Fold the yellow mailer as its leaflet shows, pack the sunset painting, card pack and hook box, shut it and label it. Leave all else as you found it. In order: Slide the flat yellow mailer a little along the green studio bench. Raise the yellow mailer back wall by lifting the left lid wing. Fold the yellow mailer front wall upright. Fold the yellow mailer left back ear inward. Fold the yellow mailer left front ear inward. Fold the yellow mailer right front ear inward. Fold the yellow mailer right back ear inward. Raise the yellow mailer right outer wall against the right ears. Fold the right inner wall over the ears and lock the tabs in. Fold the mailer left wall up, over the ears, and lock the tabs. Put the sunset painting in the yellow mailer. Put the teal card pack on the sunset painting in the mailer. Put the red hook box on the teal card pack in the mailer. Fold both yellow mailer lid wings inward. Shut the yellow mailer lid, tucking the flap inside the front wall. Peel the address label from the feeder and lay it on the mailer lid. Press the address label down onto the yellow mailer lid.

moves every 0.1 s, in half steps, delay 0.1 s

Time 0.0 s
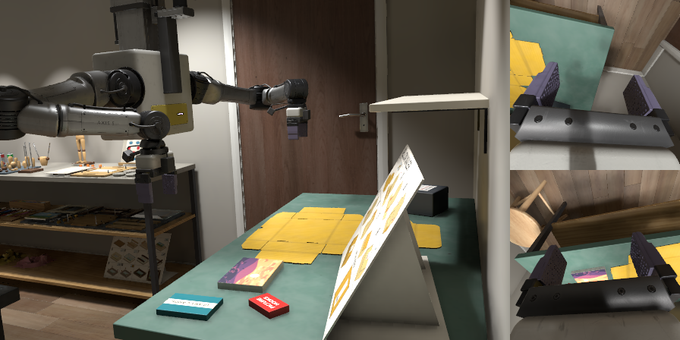C509 R435560541500600500541500591094e363501504 L539542691500600500541500591094e507504765

hold
B505500502
B516500508
B527500513
B529500513
B519500508
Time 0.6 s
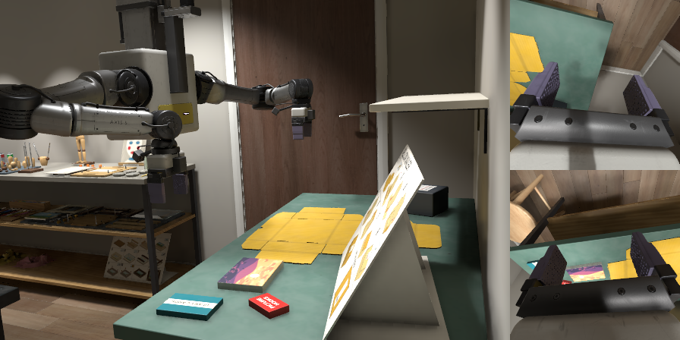C509 R445560538500600500538500592094e371501501 L545542691500600500539500592094e510504765

hold
hold
hold
hold
hold
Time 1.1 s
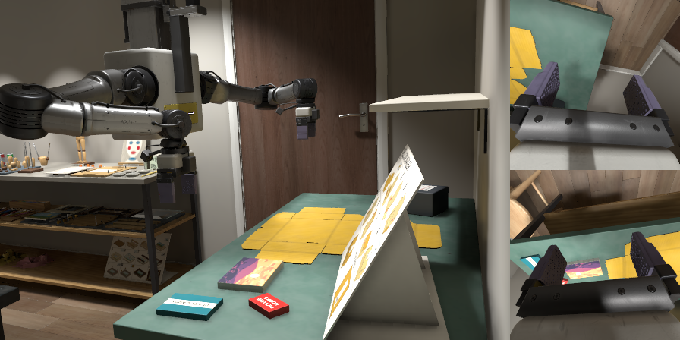C509 R449560537500600500538500593094e378501498 L547542691500600500538500593094e513504764

hold
R539506498494488494460e523580509 L498512468500500500486
R582512497486474490460 L499524433
R608514501482466488460 L501532413
R620516505480460484500e602610524 L499538400500498500500
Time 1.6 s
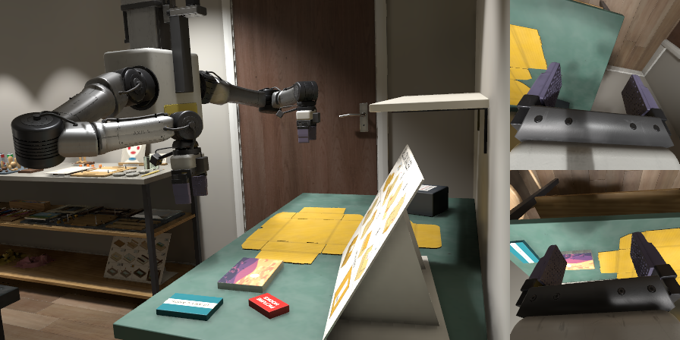C509 R463563537506600493522506597094e388524502 L547547679500600500538500593080e520510755

R627520515476454482500e610584526 L495542391
R628520524475452480460 L495542386
R621520543474450479500 L497542390
R609520560474450479500 L495542391
R589518578475450480500 L495542391499498498500
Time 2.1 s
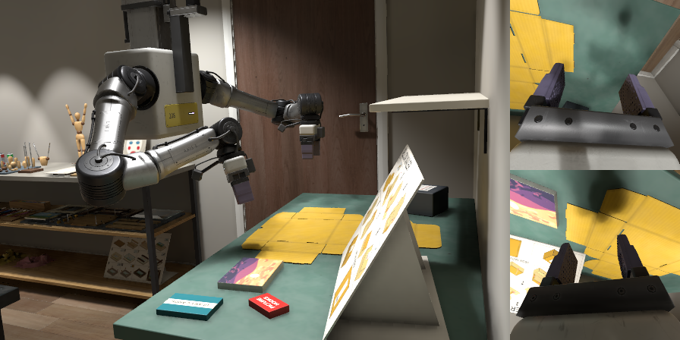C509 R493567544527594479485525596055e411540508 L546557652500600500537500593080e530521734

R568518596475450480500 L497542390
R543518606475450480500 L497542390e515524395
R520520607477450479500 L497542390500498500500
R493520598477450479500 L497542390
R465518592475450480500e485530524 L494542389
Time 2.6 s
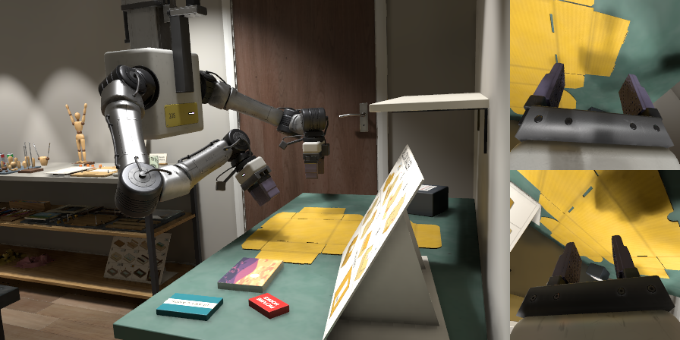C509 R506572570554581478452551571046e428550519 L545569621500600501535499594080e535529705

R441520584475452480500e468526516 L494544389
R420526579478452481500 L496546392
R412538570479454483500 L498554398497498499500
R416556562481460486500 L497568411
R435568547486472490500 L500574438
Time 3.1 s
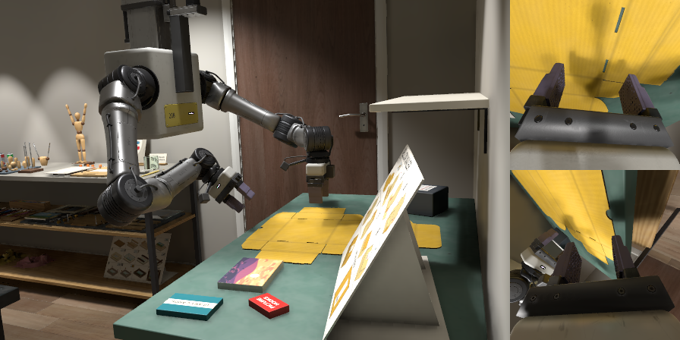C509 R487581592574566490439573532046e419557523 L543582592500600500534500594080e530534675

R459570529493484493500e467512508 L502570467
R480554513 L504550488
R495524503500498500500 L503522498
hold
hold
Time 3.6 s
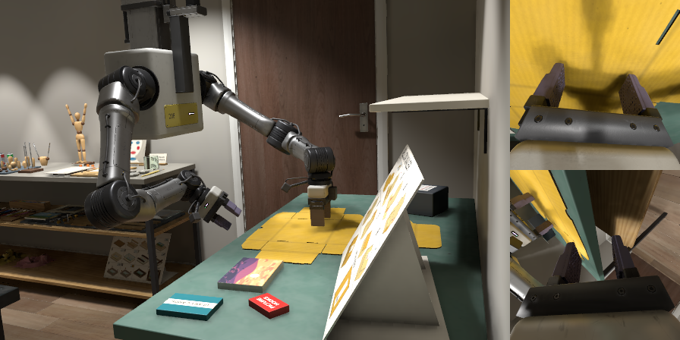C509 R479593598578563495440577522046e410560525 L543595585500600500534500594080e524538664

R500500500
L501506502
L501512502
L500514500
L500514500
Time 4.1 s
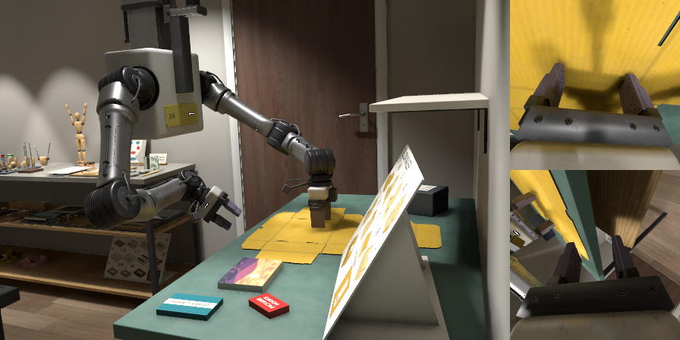C509 R479594598578563495439577522046e410560525 L543596585500600500534500594080e524539664

L500516500
L501516502
L494520506
L484518515500500500500
L473516525
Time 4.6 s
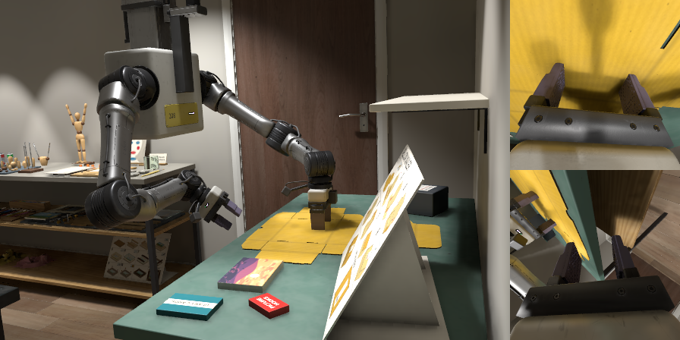C509 R480593597578563495440577522046e410560525 L543597585500600500534500594080e523539664

L465518530
L463518531
L465520530
L465518530
L462518530
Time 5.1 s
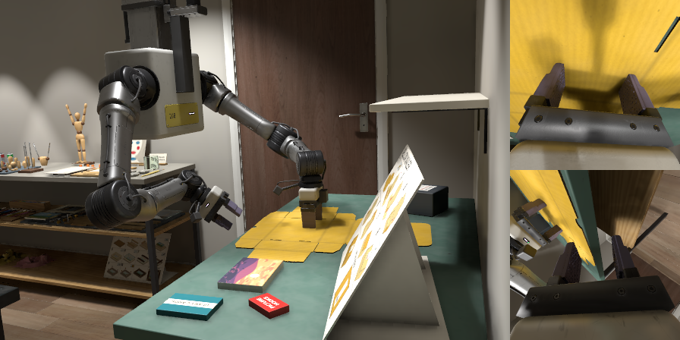C509 R480593597578563495440577522046e410560525 L536597592501600500534500594080e524543672

L462518530
L465518530
L465518530
R497500502 L465518530
L462516530
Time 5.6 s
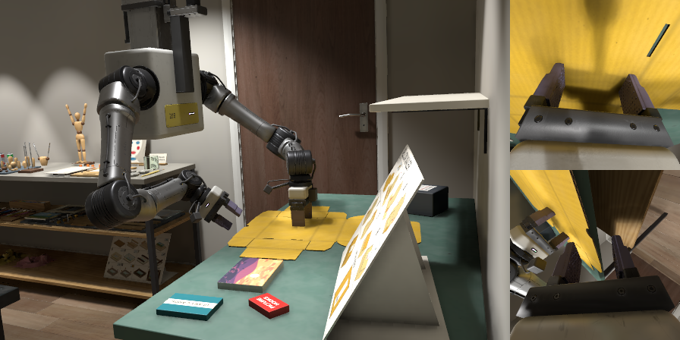C509 R480593597578563495440577522046e410560525 L530597597501600500534500594080e523546678

L462518530
L470518524
L481518515
hold
hold
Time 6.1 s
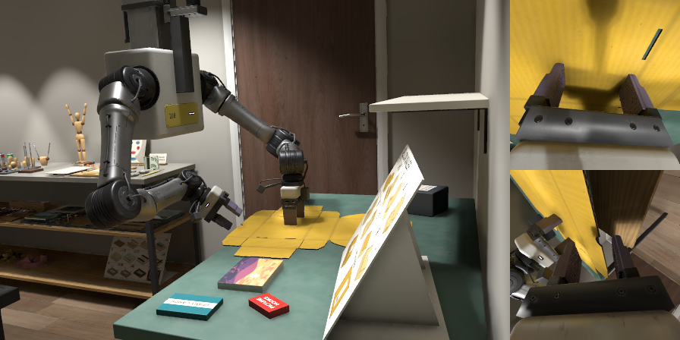C509 R480593597578563495440577522046e410560525 L525597601500600500534500594080e523548683

hold
R511510491500496500500
R525522484500494500500
R532528484500494500500
R531524492501496502460
R523502492501498502460
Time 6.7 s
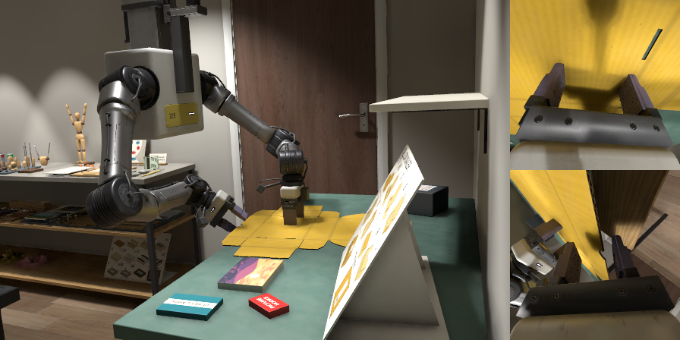C509 R486598594578562498439577519046e413558523 L525598601500600500534500594080e523548683

R516478492500500500460
R511470491
R512472492
R512480492499500498463
L491518508501500502500
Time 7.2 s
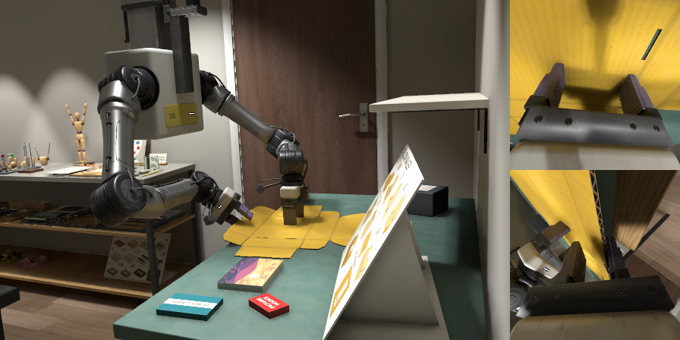C509 R490593592578563498438576519023e415556521 L525597601500600500534500594080e523548683

hold
L491516508501500502466
L493504507
R498502501502502503500 L495488511498500501500
R503498501507502522500 L505470511496500501500
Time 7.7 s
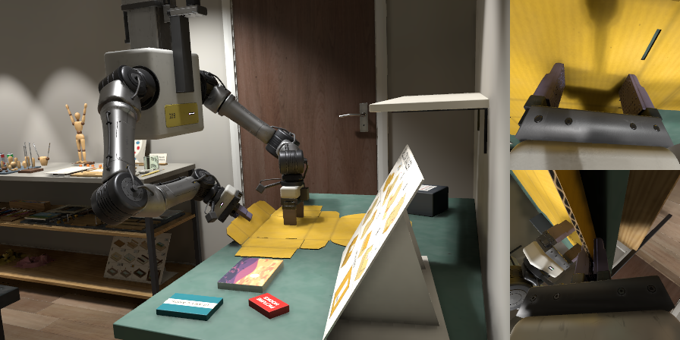C509 R491592592578562498439577519003e416555521 L524597602500600500534500594075e523548684

R508494497512500540500e546474486 L515458509492498503500
R512494497515500548500e556466483 L522458512491498504500
R512494497516500549500 L524464515488500503500
R511496498516500549500 L526468519486500504500
R512498497515500548500 L529472522484498505500
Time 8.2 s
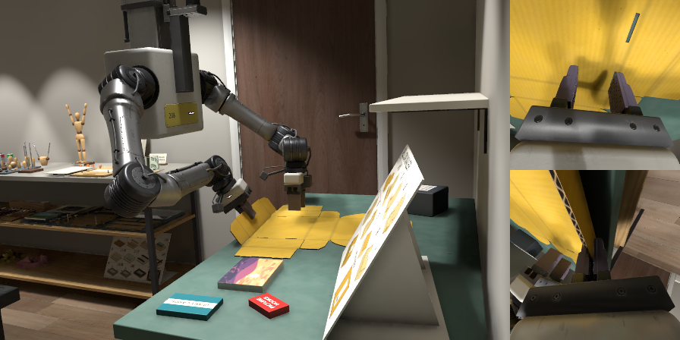C509 R493590591555584505418552525003e426549518 L528588605498600492533508594046e526545690

R512500497515500548500 L531476522484498505500
R513502498516500549500 L531478522484498505500
R515504497516500549500 L531480522483498507500
R515506497515502548500 L533482524483498507500
R513508498515502548500 L534482526482498505500
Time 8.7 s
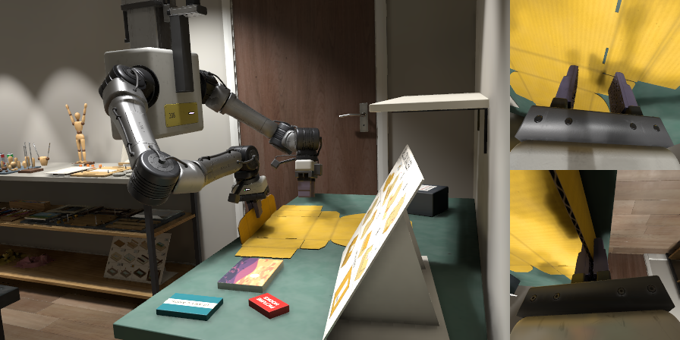C509 R497588590514597518405508529003e439543518 L537581610493597477531524592046e527543702

R513510498515500548500 L534482523482498505500
R513512498514500546500 L536484522482498505500
R513512498514500546500 L538486521482498505500
R513514498514500546500 L539486520481498508500
R513514498514500546500 L541486516481498508500
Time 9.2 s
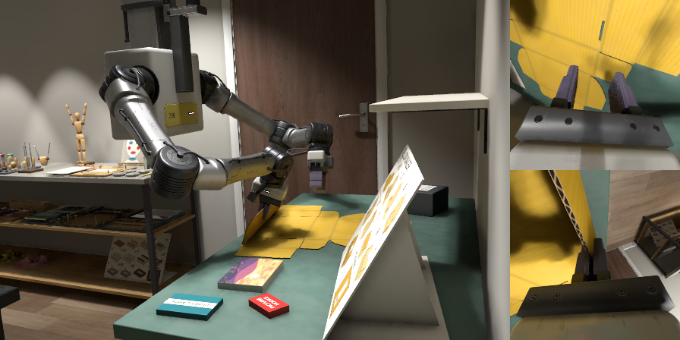C509 R501589589471590532411462527003e450542524 L546576616489591460528541587046e526542712

R513516498514500546500 L542488513480498506500
R511516498513500542500 L543490510480498506500e499496517
R507512500506500524500 L543492508480498506500
R501506502501500504500 L547492503480498506500
R491502501493500478500 L544496498480498506500
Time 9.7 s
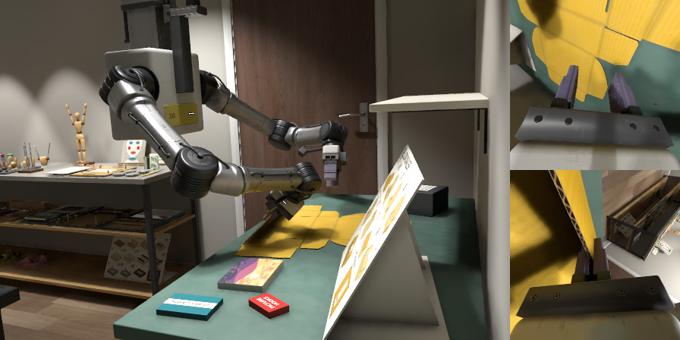C509 R505591588440569541432429521003e460544533 L558573620484581444523558578046e526541717

R487498502487500458500 L543498493480498506500
R482498502483500449500 L544502490480498506500
R481500503483500449500 L544504488482498505500
R481502503483500449500 L543506486483498504500
R481504503483500449500 L543510486484498505500
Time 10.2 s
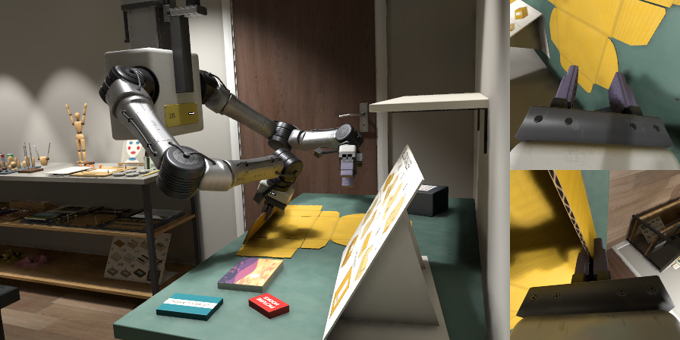C509 R502589589469589532412460527003e451542524 L571572618480568430518573566046e526543711

R481506503484500446500 L542516487486498504500
R481508503484500446500 L542518487488498503500
R481508503485500448500 L536522489489498502500
R481506503488500448500 L529524490492498503500
R481498503492502448500 L523524492494498502500
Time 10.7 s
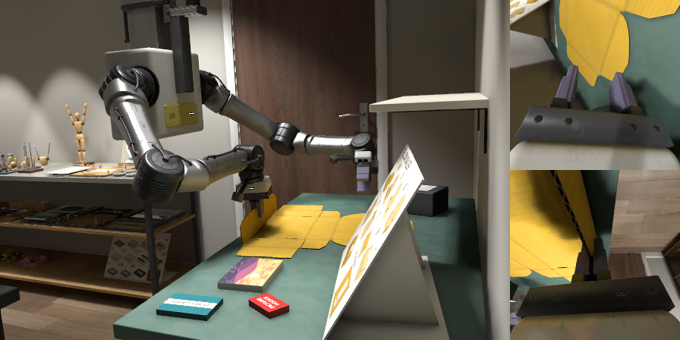C509 R498588590517597517405512529003e439543518 L582577614479558421514582556046e527543700

R482488502498502449500e437510484 L517524493
R486472497506502458500e442496478 L514522496
R491464494512502471500 L512518497500500500500
R497476495511500483500 L508510497
hold
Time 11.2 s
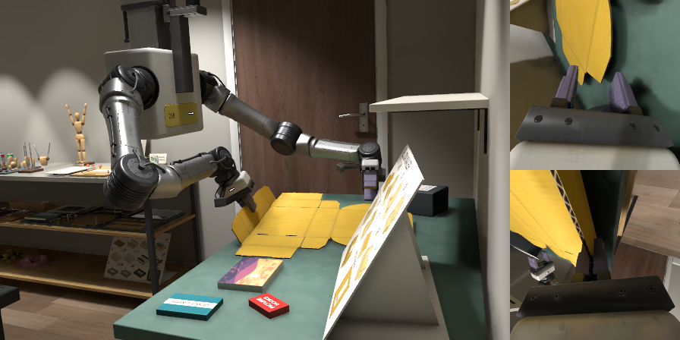C509 R493583590554583516418548531003e425544513 L587583612479555419513584553046e528542691

hold
R501500502
L498502497
L495510482
L491520465499500498500
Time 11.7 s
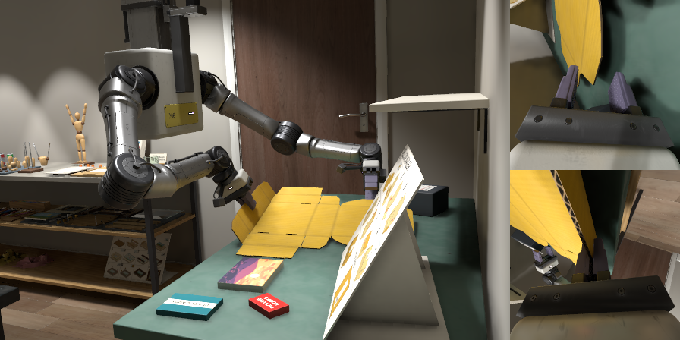C509 R493582590556581517419550532003e423544513 L587583612479555419513584553046e528542690

L489524457
L489520462497498499460
L492504474497498499460
L495488484500500500460
L498482489
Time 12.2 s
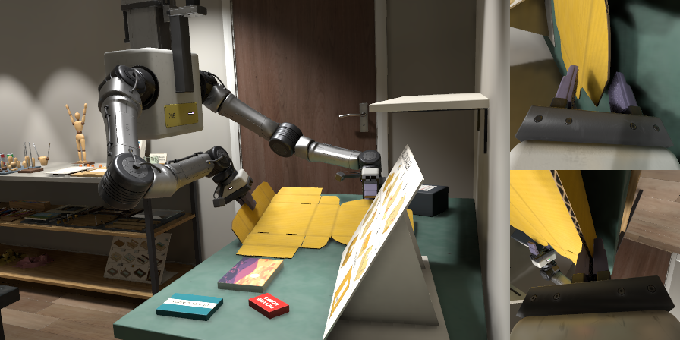C509 R493582590556581517419550532003e423544513 L585587603480554418513584552046e526542682

L499484491500500500463
hold
hold
hold
L500500500
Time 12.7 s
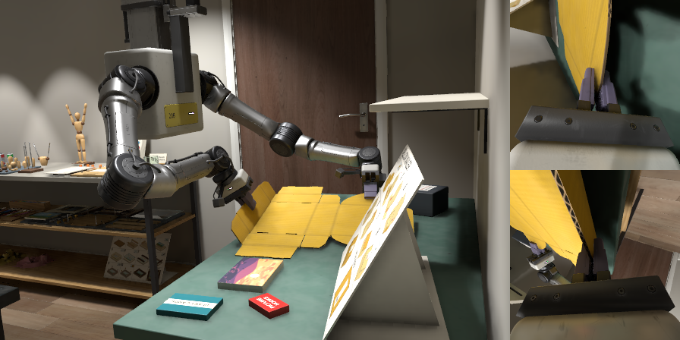C509 R493582590557581517419550532003e423544513 L584584601480554418513584552003e527542683

hold
R498502501 L500498500498500497500
R499512503494498502500 L497490499486502483500
R502524506489498505500 L492480503472504468500
R501528509486498504500 L488476510466504463500e474542551
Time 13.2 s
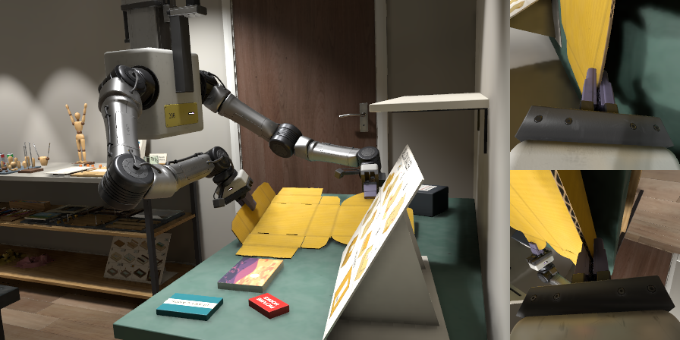C509 R493583590556581516419550531003e424545513 L584583601482551416518586548002e526544685

R503528508486500504500 L482474512465504461500
R502524503488500503500 L474468512467506457500
R502516503494500502500 L468462514469506456500
L457454514473508455500
R503508501500500500500 L447450513477508453500
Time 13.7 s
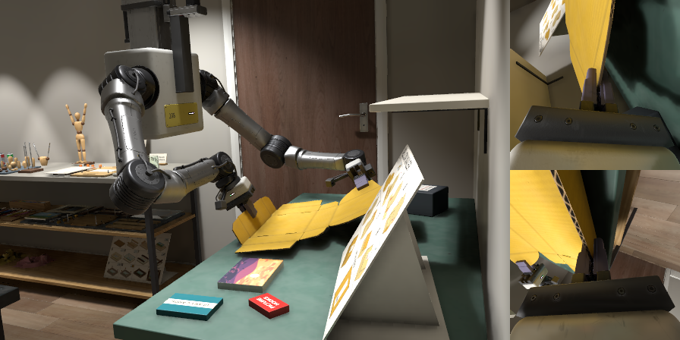C509 R494589591553585506417550525003e428548518 L579575604494527404553582520002e517556698

R503508501 L436454516478510455500
L429460516479512457500
L426466518480514455500
L423472517480514455500
L421480518483516456500e455526527
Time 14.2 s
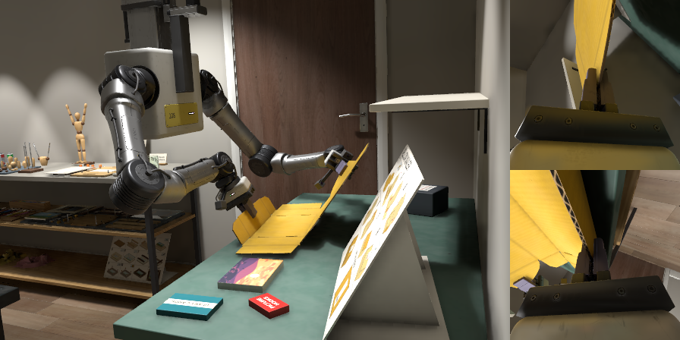C509 R494589591553585507417550525003e428548518 L565561609496508400586552501002e504565708

L419486519483516456500e456522524
L419494519485516455500
L419502519486516454500
L418512520486516454500
L419520519489516454500
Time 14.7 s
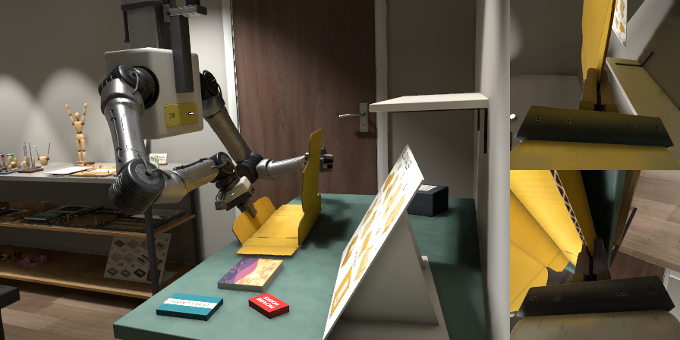C509 R494589591553585507417550525003e428548518 L545557615487495401599506486002e490572714

L421530518492516455500
L426538518492516455500
L432546516493514457500
L442550514496512462500
L466538506498508479500
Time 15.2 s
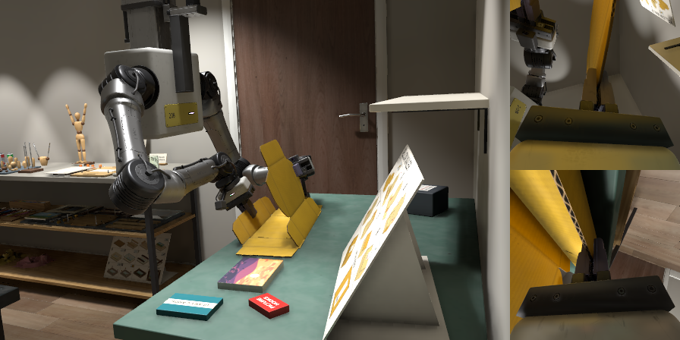C509 R493589591553585507417550525003e428548518 L526563621473493404588458478002e477577718

L492518498504506499500
R504506499504500509500 L521496489511506524500
R509504499505500518500 L546478482517506544500
R511504498507500522500 L561472477518506550500
R509504499508500523500 L566474476518504553500
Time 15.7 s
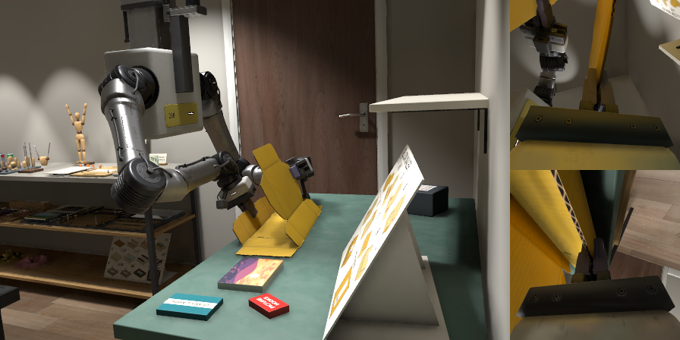C509 R494589591546589509413542526003e431547517 L528562620469495405590466472002e483575716

R509504499507500522500 L567482475518504553500e570474476
R509506499507500522500 L570488476518506553500
R509506499507500522500 L572496474518506553500
R508506497507500522500 L570504476518504553500
R508506497507500522500 L570512476517504551500
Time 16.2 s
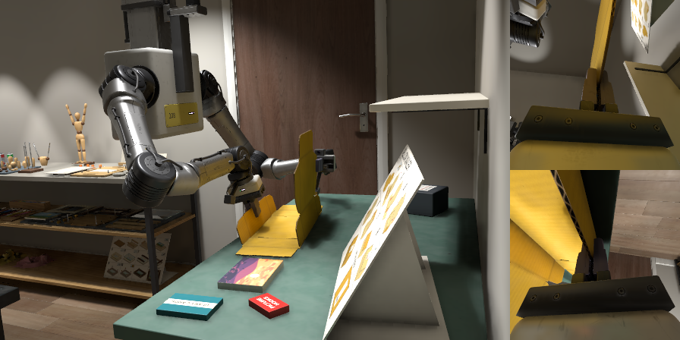C509 R496588591528595514407523528003e436544517 L546558615468494405594507468002e498569710

R508508497507500522500 L569518474517506551500
R506508498506500520500 L566524476516504549500
R504508499505500518500 L556526480514504543538
R503508501 L533518488509502528500
R500508500501500504500
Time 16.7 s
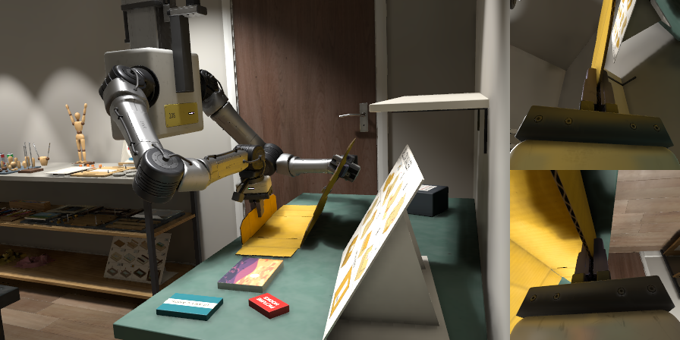C509 R498588590510598520404504529003e441542518 L564562609468492405581550469002e510562698

hold
R498508501
hold
hold
hold
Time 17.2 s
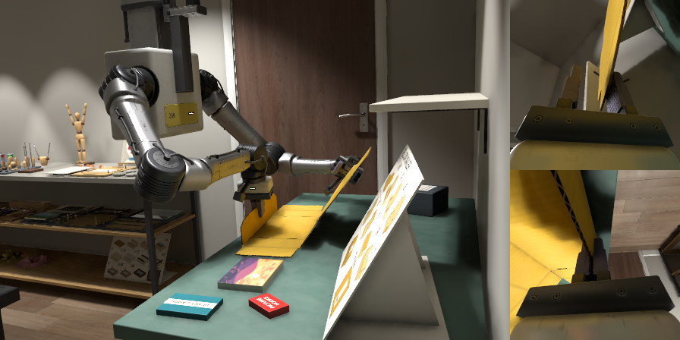C509 R498588590508598520404502529003e441542518 L565563609469492405578554469040e511561696

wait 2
L501500502
hold
L502502506
L508504526
L516504549
L518506557
L516506549e509492528
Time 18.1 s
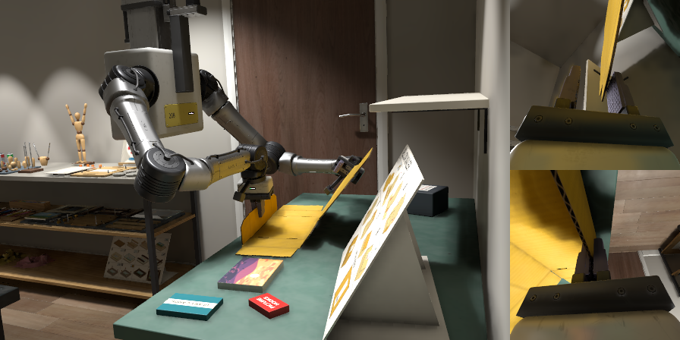C509 R498588590508598520404502529003e442542518 L567563614469492405578554469040e512560699

L509502528
L502500511
hold
hold
L498516504519498511460
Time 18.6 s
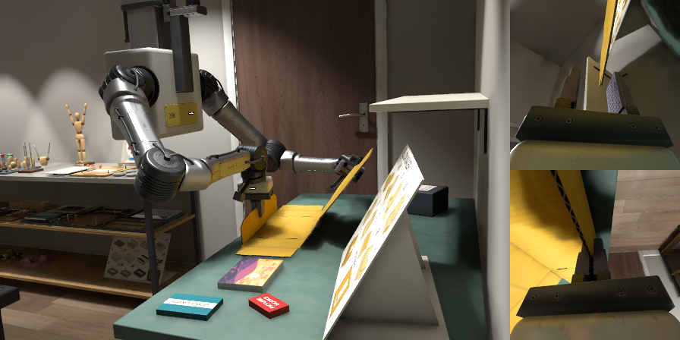C509 R498588590508598520404502529003e442542518 L569564621469492405578555469040e512559703

L495532511538496525500
L494538516546496530500
L494538513545496528500
L493538512546494527500
L492538513546494527500
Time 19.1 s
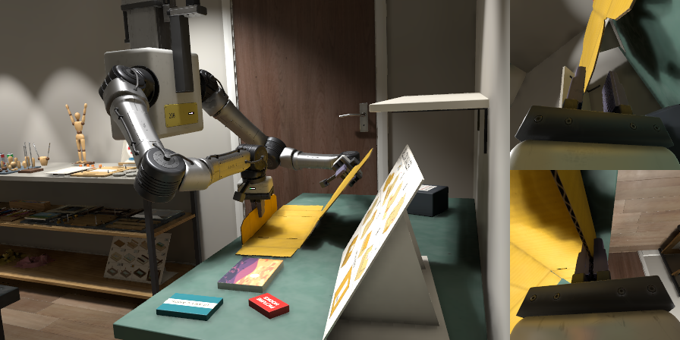C509 R498588590508598520404502529003e441542518 L569571623471515406566575492023e513557711

L493536514545496528500
L493536514545496528500
L492538513545494528500
L492538513545494528500e524472501
L490538511545496528500
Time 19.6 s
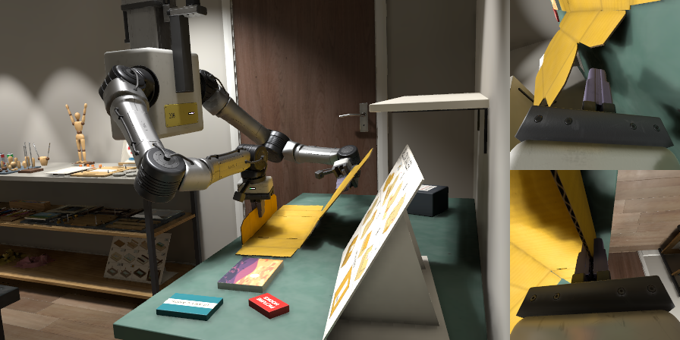C509 R498588590508598520404502529003e441542518 L566582626467546418543585530000e518551715

L488538508545496528500
L482542490541496526500
L479542471535496520500
L479532449519498511500
L476516442507498503500
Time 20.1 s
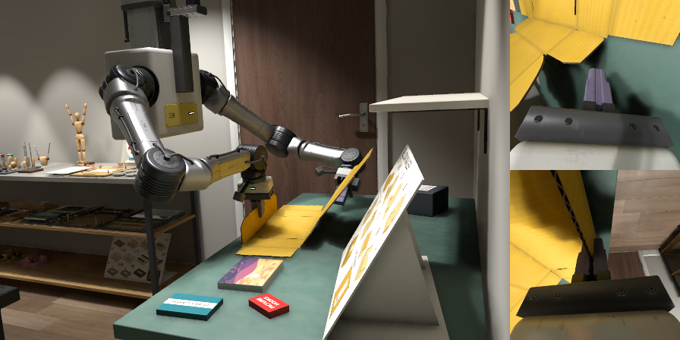C509 R498588590508598520404502529003e441542518 L562593625457565438522575563000e523547708

L467492471501494494500
L459472510498488487500
L452466525496482483500
L444466513495482482500
L443468490497484485500
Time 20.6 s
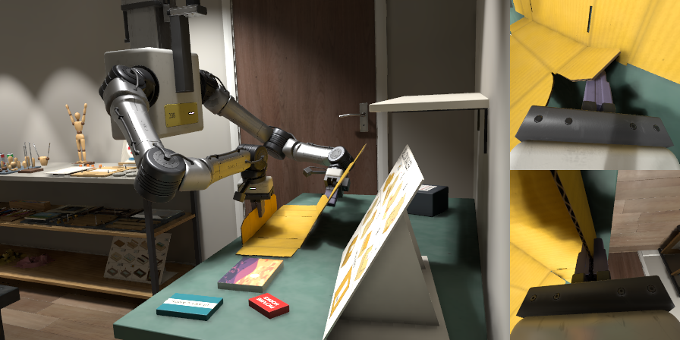C509 R498588590508598520404502529003e441542518 L553590620467569436521572566000e520549715

L447472470500488488500
L458480454509494492500e512494482
L469488446523500492500e529488450
L485496441536502489500e536482419
L495506438544500488500e537478399
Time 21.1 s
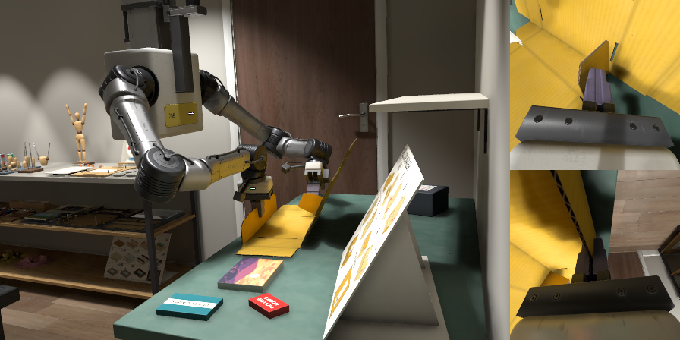C509 R498588590508598520404502529003e442542518 L541584611481577439523564573000e520549716

L509516444543500486500e532476395
L518522455536500489500
L515514476520500494500
L503502498504500499500
L488488532483500507500
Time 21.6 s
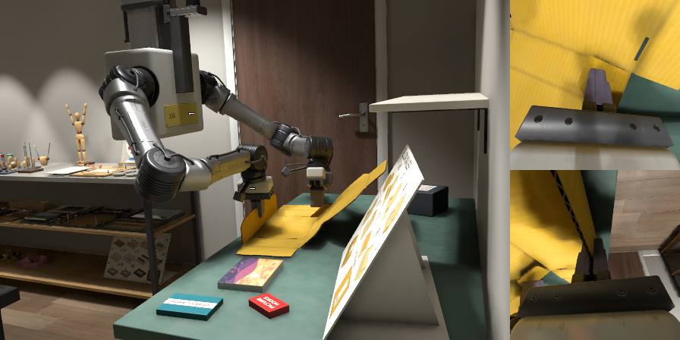C509 R498588590508598520404502529003e442542518 L542587598490594467528535589000e527544693

L477476560460500512500
L487484575451500516500
L501496578451500516500
L492502589476500506500
L470504604508500497500
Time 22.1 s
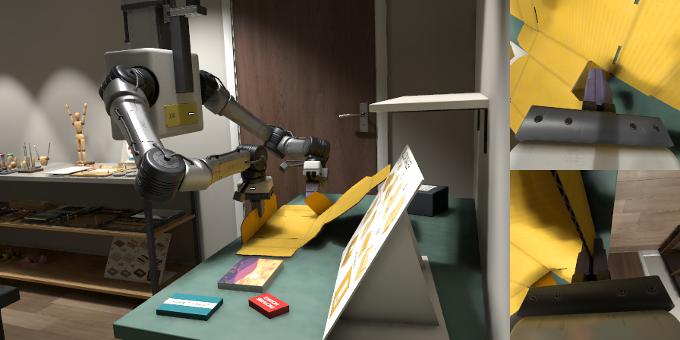C509 R498588590508598520404502529003e442542518 L540583612481577439523564573000e520549717

L452508606523500492500
L440512602526500492500
L424514588527500494500
L411514568527502494500e481482548
L399516533526502492500
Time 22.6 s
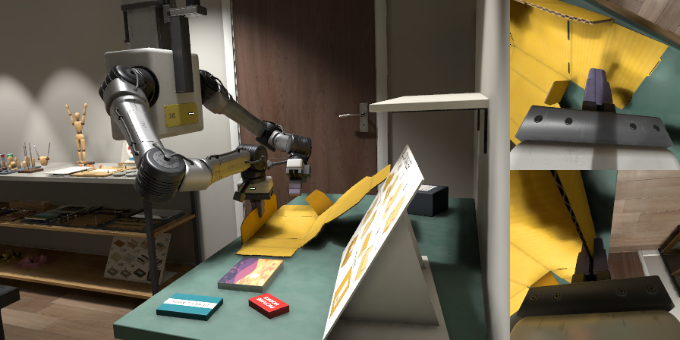C509 R498588590508598520404502529003e441542518 L527586639486587452526550583000e513543740

L400514496522500493500
L419510457514500496500
L452504438509500499500
L503500453
L543500481
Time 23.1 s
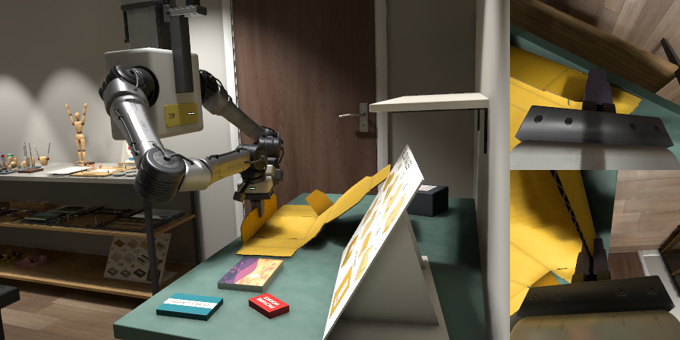C509 R498588590508598520404502529003e442542518 L505589636490594467528534590000e511551733

L560500489
L557498474
L546498458
L533498448
L517500441
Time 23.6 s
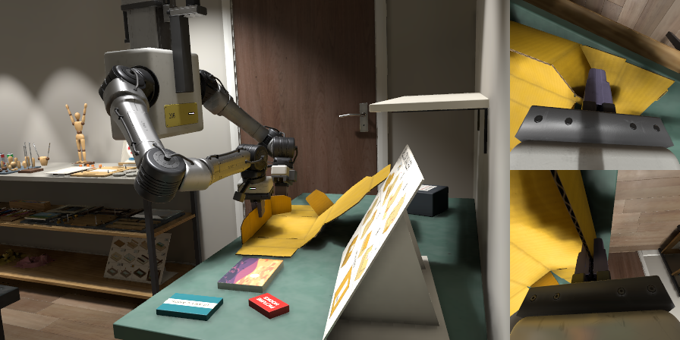C509 R498588590508598520404502529003e442542518 L518588628489594468528534590000e516550724

L502500437
L487500439
L471500445e502510448
L459500460
L455500475
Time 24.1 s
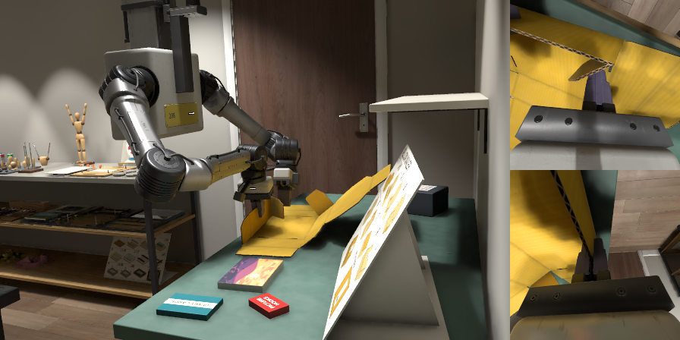C509 R498588590508598520404502529003e442542518 L515588611489594468528534590000e518553706

L468500488
hold
hold
hold
L528488525
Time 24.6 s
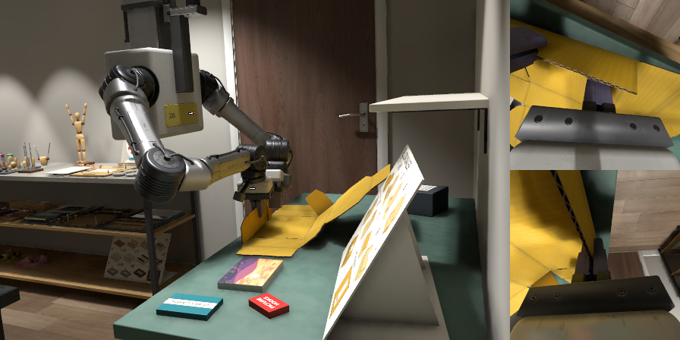C509 R498588590508598520404502529003e441542518 L511588608490594468528534590000e517555704

L556470549500500500540
R500508500501500502500 L556442559502500499540
L542426546507500500540
L554450510524500501540
L575486475538502499540
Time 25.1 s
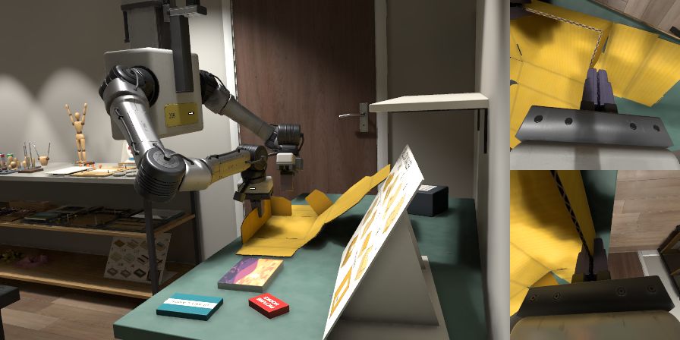C509 R498588590508598520404502529003e441542518 L525575618490596475528527592010e525545710

L580524462540504500540
L577552471536502500500
L554566484526500500500
L529564493513500498500
L509540499
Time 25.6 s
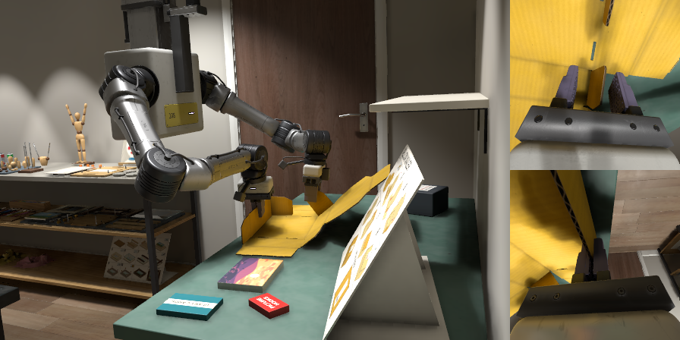C509 R498588590508598520404501529003e442542518 L541586612489599502530501595050e529541692

L502514499502500499500
hold
hold
L519510500
L532518498499498498500
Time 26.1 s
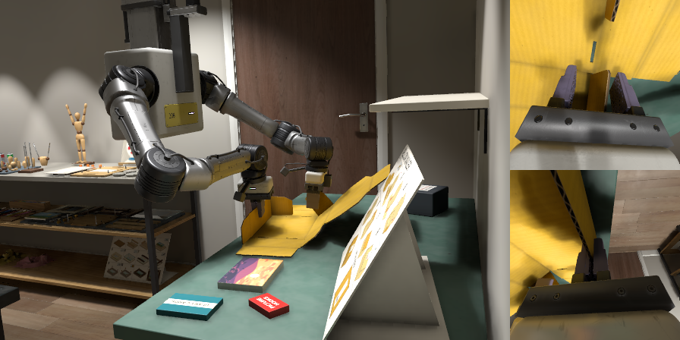C509 R498588590508598520404502529003e442542518 L542589611490599503530500595050e528542689

L512514500e502496499
L479504504500500500474
L467502508
L465506509
L465510509
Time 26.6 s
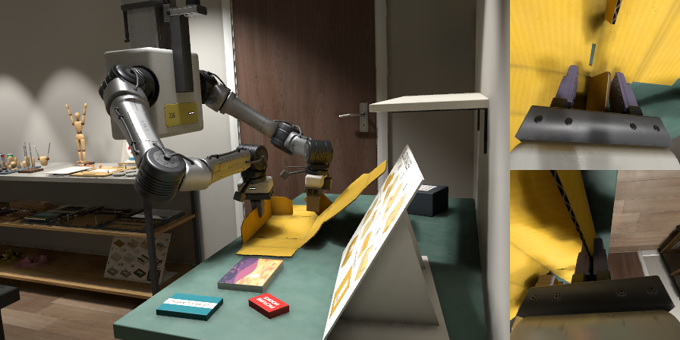C509 R498588590508598520404502529003e442542518 L541592612490599503529500596042e528542690

L467512508
L467512508
L467512508
L465516509
L467518508
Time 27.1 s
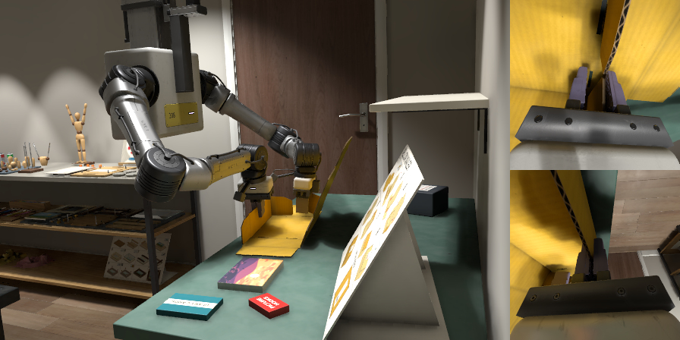C509 R498588590508598520404502529003e442542518 L532594614491600503529500596024e525545693

L468518509
L471516507501500502476
L482510505
hold
hold
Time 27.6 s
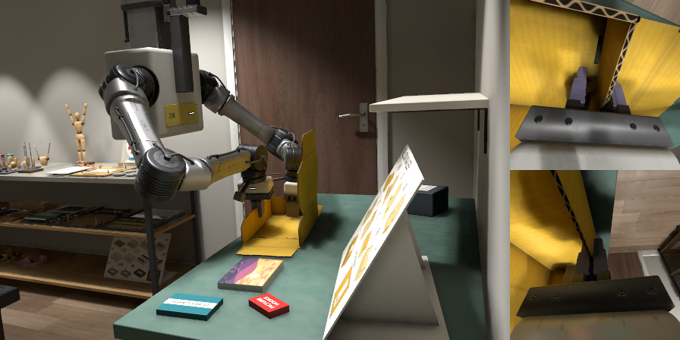C509 R498588590508598520404502529003e442542518 L525597615491600503529500596024e523549695

hold
hold
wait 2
R498508501500502500519
hold
hold
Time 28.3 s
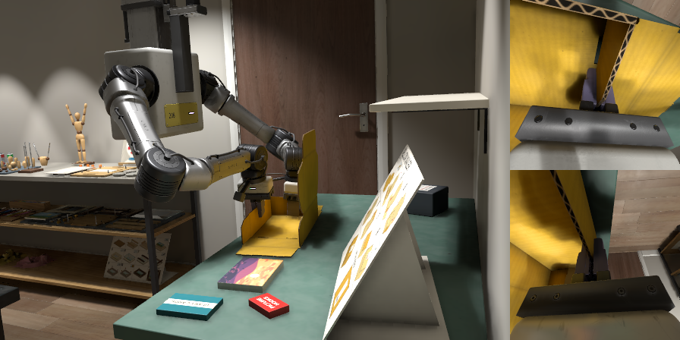C509 R498588590508598520404502529003e442542518 L525597615490599503529500596003e523549695

L499502503500500500500
R500504500
L500502500
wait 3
R500498500
R498492497500500500478
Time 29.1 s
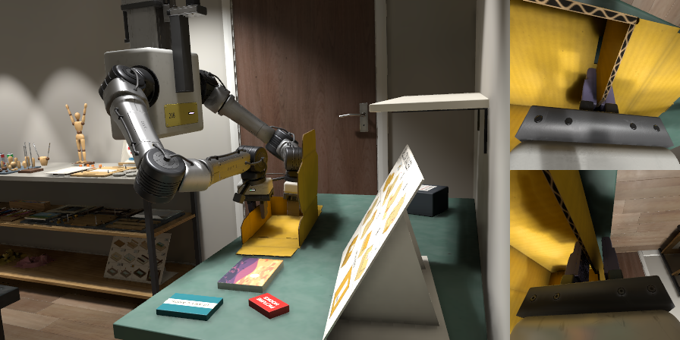C509 R498589590508598520405502530022e441543519 L525597616490599503529500596003e523549696

R491460487501504502500
R478432474502510503500
R457442456506526506500
R441472439511540510500
R439498425513548513500
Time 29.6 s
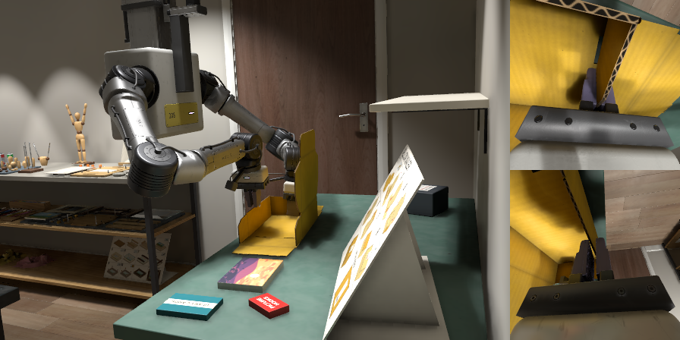C509 R493578584508597521408499539003e436537513 L525597615490599503530500595003e523549695

R448512417513550516500
R458522418514552515500
R468532423513550513500
R482544440510548512500
R499550458509544511500
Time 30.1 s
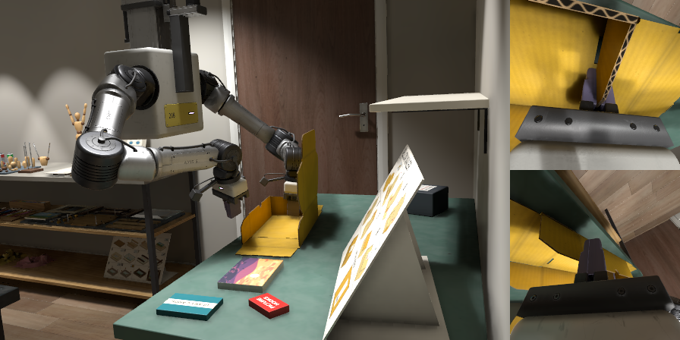C509 R480582563508595530437482575000e410529502 L525597615490599503529500596003e523548696

R523534466505532508500
R544510469503522508500
R561498479503522508500
R563498490503526508500
R562500507503526508500e555518514
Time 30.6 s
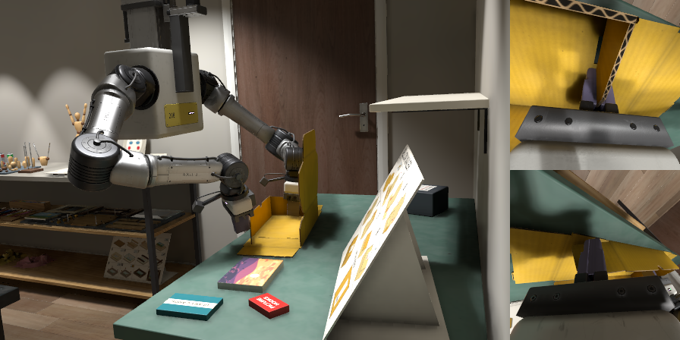C509 R488588554509594533464472589000e411531503 L525597615490599503528500596003e523549696

R559500524501524509500
R548500540503524508500
R534500552503524508500
R521500561501528509500
R508500564502532511500
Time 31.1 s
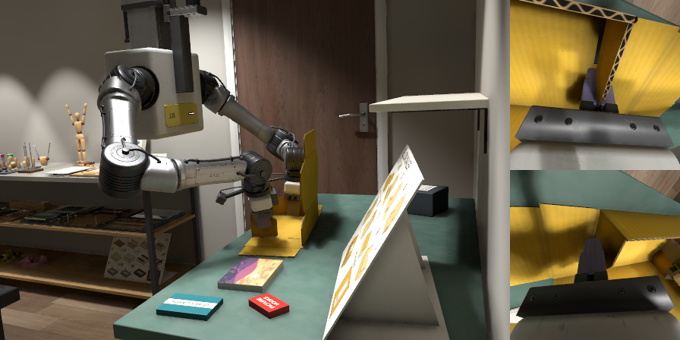C509 R501588561509594533489468594000e424537509 L525597615490599503528500596003e523549696

R492500560504528509500
R480500549504520507500
R483500528502510503500
R495502503500502500500
R514500470498488497500
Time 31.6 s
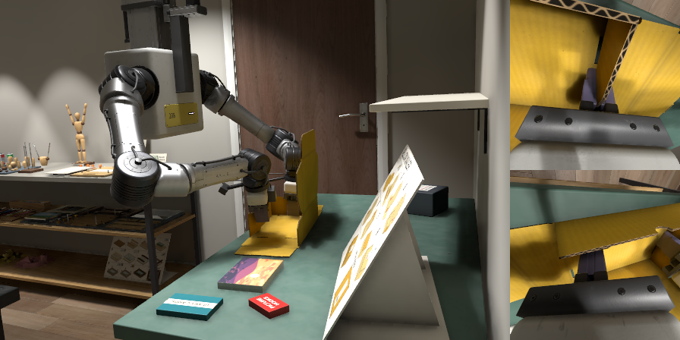C509 R500588575510594533511466593000e428543513 L525597616490599503530500595003e523549696

R522500438497476492500
R506500422498470489500
R486500423498470489500
R485500452497480492500
R495500484
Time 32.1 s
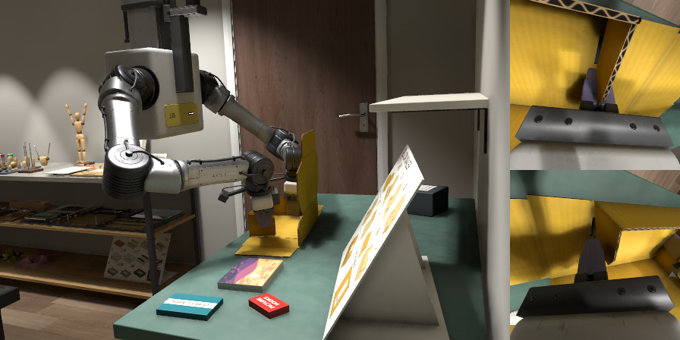C509 R501588560510594533489468594000e424537508 L525597615490599503529500596003e523549696

hold
hold
hold
R501500458512508504500
R505502416525514510500
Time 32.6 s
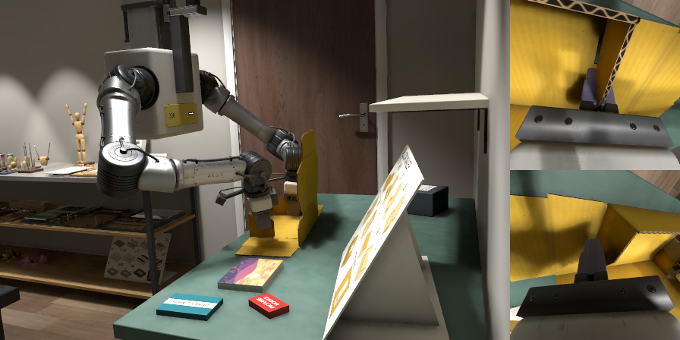C509 R501588558510594533486469594000e423536508 L525597615490599503529500596003e523549695

R517500395532520512500
R539500403534522511500
R567502420534522511500
R589502442532520512500
R603502478531520511500
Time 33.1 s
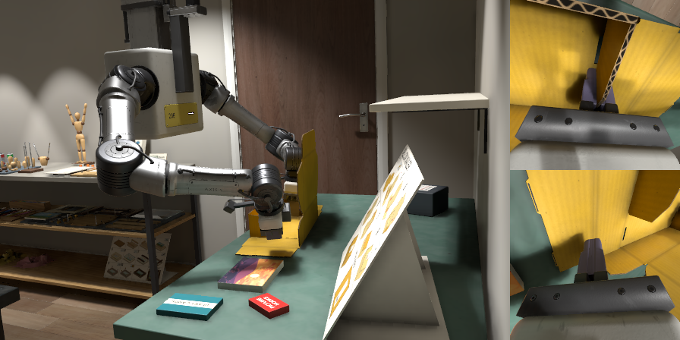C509 R509588534509582557506443582000e425535508 L525597615490599503529500596003e523549696

R604500513527518509500
R577502552516510506500
R543500572507506503500e533508524
R492502553498506501500
R450502523493508497500
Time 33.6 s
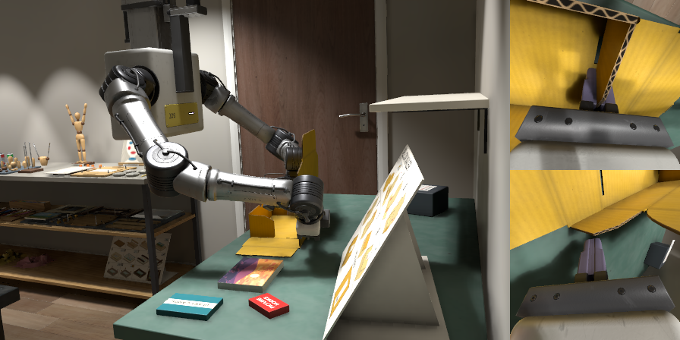C509 R531588539512569571520428566000e446539519 L525597615490599503529500596003e523549695

R436502518491510494500 L497502499
R440500530489510490500
R454500547486510490500
R467500555483512492500
R485500560476512492500
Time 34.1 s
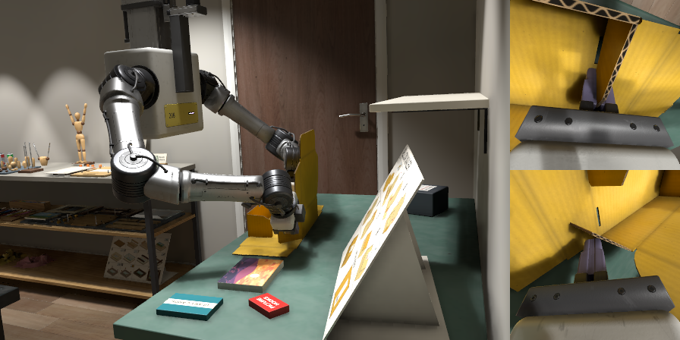C509 R518589548523575563522433571000e427540511 L525597615490599503530500595003e523548696

R501502564465512490500
R514500558457514490500
R525498553457512490500
R542498542463508491500
R547500529470506494500
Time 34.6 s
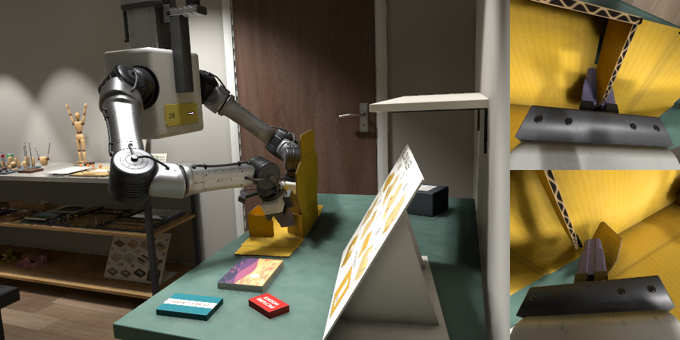C509 R519589564537588529527460588000e432542514 L525597616490600503529500596003e523549696

R533500514483504497500
R506500501497502499500
R468500480517496503500
R443500461533492507500
R448502443544488512500
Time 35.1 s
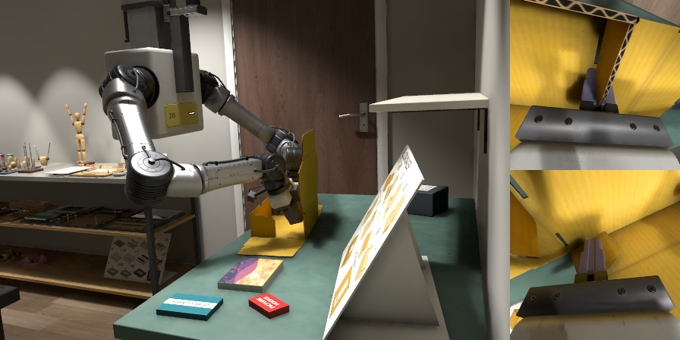C509 R523589566538589524528464589000e433543515 L525597616490600503529500596003e523549696

R466498434548486511500
R472482428538488506500
R462468424525492502500
R457468423518494502500 L500502500497500502500
R455474420518494502500 L500502500492500503500
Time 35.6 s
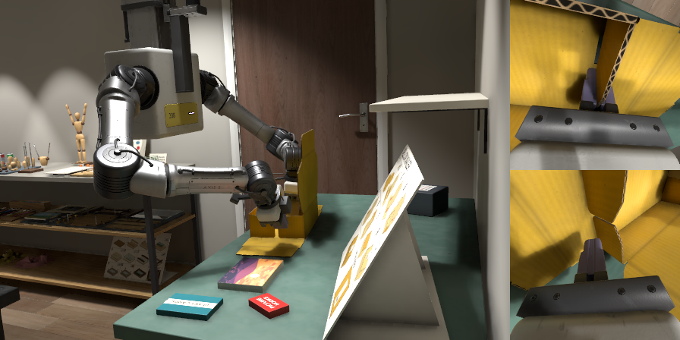C509 R511585548528577557523437575000e419536507 L525597616490600503529500596003e523549696

R458482418518494502500 L500502500492500503500
R460494416517496501500 L500502500492500503500
R464516423516496502500e485494495 L500502500491500504500
R470536436513494501500e499506503 L500502500491500504500
R481548464510496501500e508518509
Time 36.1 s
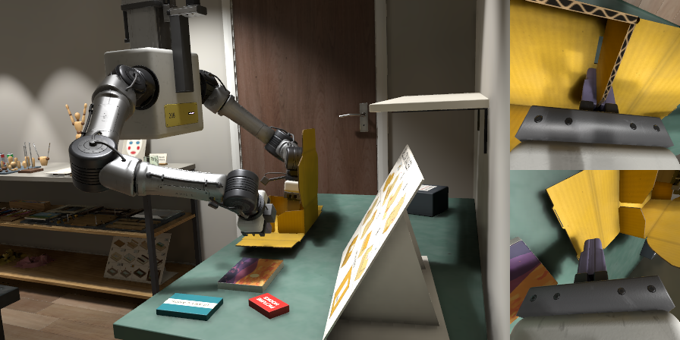C509 R500582526524567570520426564000e410531503 L525597615488599496529507595003e522549699

R493548493
R499530503
R501510502
R500502500 L500502500
hold
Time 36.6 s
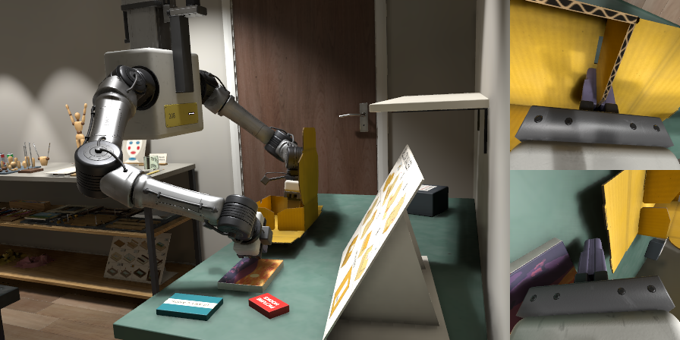C509 R497591521523564573519423561000e411535505 L525597616488599494529509595003e522550700

R501500502
R505502516
R511506531
R512508540500498500500
R512502537
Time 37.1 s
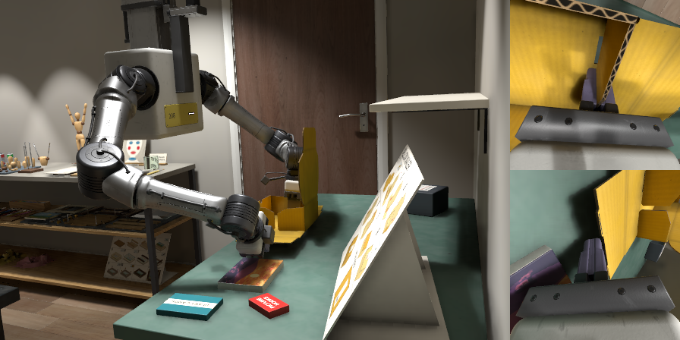C509 R499592526522564573519423561000e412536506 L525597616488599494529509595003e522550700

R508482523497500499500 L498502501504500499500
R504460517496500501520 L498502497508500497500
R506450520494500502500 L497502495511500498500
R508450526494500502500 L498502497511500498500
R508456531492500503500 L499502498
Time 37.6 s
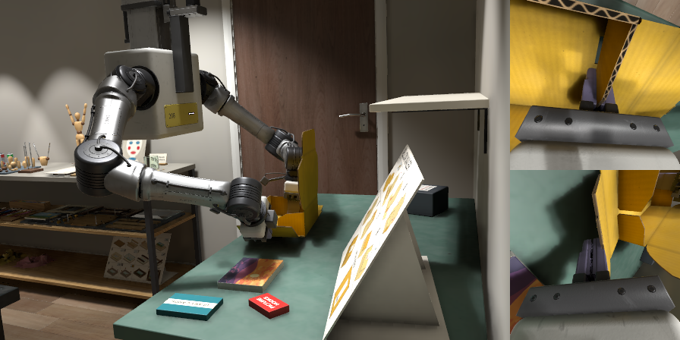C509 R501584532522567571519426564005e412534505 L525597616490599500529502596003e523549697

R510462534488500503540
R511470536478500507537
R510476537472500509500
R511478538466500510500
R511482538463500512500
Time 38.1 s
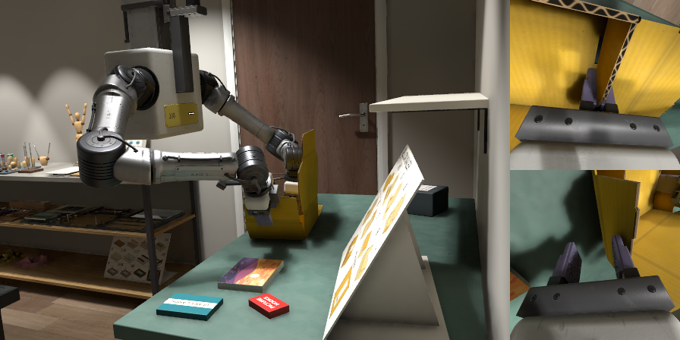C509 R504575543516583553524444579055e416528502 L525597616490600503529500596003e523549696

R511484538463500512500 L499502498500500500500
R511486538466500510500e554488505
R512490540469498508500e557494510
R513494542471500510500
R512502540471500510500
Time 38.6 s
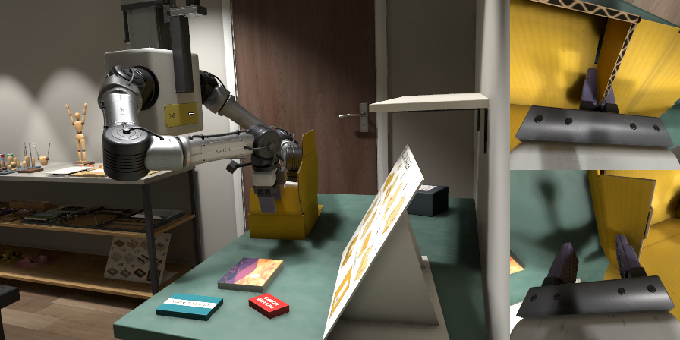C509 R507571552508596527528472592056e428526504 L525597616490600503529500596003e523549696

R510510537468500509500
R509522532469500508500
R508534526474500508500
R505546518484500505500
R502554511495500503494
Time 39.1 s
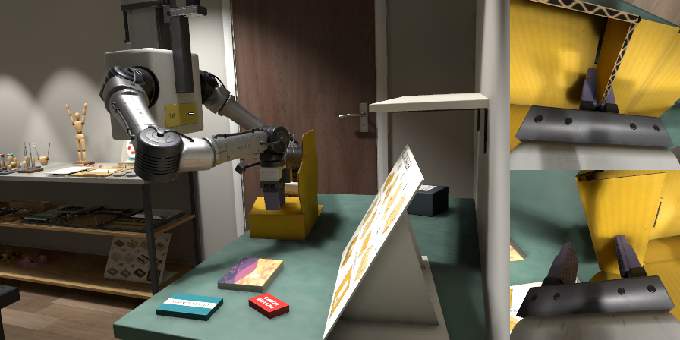C509 R510576561501600501529499596056e443529511 L525597616490600503529500596003e523549696

R497558499
R495556492500500500460
R493552490500500500463
R496544493498500501460
R497528495499500503467
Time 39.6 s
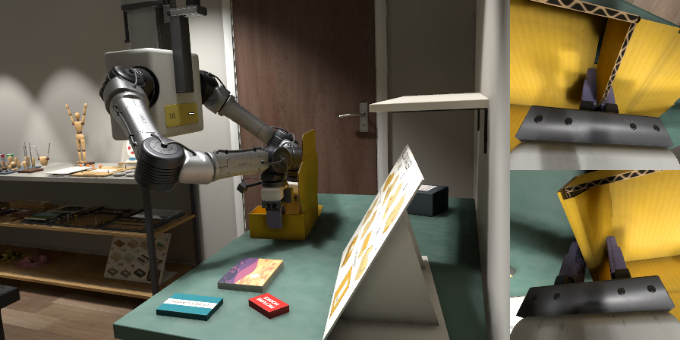C509 R510590561501600500529500596029e443535514 L525597615490600503529500596003e523549696

R496516493499500503500
hold
hold
R495512492
R495510492
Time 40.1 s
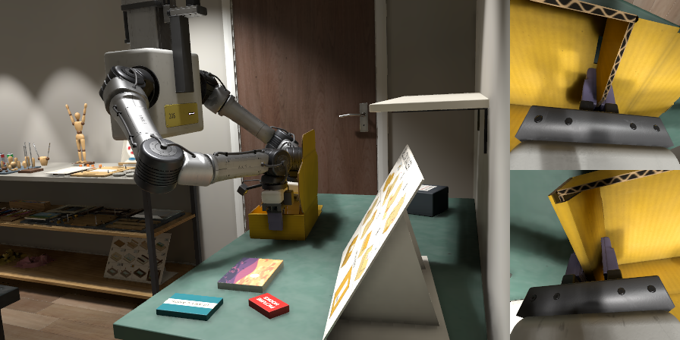C509 R510591561501600502529498596020e442536514 L525597615490600503529500596003e523549695

R495506492
R495504492
R495502492
R495500492
R496498493
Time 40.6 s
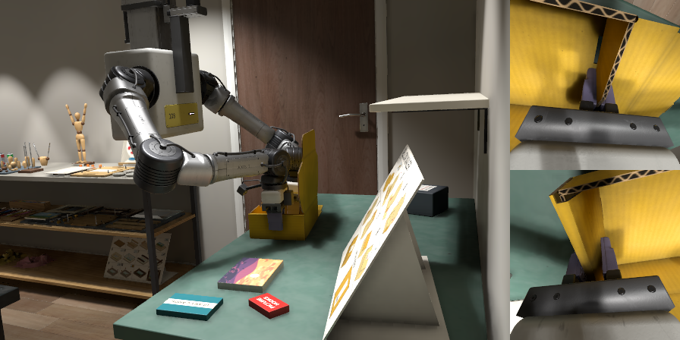C509 R510590561501600502529497596019e442536514 L525597615490600503529500596003e523549695

R496496493 L499502503
hold
hold
hold
hold
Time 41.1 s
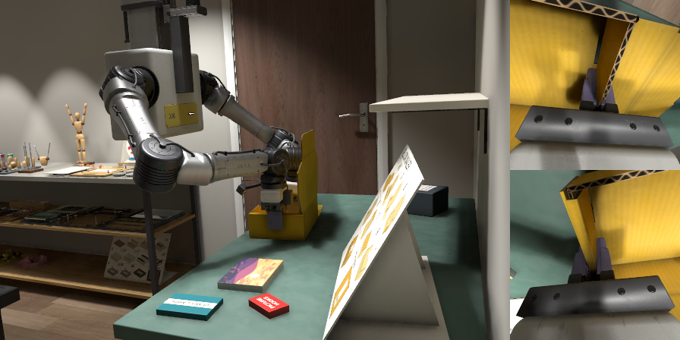C509 R509590560500600500529500596009e442536514 L525597615490600503529500596003e523549696

hold
R500500500500500500497
R500502500
R500508500
R500516500
R500524500
R500534500
R500542500498500501508
R498544501499500503508
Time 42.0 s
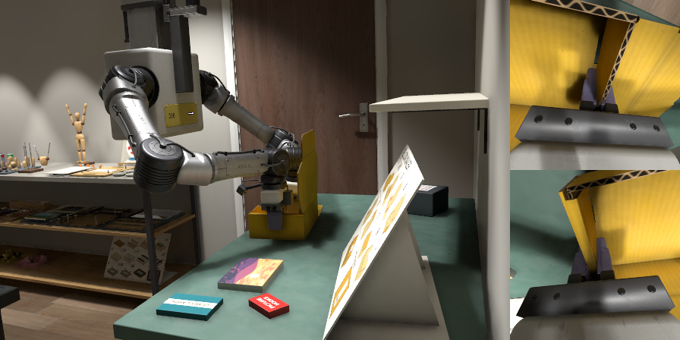C509 R509591560501600500529500596010e442536514 L525597615490600503529500596003e523549696

R497534502e501506504
R496526501500500500500
R497524499
R496528501
hold
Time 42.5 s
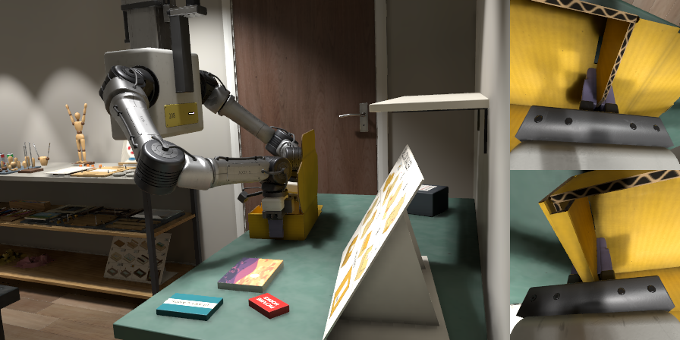C509 R510596560501600500529500596010e442537515 L525597615490600503529500596003e523549696

hold
hold
R496520501499500503490
R496512501 L500502500500500500523
R496508501
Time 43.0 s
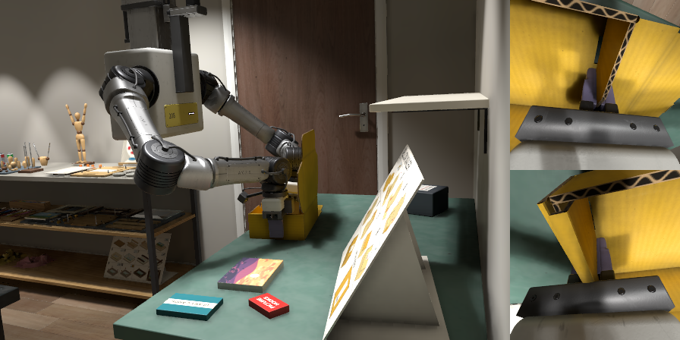C509 R510596560501600499529500596009e442537515 L525597615490600503529500596003e523549696

R496502501
R497502502501500502500
hold
L500500500
L499492503
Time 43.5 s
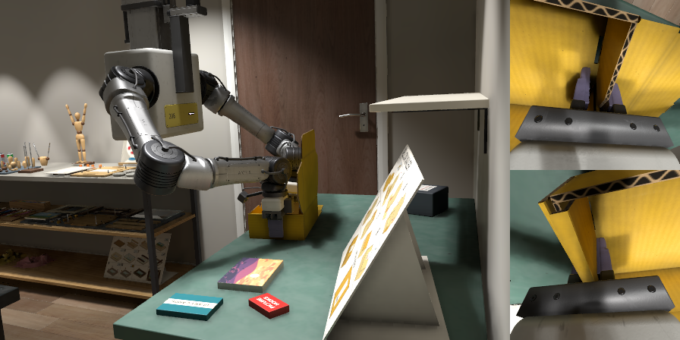C509 R510596560500600500529500596009e442537515 L525597615491600503529500596021e523549696

L501452504497500502500e517478511
L503410512492500503474
L512400533481500503500
L517420556467498508500
R498502501503500501500 L524456580454498511500
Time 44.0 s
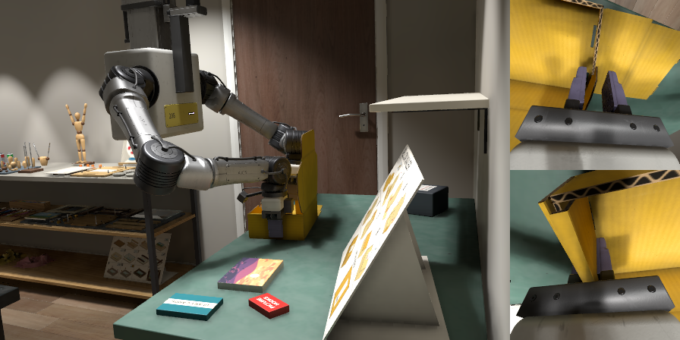C509 R509596560500600500529500596009e442537515 L527579620488599492529511595026e527543709

R498502501506500498500 L529490591447498511500
R500502500509500499500 L529512596442496510500
R500502500509500499500 L529524596442496510500
R500502500509500499500 L527538592444498510500
R499502498509500499500 L527550581449498510500
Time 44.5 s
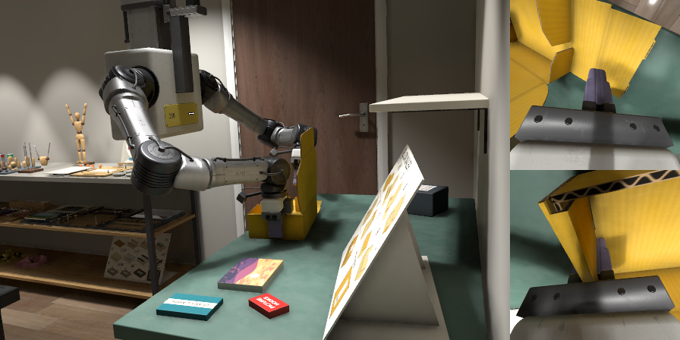C509 R509596560502600505529495596009e440537514 L534578642481584449524554581000e514541742

R499502498 L518560553463496505500
L509560521478498503500
L501540502
hold
hold
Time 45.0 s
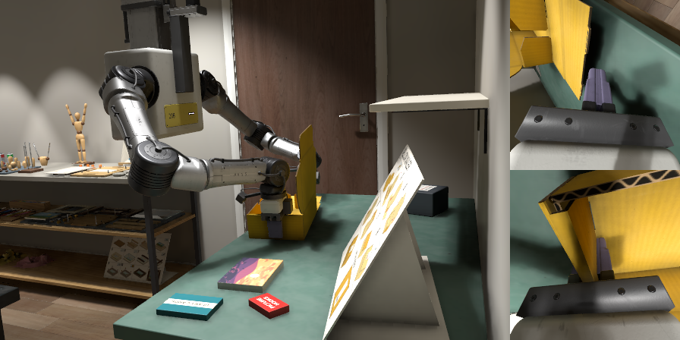C509 R509596560503600508529491595009e439537514 L538592654478564426519577561000e501544753

hold
L493502483
L488504467
L485506459500498500500
L488502463
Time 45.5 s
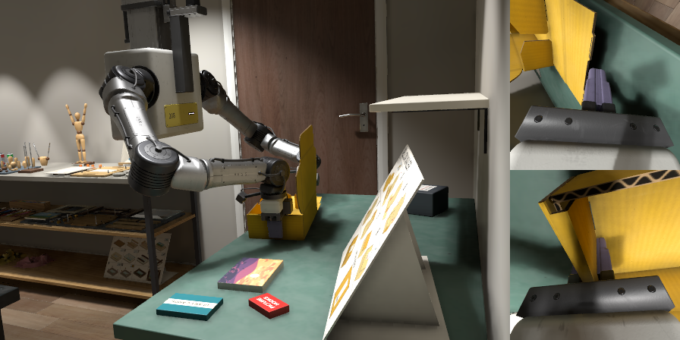C509 R509596560503600508529491595009e439537514 L536592651478564427519577562000e502545751

R499502503497500502500 L491480475503500501500
R501502504492500503500 L493458483503500501520
R503502508491500504500 L492452481504500499500
R501502504491500504500 L492452477508500497500
R499502503 L492456469509500496500
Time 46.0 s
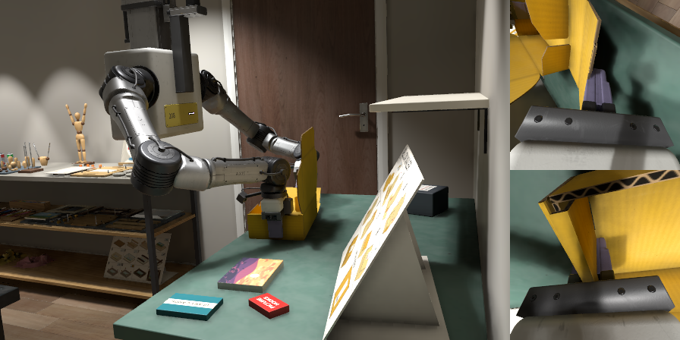C509 R509596560501600503529497596009e441537514 L534585644478566428519575563000e505545748

L491462465514500496540
L488470463521500496540
R500502500498500501500 L488474463528500491533
L488480463534500490500e549490439
L489482462538500489500
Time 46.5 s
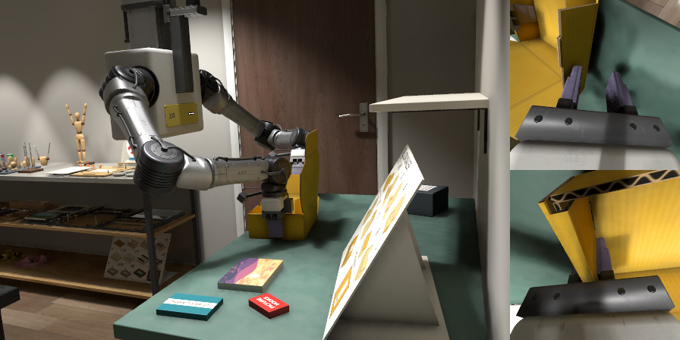C509 R509596560500600500529500596009e442537515 L531576635482578440522562575042e513544740

L489484462538500489500
L489486462536500489500
L488490460532500491500
L487494458529500493500
L488500460529500493500
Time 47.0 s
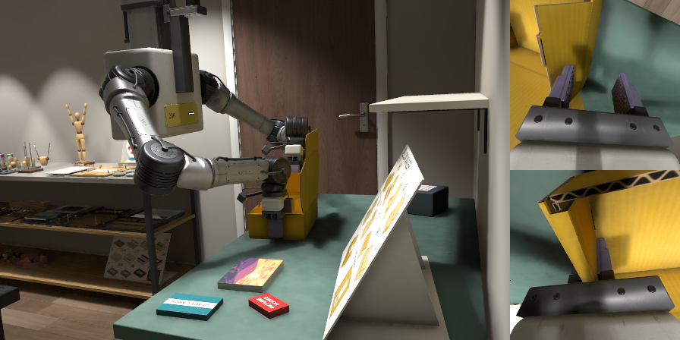C509 R509596560500600499529500596009e442537515 L528572624491595470527531591057e525541718

L490510463532500491500
L491520468529500490500
L491532475526502492500
L493546483517502496500
L495556489506500498493
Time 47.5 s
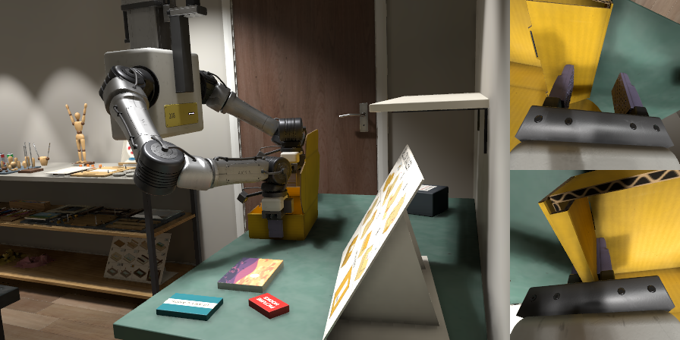C509 R509596560500600499529500596009e442537515 L526575615499600497528503596057e529541697

L499558503
L500556512500500500460
L502550511500500500460
L500544507501500502460
L501528504501500502460
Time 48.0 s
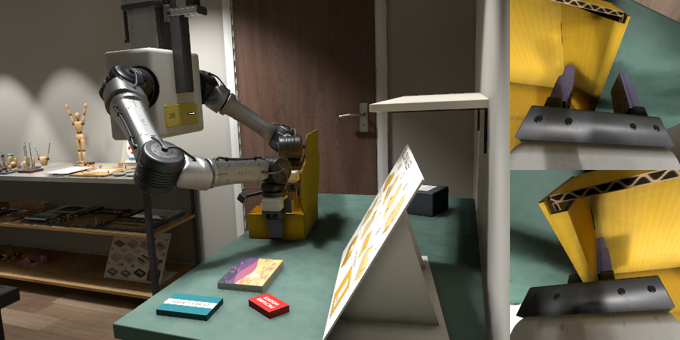C509 R509596560500600499529500596009e442537515 L526590615500600500528500596045e525546697

L499510503500500500460
hold
hold
R498502497
hold
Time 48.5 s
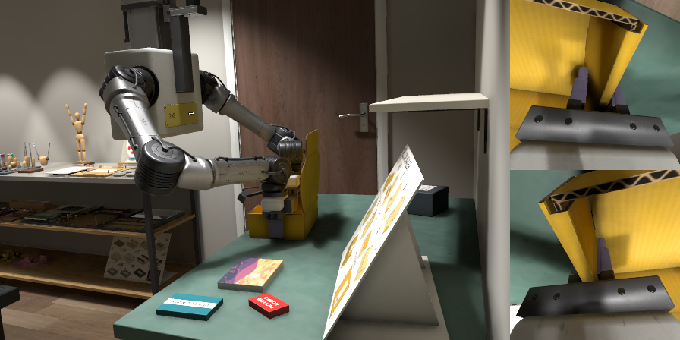C509 R510596561501600500529500596009e442537515 L525592614499600498529502596022e525547697

L502502506
L502500506
L502498506
L502496506
L501494504
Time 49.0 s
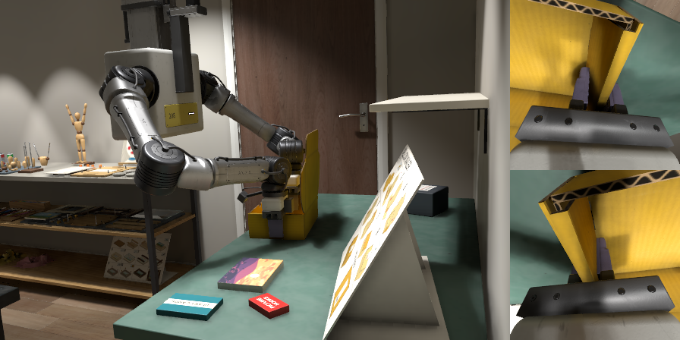C509 R510596561501600500529500596009e442537515 L525591615499600497529503596018e525547698

L500494500
L499492498
hold
L500494500500500500500
hold
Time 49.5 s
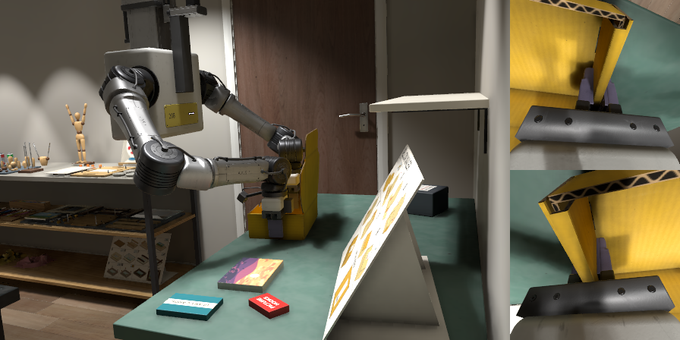C509 R509596560501600500529500596009e442537515 L525590615500600501529499596009e525546697

L502498499
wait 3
L500498500498500501508
hold
L500506500
L500514500
L498520501
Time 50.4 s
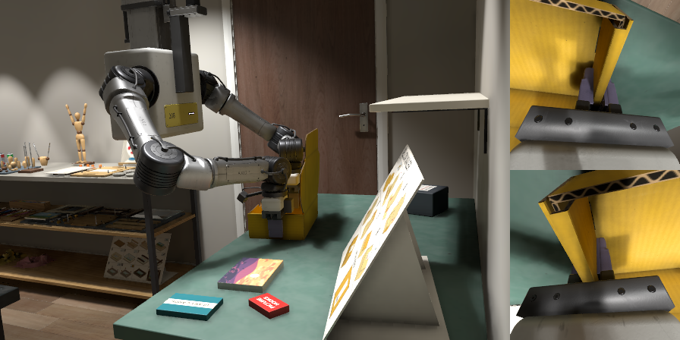C509 R509596560501600500529500596009e442537515 L526591615500600501529499596009e525546697

L498524501
L498530501500498500508
L498532501e496506501
L497528502
L497524502
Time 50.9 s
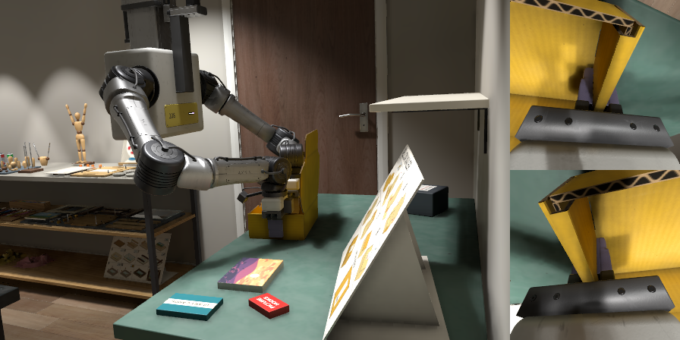C509 R509596560500600499529500596009e442537515 L526595615500600500529500596010e524547697

L497522502
L497524502
L497524502
hold
L497524502
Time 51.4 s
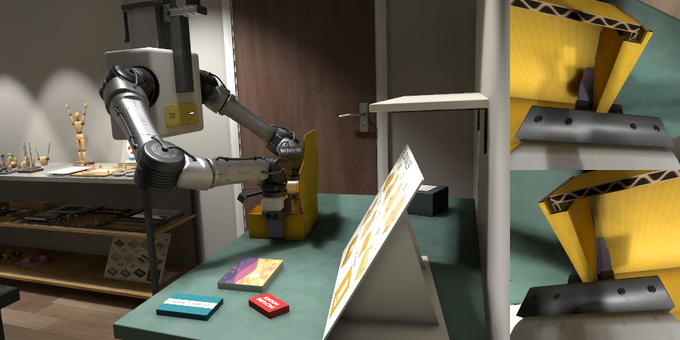C509 R509596560500600499529501596009e442537515 L526596615500600500529500596010e524548697

hold
hold
L497512502501500502490
R502502499 L500502500
R514502493501502502500 L521498491500502500500
R532500486501506502500 L545498480502506499500
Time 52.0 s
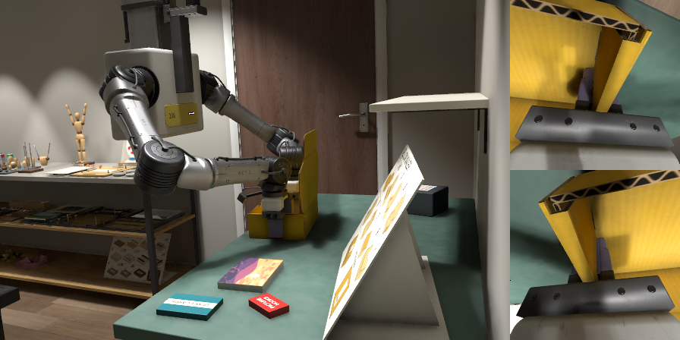C509 R509596560500600499529500596009e442537515 L526596615500600500529500596010e524548697

R545500480501508502500 L563498473502508499500
R551500479500508500500 L570498471500510500500
R551502479500510500500 L570500471499510498500
R551502479500508500500 L567500471499508498500
R543502481498508501500 L559500473499508498500
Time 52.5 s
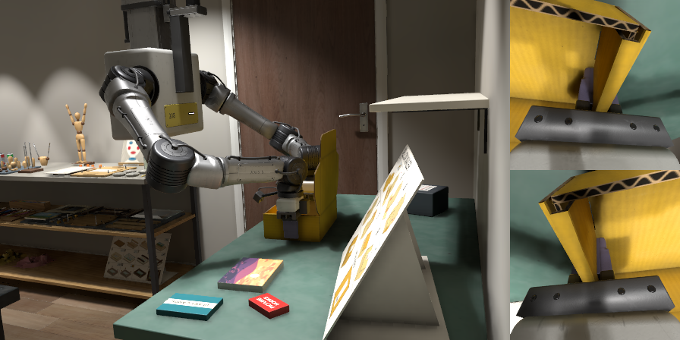C509 R521596555500600500537500593009e449537518 L542596608500600500537500593009e527543688

R533502485498506501517 L546500479499506498517
R517502493500502500500 L522500490
hold
L500502500
hold
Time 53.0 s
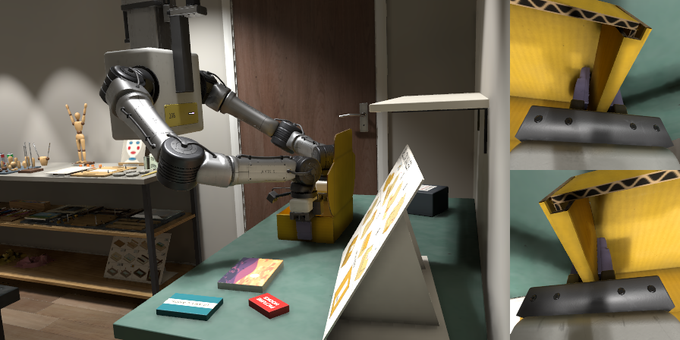C509 R528596552500600500541500591015e453536521 L552596604500600500541500591022e528540682

hold
hold
hold
R499454503e504476488 L498470501e512482504
R502406506500500500474e507458478 L496438501501500502474
R511388510e514454481 L495420496
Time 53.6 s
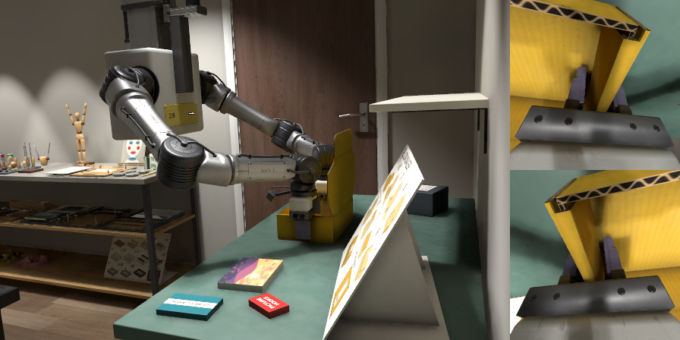C509 R528592552500600500541500591026e454535520 L551593604500600500541500591026e529539682

R509402513 L491420494
R503442512 L485428495
R501480504 L483440492
L487468494
hold
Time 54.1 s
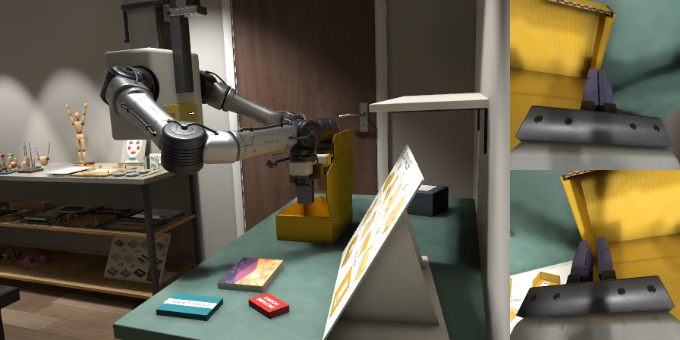C509 R529572554500600500541500591002e456527517 L548572602500600500541500591000e533531683

hold
hold
L500500500
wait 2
B500500497
B501500486
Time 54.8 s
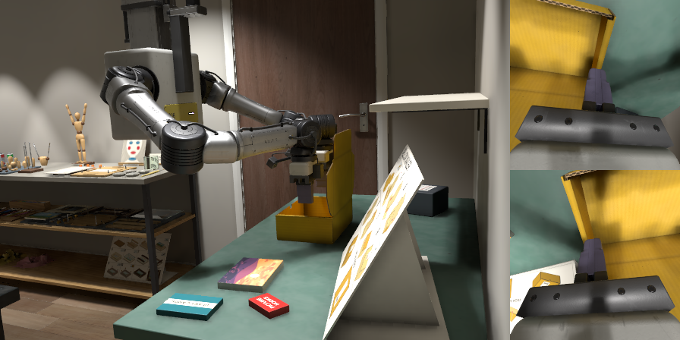C509 R529572554500600500541500591000e456527517 L548572602500600500541500591000e533531683

B503500472
B505500458
B506500446
B507500436
B508500431
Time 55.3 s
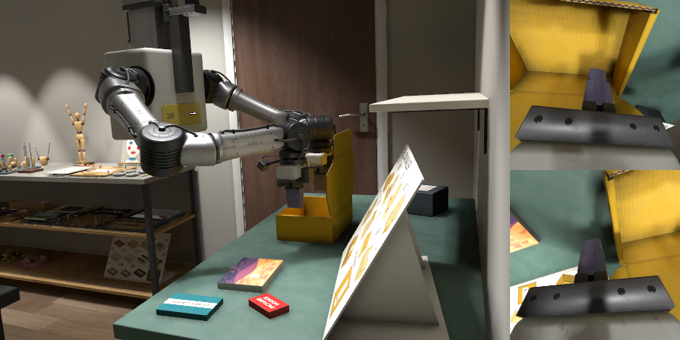C509 R519572541500600500552500586000e442527513 L544572586500600500552500586000e539531668

B508501428
B508502429
B507502433
B506502440
B505502449
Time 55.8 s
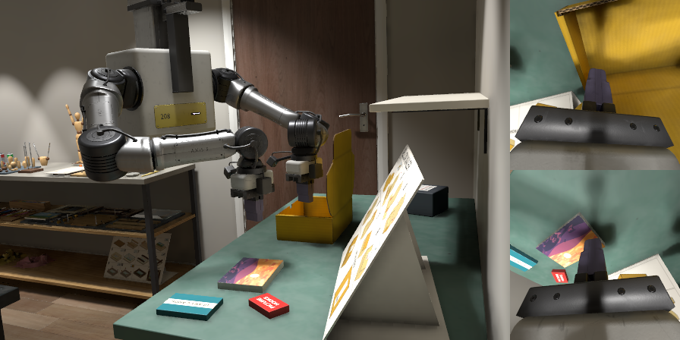C509 R492572517500600500572500569000e411527510 L528572554500600500572500569000e544531634

B504501462
B503501476
B501501490
hold
hold
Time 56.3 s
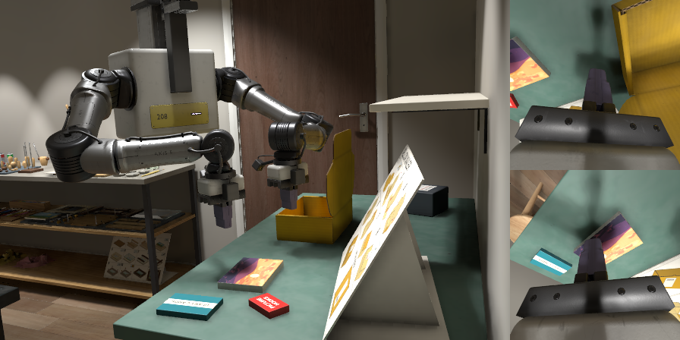C509 R478572508500600500580500559000e396527512 L517572541500600500580500559000e544531618

hold
hold
hold
R503500459500484500500 L484500474500484500500
R507502416500466500500 L466502444500466500500
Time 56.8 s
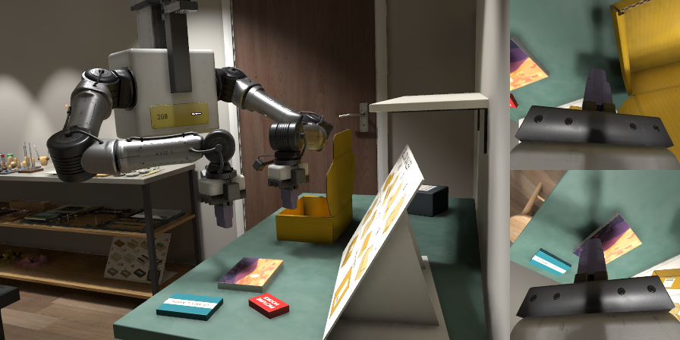C509 R478572509500600500580500560000e396527512 L518572541500600500580500560000e544531618

R511504391500456500500 L454504427498456499500
R515510388500450500500 L453512430498450499500
R520524396501450498500 L451526439500450500500
R521538403498454499500 L452538444500454500500
R513554430498466499500 L465552459498466499500
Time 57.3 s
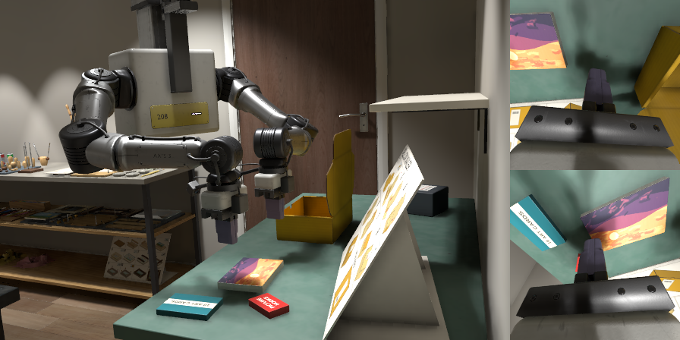C509 R481575482500600501551499586000e406522512 L506575525500600500551500586000e528532603

R509560464498480499500 L481560479498480499500
R504542488 L492542494
R502516496 L498516499
hold
R502500501500498500500
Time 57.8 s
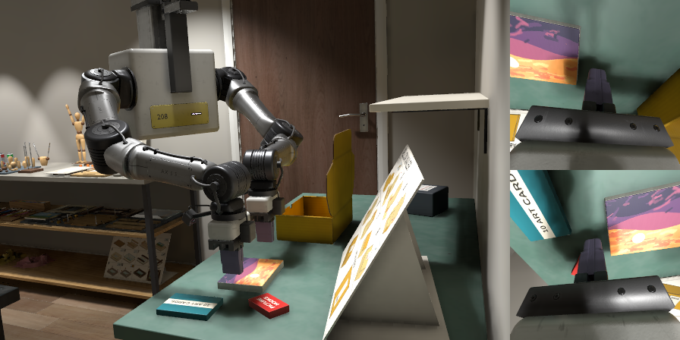C509 R483586472500600500535500594000e416524515 L501586519500600500535500594000e518535599

hold
hold
R501518498 L499520497500498500500
R501538498499502502500 L498538495
R501548507 L497546494
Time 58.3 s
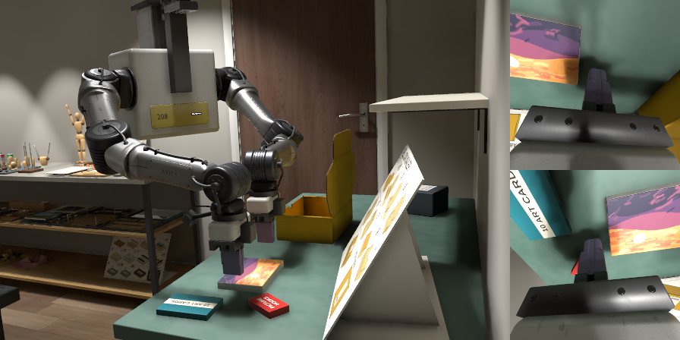C509 R484589471500600500535500594000e418525517 L501589518500600500534500594000e516536598

R503542511 L497542489501500498500
R505526516 L492528480
R508510520 L491510478
R504504513 L494502486
hold
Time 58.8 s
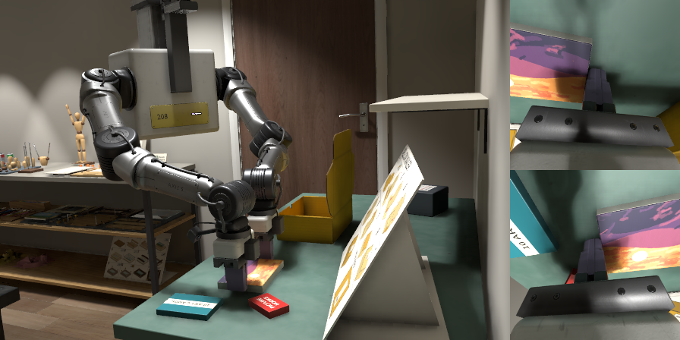C509 R485596475500600500535500594000e419528519 L499596515500600500534499594000e509535594

hold
R506460510e483480485 L502458501e527488505
R511420517e474464473 L504418509e554482512
R525404533501500498500 L519402524e573486529
R535412559 L532412548499502502500e582494542
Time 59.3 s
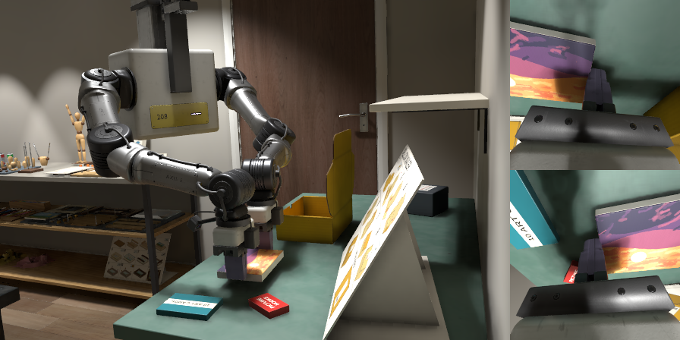C509 R486585477499600499536501593000e415523515 L500585516501600501534499594000e518532597

R546436585503502499500 L543434574
R555460598 L552458587499502502500
R561478604503502499500 L557476595499502502500
R562488606 L558486597499502502500
R561496608503502499500 L558494597499502502500
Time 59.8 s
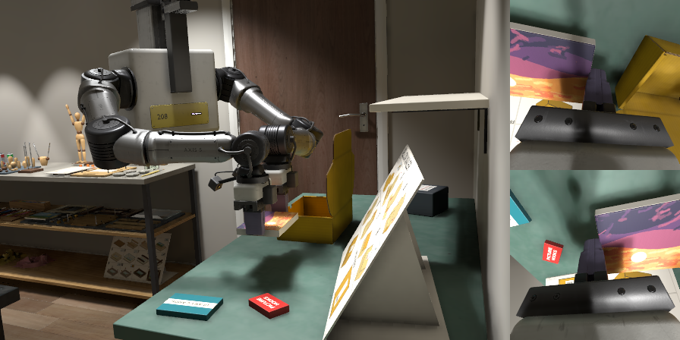C509 R497573496499600499538501593000e418521515 L512573535501600500536500593000e537535613

R559498607 L556498596500504500500e562504593
R560500605 L556498596e559498596
R562498606501502498500 L558498597499502502500
R561500608e561504538 L558498597
R561500608 L557498599501502503500
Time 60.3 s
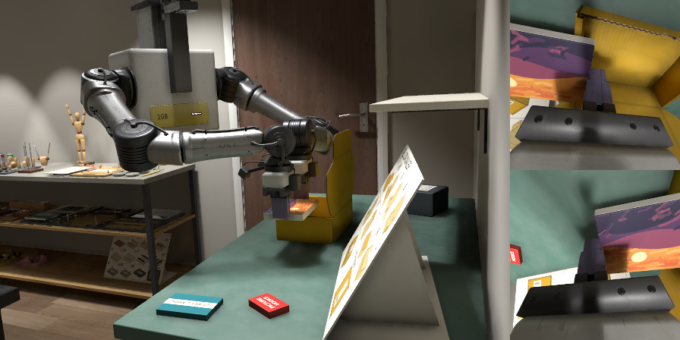C509 R513572523499600499539502592000e431525523 L529572562501600500538500592000e553537639

R562498606503500499500 L556498596
R562502606503502499500 L556502596500502500500
R559516605 L555514594
R552536592 L547534583499502502500
R532566559 L528566550
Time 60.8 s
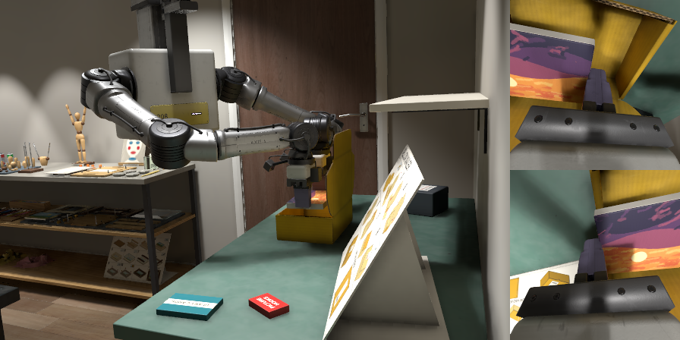C509 R528574550499600499541501591000e448526537 L545573588501600501539499592000e562533667

R512590524 L507590517e488520523
R502590505501500498500 L495590497
R501570503 L496570498
R500538500 L503538508
R496512491 L504512513
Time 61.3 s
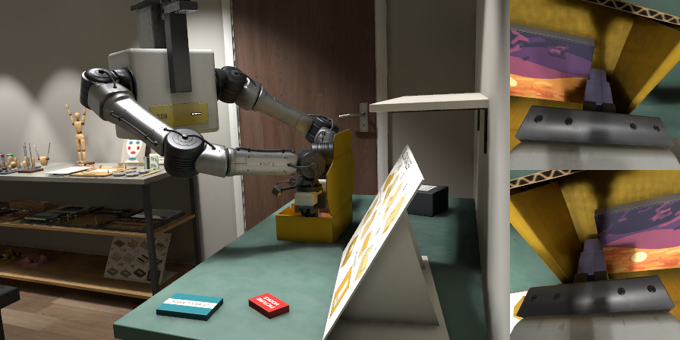C509 R532594556499600499541501591000e452534548 L549594595500600501540499592000e559537675

R496502487 L503500511
hold
hold
hold
R499454502e498478479 L500456500
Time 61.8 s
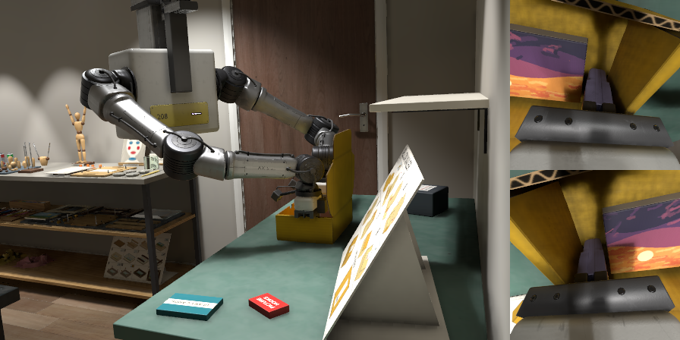C509 R531596555500600500541501591000e451535547 L549595597500600500540500592000e559537677

R496406498e494460459 L502410501498502499500
R488388480e484456449 L508392502493508496500
R473402461502500501500 L510402512489516494540
R448446430 L510430525481528493540
R429488402502498501540 L514458534472540490540
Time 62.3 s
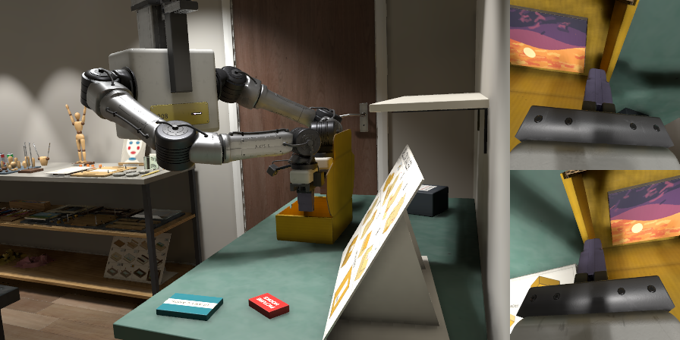C509 R527573549500600500540500591000e444526534 L551573599503600493548504587000e564526684

R419508391500498500540 L516474540468546488540
R419508391500498500540e414496440 L518478539469546486540
R420508389500498500540e418490446 L519478537468546488534
R421506387500498500540 L517478536468546488500
R422506390500498500540 L518480534468544488500
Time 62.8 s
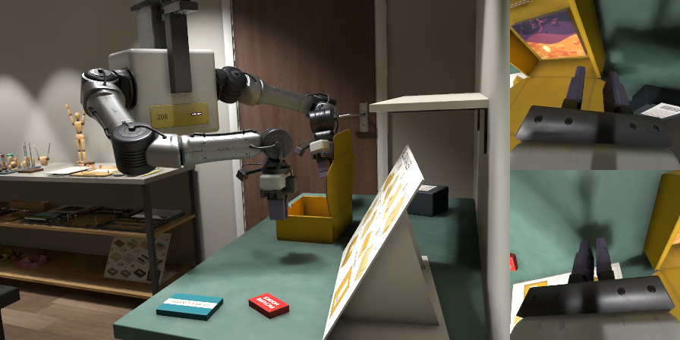C509 R508575523500600500539500592013e426526520 L555566608505594466578518560034e562514705

R420508389500498500540 L520480531468546488500
R420508389500498500540 L521478524468546488500
R422508390499498502540 L522478518468546488500
R428510400499498502540 L522478509470542489500
R434510410500498500536e462486487 L526478502472538488500
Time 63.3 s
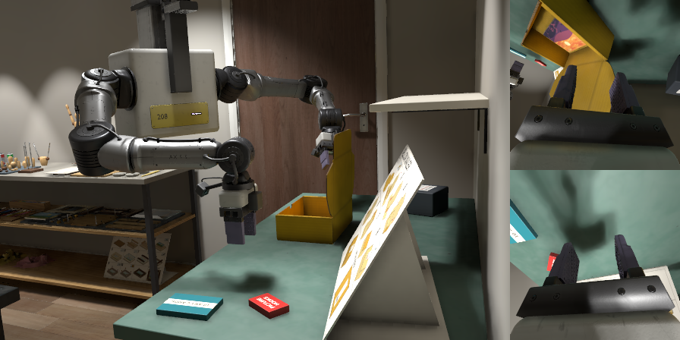C509 R484577490500600500537500593062e404523512 L561559616492577437598519511050e557495722

R437514413500498500500e470486489 L528478494472538488500
R438520412 L532478485474538489500
R440528415 L537478481473536491500
R448536426498498499500 L543478477475532492500
R459540445 L544482476481526493500
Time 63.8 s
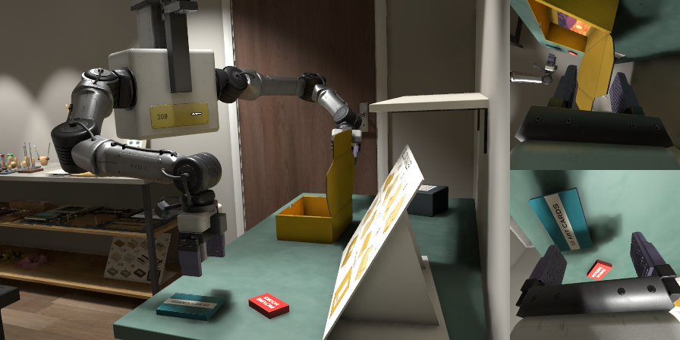C509 R468581468500600501536499593094e400522511 L569554614477563426597509477050e557496721

R479526471 L528490485489514494500
L509498496496504498500
R502502501
hold
R500506500
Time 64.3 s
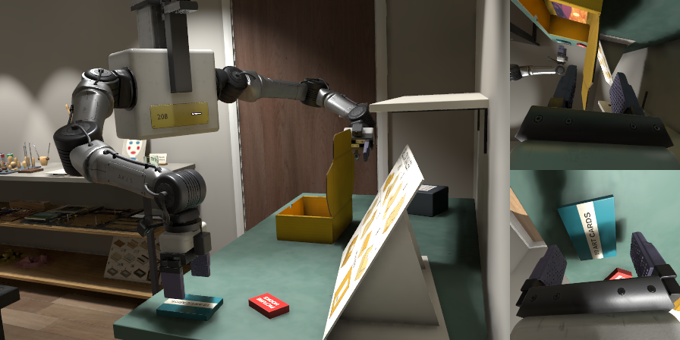C509 R463587461501600500535500594094e401523511 L575552610470557424594503465050e559501718

R502526496499500502500
R503546495
R504550497
R501540498
R498522499
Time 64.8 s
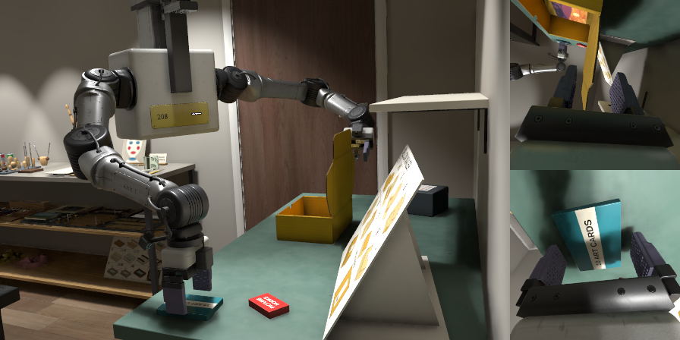C509 R463595460500600500535500594094e406526514 L575552611470557424594503465050e559501718

hold
hold
R500500500500500500476
hold
hold
hold
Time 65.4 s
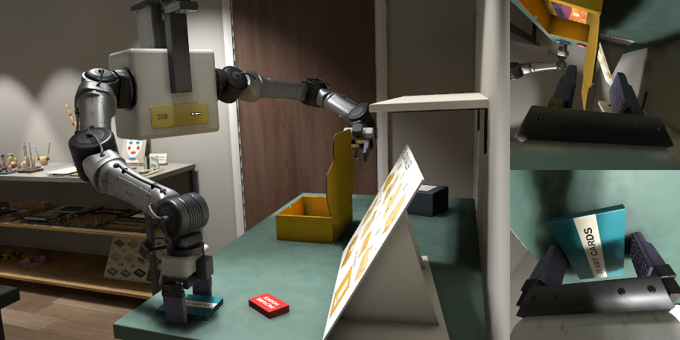C509 R463598460500600500535500594089e407528514 L575552610470557424594503465050e559501718

hold
hold
hold
R502500501500500500496
hold
hold
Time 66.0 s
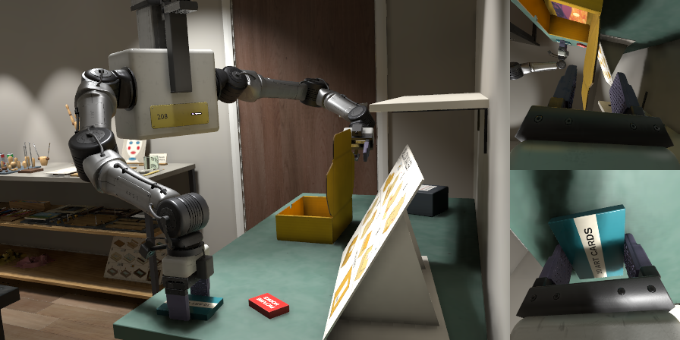C509 R463598460500600500535500594073e407528514 L575552610470557424594503465050e559501718

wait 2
R514462521500492500500
R533426544500484500500e464472479
R550422569500474500500e473470482
R563442591502464501500
R574458606502460501500
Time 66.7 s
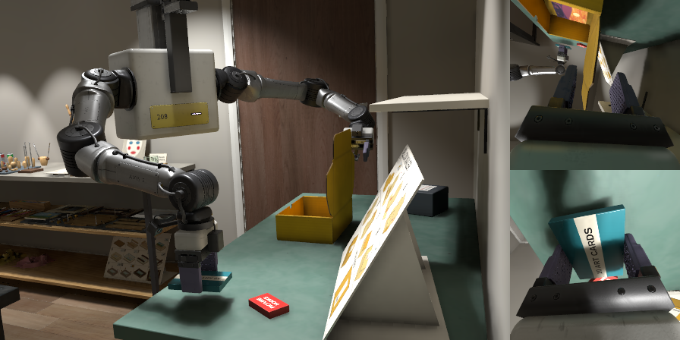C509 R469586468500600499524501597073e402523512 L575552610470557424594503465050e559501718

R576468609502460501500
R578474610500458500500
R578478610500458500500e550498512
R578482610503458499500e560496515
R579484608503458499500e568498521
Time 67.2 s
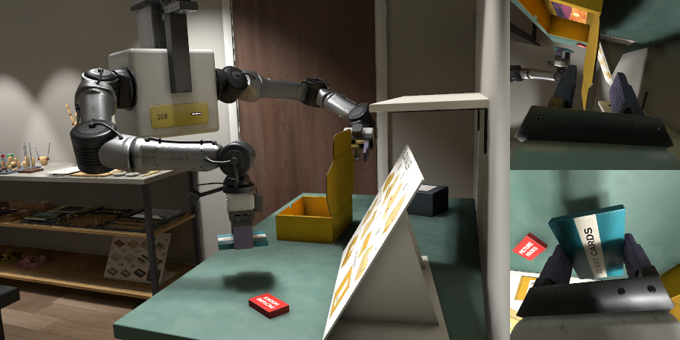C509 R492577501499600499482501598073e414522514 L575552611470557424594503465050e559501718

R576486609500458500500e571500528
R575486611500460500500e573498533
R575488611500460500500e575498539
R574488610500458500500e578498545
R573490612502458501500e577496551
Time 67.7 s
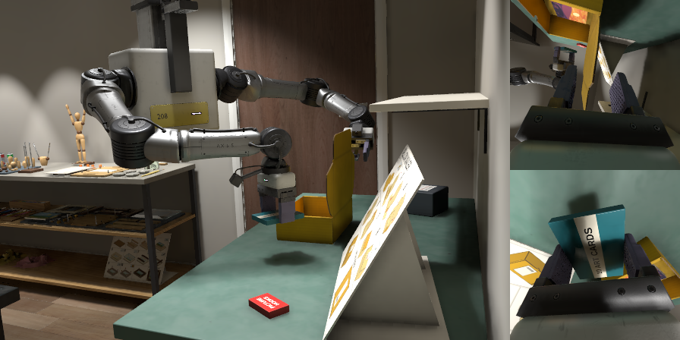C509 R511574528499600499448500586073e430522521 L575552610470557424594503465050e559501718

R572492614503460499500e581494557
R569496615501460498500e578492563
R566500615500458500500
R565510614500458500500
R559528607501462498500
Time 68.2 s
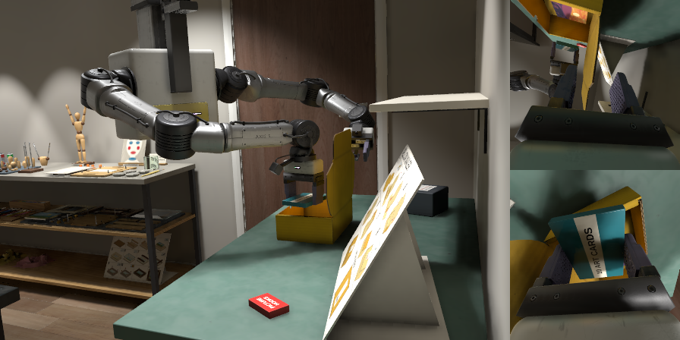C509 R530572559499600500419499559073e452521538 L575552610470557424594503465050e559501718

R540562575501476498500
R518590539500488500500
R503588511
R500568500498500499513
R499536497
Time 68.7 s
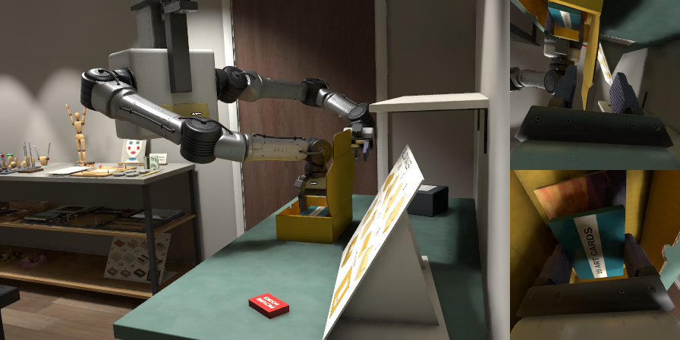C509 R540589577499600500409499541073e462527557 L575552611470557424594503465050e559501718

hold
hold
hold
hold
hold
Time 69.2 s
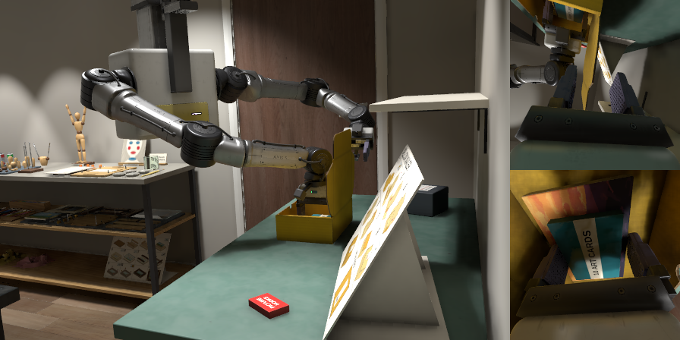C509 R540593576500600500409500541086e462529559 L575552611470557424594503465050e559501718

hold
R496460498502500501500 L471500512
R494418499e496462460 L444500525
R489404503 L436500528
R487416507 L444500525
R491450504 L465500516
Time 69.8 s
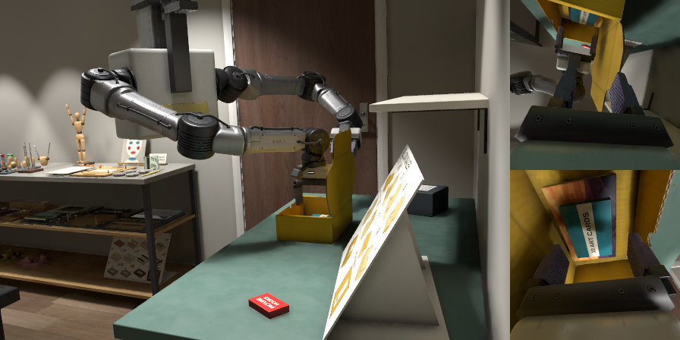C509 R538577577500600500409500541086e461523552 L564552615471557424594502466050e557494722

R497484501
hold
R500500500500498500500
hold
R500502500 B500500501
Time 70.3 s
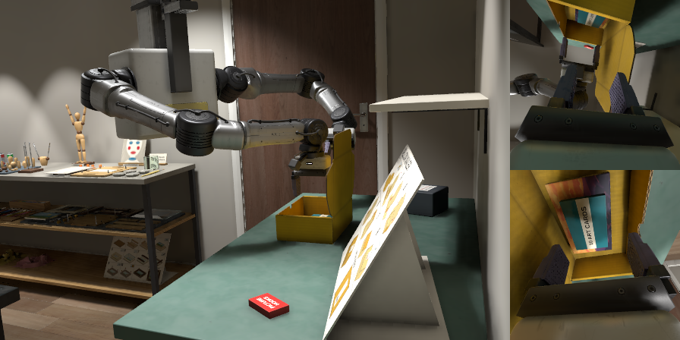C509 R537573577500600500409499540086e461521549 L561552617470557424594503465050e556492724

B500500509
B500500523
B500500540
B500500553
B500500562
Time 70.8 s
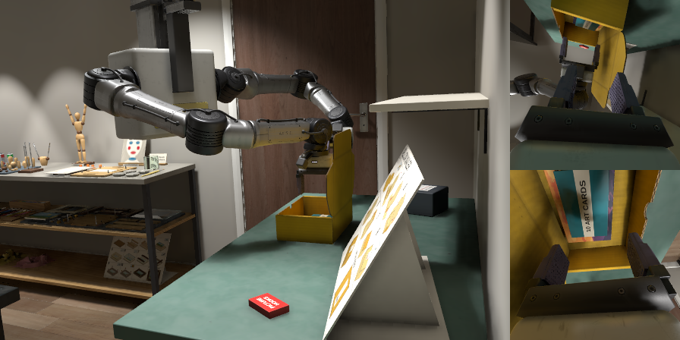C509 R543573587500600500405499532086e467521552 L563552628477557421596503474050e550492732

B500500568
B500500569
B500500564
B500500556
B500500544
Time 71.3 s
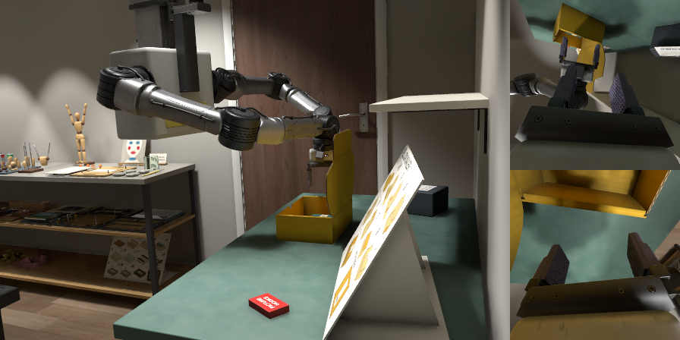C509 R553573617499600500400499508086e488521565 L562552663497557418600503498050e524492760

B500500529
B500500512
hold
hold
hold
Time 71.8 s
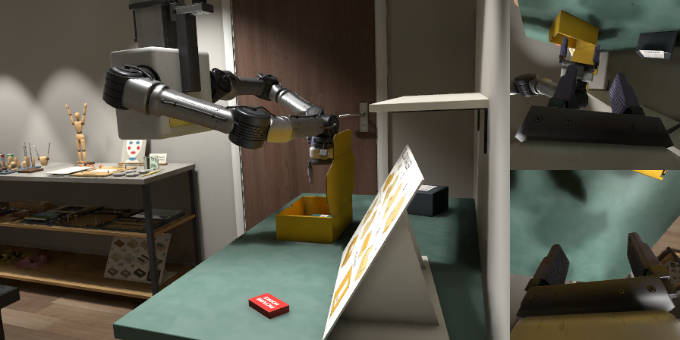C509 R554573626499600500400499501086e495521571 L560552672503557418600503505050e513492769

hold
hold
hold
R486502452500496500489 L499502480500504500500
R470502403500490500500 L498506460500506500500
R462504371500488500500 L497508443500508500500
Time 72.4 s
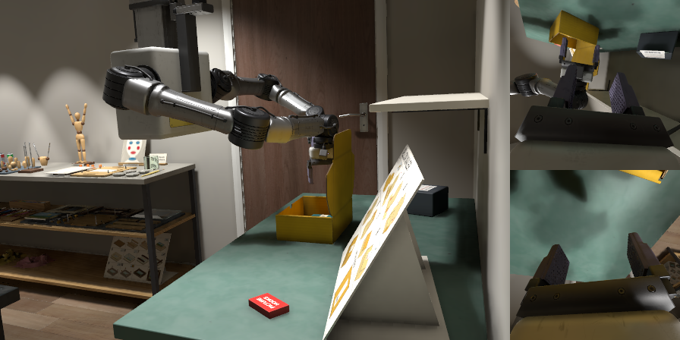C509 R552573620500600500400500499085e492522560 L560552670501558418600503504050e515496767

R460504372500488500500 L498506444500510500500
R461504377500488500500e448494390 L501506450500510500500
R460504375500488500500 L499506449500508500500
R460504372500488500500 L498508444500508500500
R461506374500488503500 L498506444500510500500
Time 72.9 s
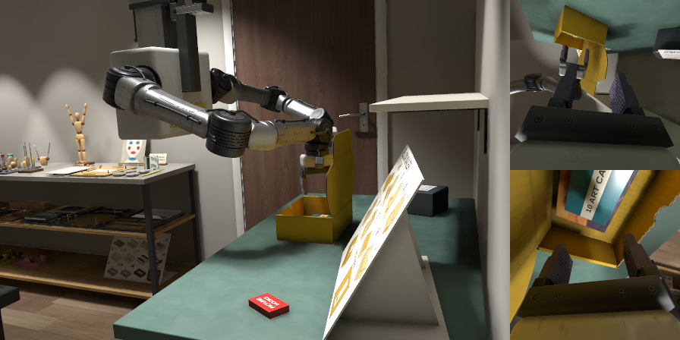C509 R542574589500600500401500488075e480522536 L560554656495557418600503496050e520506761

R463506375500488503500 L500506446500510500500
R463504375500488500500 L501506448500508500500
R460504375500488500500 L501504448500508500500
R461506377500488500500e431480441 L500504446501510502500
R463506375500488500500 L502506446500510500500
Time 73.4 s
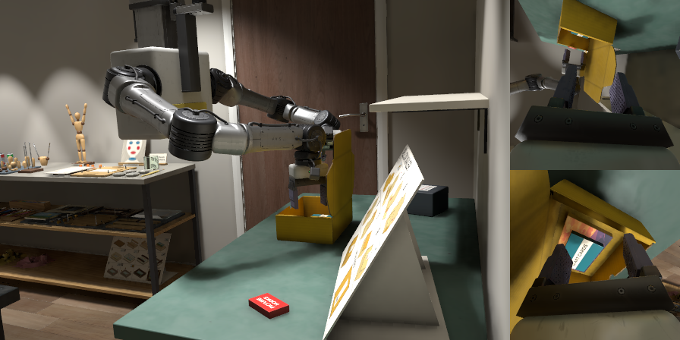C509 R531575554500600500403500477075e461519514 L560555641488557419599503487050e528518751

R461506374500488500500 L504504445500510500500
R460508375500488500500 L502504446500510500500
R461508377500488500500 L504502448500510500500
R463508375500488500500 L507502448500510500500
R463508375500488500500 L512498449500510500500e527512447
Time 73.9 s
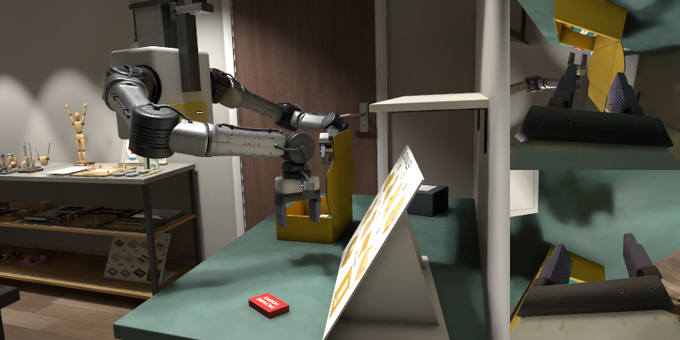C509 R520577520500600501406500465075e442515502 L560557627480557421597503478050e535526737

R461510377500488500500 L518494452500510500500
R461510377497488500500e467488485 L525488458500510500500
R461512377497488500500e476488489 L533486471500508500500
R461512374500488500500 L539482478500508500500
R462516378500488500500 L539484484
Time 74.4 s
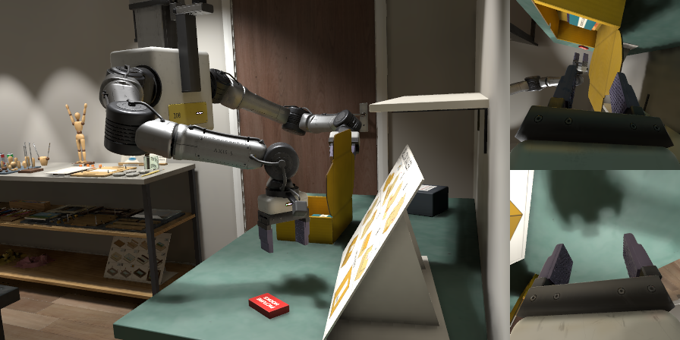C509 R510580486500600500411500455075e432513498 L566555615472557423595503469050e541528723

R465520384500488500500 L533490486500504500500
R469524402500490500500 L527494488
R478526425499494498500 L521496491
R488518460 L513498497
L504500499
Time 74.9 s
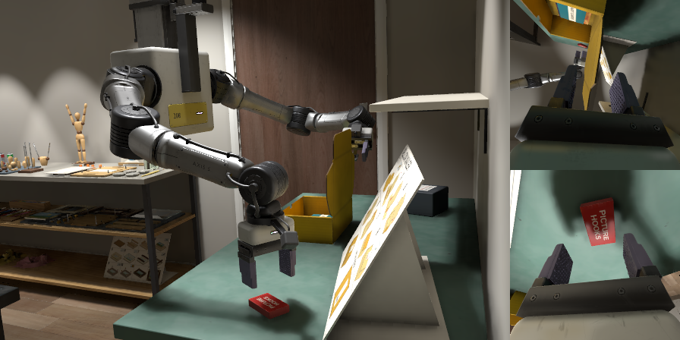C509 R500586457500600501415501447075e435515500 L574552611469557424594504465050e544528715

R501502502
hold
R503504500
R502526499498500501500
R500548500
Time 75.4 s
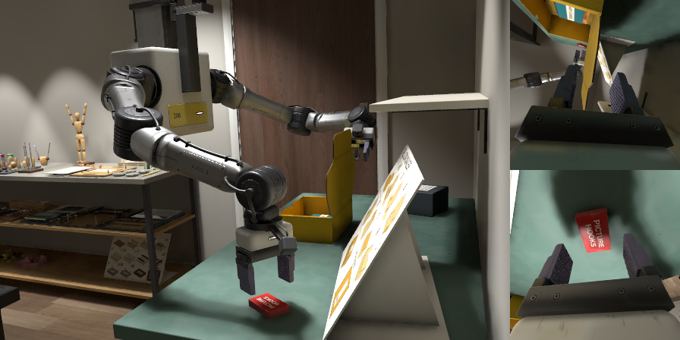C509 R500587455500600500415500447075e436516500 L575552611470557424594504465050e545528714

R501552502
R500542500
R500524497
hold
R500500500
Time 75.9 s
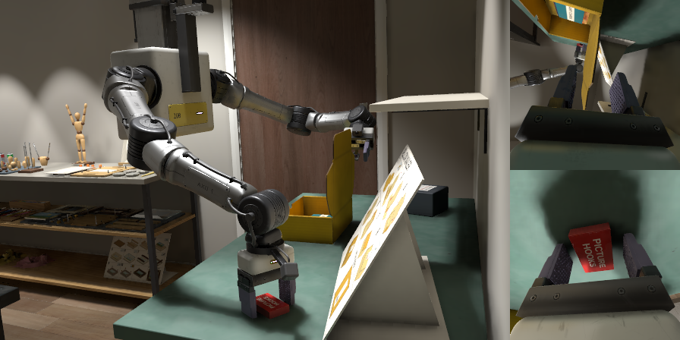C509 R500598455500600500415500447075e442522505 L575552611470557424594504465050e545528714

R500500500498500501466
hold
hold
hold
hold
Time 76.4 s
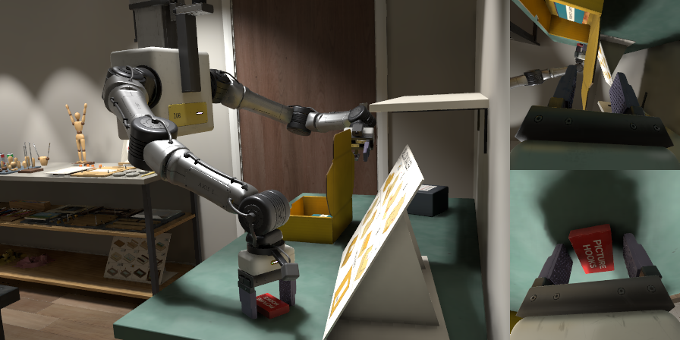C509 R500598455499600499415499447075e442522505 L575552611470557424594504465050e545528714

hold
hold
hold
hold
hold
R506462523500504500500e467470475
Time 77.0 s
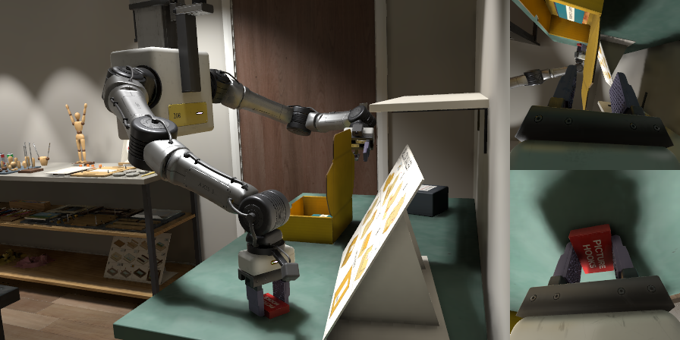C509 R500598455499600499415499447044e442522505 L575552611470557424594504465050e545528714

R511426548500510500500
R517422577502518499500
R523440607503524500500
R529456626501528502500
R530464631500530500500
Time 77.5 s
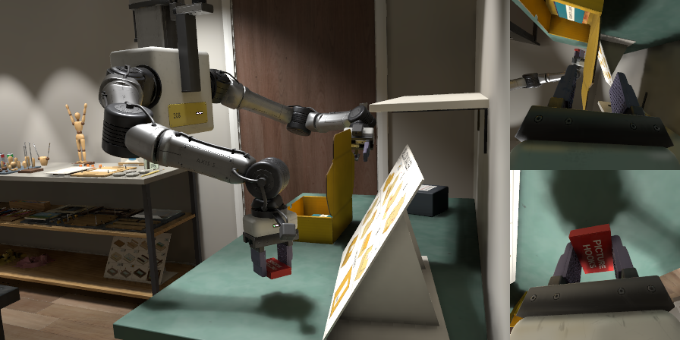C509 R504583471499600499409499457044e430513498 L575552610470557424594504465050e545528714

R531472632502530499500e507492499
R531478635502530499500
R531482635501530502500
R533482635501530502500
R535484631500530500500
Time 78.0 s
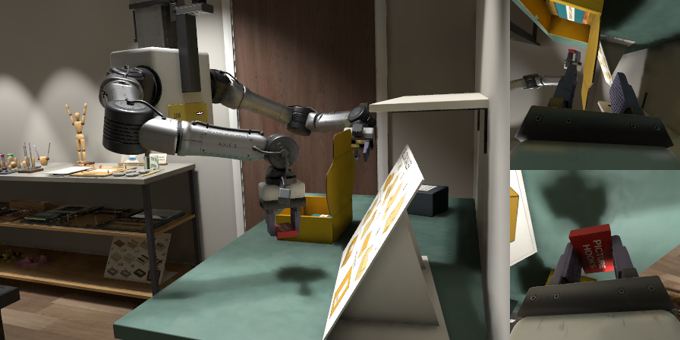C509 R512576507499600499401499484044e433513498 L575552611470557424594504465050e545528714

R538486632500530500500
R541490629500530500500e569512534
R546492628502530499500e575512542
R550494624502530499500e582516552
R555498623500530500500
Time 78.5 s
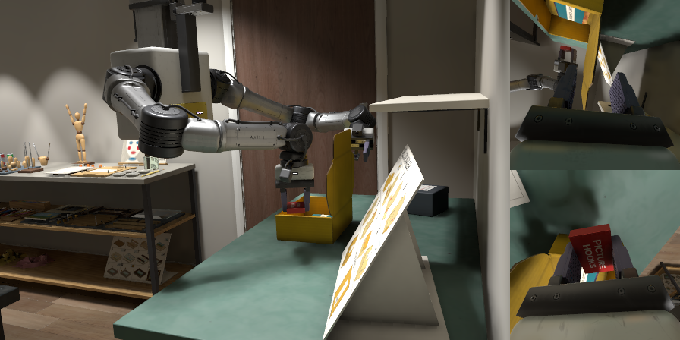C509 R523573543499600499401500513044e450516507 L575552611470557424594504465050e545528714

R559504622500530500500
R561516615500528500500
R548546587500522500500
R528574557502514499500
R510580525
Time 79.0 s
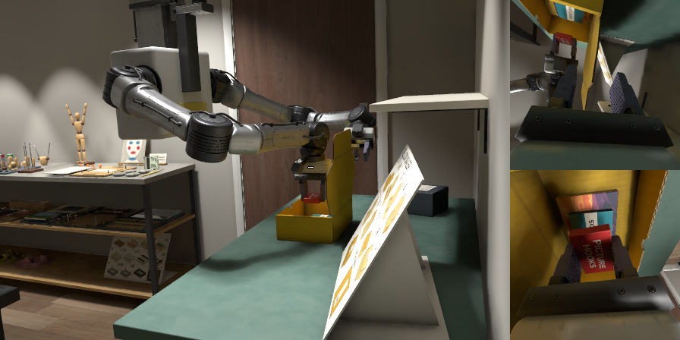C509 R539579575499600499408499539044e473526529 L575552611470557424594503465050e545528714

R502568506499502498513
R500538497
R500512497
hold
hold
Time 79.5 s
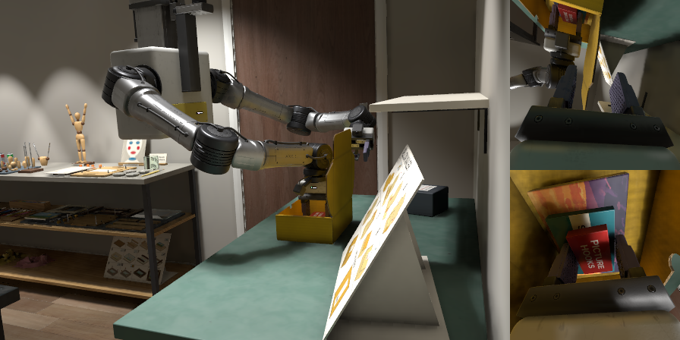C509 R540590577500600499409500541057e473530532 L575552611470557424594503465050e545528714

hold
R497458497501500502500e503476485
R495416491506500501493e499456467
R486408465516500494500 L502498499
R472426438528502490500
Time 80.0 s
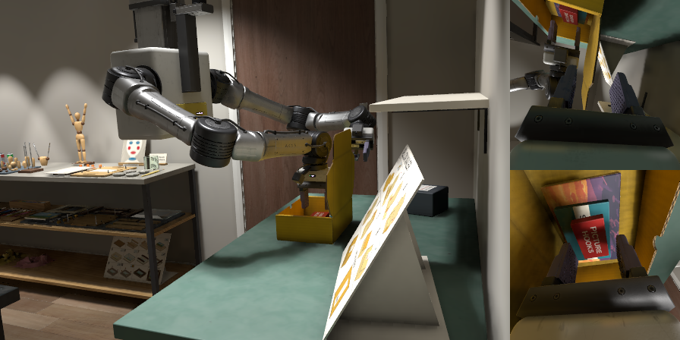C509 R539579575501600502409500541057e473526529 L575552611470557424594504465050e545528714

R460448416535502486500
R455462407541500484500
R454468403546500480500
R457466401549502481500
R467464400549502481500
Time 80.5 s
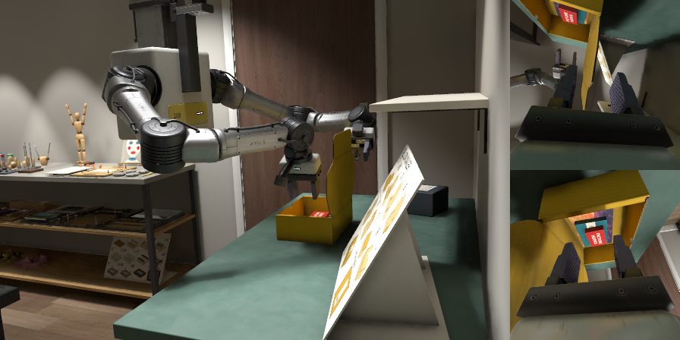C509 R527565549517589543409498541050e441524505 L575552611470557424594504465050e545528714

R484460402550502479500
R520454417550502479500
R553452436544502482500
R568464457533500486500
R562480472518500493500e562494522
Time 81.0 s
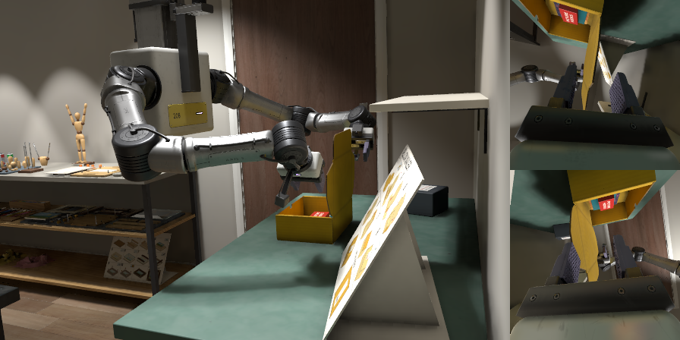C509 R532554529531562572409496542050e435527504 L575552611470557424594504465050e545528714

R537492488506500498500
R513498497
hold
hold
R509510521499498498480 L493514482500500500480
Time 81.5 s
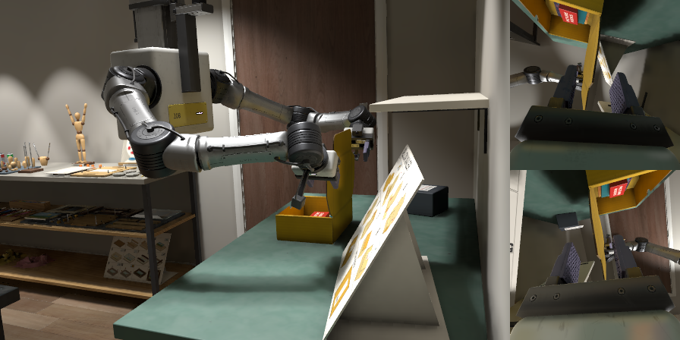C509 R538553527532557576409496541050e443526507 L575552611470557424594504465050e545528714

R516522539500496497500 L485528463
R517528543 L481532458
R514524535 L485526466500500497500
R508514522 L492516481
R502506506 L498506494
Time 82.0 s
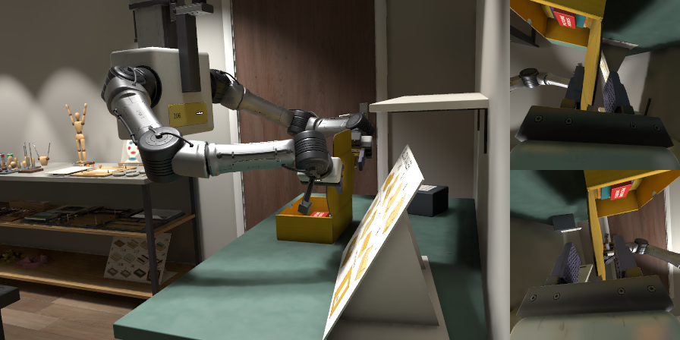C509 R542558535531557576408497540050e446530510 L571558602470558424594503465030e544532709

hold
R500500500499498498460 L500500500498500501470
R500498500499498498461
R500498500500500500500 L500500500500500500500
hold
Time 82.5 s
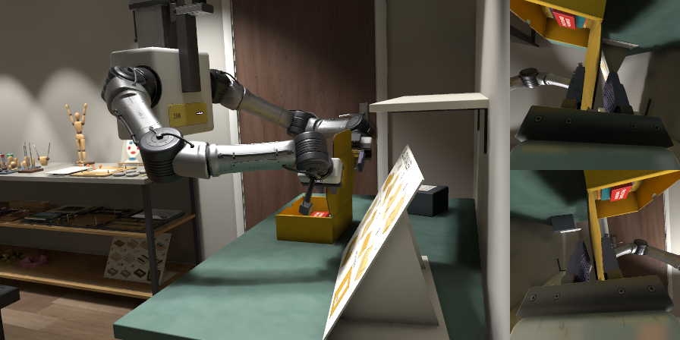C509 R542558536531557576408498539012e447530511 L571558602470557424594503465029e544532708

hold
hold
hold
hold
hold
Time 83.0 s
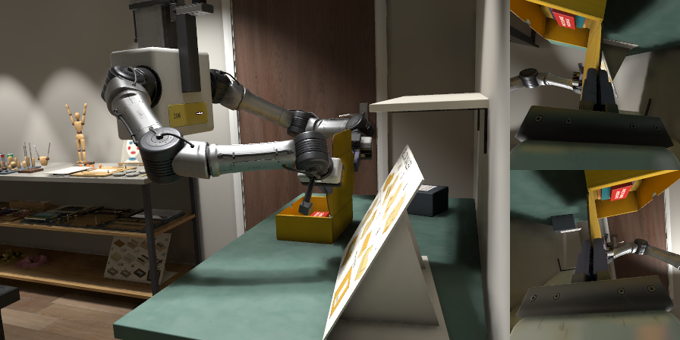C509 R542558535531557576408498539002e447530511 L571558602470557424594503465003e544532708

hold
R494502505497524500500 L493500504502478499500e497490528
R486502509497546500500 L485500504502456499500e492486550
R477504513497554500500 L477502506502448499500
R480502514496554498500 L478502502500448497500
R485504513496554498500 L480502501500450497500
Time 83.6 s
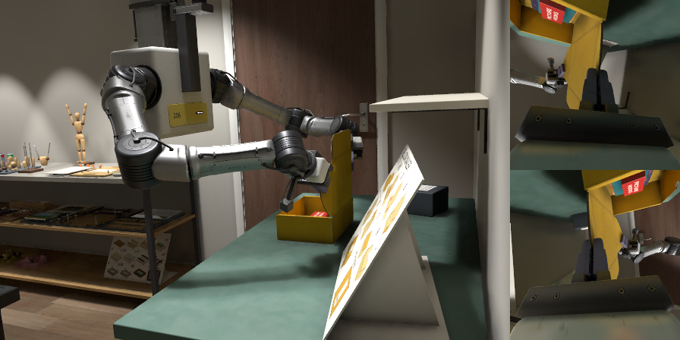C509 R539558538558557558429500570002e431531505 L568558603500557418600500501002e542530718

R486504514497552500500 L479502499502452499500
R487504516499550498500 L481502495500454500500
R488504517499548498500 L484502493499456498500
R491504520499546498500 L484504493499454498500
R494506521497548497500e491576543 L485504491497452497500
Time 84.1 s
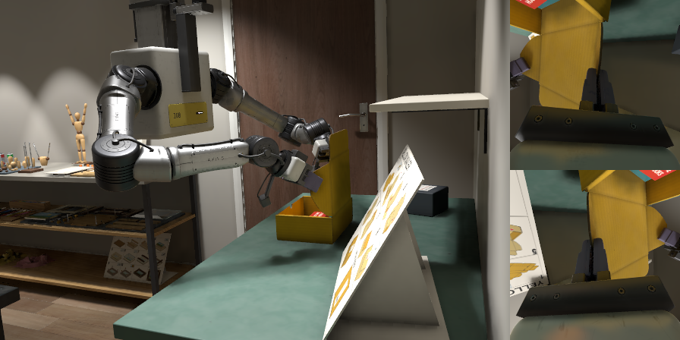C509 R536558542580555524470502595002e421534504 L562558602537555426590498544002e535542717

R497506521499552496500 L484504490497450497500
R498508523499554493500 L484504490496450495500
R499508521499552493500 L484506487495450494500
R498508520500552490500 L484506487493450495500
R496510521500550487500 L483508488491452492500
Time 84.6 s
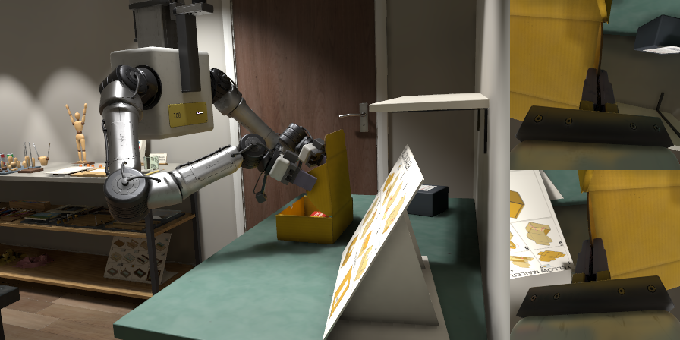C509 R534559547585550485515502599002e422553518 L558559600568550447563498578002e526557705

R495512522498548481500 L482512491487454487500e450546442
R488520520494536471500 L477518498483466476500e452538472
R477528516487518459500e449546557 L474526506480484462500e452532511
R470534514480506454500e430536544 L470532511479496455500e454526532
R472534513480502454534e434530546 L472534513479498455500e460518530
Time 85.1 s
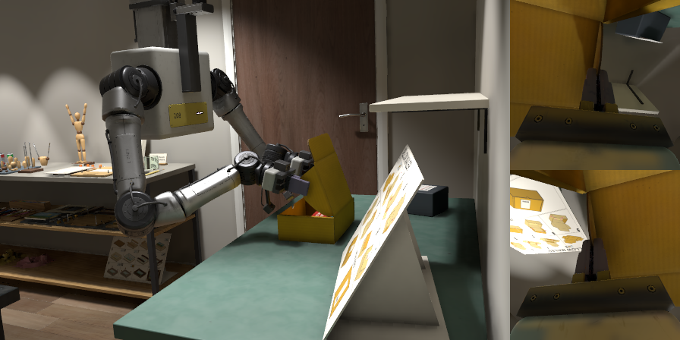C509 R531563552587523456546498589002e419570539 L552563600590523464537502593002e512569696

R482528510485500469500 L481526508485500469500
R491514505493500488500 L493512504494500487500
hold
hold
hold
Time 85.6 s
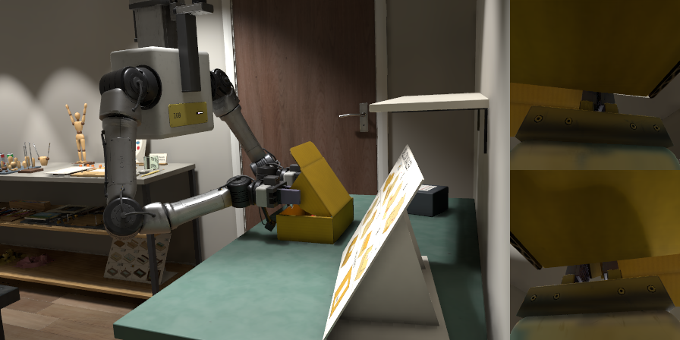C509 R527567554589502455545497589025e409574546 L549567601593503463537503593002e506572700

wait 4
R500500500
hold
R498500501500500500518
R474496506499496506500
R438488512494488515500
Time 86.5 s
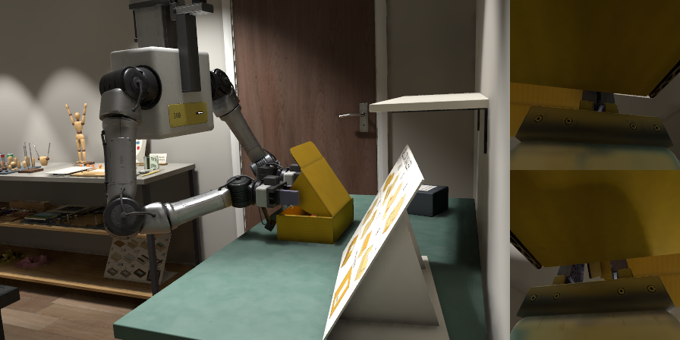C509 R526567554589503455545498589036e409575546 L549567601593503462537503593002e507572700

R426480504489478527500e441454422
R440476487486470537500e461426387
R463470474485466541500e485406375
R479468471483466542500e505396382
R488464473484466544500
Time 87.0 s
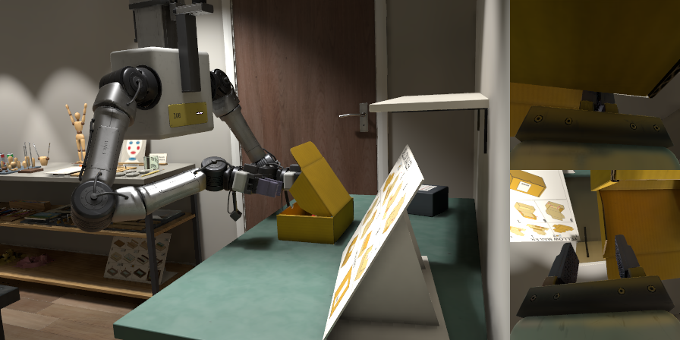C509 R512561552593527476520518596054e399560524 L549567601593503463537503593002e507572700

R497462477484466544500
R503458482484464544500
R510454487484464544500
R514454489486466543500
R518454493486466543500
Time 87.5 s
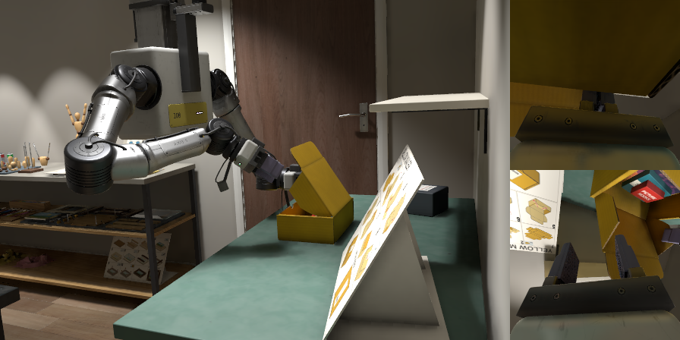C509 R512550547579561497478533592054e407532502 L549567601593503463537503593002e507572700

R522452498484466544500
R527452504484466544500
R533452515484466544500
R537456526486466543500
R547460542486466543500
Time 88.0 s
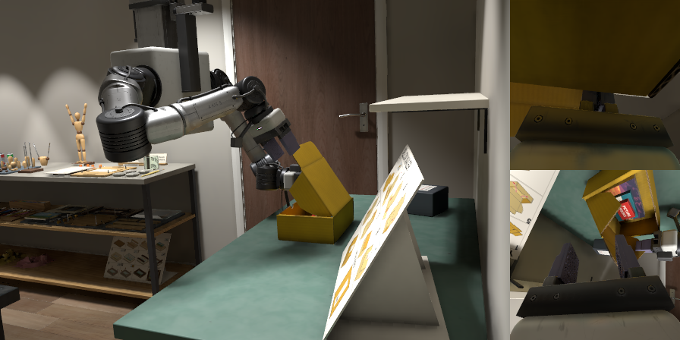C509 R519537548547588507438528573054e429516498 L549567601593503463537503593002e507572700

R558466558484466544500
R568472576486468540500
R572484588488472536500
R570500595488478530500
R564514597491482520500e601474595
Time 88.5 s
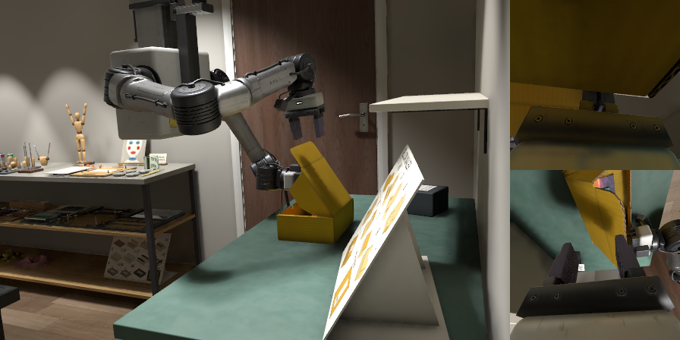C509 R537530567509599503413507548054e466505514 L549567601593503463537503593002e507572700

R551524587495488512500e572474578
R537530570497494505500e551484562
R524526545e529496538
R510512518e509504514
hold
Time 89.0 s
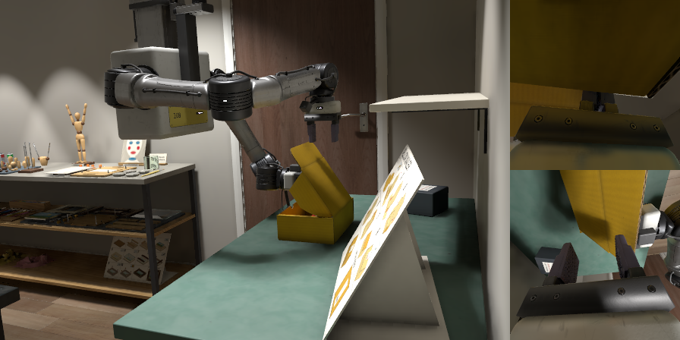C509 R547536586500600500409500541054e485500534 L549567601593503462538503593002e507572700

hold
R496502501
R481514508
R467526514500498500500
R463538515499498498500
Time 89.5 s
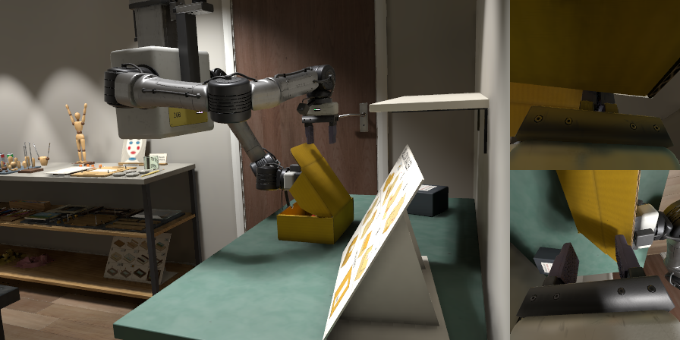C509 R544538587501600500409501541054e483503532 L549567601593502463537503593002e506571700

R467546514499500496500
R476556509498500494500
R488562505498500494500 L502500499500500503540
R503560497496500493500 L500500500500500503540
R512550493 L500500500500500503540
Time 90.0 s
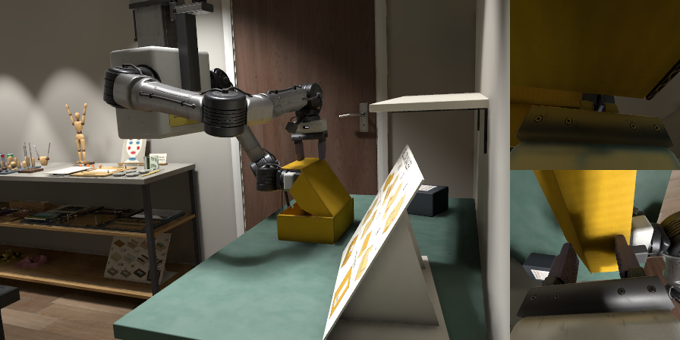C509 R539550590505600498409505541055e481509531 L549567601593502462538503593002e506571700

R506522495500500500500 L500500500500500503540
R496494501502500506500 L498500501501500502540
R493480504504500507500 L497498500501500502540
R494478502505500509500 L494500502500500503540
R497486500 L470500517501500504540
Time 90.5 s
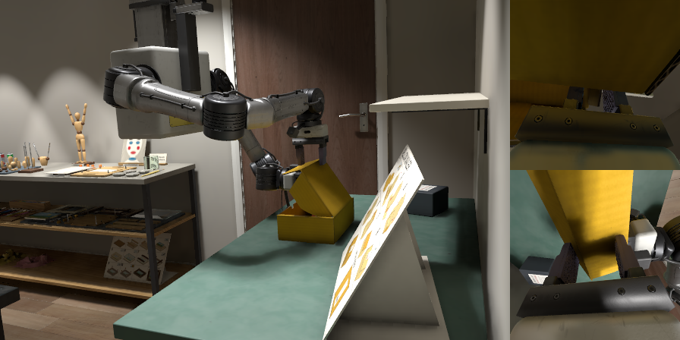C509 R539552589502600500409501541054e481511531 L548567601593503463537503593033e506571700

R500494500 L450500536505504506533
L458504555510510515500e496492565
Re502494499 L486508568516514526500e519472583
L522510562521518535500e540454581
L544514544522522536500e555442567
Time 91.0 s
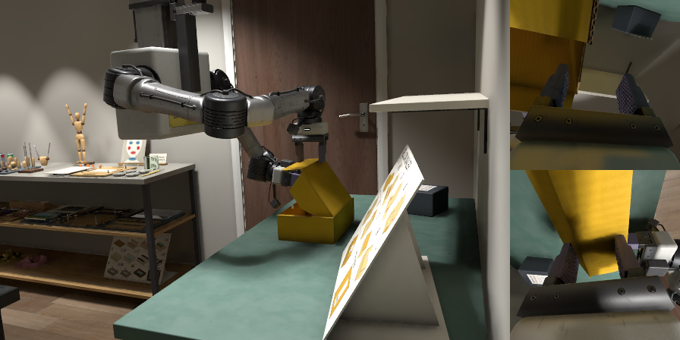C509 R538550589500600501409500541054e481510531 L541568614587521456545501589070e505570713

L554520510517516527500e553456527
R500504500499500498500 L556528480511510517500e540478488
R499520498496500493500 L541534471e519496476
R497538500493500485500 L522534479e502504483
R497548500492500484500 L506524492e498504491
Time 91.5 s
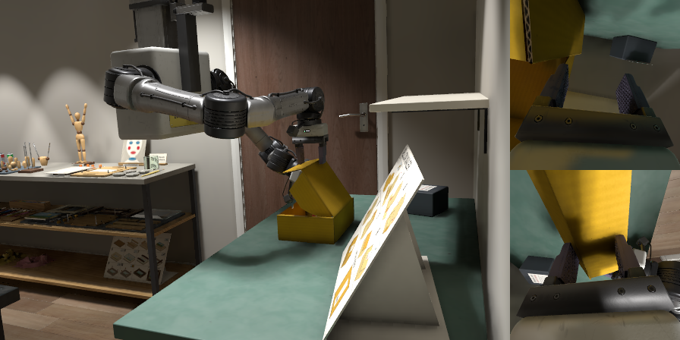C509 R539552590504600499409504541054e481510531 L554575614577540451554500584070e516561719

R499548498493500485500 Le499502498
R502548499494500487500 L498508501501500502500
R502548499495500488500
R502550499494500487500
R500548497495500484500
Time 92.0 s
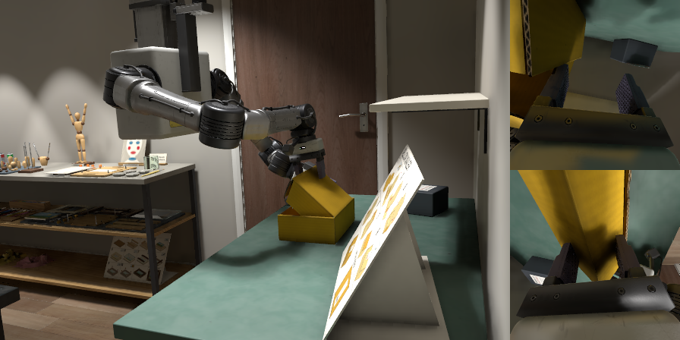C509 R538566590517598492410519540055e478517530 L554576613577540450554501584070e516561718

R497546500491500479500
R496542501487500475497
R493536501487498472508
R490528503491498476523
R487514503499500496500
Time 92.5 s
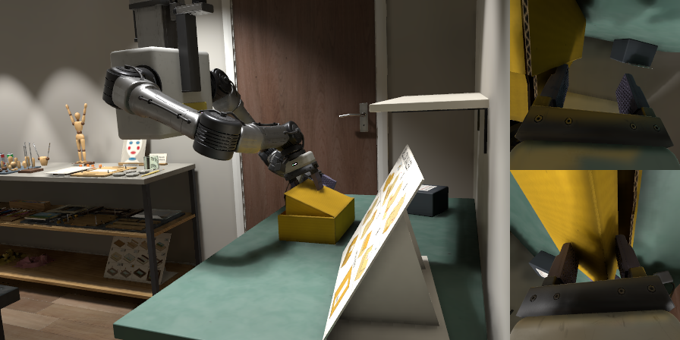C509 R537575591539591483417542537055e475523530 L554576613577540450554501584070e516561718

R485502504507500518500
R482498507513500528500
R484498505513500528500
R484500506513500528500
R485504507512500527500 L501504504506500498500
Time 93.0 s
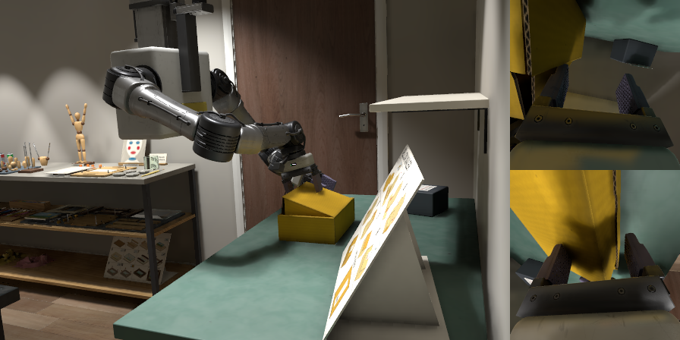C509 R533575592521597491411523540079e475523530 L554576613577540450554501584070e516561718

R485518507506498513500 L519486523511504488500
R488532505499500498500 L540468545518508478460
R494538505495500491500e496512501 L553464552525514467500
R495534504495500491500 L557472544531518459500
R498524501498500494500 L558484536533518458500
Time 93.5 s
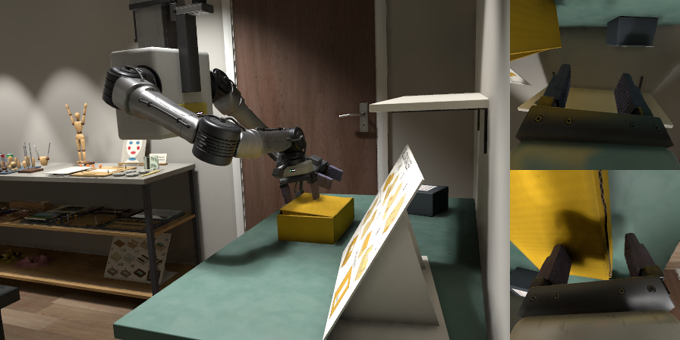C509 R531581593517598492410519540078e475525531 L563571621579533449559478578060e521554725

R498516501 L555492532533518458500e519454533
R498510501 L553496529531520456500e517458527
R499502496 L551498528531520456500
R499476477503500503500 L550500526533518458500
R503452451502500506460 L550502523533518458500
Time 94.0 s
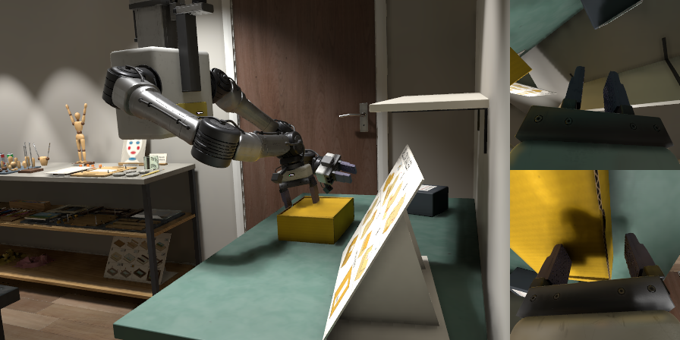C509 R531582592519598492410520540078e474526531 L578569630580516442552434553030e526543734

R508448418503500510460 L552502519531520456500
R510460396505500512460 L555506520531520456500
R507474386505500512500 L555510517531518459500e510490497
R507482383505500512460 L557514510531518459500e514494489
R510486383506500513460 L564522502531518456500e517504473
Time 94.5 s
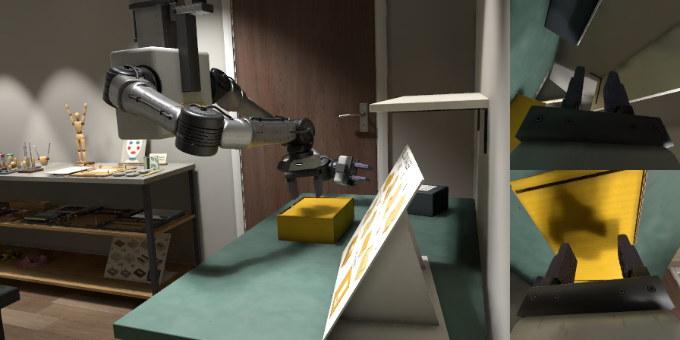C509 R533571564508600497409509540051e464517516 L595571635571503430522404518030e528538735

R510490386505500512460 L569534493530518460500e524506454
R505494402505500509460 L562538481521514472500
R505496424504500507467 L545536473512508483500
R503500459 L523522481506502492500
R501500489 L506508495
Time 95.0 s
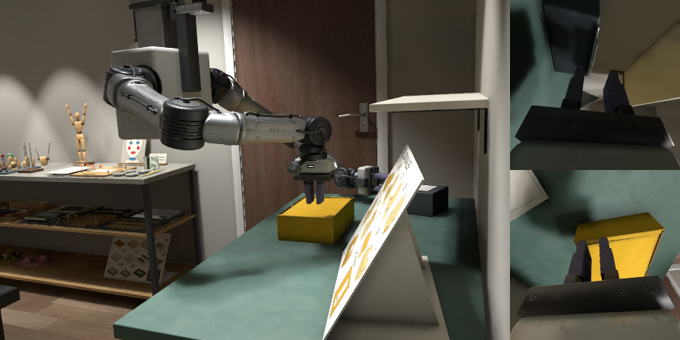C509 R534569541500600501409500540006e459513511 L609579630564500423500400500030e535540722

L500502503500500500500
hold
hold
hold
hold
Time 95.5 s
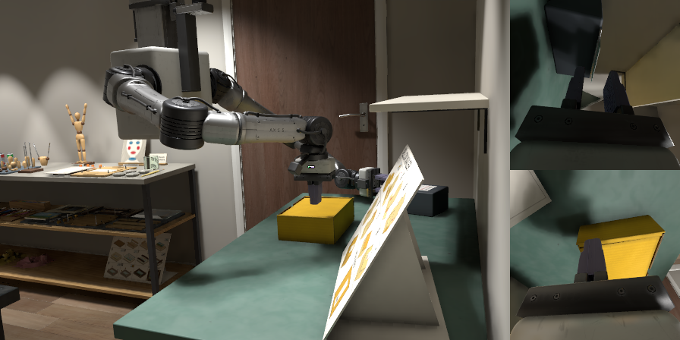C509 R534569541500600500409500540000e459513511 L609579631564500423500400500030e535540722

L513500484500500500490
L526500468
L531500462
L527500467
L514500483501498502500
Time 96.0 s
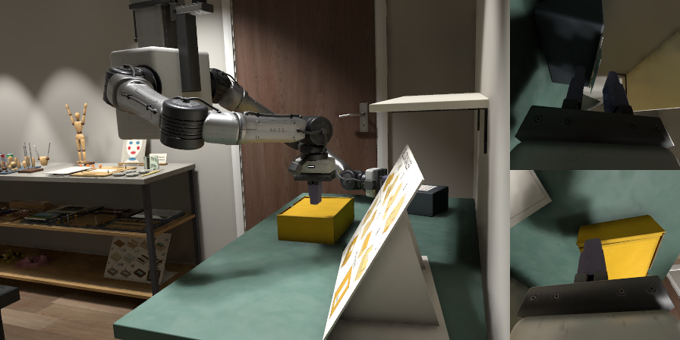C509 R534569541500600500409500540000e459513511 L614580624563500423500400500024e537540715

hold
hold
L500502500500500500480
hold
hold
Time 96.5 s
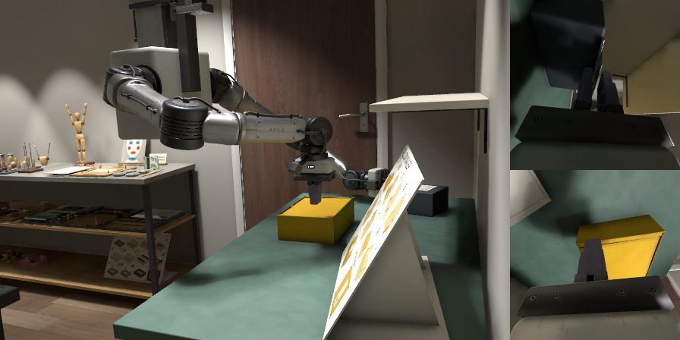C509 R534570541500600500409500540000e459513511 L615580623564500423500400500007e538541712

hold
hold
hold
L490470513
L476438525
L449430529500498500500
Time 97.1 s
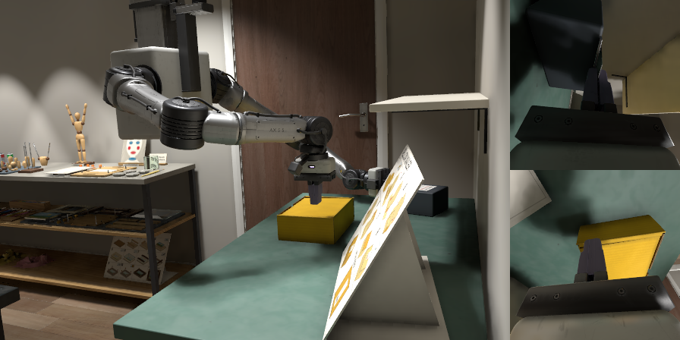C509 R535569540500600500409500541000e459513511 L614575624564500423500400500000e536539719

L429436514500496500500e465504568
L415452479499494498500e479502541
R500500497 L411472454499492498500e495502509
L409486443500490500500e501508486
L407490440500488500500e501516473
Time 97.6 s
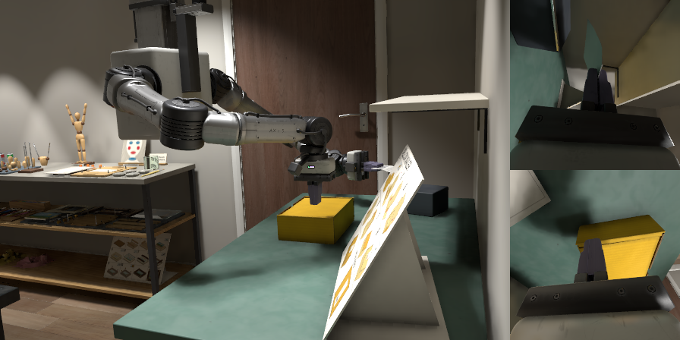C509 R534570541500600500409500540000e459513511 L596563623568500426500400500000e532540728

L408492435500488500500
L409494433500490500500
L407496431500490500500
L406496432500490500500
L409498433500490500500e482548424
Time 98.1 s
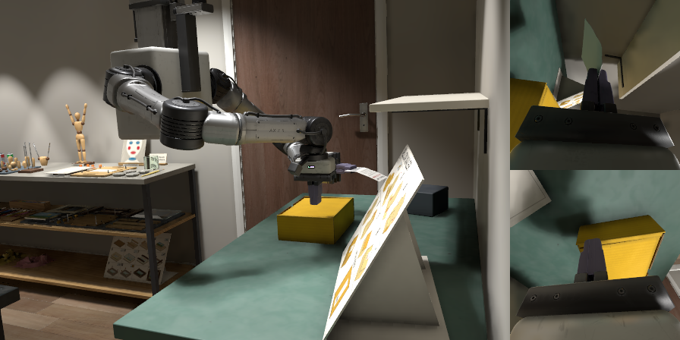C509 R534570541500600500409500540000e459513511 L568561604576501435501400500000e529551713

L410500431499490498500e477546418
L410500431499488498500e467550413
L409504433500488500500e458550411
L410508434500490500500e452546410
R502500506 L414514436500490500500e446540412
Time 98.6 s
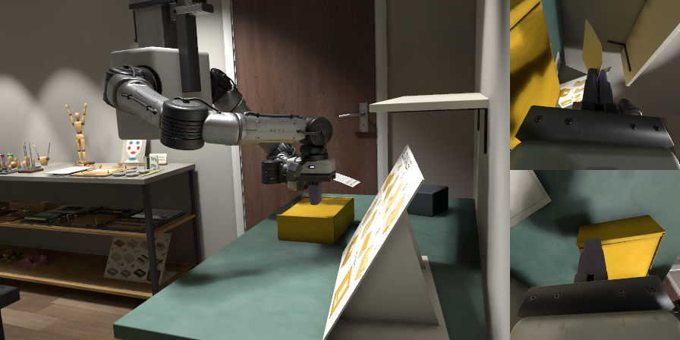C509 R534570541500600500409500540000e459513511 L542561585582500443500400500000e520564689

R516498536 L434538451500492500500e448532434
R534498573500502500500 L456564469500496500500e457524463
R546504597 L478568492
R547512601500502500500 L487554503
R537522583 L493532504
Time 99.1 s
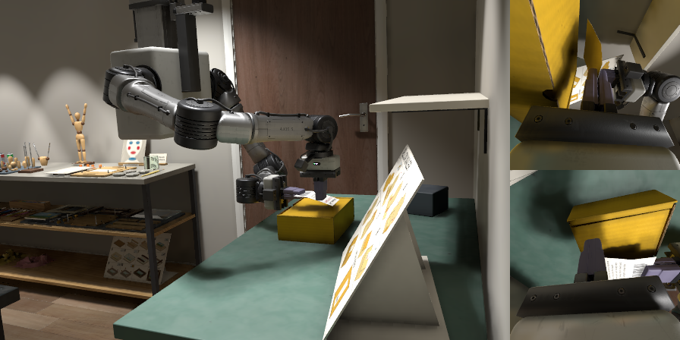C509 R541570554500600500409500541000e468514518 L529573576585500448500400500000e510570679

R527528561e538512546
R514520530
R505506509
hold
hold
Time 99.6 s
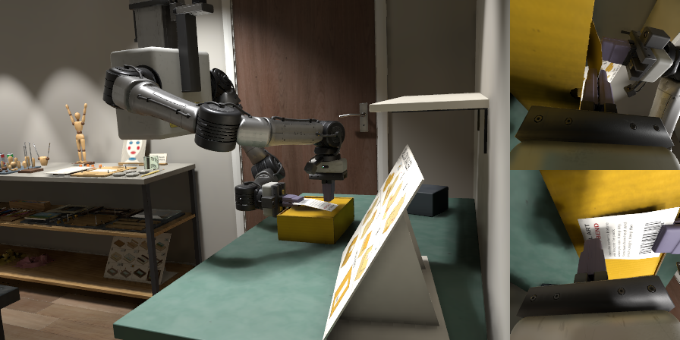C509 R547575568500600500409500542000e476517528 L528577576585500447500400500000e508571680

R500516500
R501532502
R500536503500498500500
R500528500 L500500500500500500514
R500516497 L500498500
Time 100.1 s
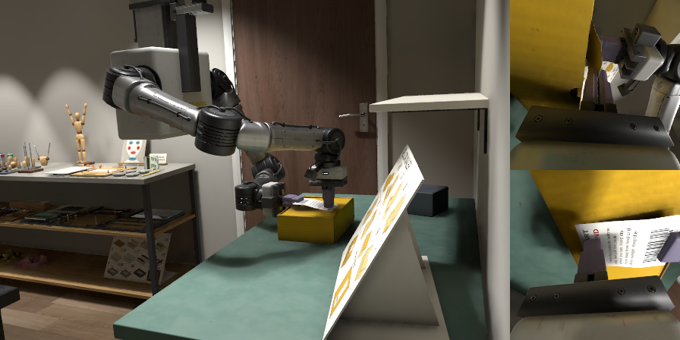C509 R547580568500600500409500541000e476520530 L528577576585500447500400500000e508571680

R499514498 L499494498
L497494500
L497496500
L498498501
L498498501
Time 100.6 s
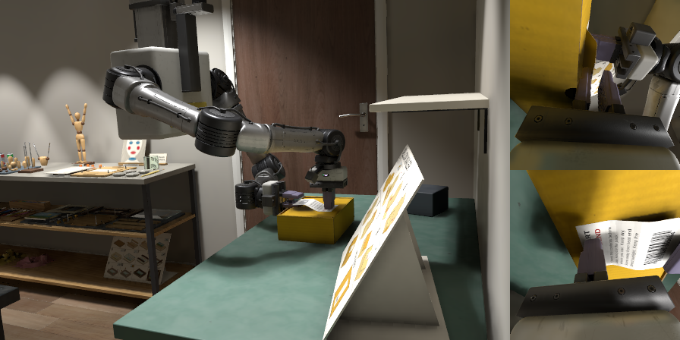C509 R547580568500600500409500541000e476520530 L529575576585500447500400500014e509571680

L498498501
L497496503
L486498509
L474500516
L471500518
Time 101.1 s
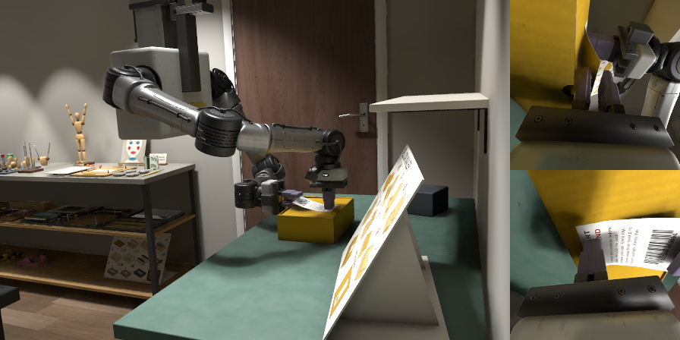C509 R547580568500600500409500541000e476520530 L526575577585500447500400500014e507572681

L477500513500500500486
L491500505504498505500
L503500497506500511500e506496495
L509500492506500511500
R499514498500500500500 L509500492508500509500
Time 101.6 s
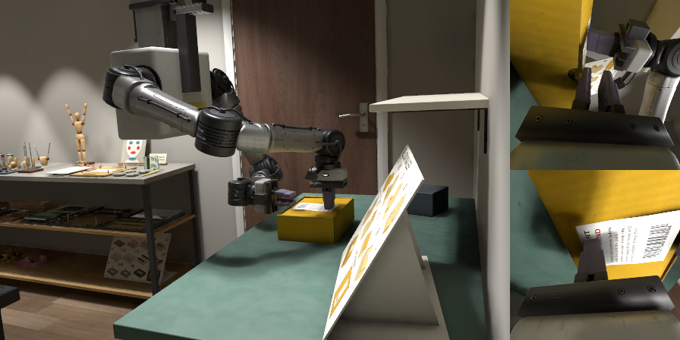C509 R547580568500600500409500541000e476520530 L523575579585505448504400498010e507572682

L508500494506500511500
R497510500 L511500494505500509500
R490498503 L519504492
R479486506 L527508488501500502500
R469486513 L522510489
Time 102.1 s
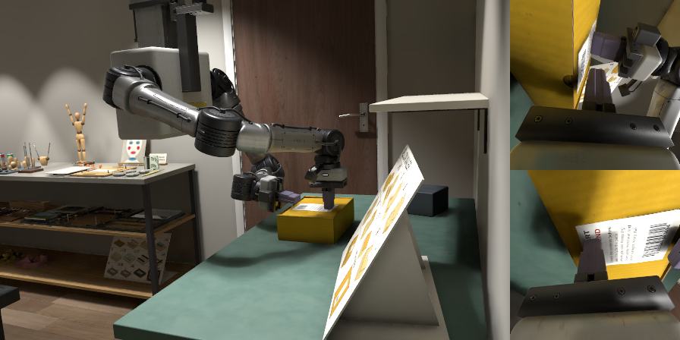C509 R546580568500600500409500541000e476520529 L527575577584514448512401493000e508571680

R464496516 L514510491
R467514514 L507514496
R479526509 L504518499
R493518504
R497510503 L500504500
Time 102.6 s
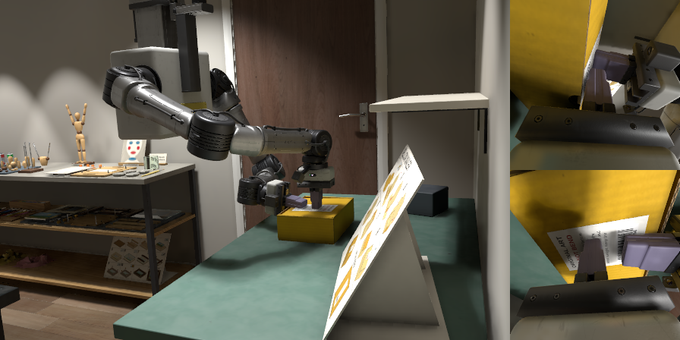C509 R539580571500600500409501541000e472522526 L531579575584514448512401493000e509571679

hold
hold
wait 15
R497504503 L500498500
R496492501501500502540 L498484504501500502540
R487462487501500502540 L494456521500500500540
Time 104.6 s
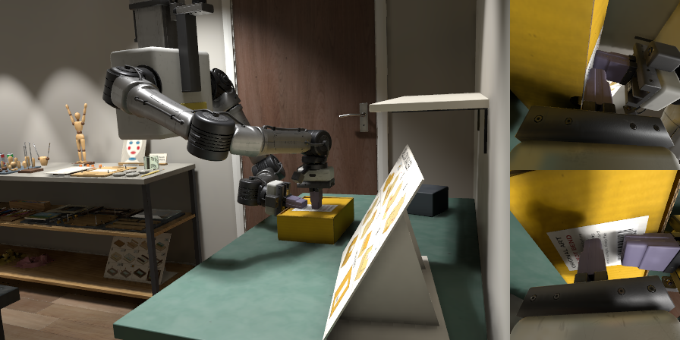C509 R539580572500600500409500541000e472522526 L531578575584514448512401493000e509571679

R477432469500500500540e480458460 L489434540500500500540e521490532
R464426450500500500540 L494428562500500500540
R450434435500500500540 L502434578500500500540
R440444427501500502540 L507444590500500500540
R441452424501500502540 L511450592500500500540e523478582
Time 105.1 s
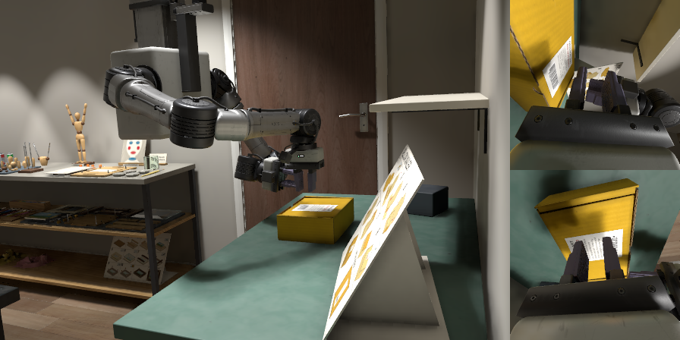C509 R529564560501600500409501541028e464513514 L530561591584515448512401492029e513569690

R446462431500500500540 L513460582499500498540e521474576
R455470441500500500540 L512470568499498498540e516476564
R472484466500500503540 L507484541500498500540e508486538
R491494489498500501534 L503494513500500500533
R502500499500500500500
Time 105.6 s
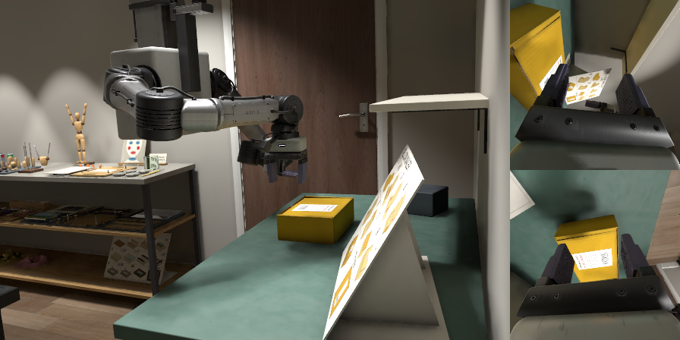C509 R517556546500600500409500541073e448507503 L532553608584515448512401492074e518563707

hold
hold
hold
hold
hold
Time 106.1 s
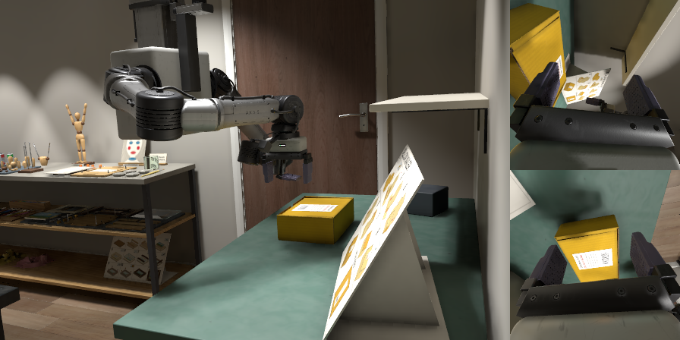C509 R518556545500600500409500541094e448507503 L532553608584514448512401493094e518563708

hold
hold
hold
hold
hold
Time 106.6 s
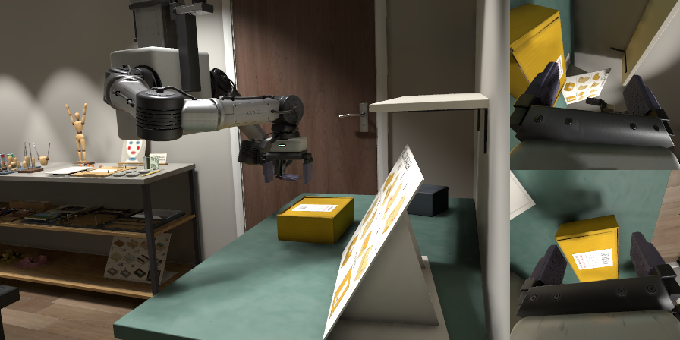C509 R518556545500600500409500541094e448507503 L532553607584514448512401493094e518563708

done
